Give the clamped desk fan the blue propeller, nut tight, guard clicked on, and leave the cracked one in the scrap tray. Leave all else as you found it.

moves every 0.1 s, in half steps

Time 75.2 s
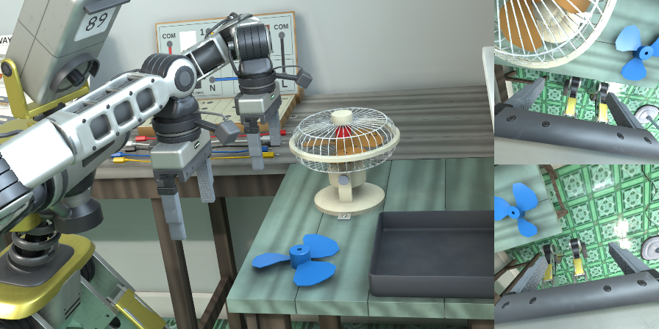C521 R467619497500600500468500405110e415576449 L496629576500600500469500405110e490586647

L500500500500500500460
R488490504 L500484500500500500460
R470476513 L500460500500500500460
R458466517 L500434500500500500487
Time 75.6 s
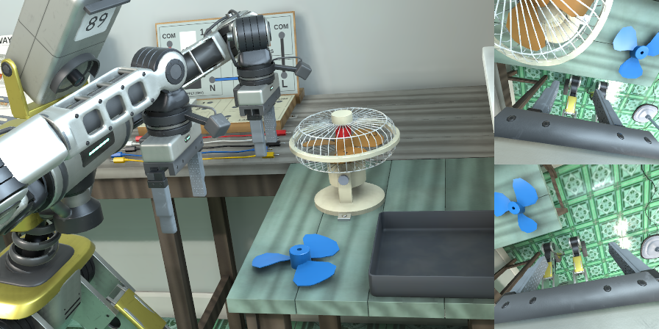C521 R462615499500600500468500405110e413575449 L496623576500600500469500405058e490584646

R456464519 L500414500e489458489
R467476513 L503408490e481440479
R486490505 L504412476e477430467
L511436451e487440447
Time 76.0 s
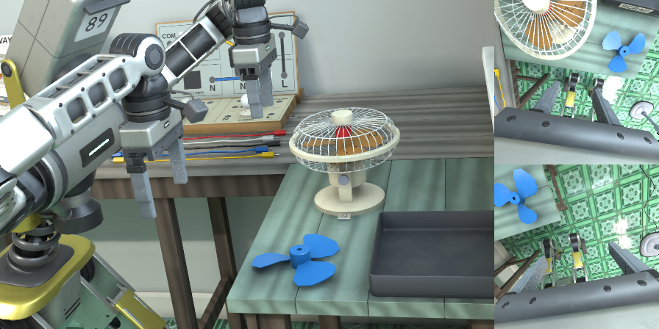C521 R457611501500600500468500405110e411573449 L497604572500600500469500405058e486572642

R500500500 L519466427e501462426
L522488420
L517498431
L511500456
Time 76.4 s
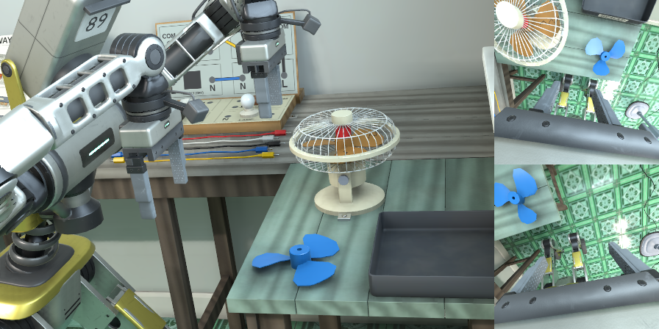C521 R457611501500600500468500405110e411573449 L501601557499600501469500405058e487567625

L505500481
hold
hold
hold
B502500505
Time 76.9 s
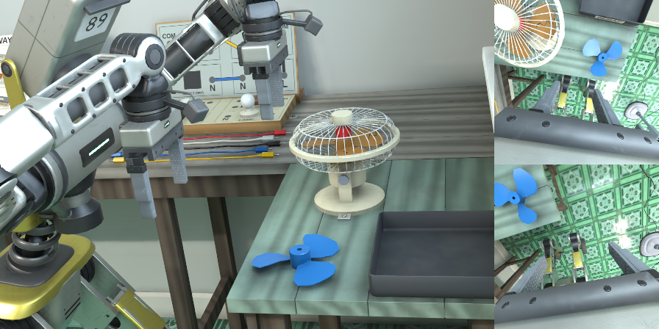C521 R457611501500600500468500405110e411573449 L501601555500600500469500405058e487567623

B506500516
L501502502 B512500532
R503500500 L502502503 B517501547
R504500502 B521501558
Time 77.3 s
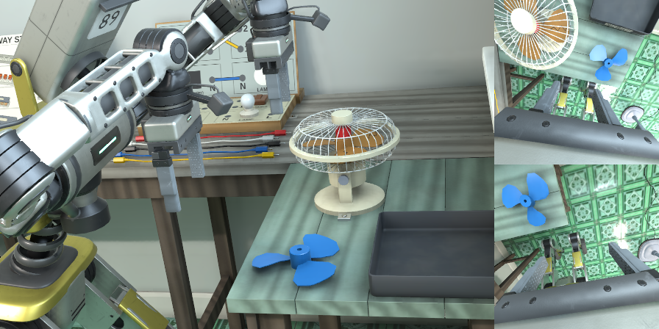C521 R467611506500600500477500403110e426573449 L506601564500600500477500403058e486567630

B524501565
B525502569
B525502568
B523501562
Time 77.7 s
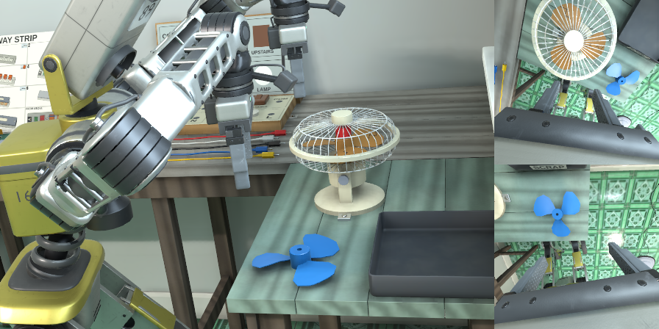C521 R489611520500600500497500400110e460573456 L516601585500600500498500400058e483567645

B519501552
B514501539
B509500524
B503500510
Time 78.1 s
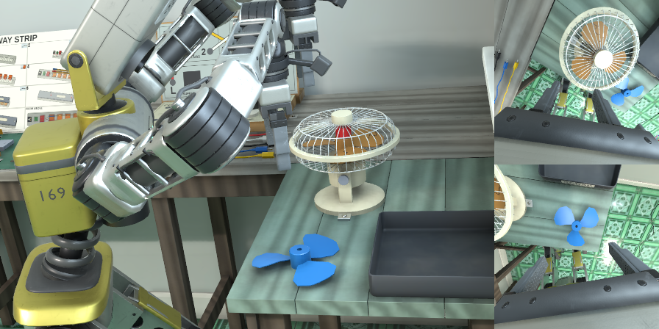C521 R501611530500600500510500401110e481573463 L519601598500600500510500401058e479567654

R498500497 L499500496
hold
hold
hold
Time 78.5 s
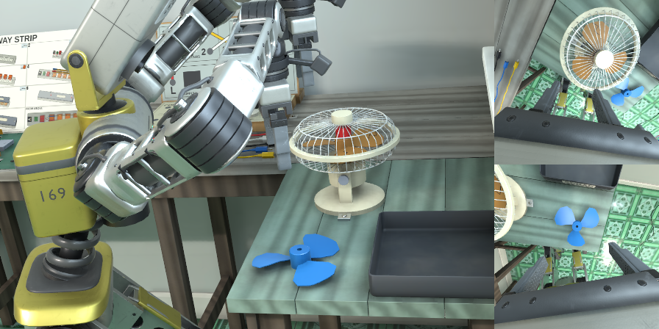C521 R501611530500600500510500401110e480573463 L519601598500600500511500401058e478567654

hold
R500500500500508500460 L503502498500500500497
R500500500500546500460 L519510485
R500500500500588500460 L539522472
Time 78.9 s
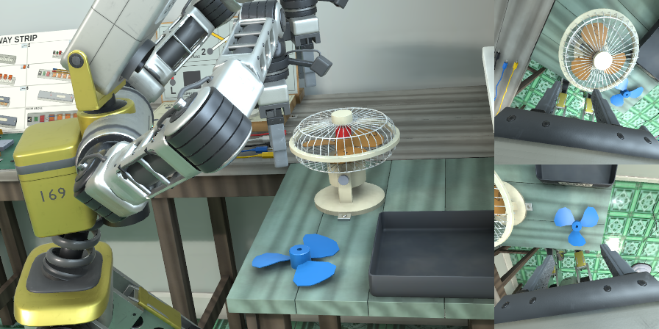C521 R501611530500600500495500400070e480573463 L521602597500600500511500401055e480567652

R500500500500606500476e483478501 L557532459
R500500500500610500500 L563540454
R500500500500610500500 L546552465
R500500500500610500500e481478502 L527560479
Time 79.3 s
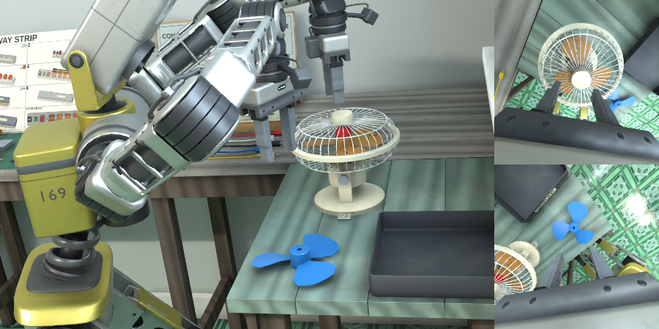C521 R501611530500600500424500435046e477569464 L532611588499600500510500401055e487572641

R501500502500610500500 L512552493
R500498500500602500500 L502538499
R500500500500564500500 L500520500
L500506500
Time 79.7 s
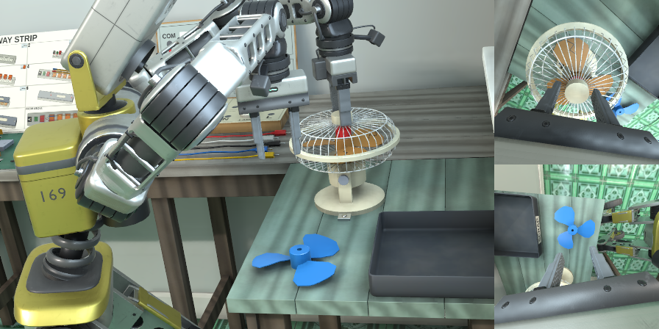C521 R501611530500600500400500498046e474565464 L534619587500600500511500401055e489575642

hold
L500500500500500500460
L500500500500500500460
L498500501500500500461
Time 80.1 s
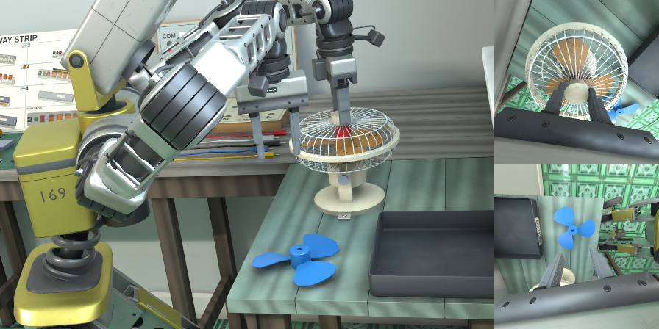C521 R501611530500600500400500499046e474565464 L534620587500600500511500401039e489575642

hold
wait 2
R500500500500546500500e487486503 L500488500
R500500500500594500500 L500476500
R498498501500610500500e478474507 L498464501
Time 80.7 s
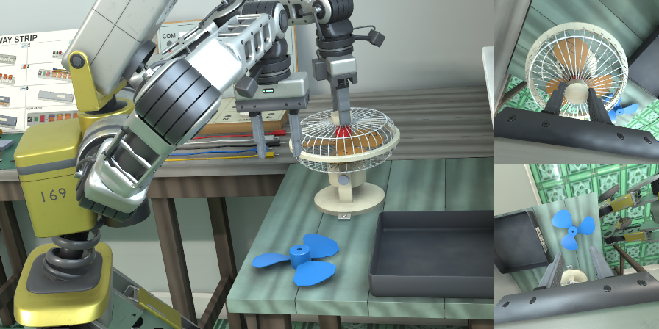C521 R501611530500600500406500533046e472563465 L534620587499600500510500401039e489575642

R497498500500610500500e485482504 L500450503
R497500500500610500500 L499454506
R502502499500610500500e499500498 L502452516
R500500500500610500500e502502499 L502458549
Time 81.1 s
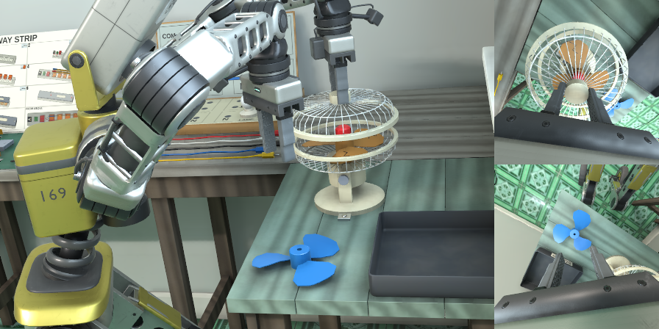C521 R501611530500600500461500592046e470560465 L534608589500600500511500401039e487571641

R500500500500610500500e502502499 L505476582
R500500503500610500500e500502500 L507492601
R502500506500604500500 L504498603
R513502523500576500500e511484524 L504500600e472506559
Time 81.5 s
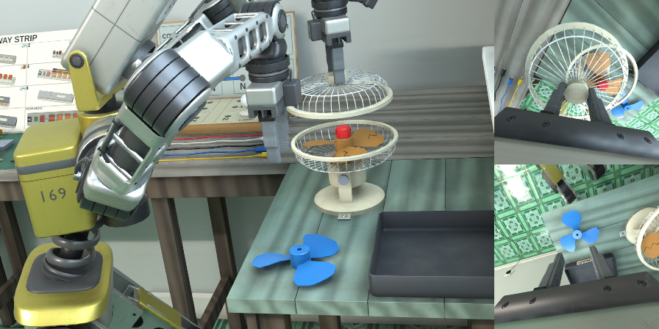C521 R501611531500600501541499591046e469560466 L535605609500600500510500401039e482572653

R527504545498548501500 L505500602e472506555
R535508559498536501500 L507502604e472510549
R537508565500536500500 L505502605
R537506567502536499500 L505500602
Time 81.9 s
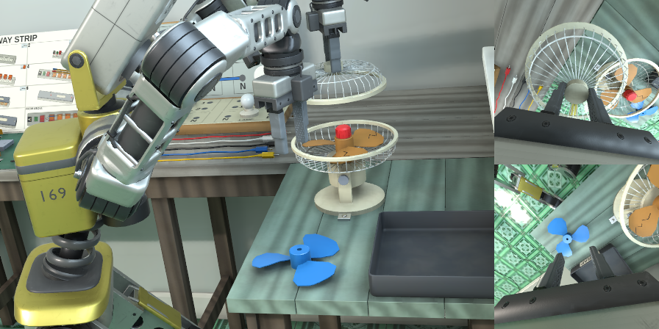C521 R508612542500600500568500573046e476554478 L536605631500600499510500401039e476574664

R538506569500538500500 L506500599
R540506568500538500500 L504500588
R540506568502536499500 L504500568
R539506566502536499500 L503500536
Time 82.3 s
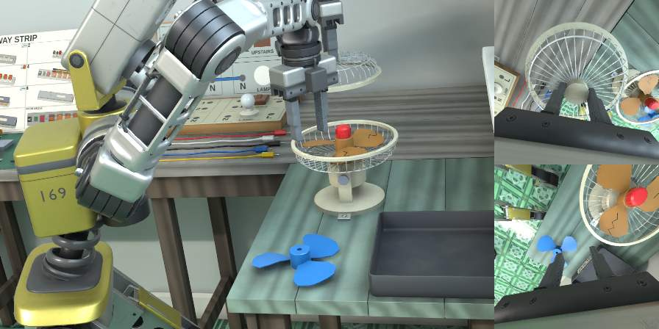C521 R517614558500600500586500551046e482552495 L537606650500600499510499401039e473577670

R539508566500538500500
R539508566500538500500 L500498500
R537508567502536499500
R537510567500536497500
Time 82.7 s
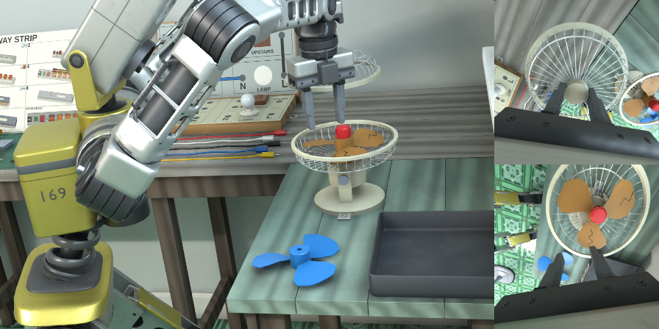C521 R525615572500600500597500524046e487553512 L537605652500600500511500401039e473577670

R539512566500538500500
R536512560500534500500
R529512551500528500500
R516506531502518499500
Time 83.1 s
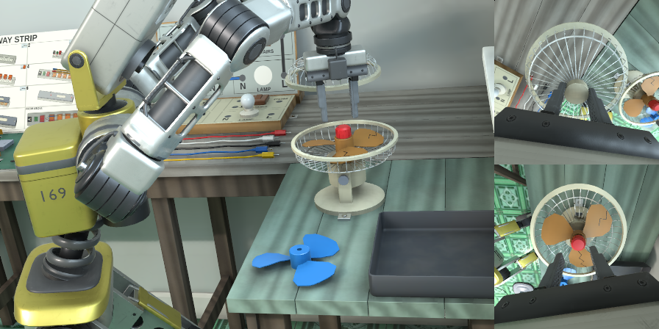C521 R533618586499600500600501499046e490559528 L537605652500600500511500401039e473577670

R506502511
hold
hold
R500518497500512500500
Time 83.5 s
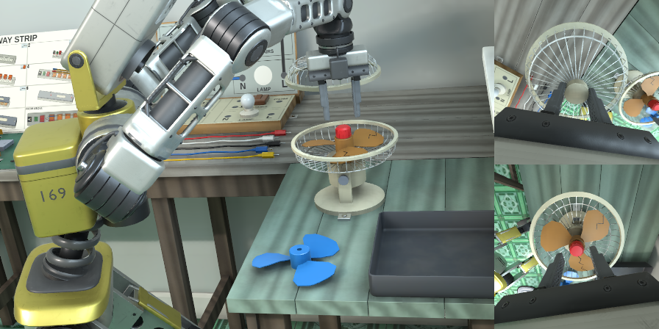C521 R534618587500600500600500496046e491560529 L537605652500600500511500401039e473577670

R499536496500526500500
R498540497500528500500
R499534498500524500500
R500520500500514500500
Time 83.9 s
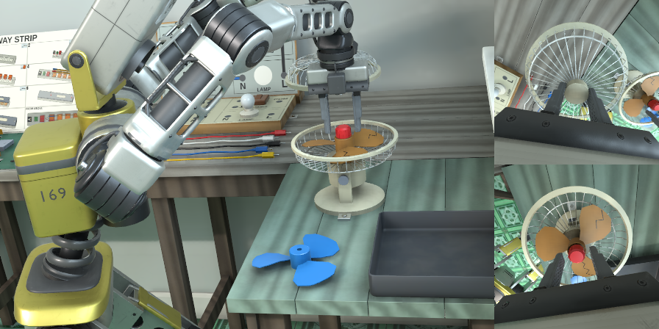C521 R533626586500600500597500477046e491561529 L537605652500600500511500401039e473577670

hold
hold
R500500500500500500460
R500500500500500500460
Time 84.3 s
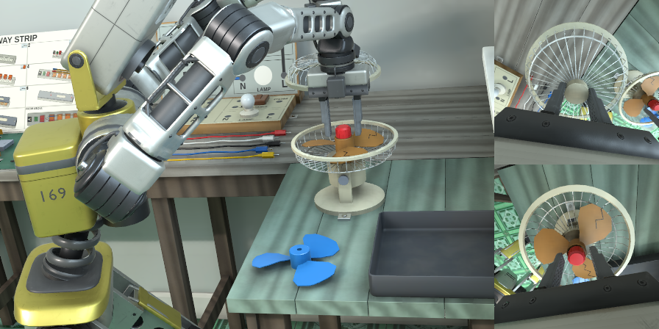C521 R534627586500600500597500475034e491561529 L537605652500600500511500401039e473577670

R500500500500500500466
hold
R500500500500492500500
R500500500500454500500
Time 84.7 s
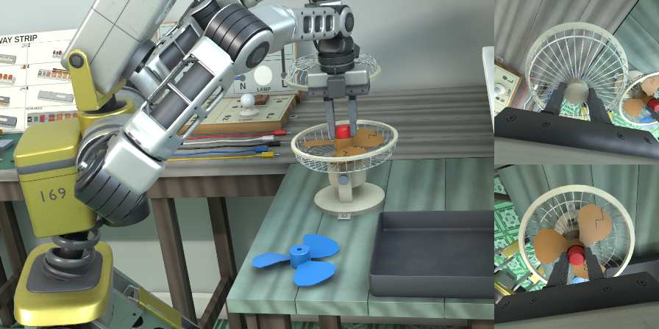C521 R534627586500600500597500477029e491561529 L537605652500600500511500401039e473577670

R500500500500414500500e509510493
R500498500500394500500
R500498500500392500500
R500498500500392500500
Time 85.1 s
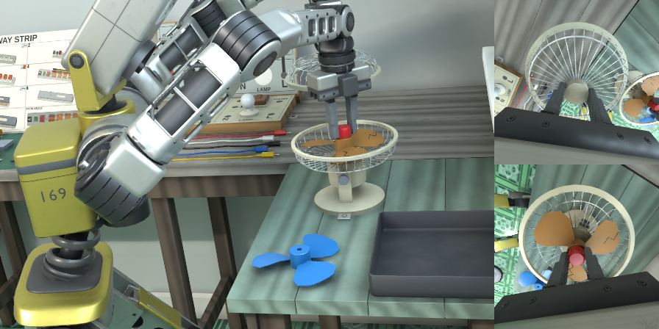C521 R534627586500600500588500547029e494564527 L537605652500600500511500401039e473577670

R500500500500392500500
R500500500502394499500
R500500500500394500500
R500498500500392500500
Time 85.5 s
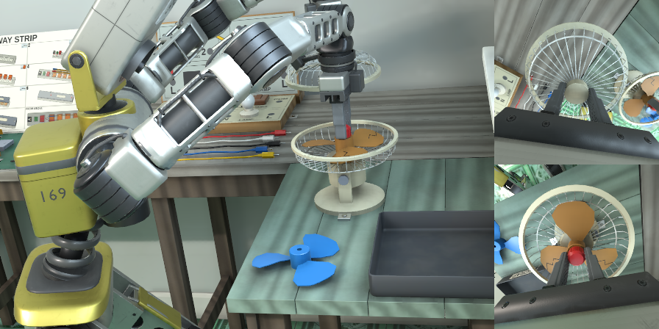C521 R534627587500600499527501596029e498568524 L537605652500600500511500401039e473577670

R500498500502392499500
R499498498500392500500e509512493
R499498498500392500500
R499498498500394500500
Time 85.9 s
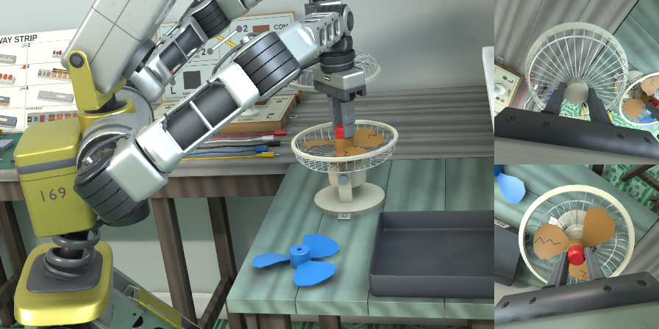C521 R534627587500600500448500585029e500572523 L537605652500600500511500401039e473576670

R499498498501394502500
R499498498501392502500
R499500498500392500500
R499500498500394500500e505510496
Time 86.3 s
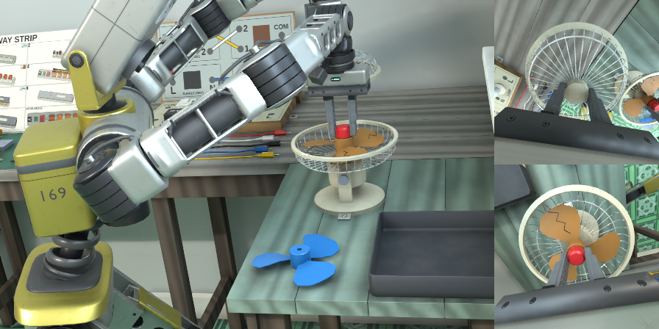C521 R534627587500600500402501521029e502576522 L537605652500600500511500401039e473577670

R499500498501394502500
R500498497500392500500
R500498497500392500500
R500498497500392500500
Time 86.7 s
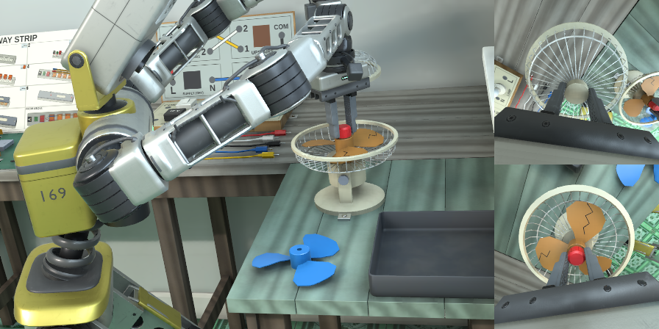C521 R533627587500600500417500444029e504579521 L537606652500600500511500401039e473577670

R502498499500392500500
R502498499500394500500
R502498499500394500500e503506500
R502498499500392500500
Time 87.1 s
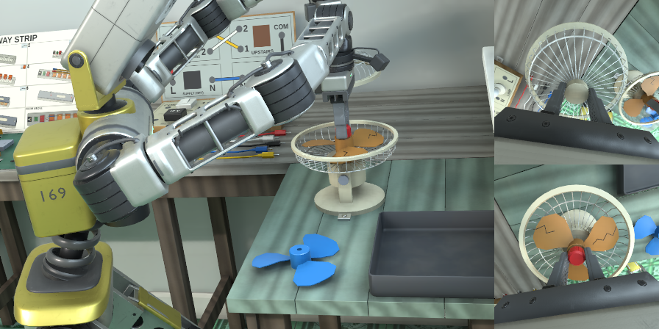C521 R533626587500600500484500401029e505581521 L537605652500600500510500401039e473576670

R502498499500392500500
R502498499500394500500
R502500499500400500511
R502500499500438500500
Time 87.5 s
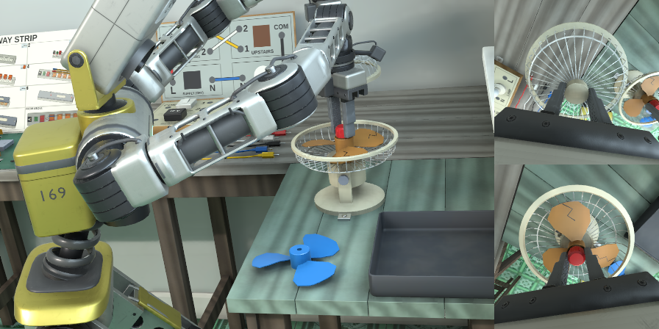C521 R534626586500600500559500419039e506584521 L537605652500600500511500401039e473576670

R500500500500478500500
hold
hold
hold
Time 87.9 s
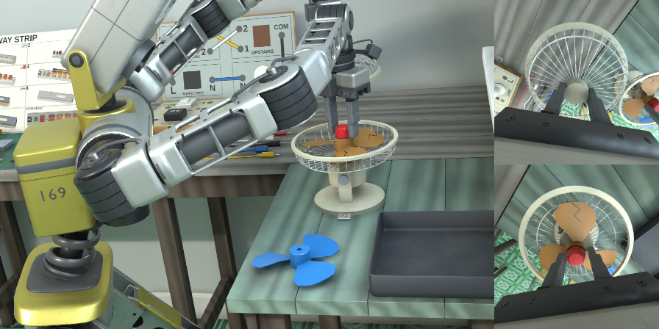C521 R534626586500600500567500426040e506584521 L537605652500600500511500401039e473576670

R498500501500544500500
R498500501500590500500
R500500500500606500500e494484499
R500500500500606500500
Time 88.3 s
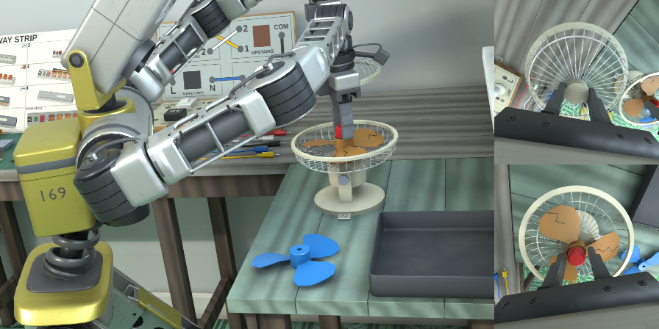C521 R534626587500600500510500400040e505582521 L537605652500600500511500401039e473576670

R500498500500606500500
R500500500500606500500
R500500500500606500500
R500500500500606500500
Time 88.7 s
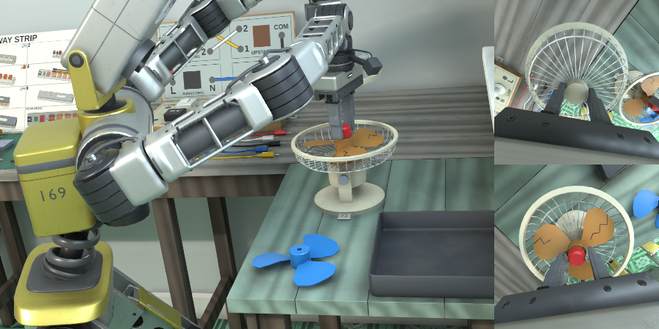C521 R534626587500600499435500424040e504580521 L537605652500600500511500401039e473576670

R500500500500606500500
R500500500500606500500e491482502
R500500500502606499500
R500498500500606500500
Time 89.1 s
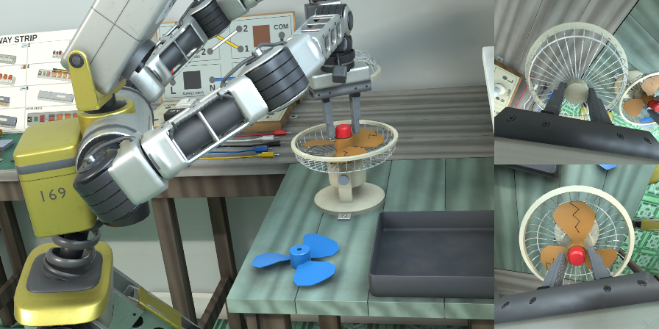C521 R534626586500600500400500494040e503577521 L537605652500600500511500401039e473577670

R500498500500606500500
R498500501500606500500
R499500498500606500500
R500500500500606500500e490482503
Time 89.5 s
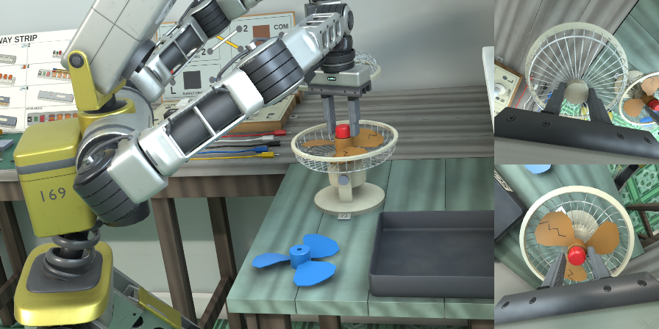C521 R534626586500600500426500568040e501574522 L537605652500600500511500401039e473577670

R500500500500606500500
R500500500500606500500
R500500500500606500500
R500500500500606500500e486480508
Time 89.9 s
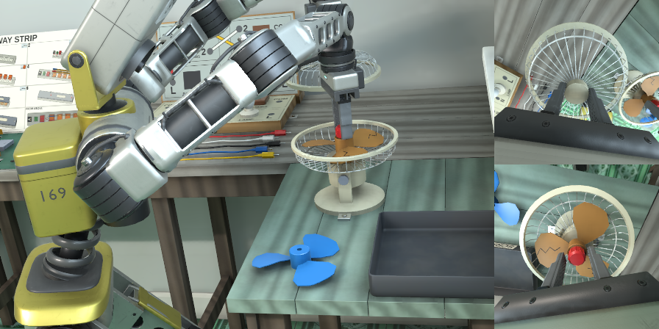C521 R534626587500600500498500600040e499570523 L537605652500600500511500401039e473577670

R500500500500604500500
R500500500500604500500
R500500500500606500500
R500500500500600500500
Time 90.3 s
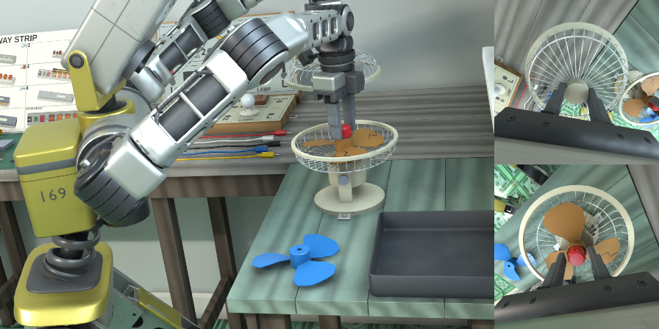C521 R534626587500600500570500572040e496566525 L537605652500600500511500401039e473577670

R500498500500562500500
hold
R500500500500502500500
R500500500500500500460
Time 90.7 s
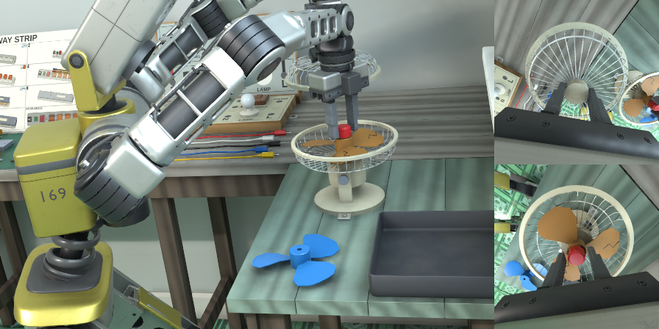C521 R534626587500600500581500558037e495565526 L537605652500600500511500401039e473577670

hold
hold
hold
R500500500500492500500
R500500500500454500500
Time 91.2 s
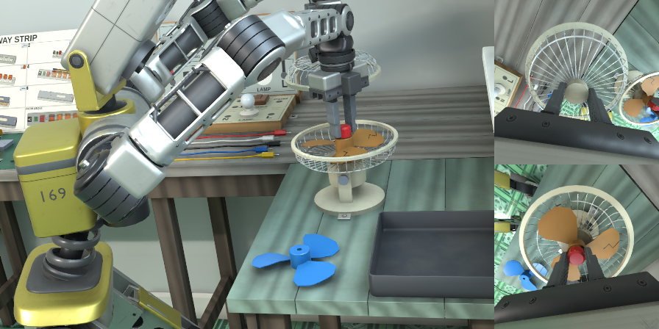C521 R534626587500600500580500560029e495565525 L537605652500600500511500401039e473577670

R500500500500416500500
R500500500500398500500
R500500500500394500500e509512493
R500500500500394500500
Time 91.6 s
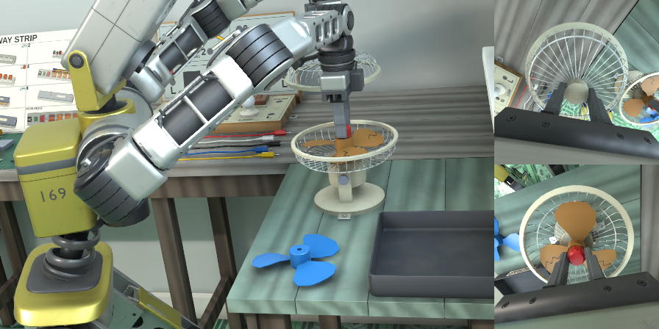C521 R534626587500600500522500598029e498568524 L537605652500600500511500401039e473577670

R500500500500394500500
R500500500500394500500
R499500498500394500500
R499500498500394500500
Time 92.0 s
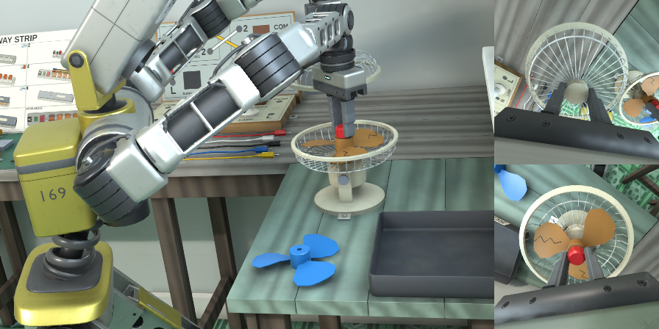C521 R534626587500600500445500583029e500572523 L537605652500600500511500401039e473577670

R499500498500394500500
R499500498500394500500
R499500498500394500500e505510496
R499500498500394500500
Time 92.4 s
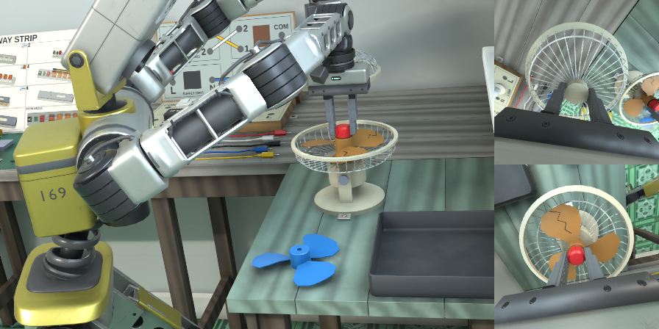C521 R534626587500600500402500518029e502575522 L537606652500600500511500401039e473577670

R499500498500394500500
R500500497500394500500
R502500499500394500500
R502500499500394500500
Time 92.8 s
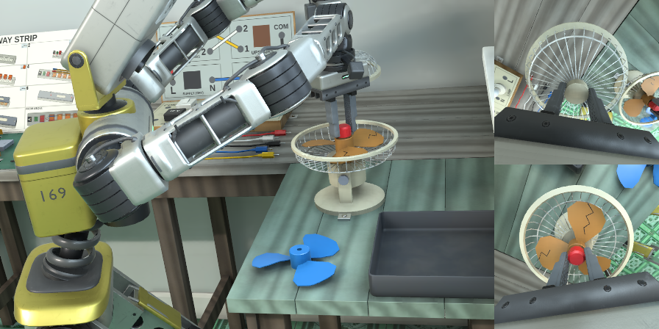C521 R534626587500600500419500442029e504579521 L537605652500600500511500401039e473577670

R502500499500394500500
R502500499500394500500
R502500499500394500500e502508496
R502500499500394500500
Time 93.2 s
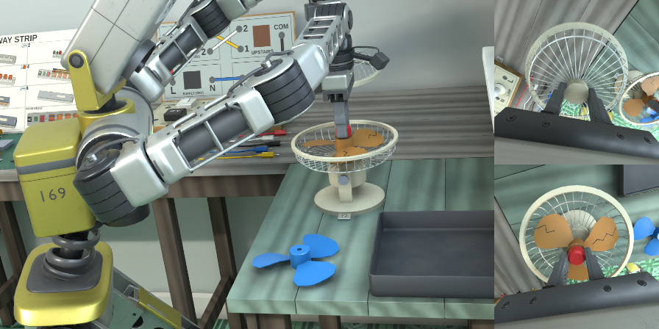C521 R533626587500600500485500401029e505581521 L537605652500600500511500401039e473577670

R502500499500394500500
R502500499500394500500
R502500499500402500511
R502500499500438500500
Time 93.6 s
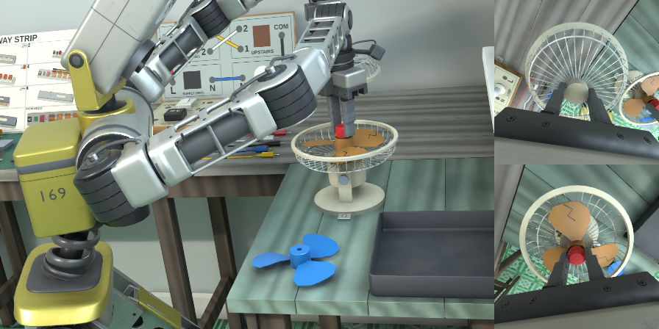C521 R534626587500600500559500419038e506584521 L537605652500600500511500401039e473577670

hold
R498500501
hold
hold
hold
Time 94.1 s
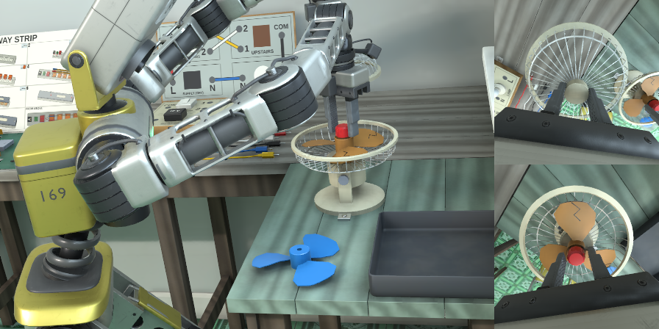C521 R534626586500600500567500425040e506584521 L537605652500600500511500401039e473577670

R500500500500544500500
R500500500500588500500e494486499
R500500500500604500500
R500500500500606500500
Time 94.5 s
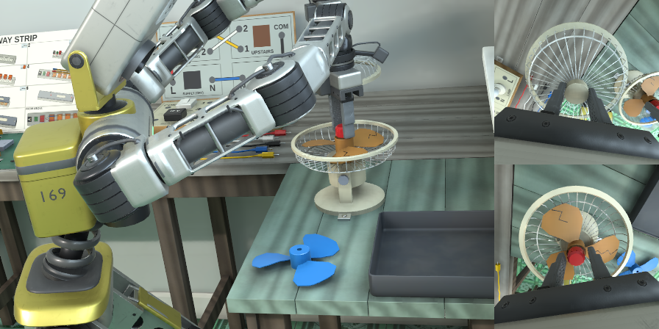C521 R534626586500600500520499402040e505582521 L537605652500600500511500401039e473577670

R500500500501606502500
R500500500500606500500
R500500500500606500500
R498500501500606500500
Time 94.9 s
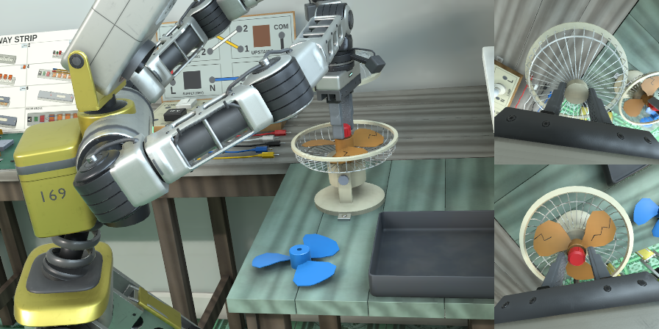C521 R534626587500600500444500417040e504580521 L537605652500600500511500401039e473577670

R500500500500606500500e493482501
R500500500500606500500
R500498500500606500500
R500500500500606500500
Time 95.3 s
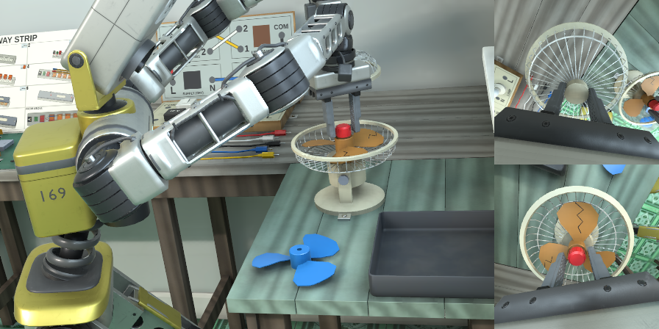C521 R534626587500600500401500483040e503577522 L537605652500600500511500401039e473577670

R500500500500606500500
R498500501500606500500
R500500500500606500500
R500500500500606500500e488478504
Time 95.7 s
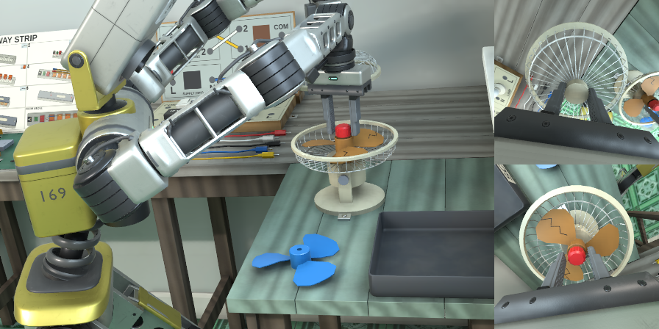C521 R534626587500600500420500560040e502574522 L537605652500600500511500401039e473577670

R500500500500606500500
R500498500500606500500
R499500498500606500500
R500500500500606500500
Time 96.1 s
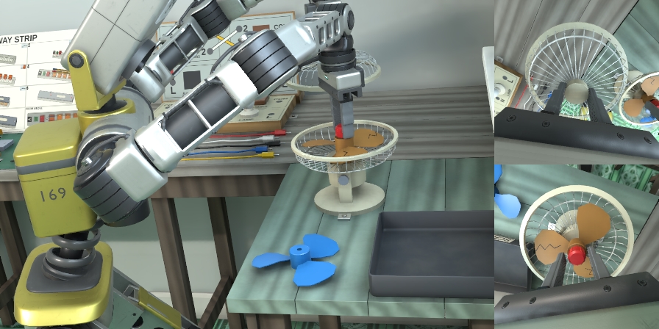C521 R534626586500600500487500599040e499570523 L537605652500600500511500401039e473577670

R500500500500606500500
R500498500500606500500
R500500500500606500500
R500500500498598501500e484482512
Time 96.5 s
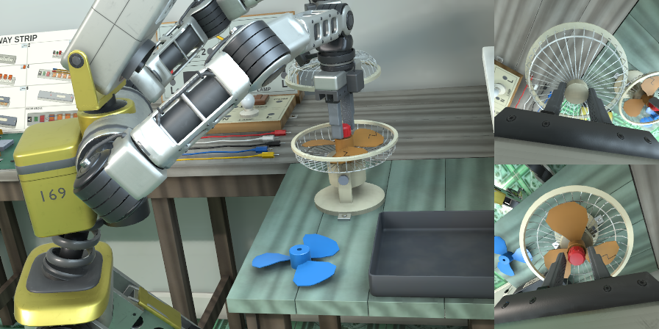C521 R534626587500600500563500578040e497566524 L537605652500600500511500401039e473577670

R500500500500560500500
R500498500500522500500
hold
R500500500500500500460
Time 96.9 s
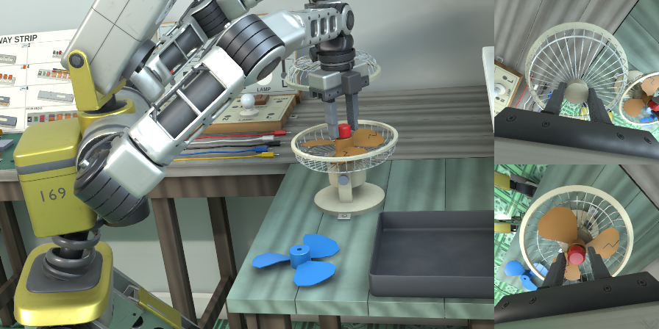C521 R534626586500600500582500558040e495565526 L537605652500600500511500401039e473577670

hold
hold
R500500500
R500500500500492500500
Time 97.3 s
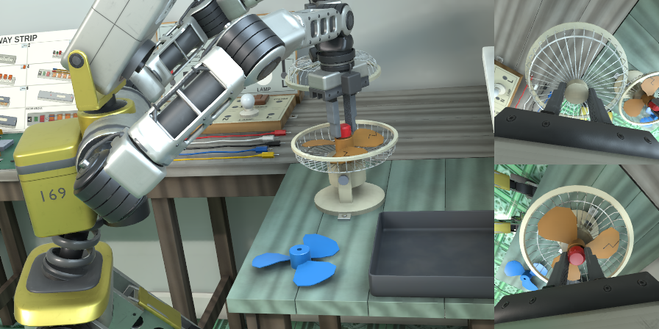C521 R534626586500600500582500558029e495565526 L537605652500600500511500401039e473577670

R500500500500454500500
R500500500500414500500
R500500500500398500500
R500500500500396500500
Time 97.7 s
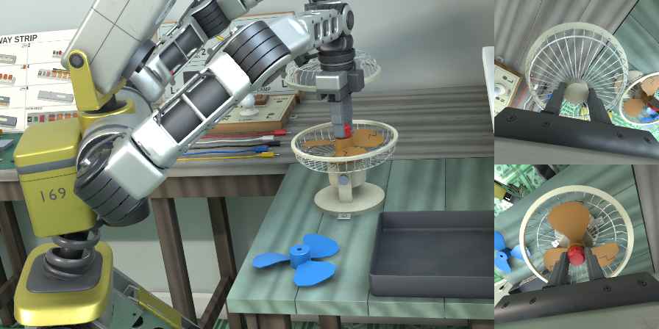C521 R534626587500600500541500591029e497568524 L537605652500600500511500401039e473577670

R500500500500394500500
R500500500500394500500
R499500498500394500500
R499500498500394500500e506510495
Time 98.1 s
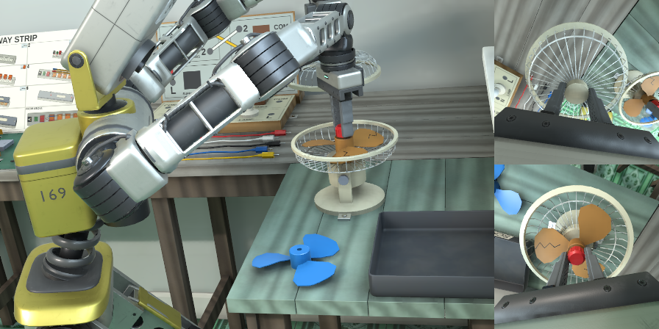C521 R534626587500600500463500593029e500572523 L537605652500600500511500401039e473577670

R499500498500394500500
R499500498500394500500
R499500498500394500500
R499500498500394500500
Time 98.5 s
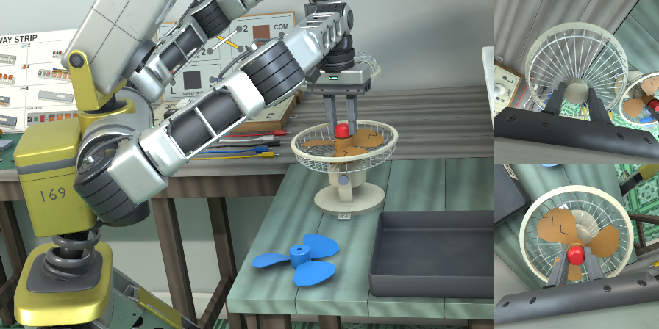C521 R534626587500600500407500538029e502575522 L537605652500600500511500401039e473577670

R499500498500394500500
R499500498500394500500
R500500497500394500500
R500500497500394500500e503508498
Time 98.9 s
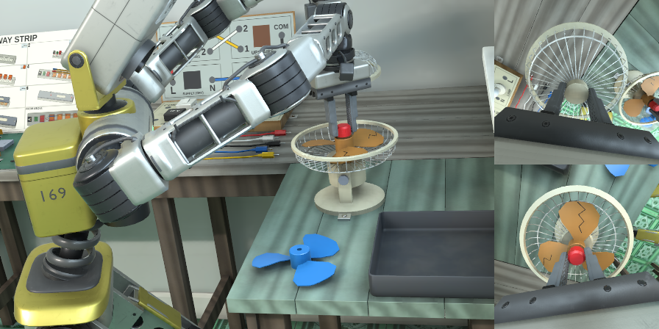C521 R534626587500600500409500459029e504578521 L537605652500600500511500401039e473577670

R500500497500394500500
R502500499500394500500
R502500499500394500500
R502500499500394500500
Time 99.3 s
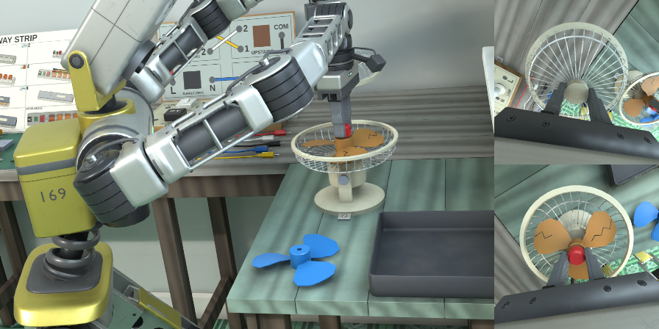C521 R533626587500600500466500406029e504581521 L537605652500600500511500401039e473577670

R502500499500394500500
R502500499500394500500
R502500499500394500500
R502500499500402500511
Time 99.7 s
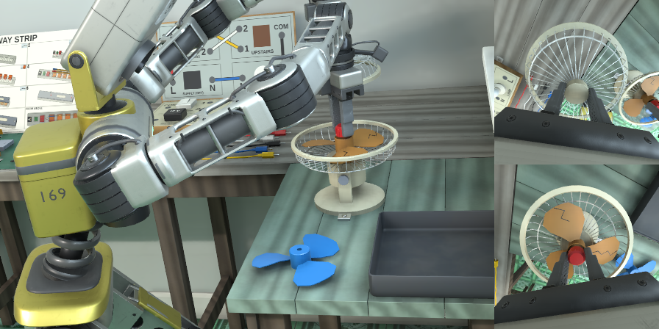C521 R533626587500600500544500410029e505584521 L537605652500600500511500401039e473577670

R502500499500438500500
R500500500
R498500501500496500500
hold
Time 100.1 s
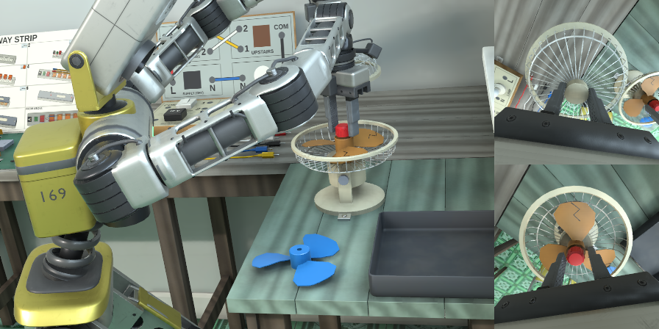C521 R534626586500600500567500426040e506584521 L537605652500600500511500401039e473577670

hold
R500500500500546500500e497488500
R500500500500590500500
R500500500500604500500
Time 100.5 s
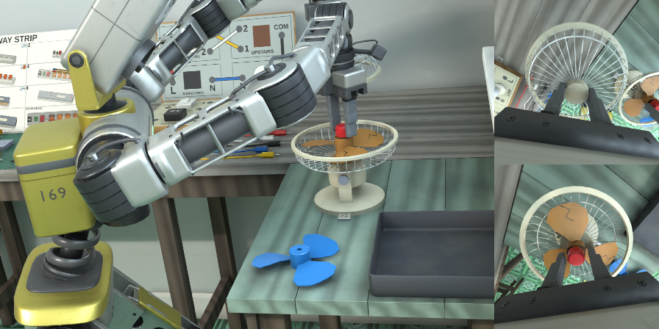C521 R534626587500600500539500408040e505583521 L537605652500600500510500401039e473576670

R500500500500606500500
R500498500500606500500
R498498501500606500500
R500500500500606500500
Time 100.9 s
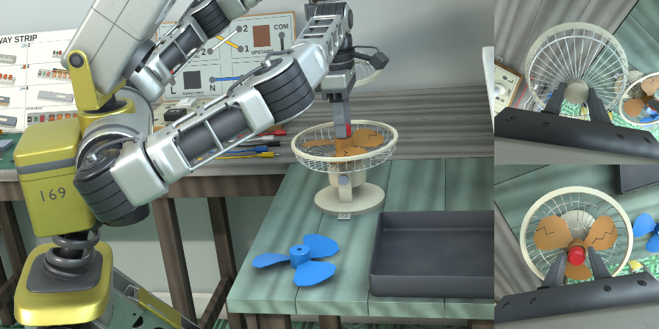C521 R534626587500600500461500408040e505581521 L537605652500600500511500401039e473577670

R500500500500606500500e493484501
R500500500500606500500
R500500500500606500500
R500500500500606500500
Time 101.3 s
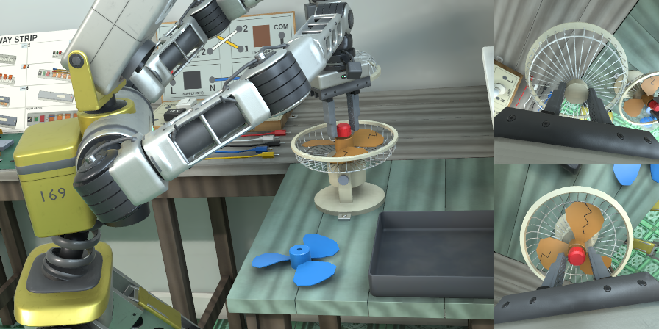C521 R534626587500600500407500464040e503578522 L537605652500600500511500401039e473577670

R500500500500606500500
R498500501500606500500
R500500500500606500500e490480500
R500500500500606500500
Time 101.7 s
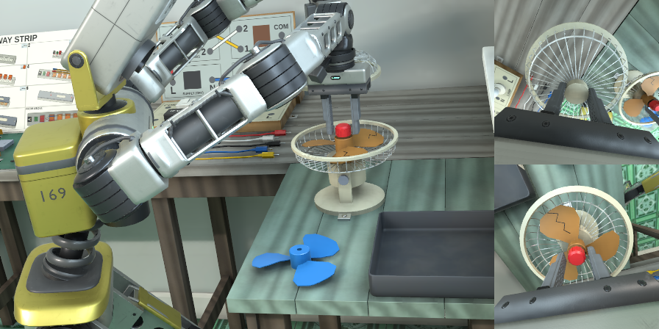C521 R534626587500600500409500542040e502575522 L537605652500600500510500401039e473576670

R499500498500606500500
R500500500500606500500
R500498500500606500500
R500500500500606500500
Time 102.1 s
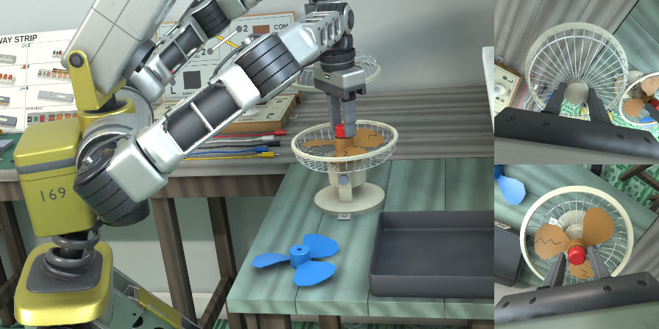C521 R534626587500600500468500595040e500571523 L537605652500600500511500401039e473576670

R500500500500606500500
R500500500500606500500e485478509
R500500500500606500500
R500500500500606500500
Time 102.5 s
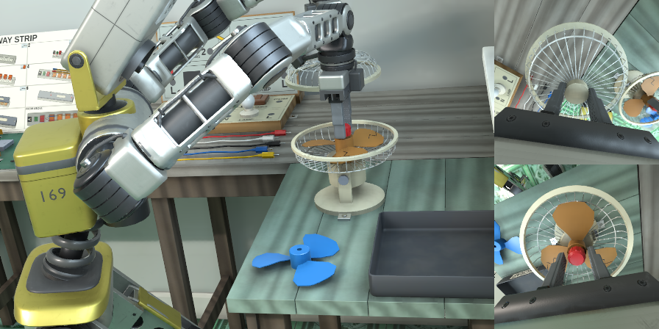C521 R534626587500600500546500589040e497567524 L537606652500600500511500401039e473577670

R500500500500598500500
R500500500500560500500
R500498500498522501500
hold
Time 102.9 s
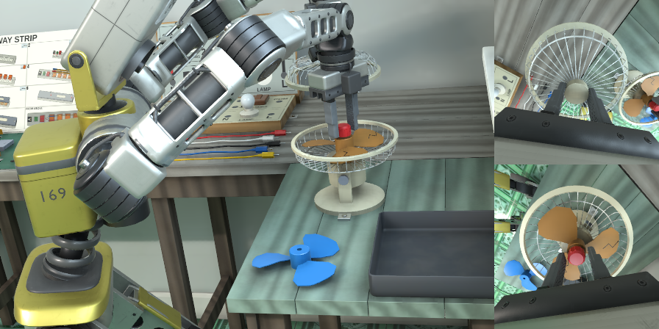C521 R534626587500600500582500558040e495565526 L537605652500600500511500401039e473577670

R500502500500500500460
hold
R499500498
hold
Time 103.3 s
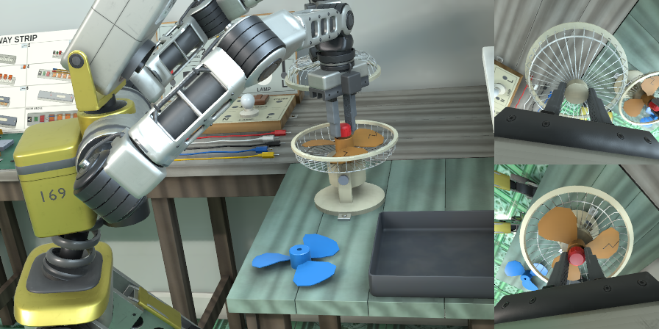C521 R534626587500600500582500558028e496565525 L537605652500600500511500401039e473577670

R500498500500492500500
R500498500500454500500
R500498500500414500500
R500498500500398500500
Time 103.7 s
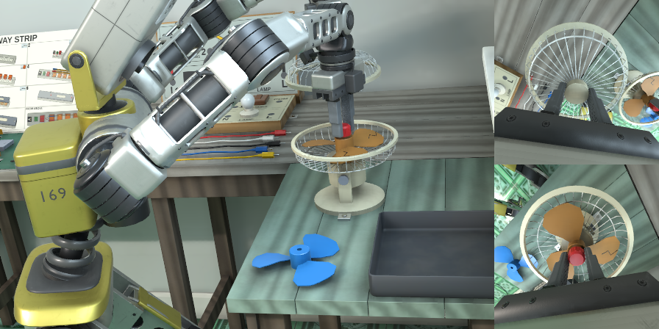C521 R534626587500600500558500582028e497567525 L537605652500600500511500401039e473577670

R500498500500396500500
R500498500500394500500
R500498500500394500500
R500498500502394499500e508510494
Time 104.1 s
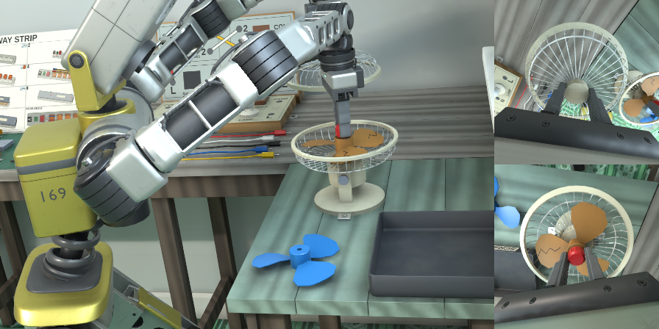C521 R534626587500600500482500598028e500571523 L537605652500600500511500401039e473577670

R500498500500394500500
R500498500500394500500
R500498500500394500500
R500498500500394500500
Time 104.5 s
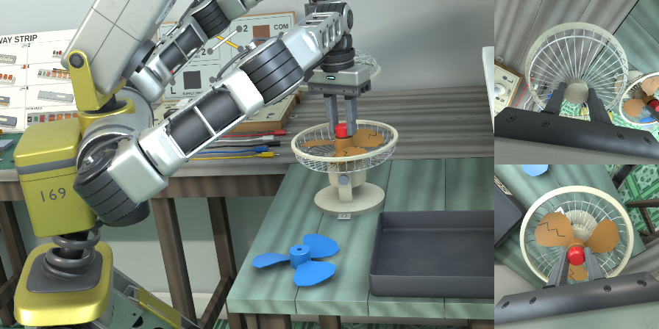C521 R534626587500600499417500555028e502574522 L537605652500600500511500401039e473577670

R500498500501394502500
R500498500500394500500
R500498500500394500500
R500498500501394502500e503508498
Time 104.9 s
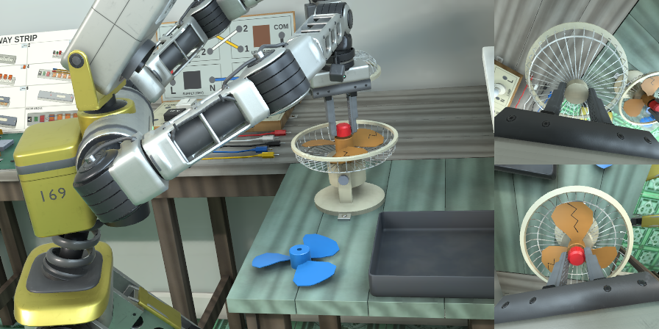C521 R534626587500600500402500479028e503578522 L537605652500600500511500401039e473577670

R500498500500394500500
R500498500500394500500
R500498500500394500500
R500498500500394500500
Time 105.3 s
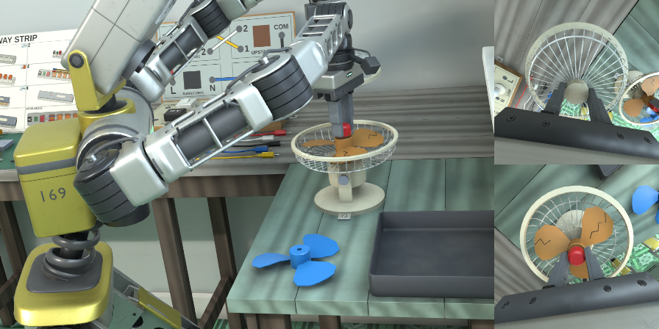C521 R534626587500600500447500415028e504580521 L537605652500600500511500401039e473577670

R500498500500392500500
R500498500500392500500
R500498500500394500500
R500502500500394500500
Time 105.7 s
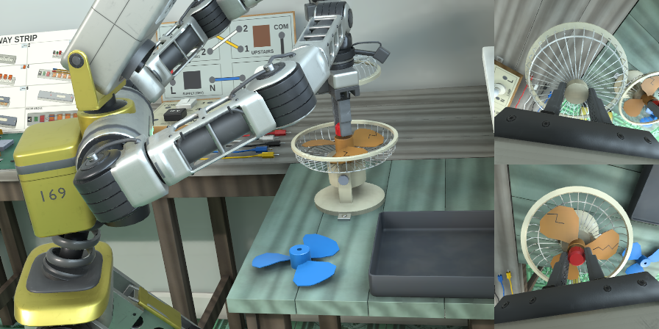C521 R534625587500600500525500403028e505583521 L537605652500600500511500401039e473577670

R499500498500402500500
R499498498500438500500
R500494500
R500494500
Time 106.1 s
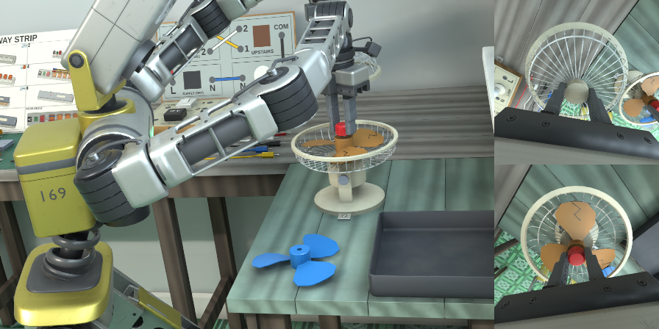C521 R534625586500600500567500426028e506584521 L537605652500600500511500401039e473577670

hold
hold
hold
R499476498
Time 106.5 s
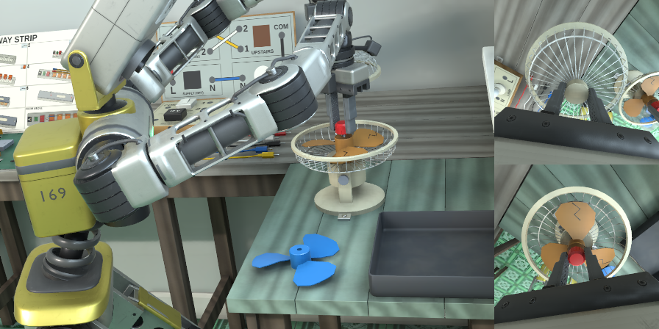C521 R534624586500600500567500425028e506584521 L537605652500600500511500401039e473577670

R489456493500502500500e490470497
R460462475500504500500
R432484454500506500500
R416498441498506501500
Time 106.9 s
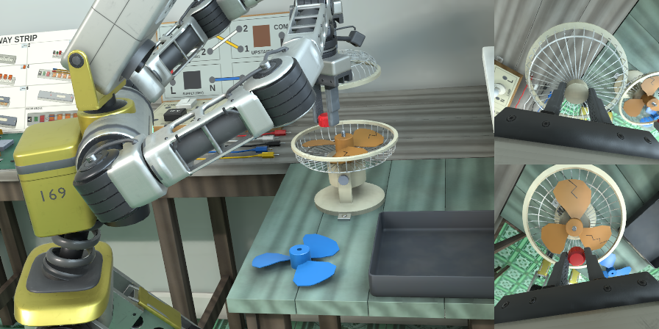C521 R523618580501600500564500423028e504579514 L537605652500600500511500401039e473577670

R410502438498506501500
R407506438500506503500
R408512440500506503500e486496430
R420538446498508501500
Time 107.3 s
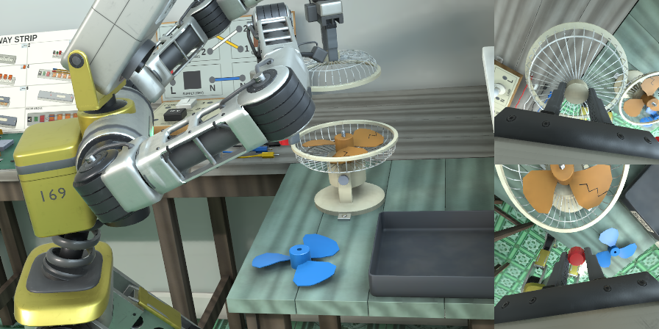C521 R504620566501600500561500421028e502578497 L537605652500600500511500401039e473577670

R437568458498508501500
R464594477500506503500
R487606493501506502500
R497610500e514548495
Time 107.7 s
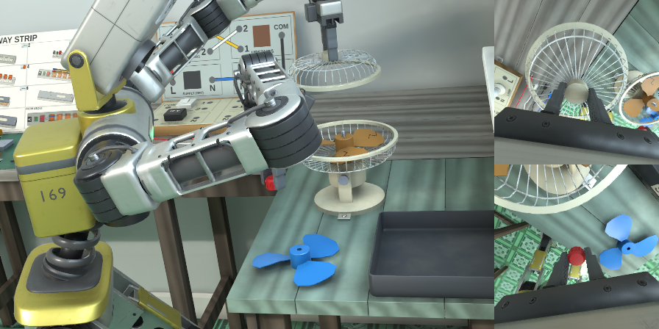C521 R497641562500600500557500418028e504586490 L537605652500600500511500401039e473577670

R500606500500502500500
R500584500
R500562500
R500544500
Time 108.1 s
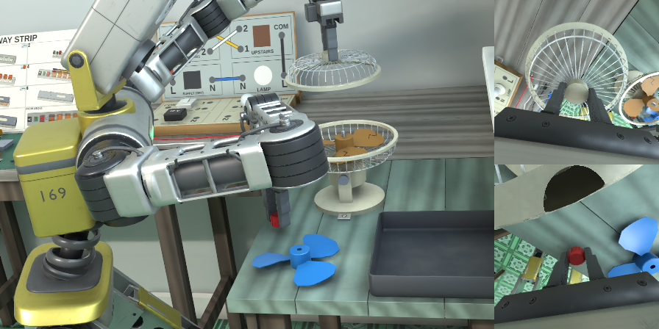C521 R497658562500600500556500417028e506595491 L537605652500600500511500401039e473577670

R500532500502500499517
R500516500
hold
hold
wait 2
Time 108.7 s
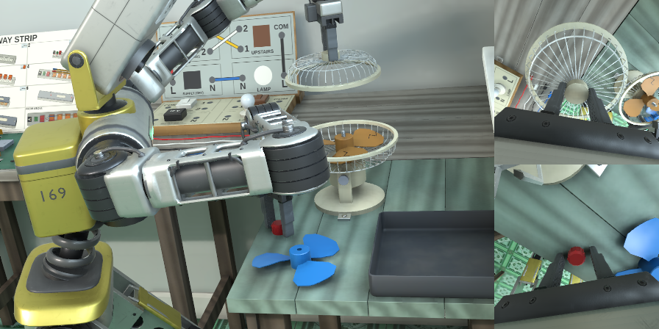C521 R497661562500600500556500417045e506598491 L537605652500600500511500401039e473577670

R500468500
R500434500500502500504
R500408500500504500500
R500396500498506501500e486442498
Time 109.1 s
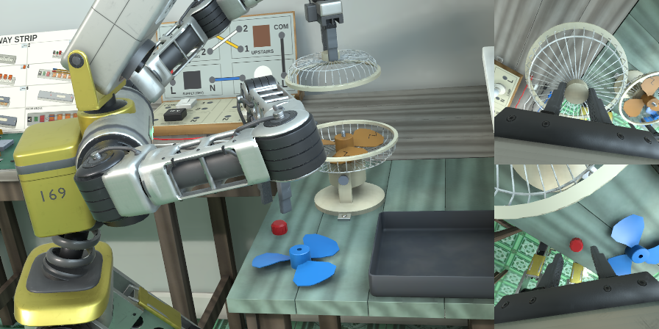C521 R497646562500600500554500416049e505592490 L537605652500600500511500401039e473577670

R500390500498510501500e483438501
R502390503500516500500e482442506
R518398514500520500500e487450515
R538414526500520500500e493460533
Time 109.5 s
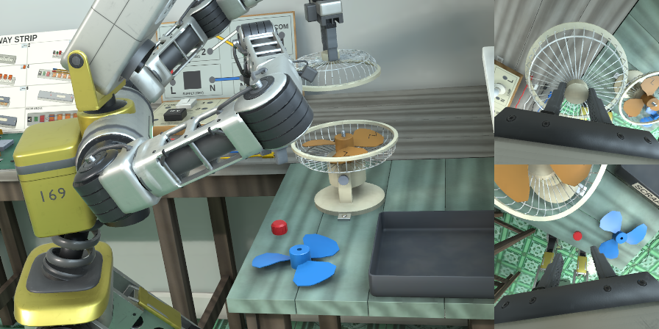C521 R500623564500600500543500410049e501579492 L537605652500600500510500401039e473577670

R564448544500520500500e502478549
R584480556500520500500e511494563
R593500562500520500500e513502573
R595506561500520500500
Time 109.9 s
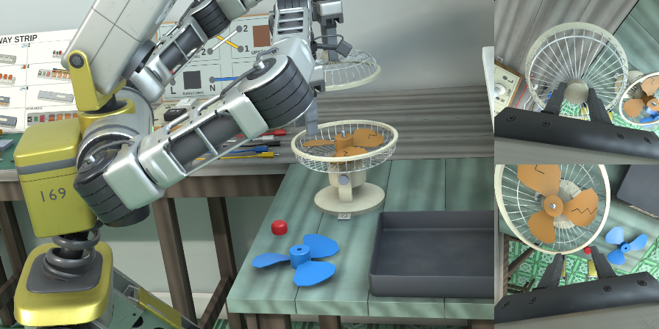C521 R518618576499600500529500404049e503576505 L537605652500600500511500401039e473577670

R592510560499520498500
R584516556500518497500
R559536538500512497500
R532554518
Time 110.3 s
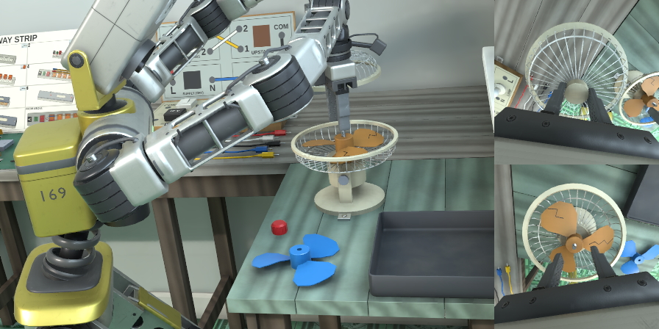C521 R533623586499600500519500402049e504580520 L537605652500600500511500401039e473577670

R513554507
R504542502
R500522500
R500508500
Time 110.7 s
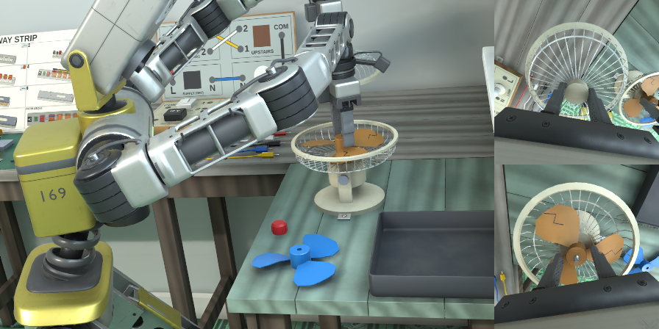C521 R534630587500600500519500402049e506584521 L537605652500600500511500401039e473577670

hold
R500500500500500500460
R500500500500500500460
R500500500500500500465
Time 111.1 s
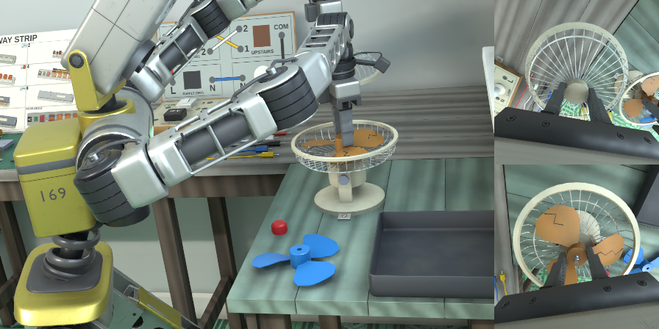C521 R534630587500600500519500402034e506584521 L537605652500600500511500401039e473577670

hold
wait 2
R500476500
R500452500
R499440498
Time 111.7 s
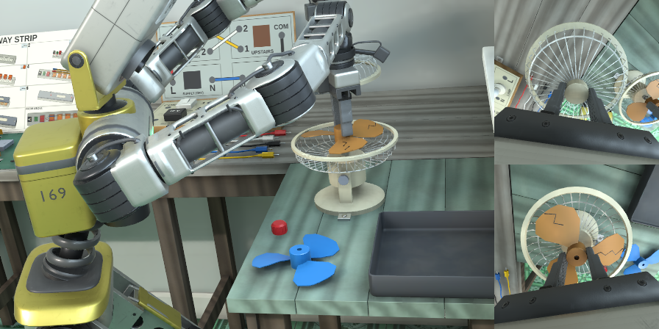C521 R534624587500600500519500402034e505582521 L537605652500600500511500401039e473577670

R500438497
R507446479
R516460455
R527480426
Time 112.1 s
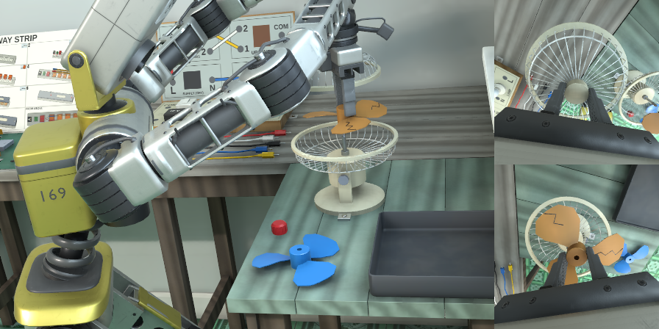C521 R536613580500600500519500402034e503577520 L537605652500600500511500401039e473577670

R532498407
R534508400e500502422
R536508399
R534506400
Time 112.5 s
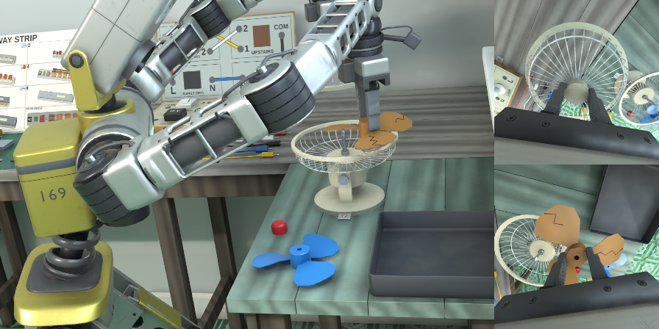C521 R544614558500600500519500402034e503578503 L537605652500600500511500401039e473577670

R534510400
R534520403
R532532407
R531552416
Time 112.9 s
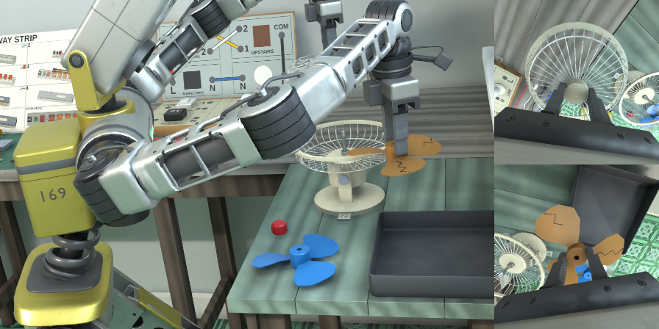C521 R551620537500600500519500402034e502582489 L537605652500600500511500401039e473577670

R527568426
R524578433
R522578437
R517570447
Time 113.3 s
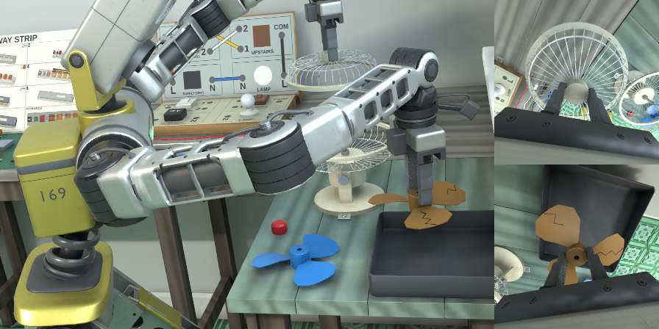C521 R556637522500600500519500402034e500591479 L537605652500600500511500401039e473577670

R514556459
R507530477
R502510493
hold
hold
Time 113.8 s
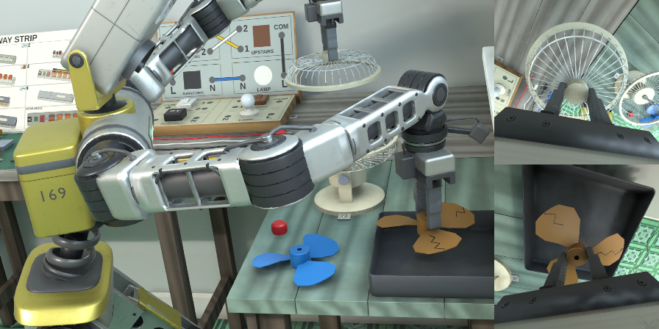C521 R557643518500600500519500402034e499595476 L537605652500600500511500401039e473577670

R520514497
R538532493
R528548496
R509552498
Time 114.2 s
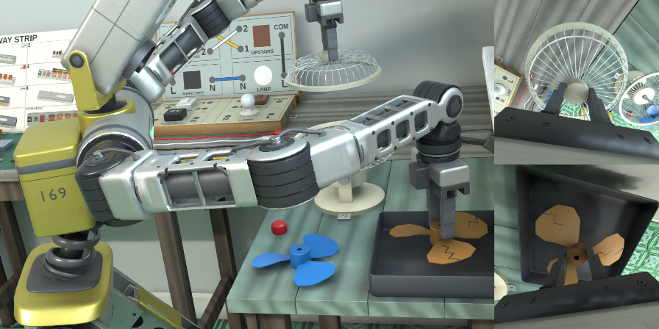C521 R563649517500600500519500402034e502598479 L537606652500600500511500401039e473577670

R500544500e500514497
R500532500500500500516e499504498
R500516500e500502500
hold
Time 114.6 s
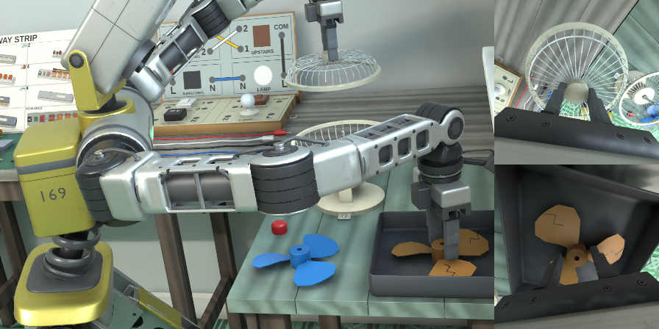C521 R563656517500600500519500402050e502600479 L537605652500600500511500401039e473577670

hold
hold
hold
R498472501
R494446502500500500503
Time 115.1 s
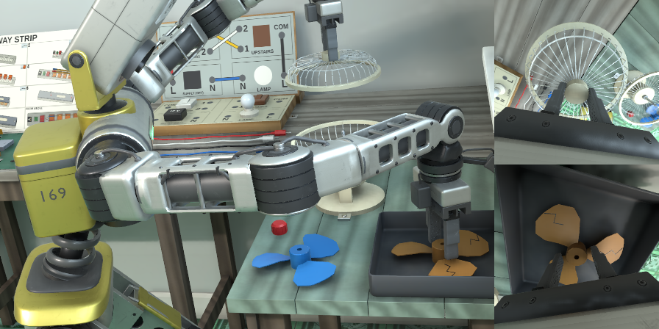C521 R563654517500600500519500402050e502599479 L537605652500600500511500401039e473577670

R468442507
R439454512
R418474515
R406494519
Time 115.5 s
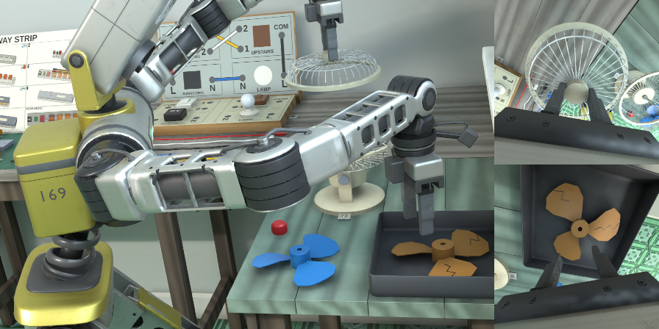C521 R551644520500600500519500402053e497595472 L537605652500600500511500401039e473577670

R402504520
R399506520
R399506520
R400508521e476498473
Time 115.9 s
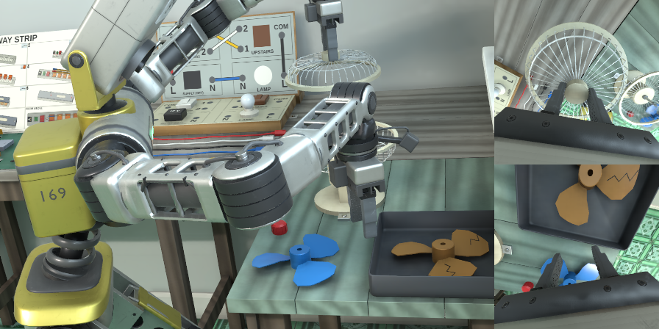C521 R529645524501600500519500402053e490595463 L537605652500600500511500401039e473577670

R403514522e481494482
R405520521
R417522516
R437518513
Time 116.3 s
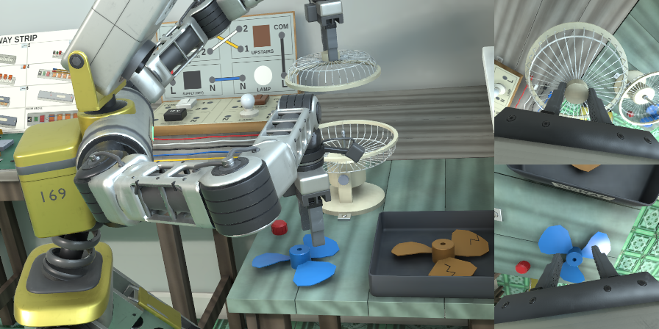C521 R509649528501600500519500402053e487595460 L537605652500600500511500401039e473577670

R466512508
hold
hold
hold
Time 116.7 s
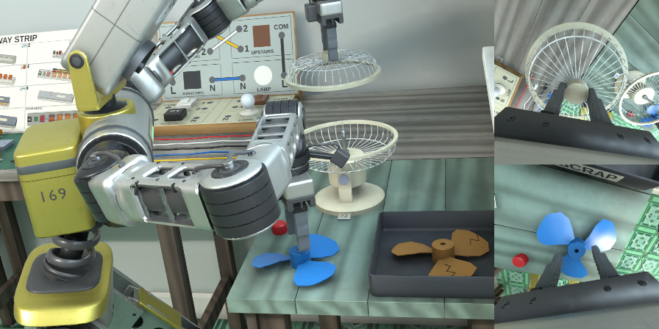C521 R505651529500600500519500402053e487596459 L537605652500600500511500401039e473577670

R497514500500500500497
R497528500
R500530500
R500526500
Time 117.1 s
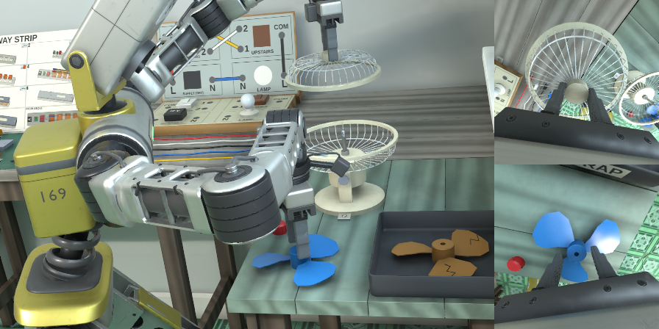C521 R505655529500600500519500402050e487598459 L537605652500600500511500401039e473577670

R500516500
R500506500
hold
R500500500500500500460
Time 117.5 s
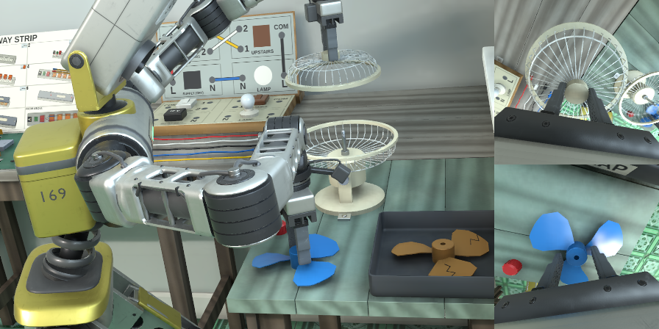C521 R504657529500600500519500402050e487599459 L537605652500600500511500401039e473577670

R500500500500500500460
R500500500500500500465
hold
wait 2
R500472500
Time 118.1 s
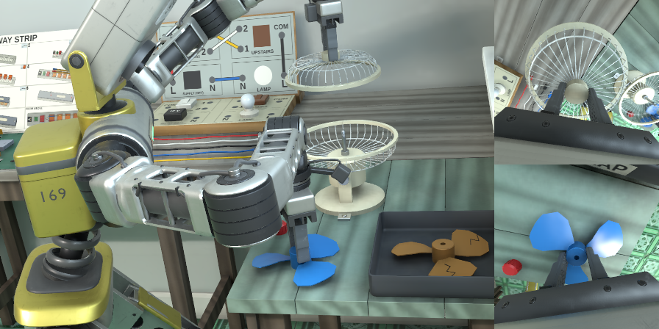C521 R504657529500600500519500402034e487599459 L537605652500600500511500401039e473577670

R501442502
R505420509500496500500e503460513
R509408518500490500500e509454521
R511402524500486500500e512452529
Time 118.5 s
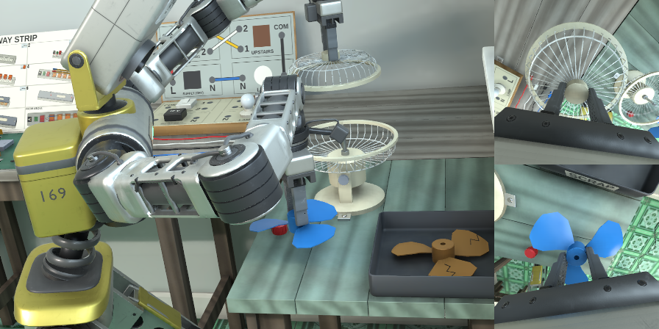C521 R506638532500600500524500403034e488591462 L537605652500600500511500401039e473577670

R514402527500486500500
R517402532500486500500
R521408540500486500500
R531432560500486500500
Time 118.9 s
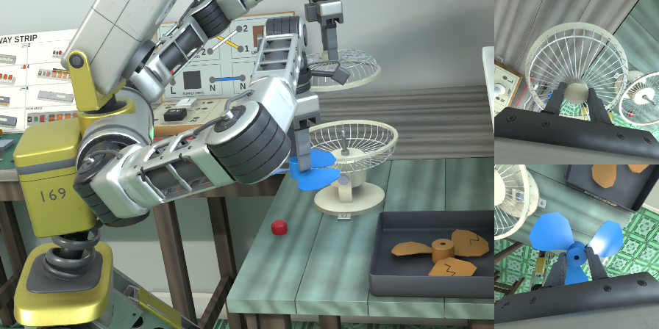C521 R510618540500600500534500406034e492582471 L537605652500600500511500401039e473577670

R538460579500486500500e535468582
R544486590500486500500e536478589
R547502593502486499500e535490592
R549510593502486499500
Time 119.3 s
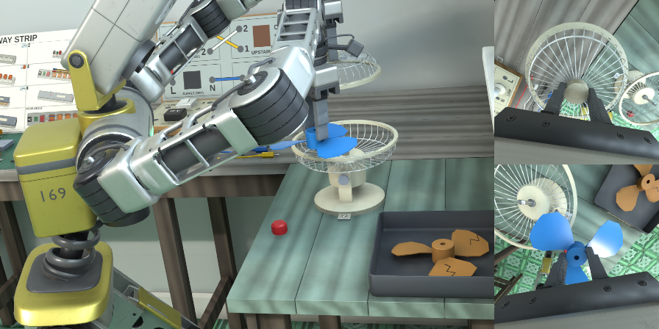C521 R520615560499600500544500410034e500577490 L537605652500600500511500401039e473577670

R549512593500486497500
R551512595500486497500
R548510592502486499500
R541510579500488500500
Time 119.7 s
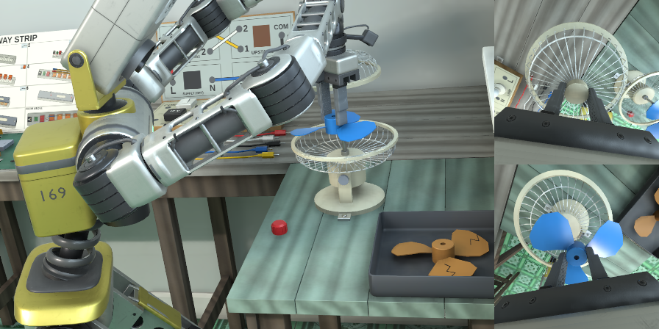C521 R530617580499600500553500415034e504578512 L537605652500600500511500401039e473576670

R533508563500492497500
R520504535500496497500
hold
R503502498
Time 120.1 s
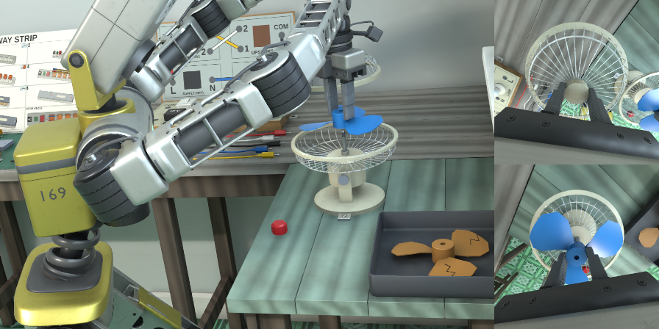C521 R533617587500600500556500417034e504579523 L537605652500600500511500401039e473577670

hold
hold
R500500500
R500504500
R501512502
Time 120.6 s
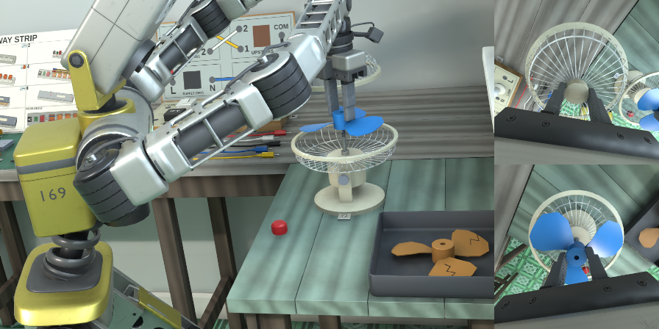C521 R534618586500600500556500417034e504579523 L537605652500600500511500401039e473577670

R501518502
R500520500
R500514500
hold
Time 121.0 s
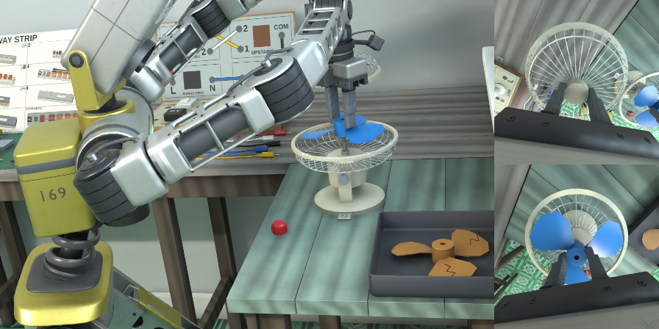C521 R534622587500600500556500417034e505581522 L537605652500600500511500401039e473577670

hold
hold
R500514500
R500526500
R500530500
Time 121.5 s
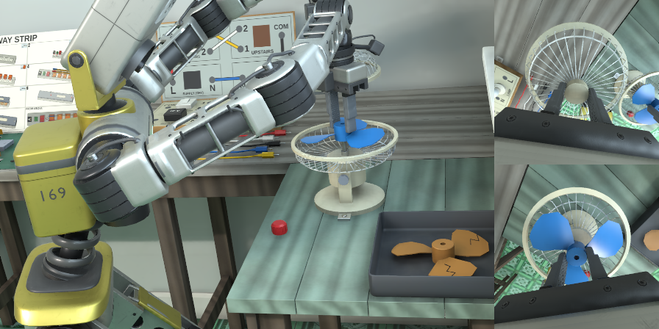C521 R534625587500600500556500417034e505583522 L537605652500600500511500401039e473577670

R500528500
R500526500
R500520500501500502516
R500510500
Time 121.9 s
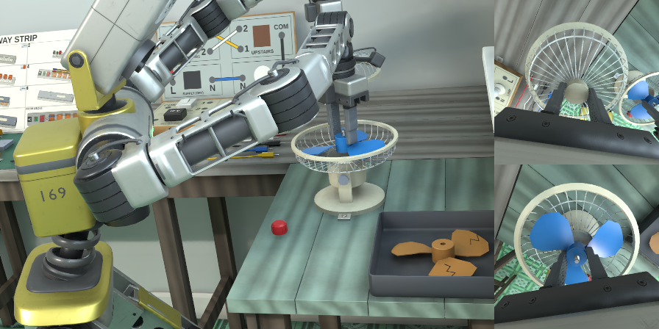C521 R534630587500600500556500417040e506585521 L537605652500600500511500401039e473577670

hold
hold
R500500500
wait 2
R500472500
R495446496
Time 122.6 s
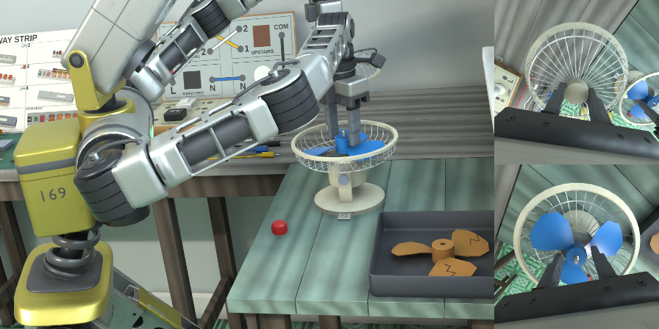C521 R534628587500600500556500417050e506585521 L537605652500600500511500401039e473577670

R474442482e488462481
R450454465
R429472451
R416490444
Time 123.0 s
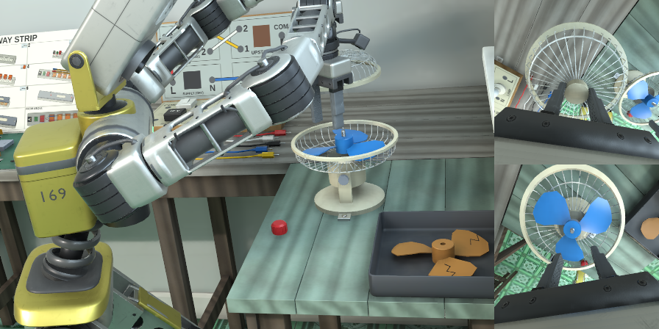C521 R524618580500600500556500417050e504578512 L537605652500600500510500401039e473577670

R411498440
R411502440
R413514443
R421534447e489504443
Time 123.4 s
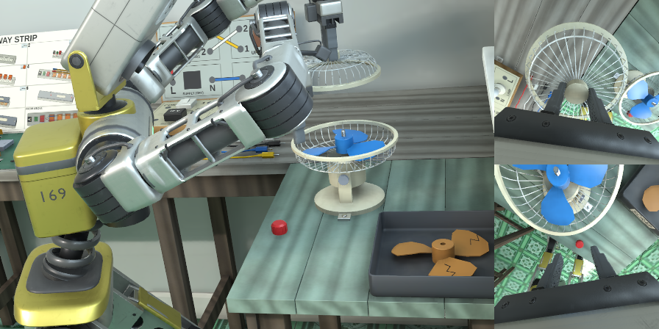C521 R505619567500600500556500417050e502577496 L537605652500600500511500401039e473577670

R447564465
R474592482
R491606495
R496604498e514546499
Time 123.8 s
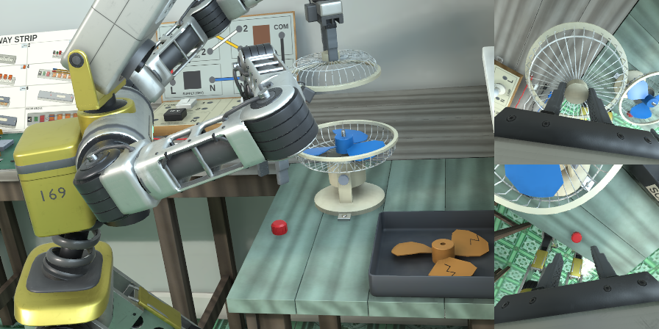C521 R497637562500600500556500417050e503585490 L537606652500600500511500401039e473576670

R497592500
R500572500
R500540500
hold
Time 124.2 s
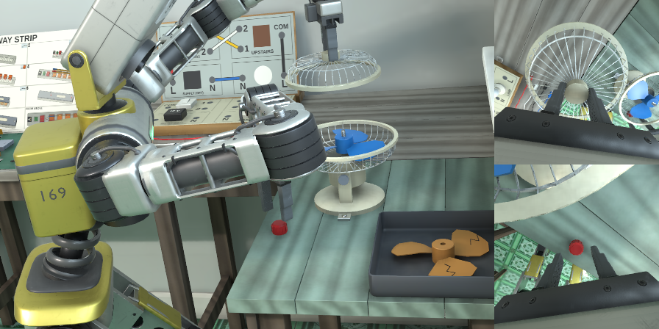C521 R497653562500600500556500417050e505592490 L537605652500600500511500401039e473577670

R500500500
hold
R500502500500500500494
R500516500
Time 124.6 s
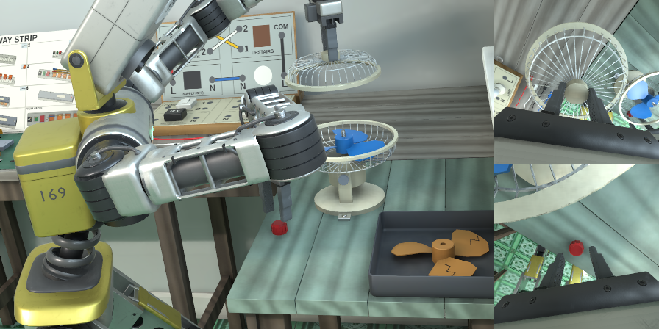C521 R497654562500600500556500417044e505592490 L537605652500600500511500401039e473577670

R500532500
R501536502
R501532502
R500520500
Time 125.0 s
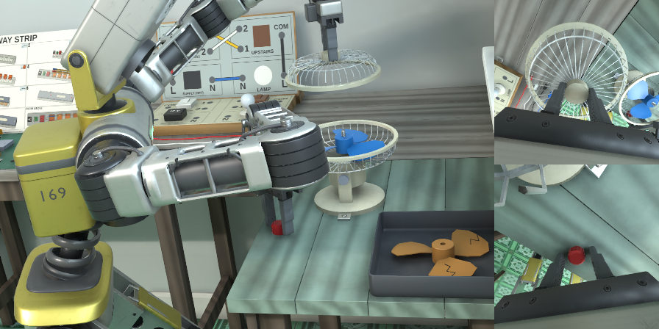C521 R497661562500600500556500417044e506596491 L537605652500600500511500401039e473577670

hold
hold
R500498500500500500460
R500498500500500500460
R500500500500500500468
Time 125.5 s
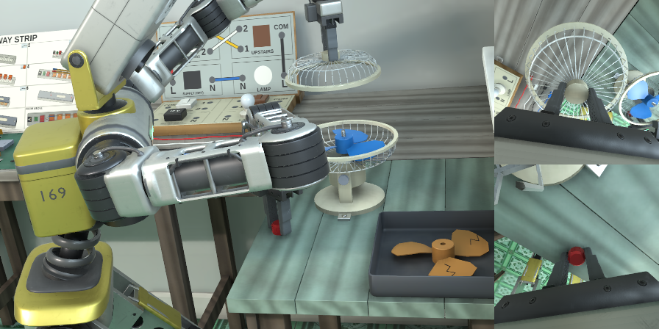C521 R497661562500600500556500417029e506596491 L537605652500600500511500401039e473577670

hold
hold
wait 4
R500472500
R500442500
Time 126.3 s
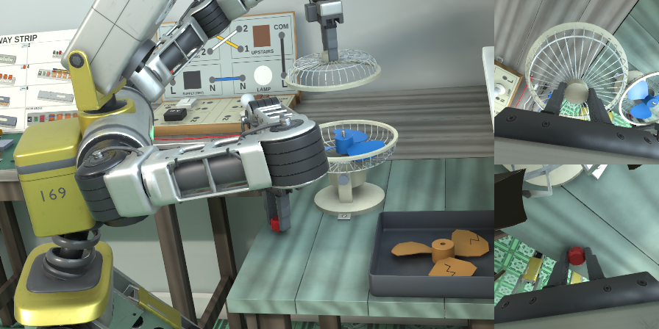C521 R497657562500600500556500417028e506595491 L537605652500600500511500401039e473577670

R500418500499498498500e489452496
R500406500e486446498
R501398502500492500500e486452498
R505398504500488500500e487456503
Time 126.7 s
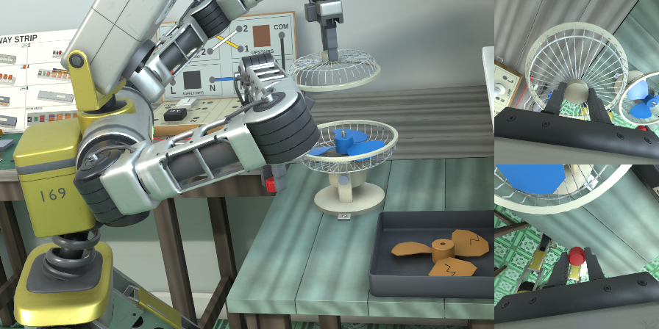C521 R497636562500600500559500420028e503585490 L537605652500600500510500401039e473577670

R513402507500486500500e489458511
R524412514500486500500e492464522
R547440532500486500500e502480539
R569470547500486500500e511496557
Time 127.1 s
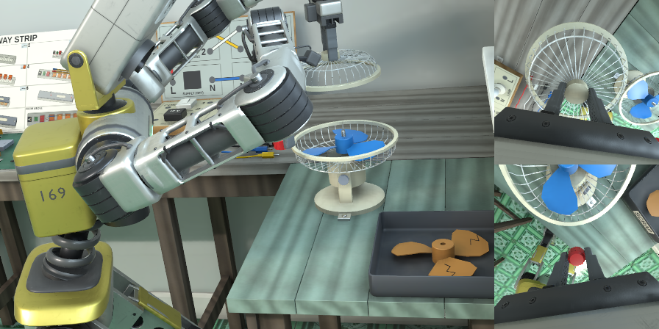C521 R505620568500600500568500426028e502578495 L537605652500600500511500401039e473577670

R583494555500486500500e515506565
R584506556500486500500
R585512558500486497500
R584512556500486497500
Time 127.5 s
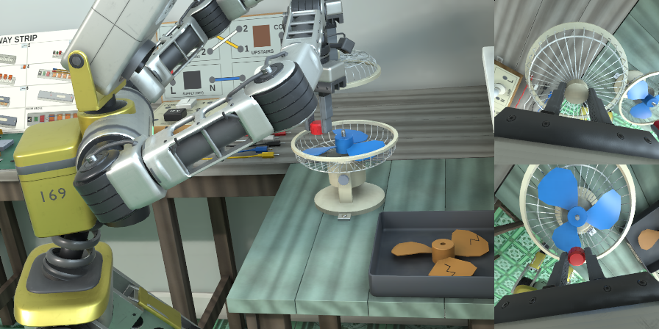C521 R524620580499600500575500434028e505580510 L537605652500600500511500401039e473577670

R574510547500488497500
R558508536500492497500
R532506521
R511504507502498499500
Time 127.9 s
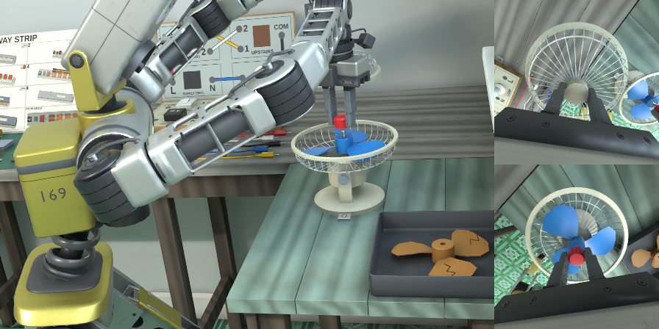C521 R533621587500600500579500438028e505582522 L537605652500600500511500401039e473577670

R503502500
R500502500500500500500
hold
R501506502
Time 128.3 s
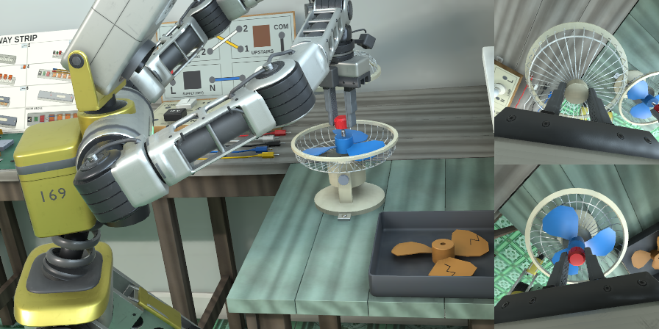C521 R534622587500600500579500438028e505582522 L537605652500600500511500401039e473577670

R501512502
R501516502
R500514500
R500514500
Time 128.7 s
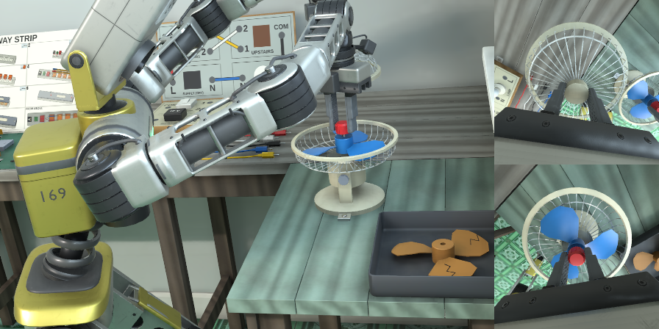C521 R534625587500600500579500438028e505584522 L537605652500600500511500401039e473577670

R500514500500506500500
R500508500500544500500
R503506500500586500500
R503506500500606500500
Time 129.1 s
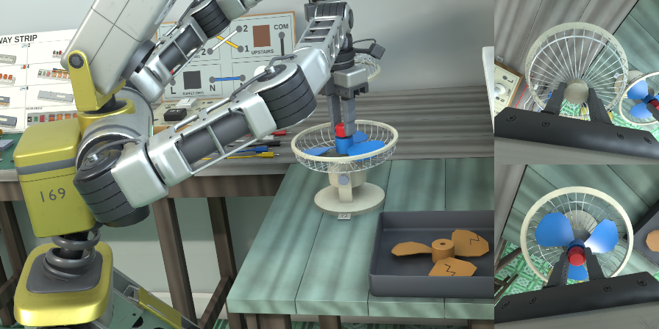C521 R534626587500600500546500411028e506584521 L537605652500600500511500401039e473577670

R502506499500610500500e496486498
R502506499500610500500
R502506499500608500500
R502506499500608500500
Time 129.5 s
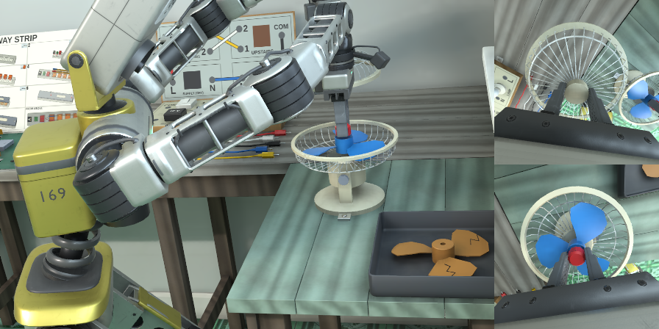C521 R534626587500600500467500405028e505581521 L537605652500600500511500401039e473577670

R502506499500610500500
R502506499500610500500
R500506497500610500500e494484499
R500506497500610500500
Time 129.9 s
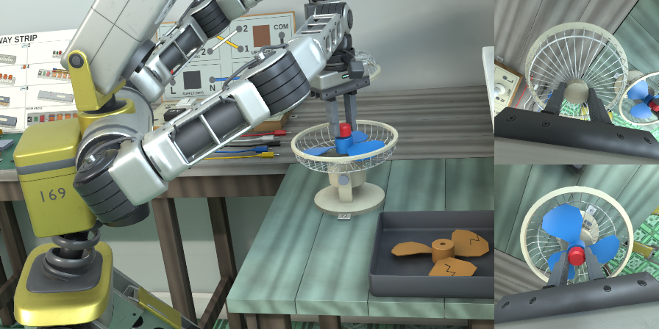C521 R534626586501600500409500459028e503578521 L537605652500600500511500401039e473577670

R500506497501610502500 L500500500
R500506497501608502500
R500506497498608501500
R500506497498610501500e491482505
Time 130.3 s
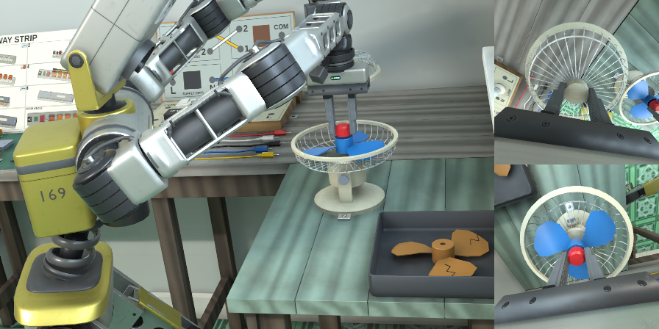C521 R534626586501600500408500538028e502575521 L537605652500600500511500401039e473577670

R499506498498610501500
R499506498500610503500
R499506498501610502500
R499506498501610502500
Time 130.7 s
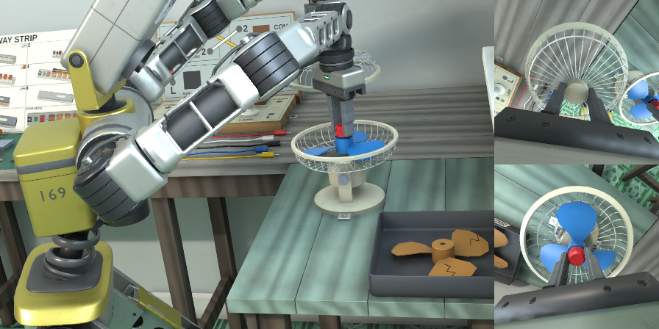C521 R533626587501600500465500594028e500571522 L537605652500600500511500401039e473577670

R499506498500608503500
R497506500501608502500e486480508
R497506500501610502500
R498506501501610502500
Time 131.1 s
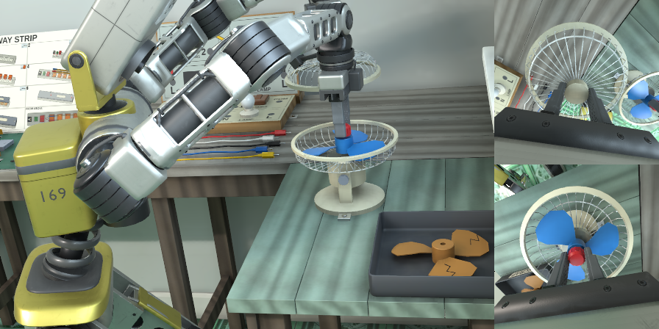C521 R533626587500600500544500590028e497567524 L537606652500600500511500401039e473577670

R498506501500610500500
R498506501500610500500
R498506501501608502500
R500506500500608500500
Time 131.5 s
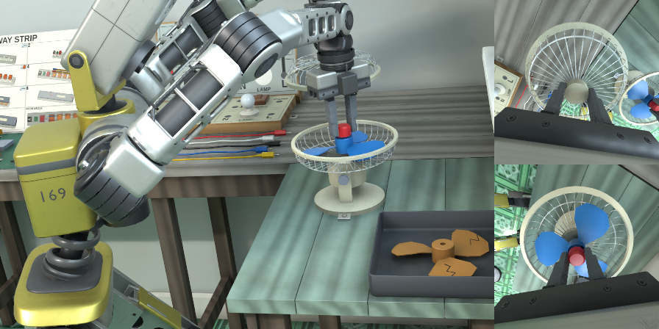C521 R534626587500600500596500529028e494564526 L537605652500600500511500401039e473577670

R500506500500602500500
R500506500500564500500
R498506501500524500500
hold
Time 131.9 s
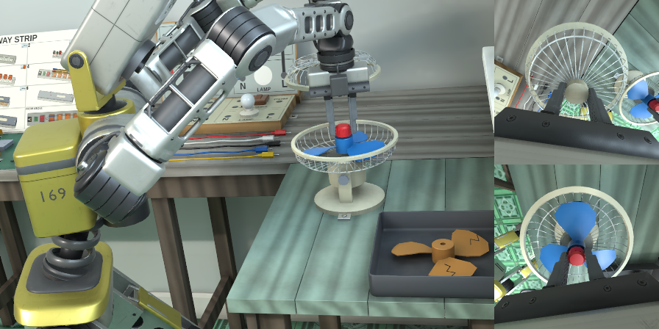C521 R534626587500600500600500491028e492562528 L537605652500600500511500401039e473577670

hold
R498506501500500500512
hold
hold
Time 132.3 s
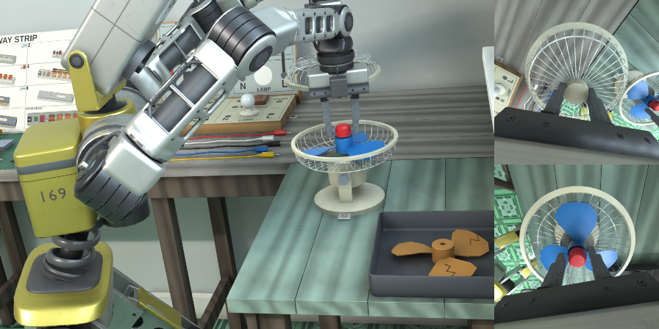C521 R533627587500600500600500491040e492562528 L537606652500600500511500401039e473577670

hold
R502498499500492500500
R502498499500456500500e503502498
R502498499500418500500
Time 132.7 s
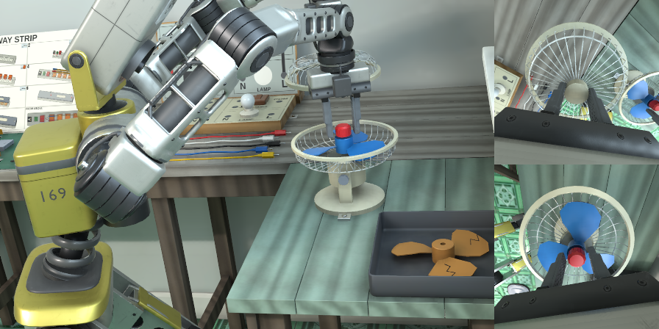C521 R534627587500600500599500514040e493562528 L537605652500600500510500401039e473577670

R500498500500400500500
R502498499500396500500
R499498498500396500500
R499498498500396500500
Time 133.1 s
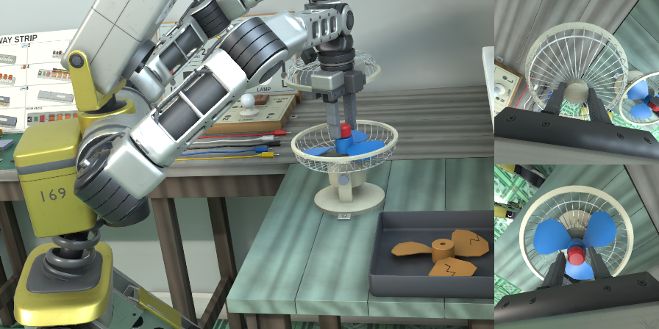C521 R534626587500600500561500580040e496566525 L537605652500600500511500401039e473577670

R500500500500396500500
R500500500500396500500
R500500500500396500500
R500500500500396500500e508512494
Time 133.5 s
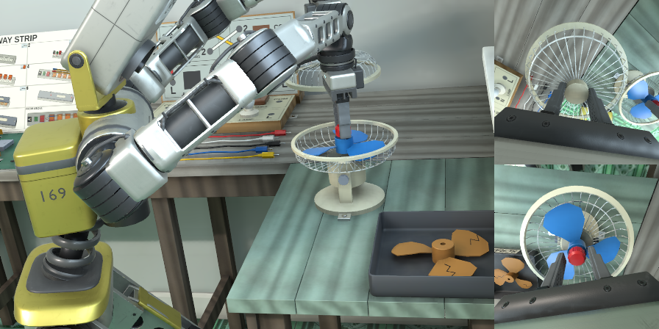C521 R534626587500600500486500599040e499570523 L537605652500600500511500401039e473577670

R500500500500396500500
R500500500500396500500
R500500500500396500500
R500500500500396500500
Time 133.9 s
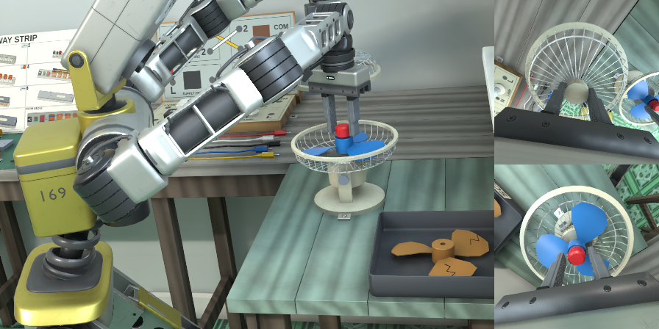C521 R534626587500600500420500560040e501573522 L537605652500600500511500401039e473577670

R500500500500396500500
R500500500500396500500
R500500500500396500500
R500500500501396502500e503510498
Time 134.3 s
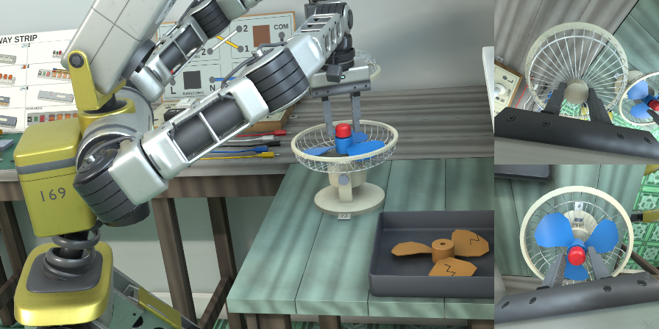C521 R534626587500600500401500485040e503577522 L537606652500600500511500401039e473577670

R500500500500396500500
R500500500500396500500
R500500500500396500500
R500500500500396500500
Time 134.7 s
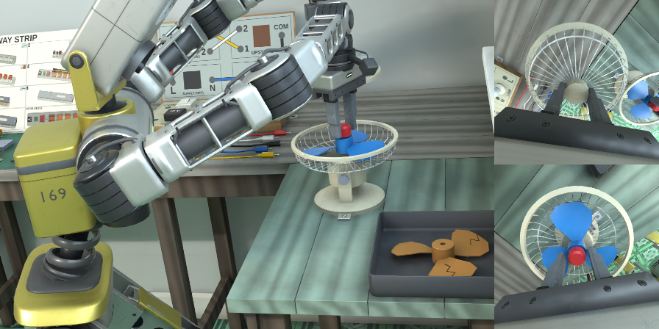C521 R534626587500600500441500419040e504579521 L537605652500600500511500401039e473577670

R499500498500396500500
R500502500500402500500
R500500500500440500500
R500500500500478500500
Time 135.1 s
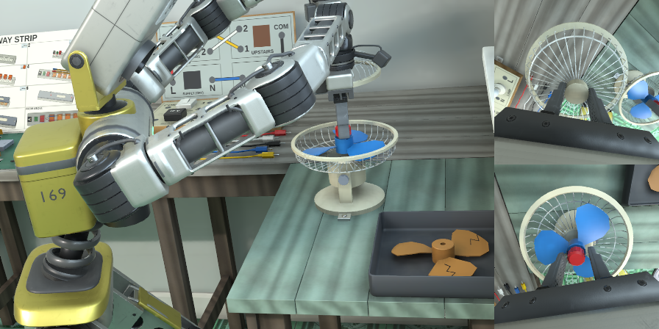C521 R534626586500600500493500400040e505582521 L537605652500600500511500401039e473577670

hold
R500500500500500500460
R500500500500502500500
hold
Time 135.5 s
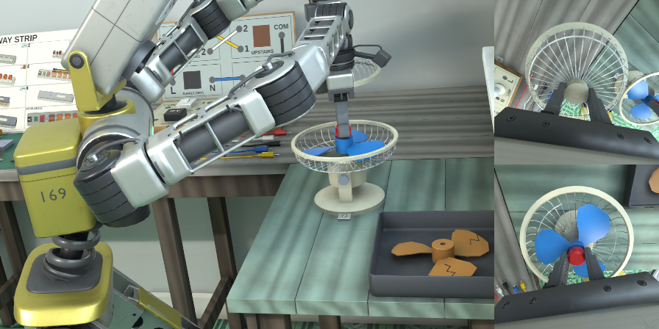C521 R534626587500600500494500400028e505582521 L537606652500600500511500401039e473577670

hold
R500500500500508500500
R499500498500544500500
R499500498500582500500e494482499
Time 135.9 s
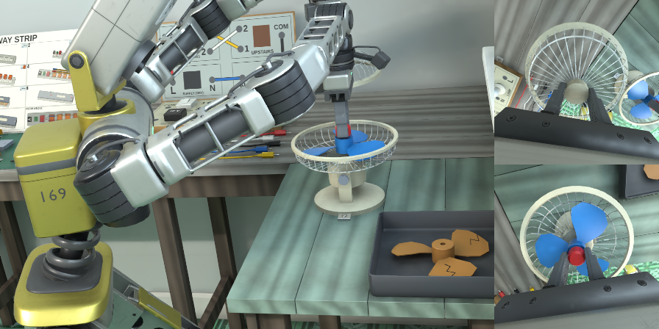C521 R534626587500600500471500404028e505582521 L537606652500600500511500401039e473577670

R500500500500600500500
R500500500500604500500
R500500500500604500500
R500500500500606500500
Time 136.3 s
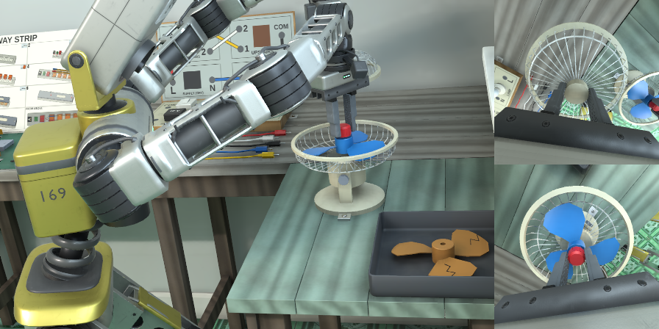C521 R534626587500600500412500452028e504578521 L537606652500600500511500401039e473577670

R500500500500606500500
R500500500500604500500
R500500500500604500500
R500500500500604500500e491482505
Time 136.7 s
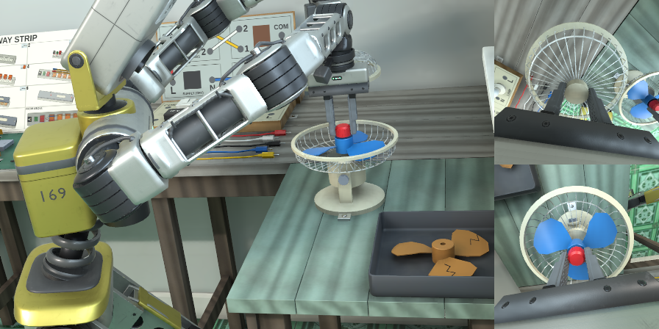C521 R534626587500600500404500529028e502576522 L537605652500600500511500401039e473577670

R500500500500604500500
R500500500500604500500
R500500500500604500500
R500500500500604500500
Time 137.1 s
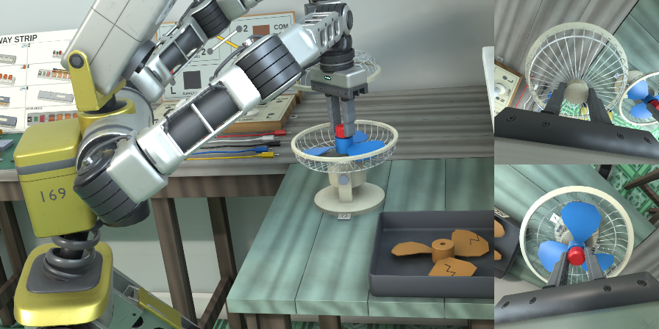C521 R533626587500600500453500588028e500572522 L537605652500600500511500401039e473577670

R500500500500604500500
R502500499500604500500e488480507
R502500499500606500500
R502500499500606500500
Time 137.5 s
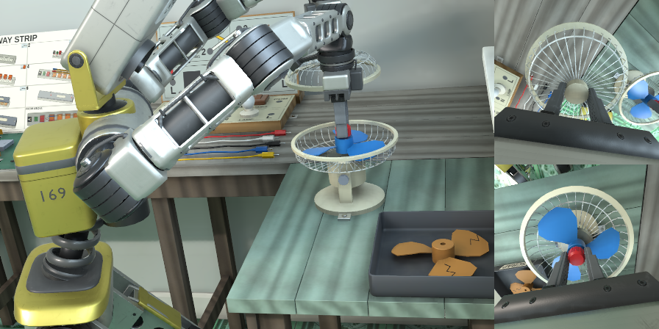C521 R533626587500600500530500595028e498568524 L537605652500600500511500401039e473577670

R502500499500604500500
R502500499500604500500
R502500499500604500500
R502500499500604500500e481478512
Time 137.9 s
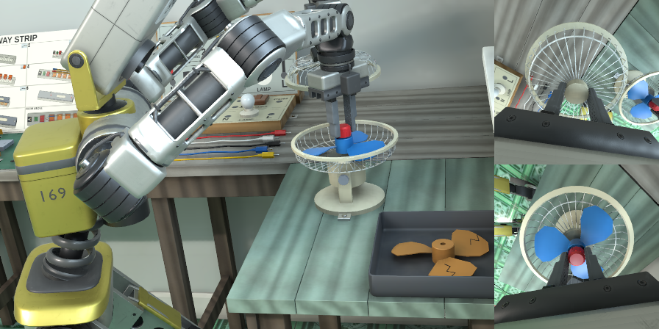C521 R534626587500600500589500546028e496565526 L537605652500600500511500401039e473577670

R502500499500604500500
R502500499500598500512
R502500499500560500500
R499500498500520500500
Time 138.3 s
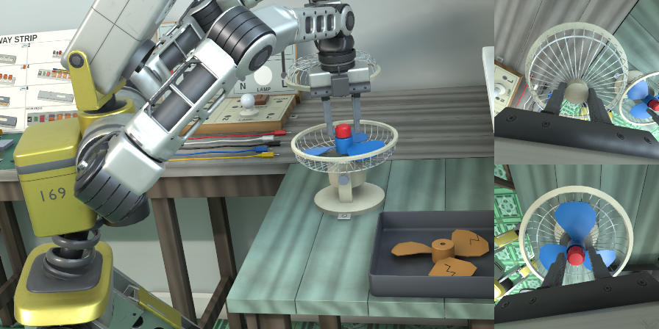C521 R534626586500600500600500491040e492562528 L537606652500600500511500401039e473577670

hold
R500500500500500500500
hold
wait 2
R498500501500456500500
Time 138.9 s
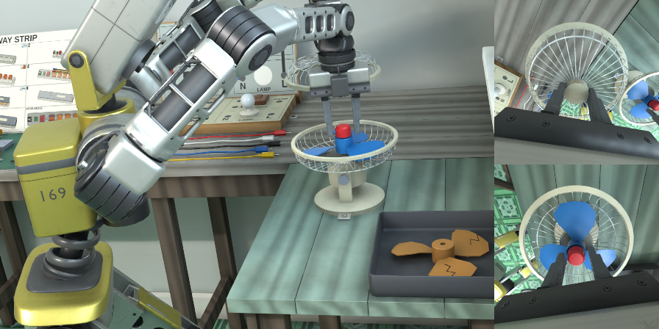C521 R534626586500600500600500491040e492562528 L537605652500600500511500401039e473577670

R500500500500412500500
R502500499500398500500
R500500500500396500500
R498500501500396500500
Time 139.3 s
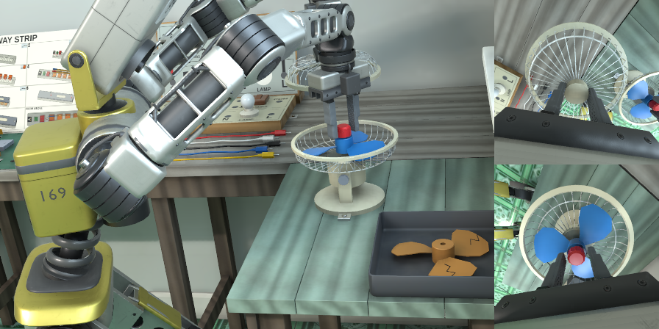C521 R534626587500600500581500559040e496565526 L537605652500600500511500401039e473577670

R500500500500396500500
R500500500502396499500
R500500500500396500500
R500500500500396500500e508512494
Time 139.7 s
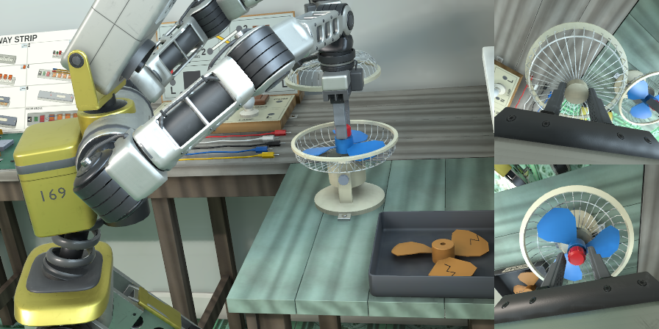C521 R534626587500600500515500599040e499569523 L537605652500600500511500401039e473577670

R500500500500396500500
R500500500500396500500
R500500500500396500500
R500500500500396500500
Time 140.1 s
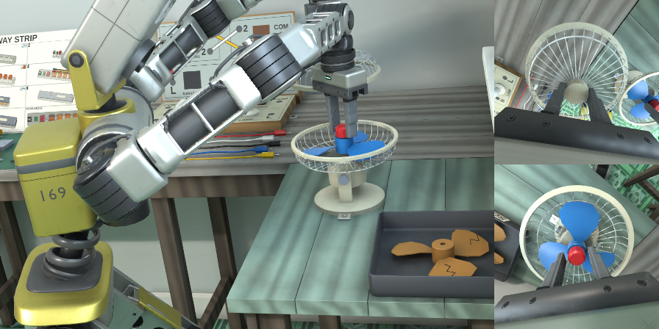C521 R534626587500600500441500581040e501573523 L537606652500600500511500401039e473576671

R499500498500396500500
R500500500500396500500
R500500500500396500500
R500500500500396500500e504510499
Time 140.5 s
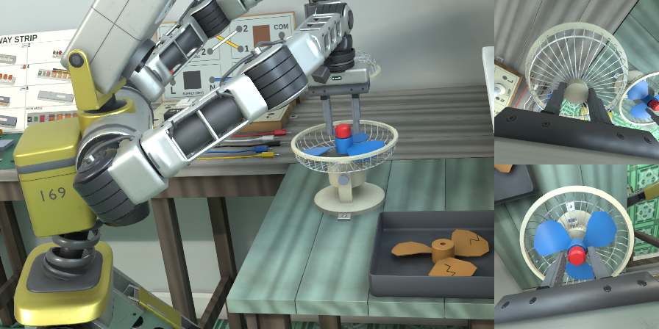C521 R534626586500600499401500515040e503576522 L537606652500600500511500401039e473576671

R500500500501396502500
R500500500500396500500
R500500500500396500500
R500502500500396500500
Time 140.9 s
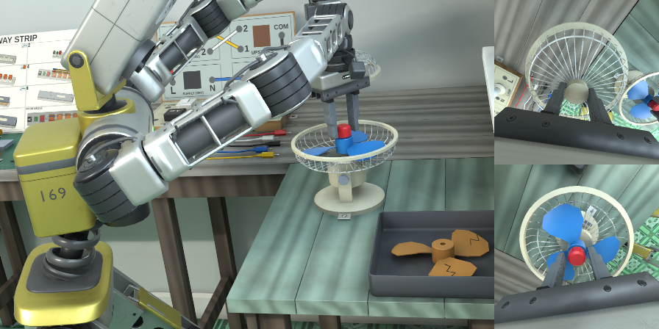C521 R534626587500600500420500440040e504579521 L537605652500600500511500401039e473577670

R500500500500396500500
R500500500500396500500
R500500500500402500500
R500500500500440500500
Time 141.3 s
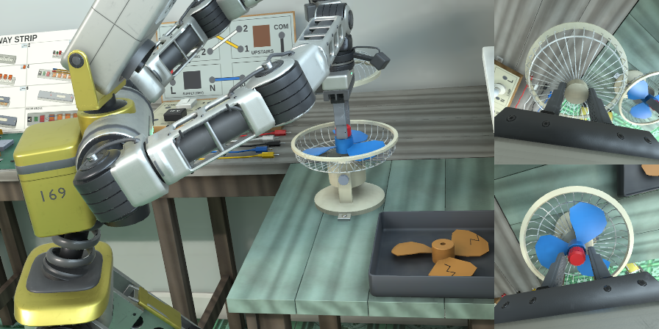C521 R534626587500600500484500401040e505582521 L537605652500600500511500401039e473577670

R500500500500480500500
hold
R500500500500500500460
hold
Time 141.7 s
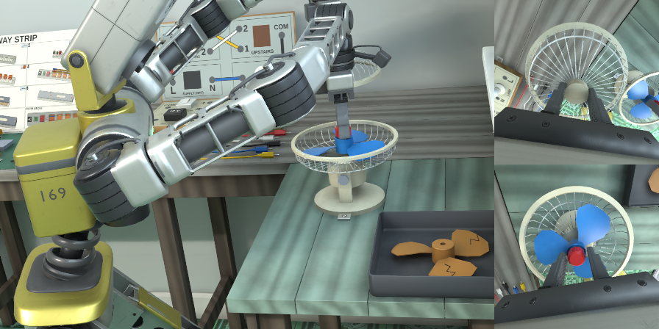C521 R534626587500600500494500400029e505582521 L537605652500600500511500401039e473577670

hold
hold
R499500498500508500500e498492497
R499500498500544500500e496488498
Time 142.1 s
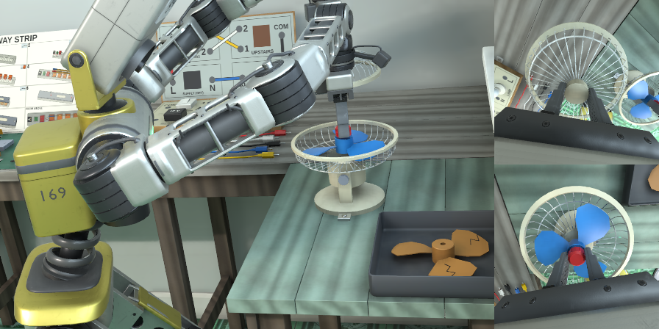C521 R534626587500600500487500401029e505582521 L537605652500600500510500401039e473577670

R499500498500582500500
R500500500500600500500
R500500500500606500500
R500500500500606500500
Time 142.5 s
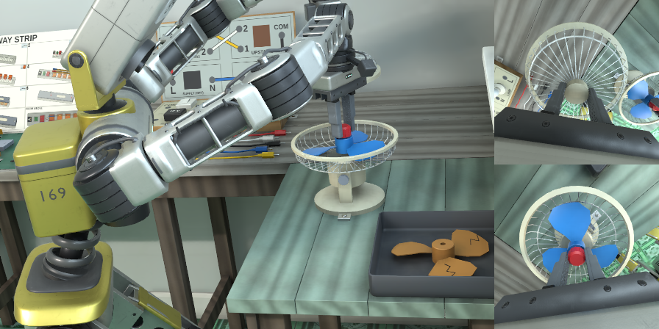C521 R534626587500600500423500437029e504580521 L537605652500600500511500401039e473577670

R500500500500604500500
R500500500500604500500e492482503
R500500500500604500500
R500500500500604500500
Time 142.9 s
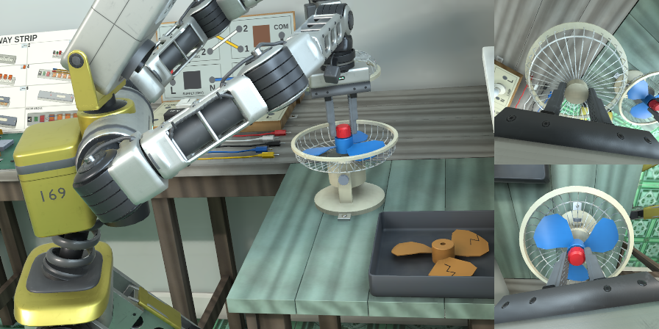C521 R534626586500600500400500510029e503576522 L537605652500600500511500401039e473577670

R500500500500604500500
R500500500500604500500
R500500500500604500500
R500500500500604500500
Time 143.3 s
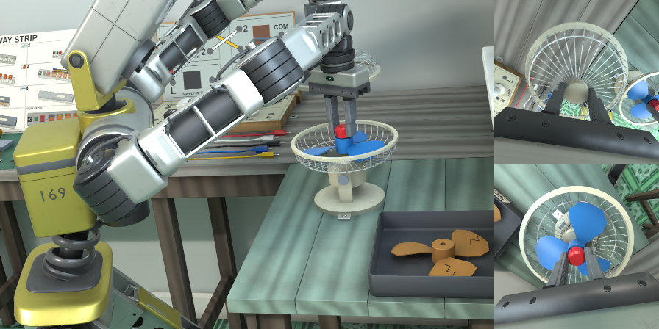C521 R533626587500600500437500577029e501574522 L537605652500600500511500401039e473577670

R500500500500604500500e489480506
R502500499500604500500
R502500499500606500500
R502500499500606500500
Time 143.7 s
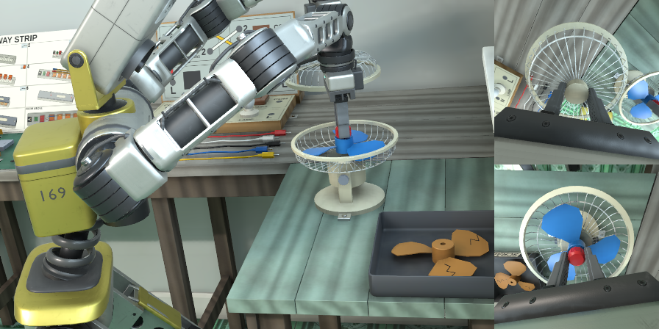C521 R533626587500600500511500599029e499570523 L537605652500600500511500401039e473577670

R502500499500604500500
R502500499500604500500
R502500499500604500500e484480512
R502500499500604500500
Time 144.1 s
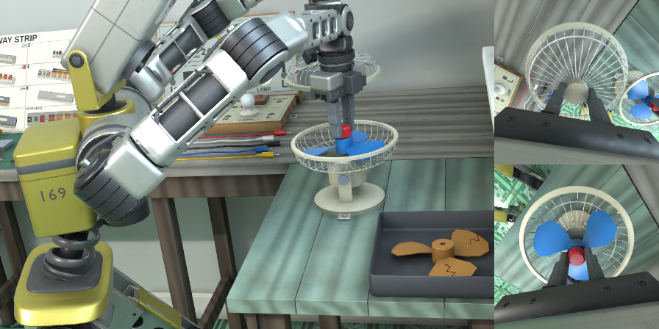C521 R533626587500600500578500562029e496566525 L537606652500600500511500401039e473577670

R502500499500604500500
R502500499500604500500
R500500497500598500511
R500500497500562500500
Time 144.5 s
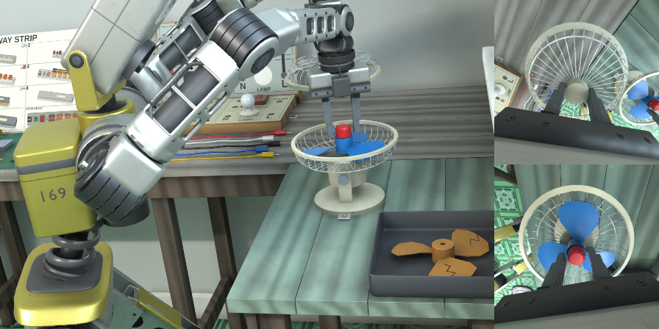C521 R534626586500600500600500494040e493562527 L537605652500600500511500401039e473577670

hold
hold
hold
hold
R500500500500456500500
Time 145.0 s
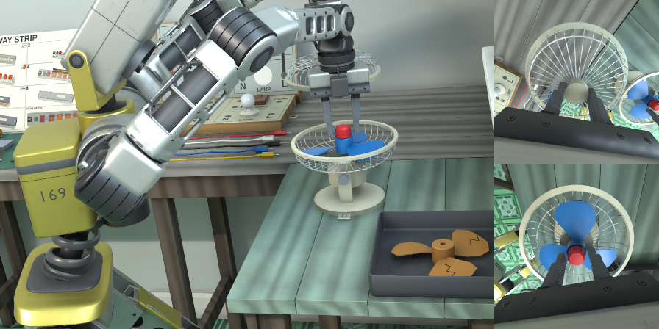C521 R534626586500600500600500495040e493562527 L537605652500600500511500401039e473577670

R500500500500412500500
R500500500500398500500
R500500500500396500500
R500500500500396500500
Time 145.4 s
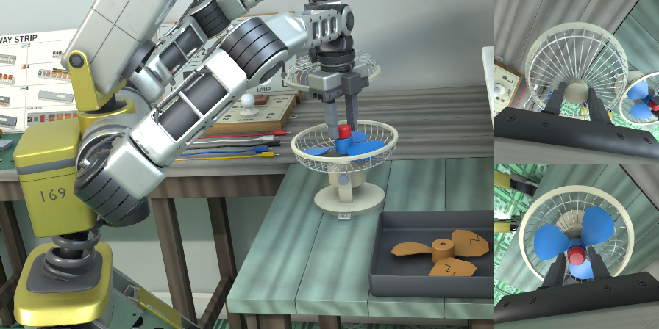C521 R534626586500600500575500566040e496566525 L537605652500600500511500401039e473577670

R500500500500396500500e511512494
R500500500500396500500
R500500500500396500500
R500500500500396500500
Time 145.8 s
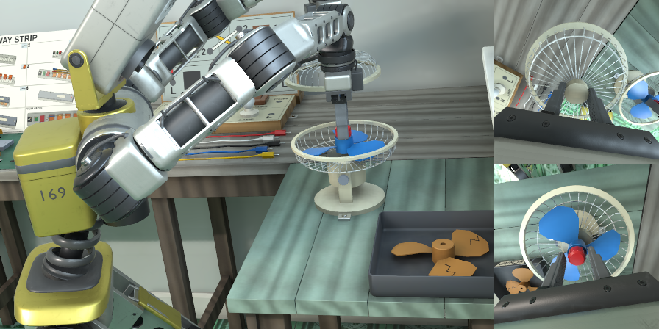C521 R534626586500600500505500600040e499569523 L537606652500600500511500401039e473576671

R500500500502396499500
R500500500502396499500
R500500500500396500500
R500500500500396500500
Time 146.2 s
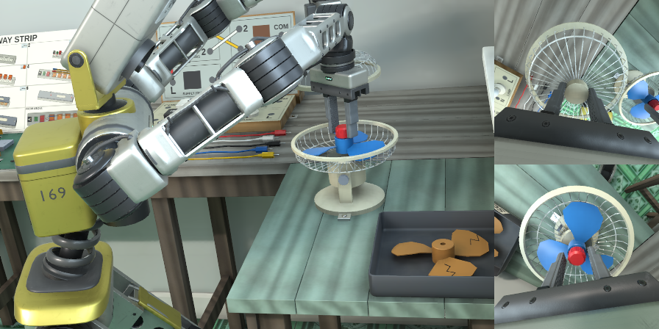C521 R534626587500600500433500574040e501573522 L537606652500600500511500401039e473577671

R500500500500396500500
R500500500500396500500e504510499
R500500500500396500500
R500500500500396500500
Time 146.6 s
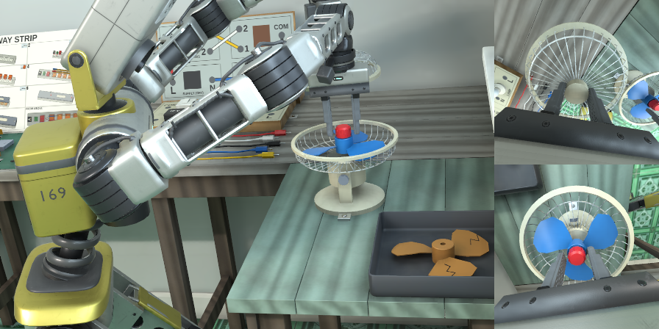C521 R534626586500600500400500505040e503576522 L537606652500600500511500401039e473577671

R500502500500396500500
R500500500502396499500
R500500500500396500500
R500500500500396500500
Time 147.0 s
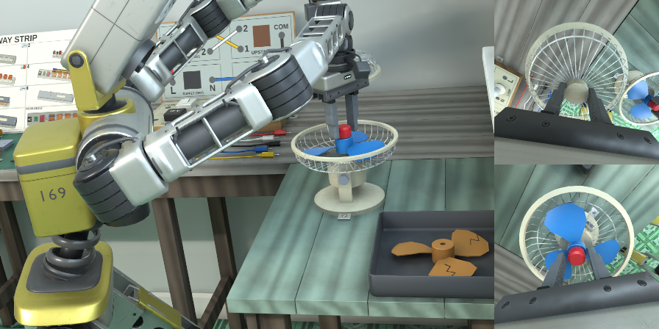C521 R534626587500600500426500432040e504580521 L537605652500600500511500401039e473577670

R500500500500396500500
R500500500500396500500e502506499
R500500500500404500500
R500500500500440500500
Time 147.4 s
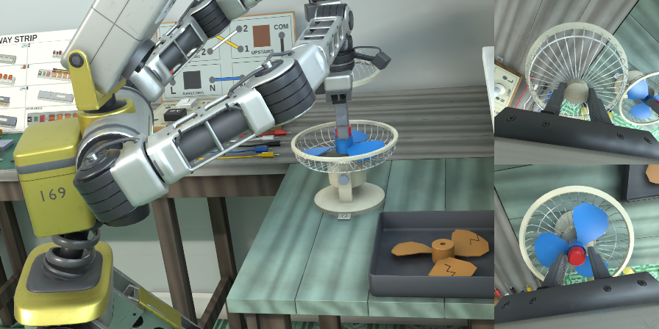C521 R534626587500600500489500401040e505582521 L537605652500600500511500401039e473576670

R500500500500478500500
hold
R500500500500500500460
hold
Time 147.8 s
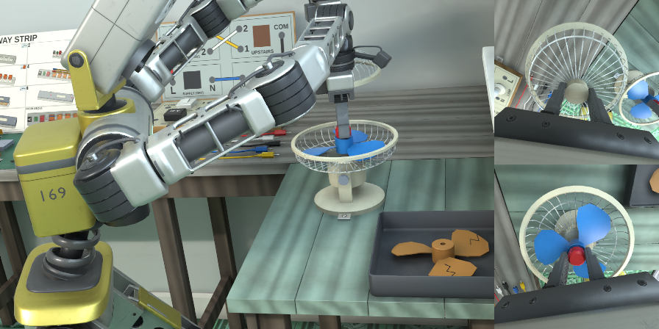C521 R534626587500600500494500400029e505582521 L537605652500600500511500401039e473577670

hold
hold
R499500498500508500500
R499500498500544500500
R499500498500584500500
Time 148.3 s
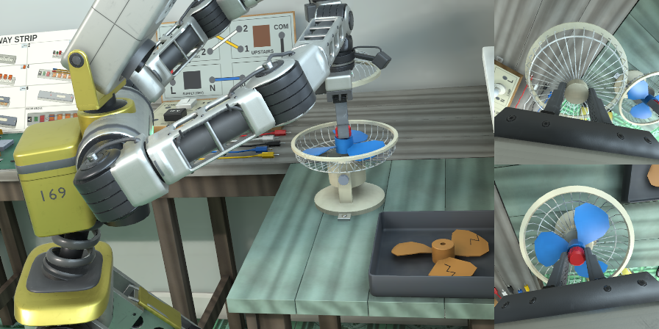C521 R534626587500600500480500402028e505582521 L537606652500600500511500401039e473577671

R500500500500602500500
R500500500500604500500
R500500500500604500500
R500500500500604500500e491482502
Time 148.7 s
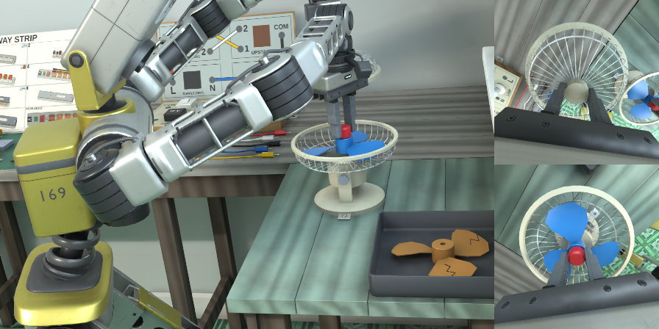C521 R534626587500600500417500444028e504580521 L537605652500600500511500401039e473577670

R500500500500604500500
R500500500500604500500
R500500500500604500500
R500500500500604500500
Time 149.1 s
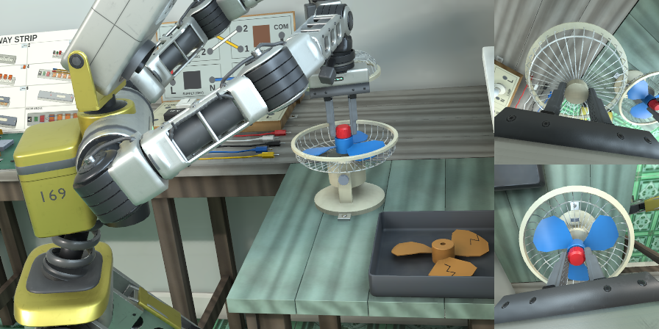C521 R534626586500600500402500519028e502576521 L537605652500600500511500401039e473577670

R500500500500606500500
R500500500500606500500
R500500500500604500500e491480505
R500500500500604500500
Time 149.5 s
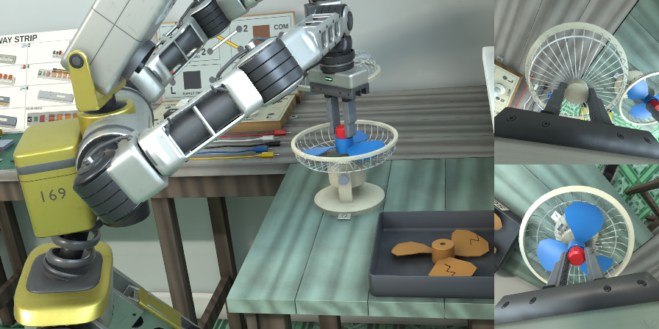C521 R533627587500600500445500584028e501573522 L537605652500600500510500401039e473577670

R500500500500604500500
R502500499500604500500
R502500499500604500500
R502500499500604500500
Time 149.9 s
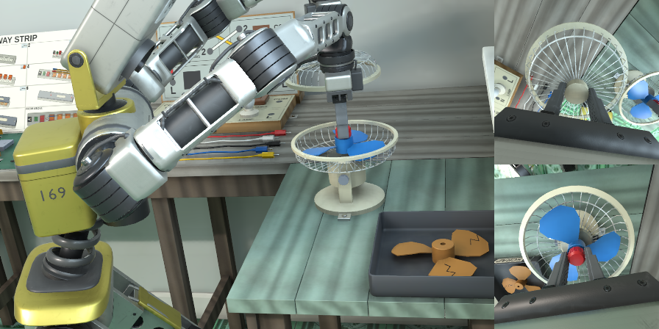C521 R533627587500600500520500598028e499569523 L537606652500600500511500401039e473576671

R502500499500604500500e485480509
R502500499500604500500
R502500499500606500500
R502500499500606500500
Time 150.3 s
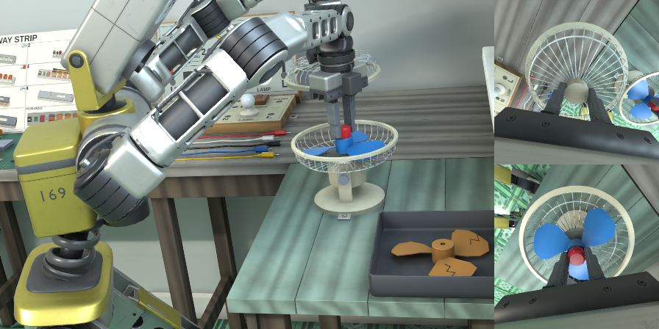C521 R534627587500600500584500555029e496566525 L537605652500600500511500401039e473577670

R500500500500606500500
R500500500500602500500
R500500500500566500500
R500500500500524500500
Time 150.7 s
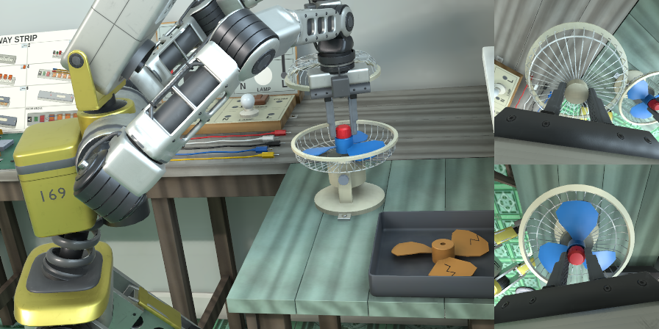C521 R534627586500600500600500494028e493563527 L537605652500600500511500401039e473577670

hold
hold
R500500500500506500520
hold
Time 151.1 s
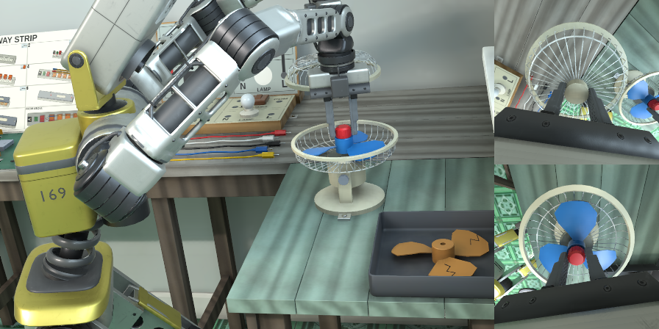C521 R534627586500600500600500492045e493563527 L537605652500600500511500401039e473577670

hold
hold
hold
hold
R499470498 L498498471
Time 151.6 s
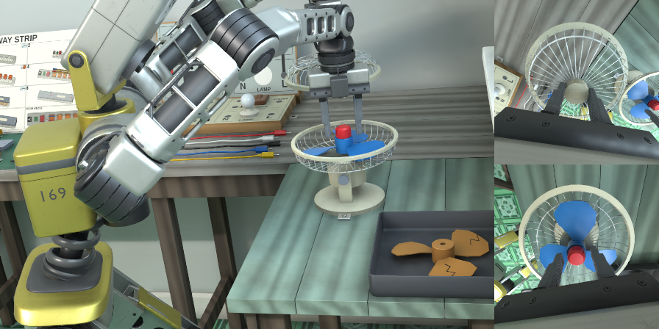C521 R534627586500600500600500490048e493563527 L537605652500600500511500401039e473577670

R495442491500498500500 L498498441
R479442460500488500500 L495498415
R463458430500476500500 L495500402e517484469
R455476409500470500500e470458402 L495500395
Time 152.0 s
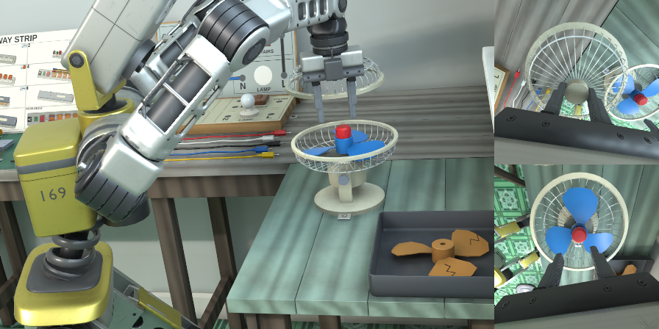C521 R529616578500600500600500500048e489556518 L536606635500600500511500401039e476575666

R451490404500468500500 L493498396
R450496402501468502500 L493500396
R451494401500466503500 L495500395
R451494401498466501500 L495500395
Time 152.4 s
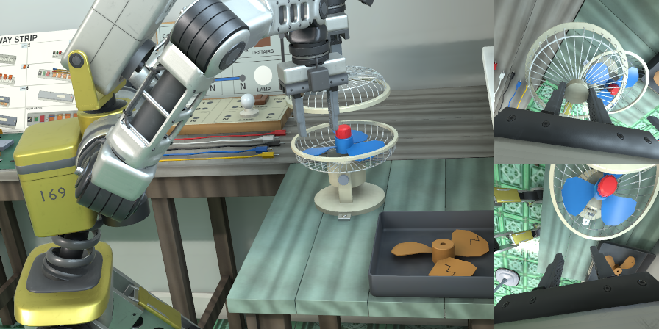C521 R519614557500600501597500524048e482552495 L535605612500600500511500401039e481572655

R450494402498466501500 L496500400
R450496402500466500500e462528395 L494504404e518488438
R451496404500468500500e465544396 L496512412
R457494415498472501500e467544414 L496528440
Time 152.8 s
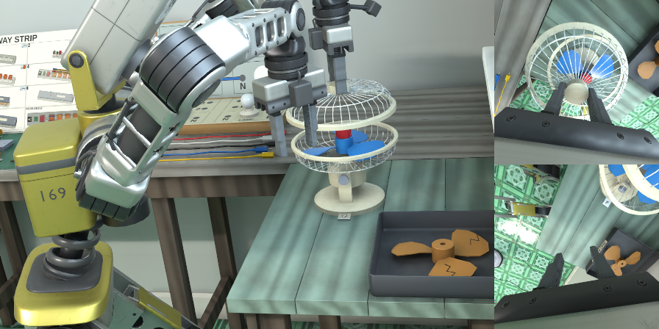C521 R508613536501600501588499548048e473558471 L534607591500600500511500401039e486570642

R467496432498478501500 L500542470
R482498463498488501500 L501544492
R495500486498496501500 L500540500
L500532503
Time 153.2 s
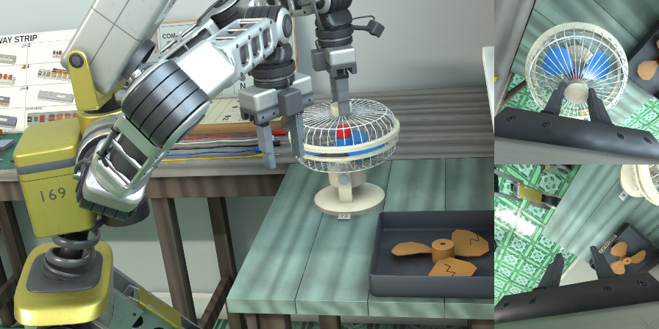C521 R503612526500600501582499557048e469563462 L534616587500600500511500401039e488574641

L498524501
L500520500
L500520500
R501500502 L500528500
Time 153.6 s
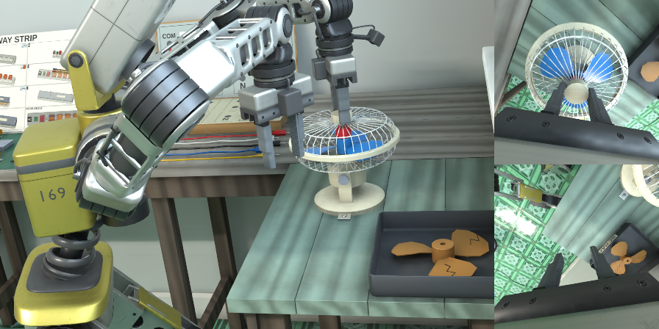C521 R503612526500600500582500557048e469563463 L534619587500600500511500401039e489575642

L500536500
L500538500
L500536500
hold
hold
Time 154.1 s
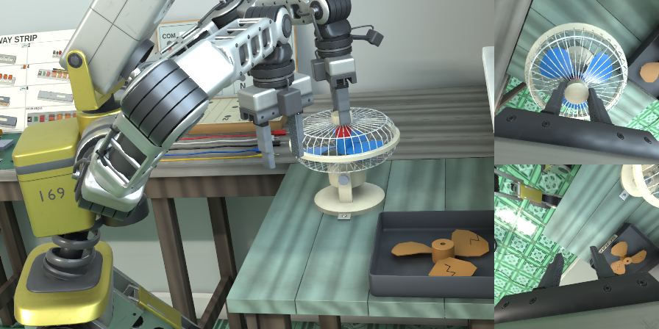C521 R503612526500600500582500557048e469563463 L534620587501600500511500401039e489575643

R503500500
hold
R506500501
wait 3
L500526500
L500516500
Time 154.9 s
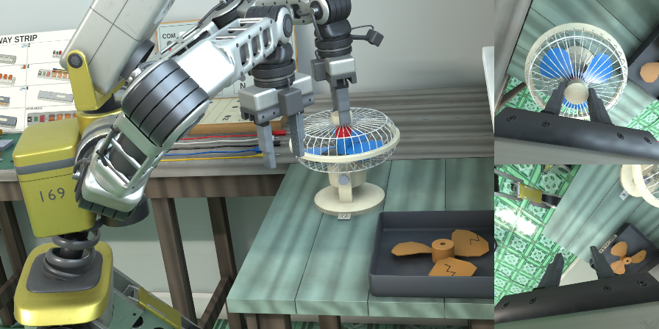C521 R503612526500600500582500557048e469563463 L534620587501600500511500401039e489575643

L500504500
L500494500
hold
L500492500
hold
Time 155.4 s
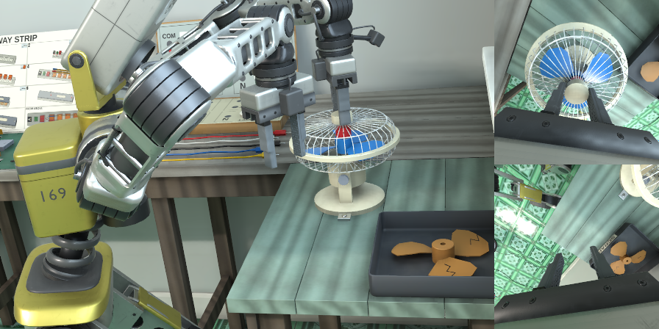C521 R503612526500600500582500557048e469563463 L534620587500600500510500401039e489575642

hold
L500494500500500500521
hold
hold
hold
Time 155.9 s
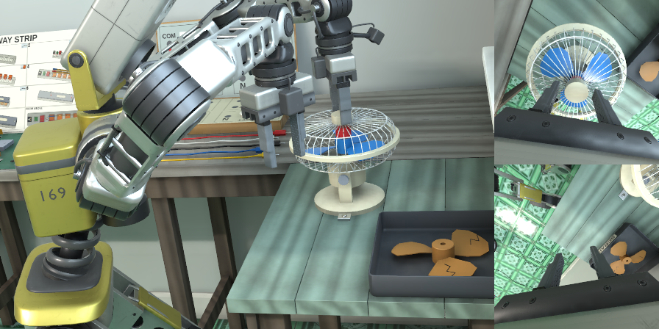C521 R503612526500600500582500557048e469563463 L534618587500600499510499401060e489575642

L498486501
L498458501
L489436511
L468428530
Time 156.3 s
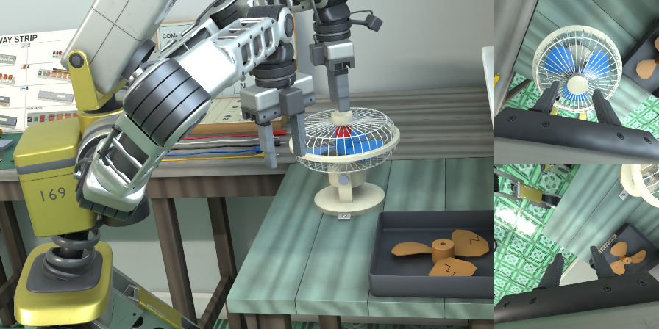C521 R503612526500600500582500557048e469563463 L533610588500600500510500401060e487572642

L448430548e462462542
L437438556e448456553
L439448555e446462552
L448458548e453472541
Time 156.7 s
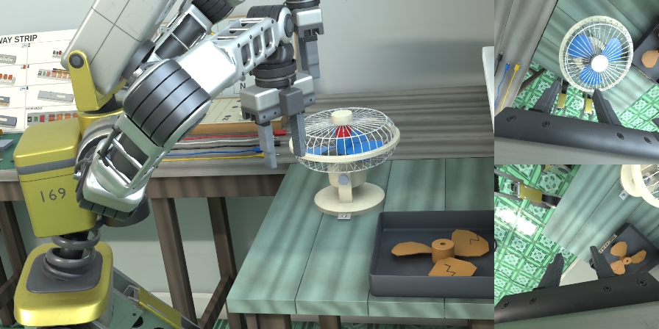C521 R503612526500600500582500557048e469563463 L520596599501600499510499401060e477563652

L466474531501500502500e467480526
L485488514
L497498502
hold
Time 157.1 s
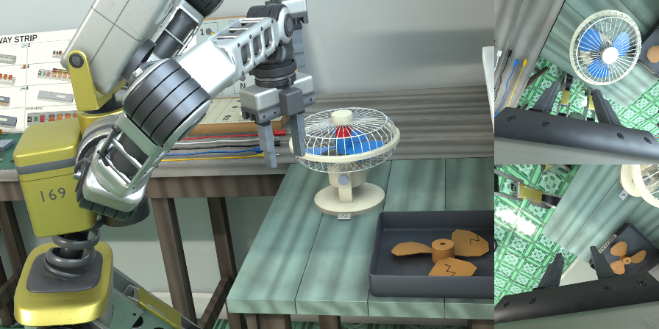C521 R503612526500600500582500557048e469563463 L516593603500600500510500401060e472561656

hold
hold
hold
hold
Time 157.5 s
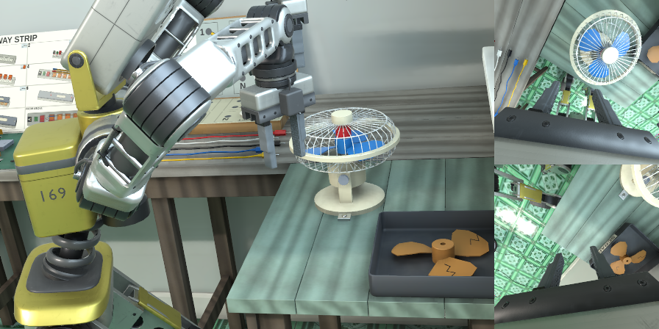C521 R503612526500600500582500557048e469563463 L516593603500600500510500401060e472561656

hold
hold
hold
hold
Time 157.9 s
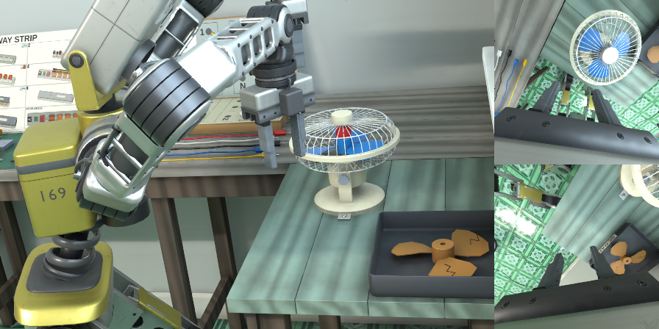C521 R503612526500600500582500557048e469563463 L516593603500600500510500401060e472561656

done
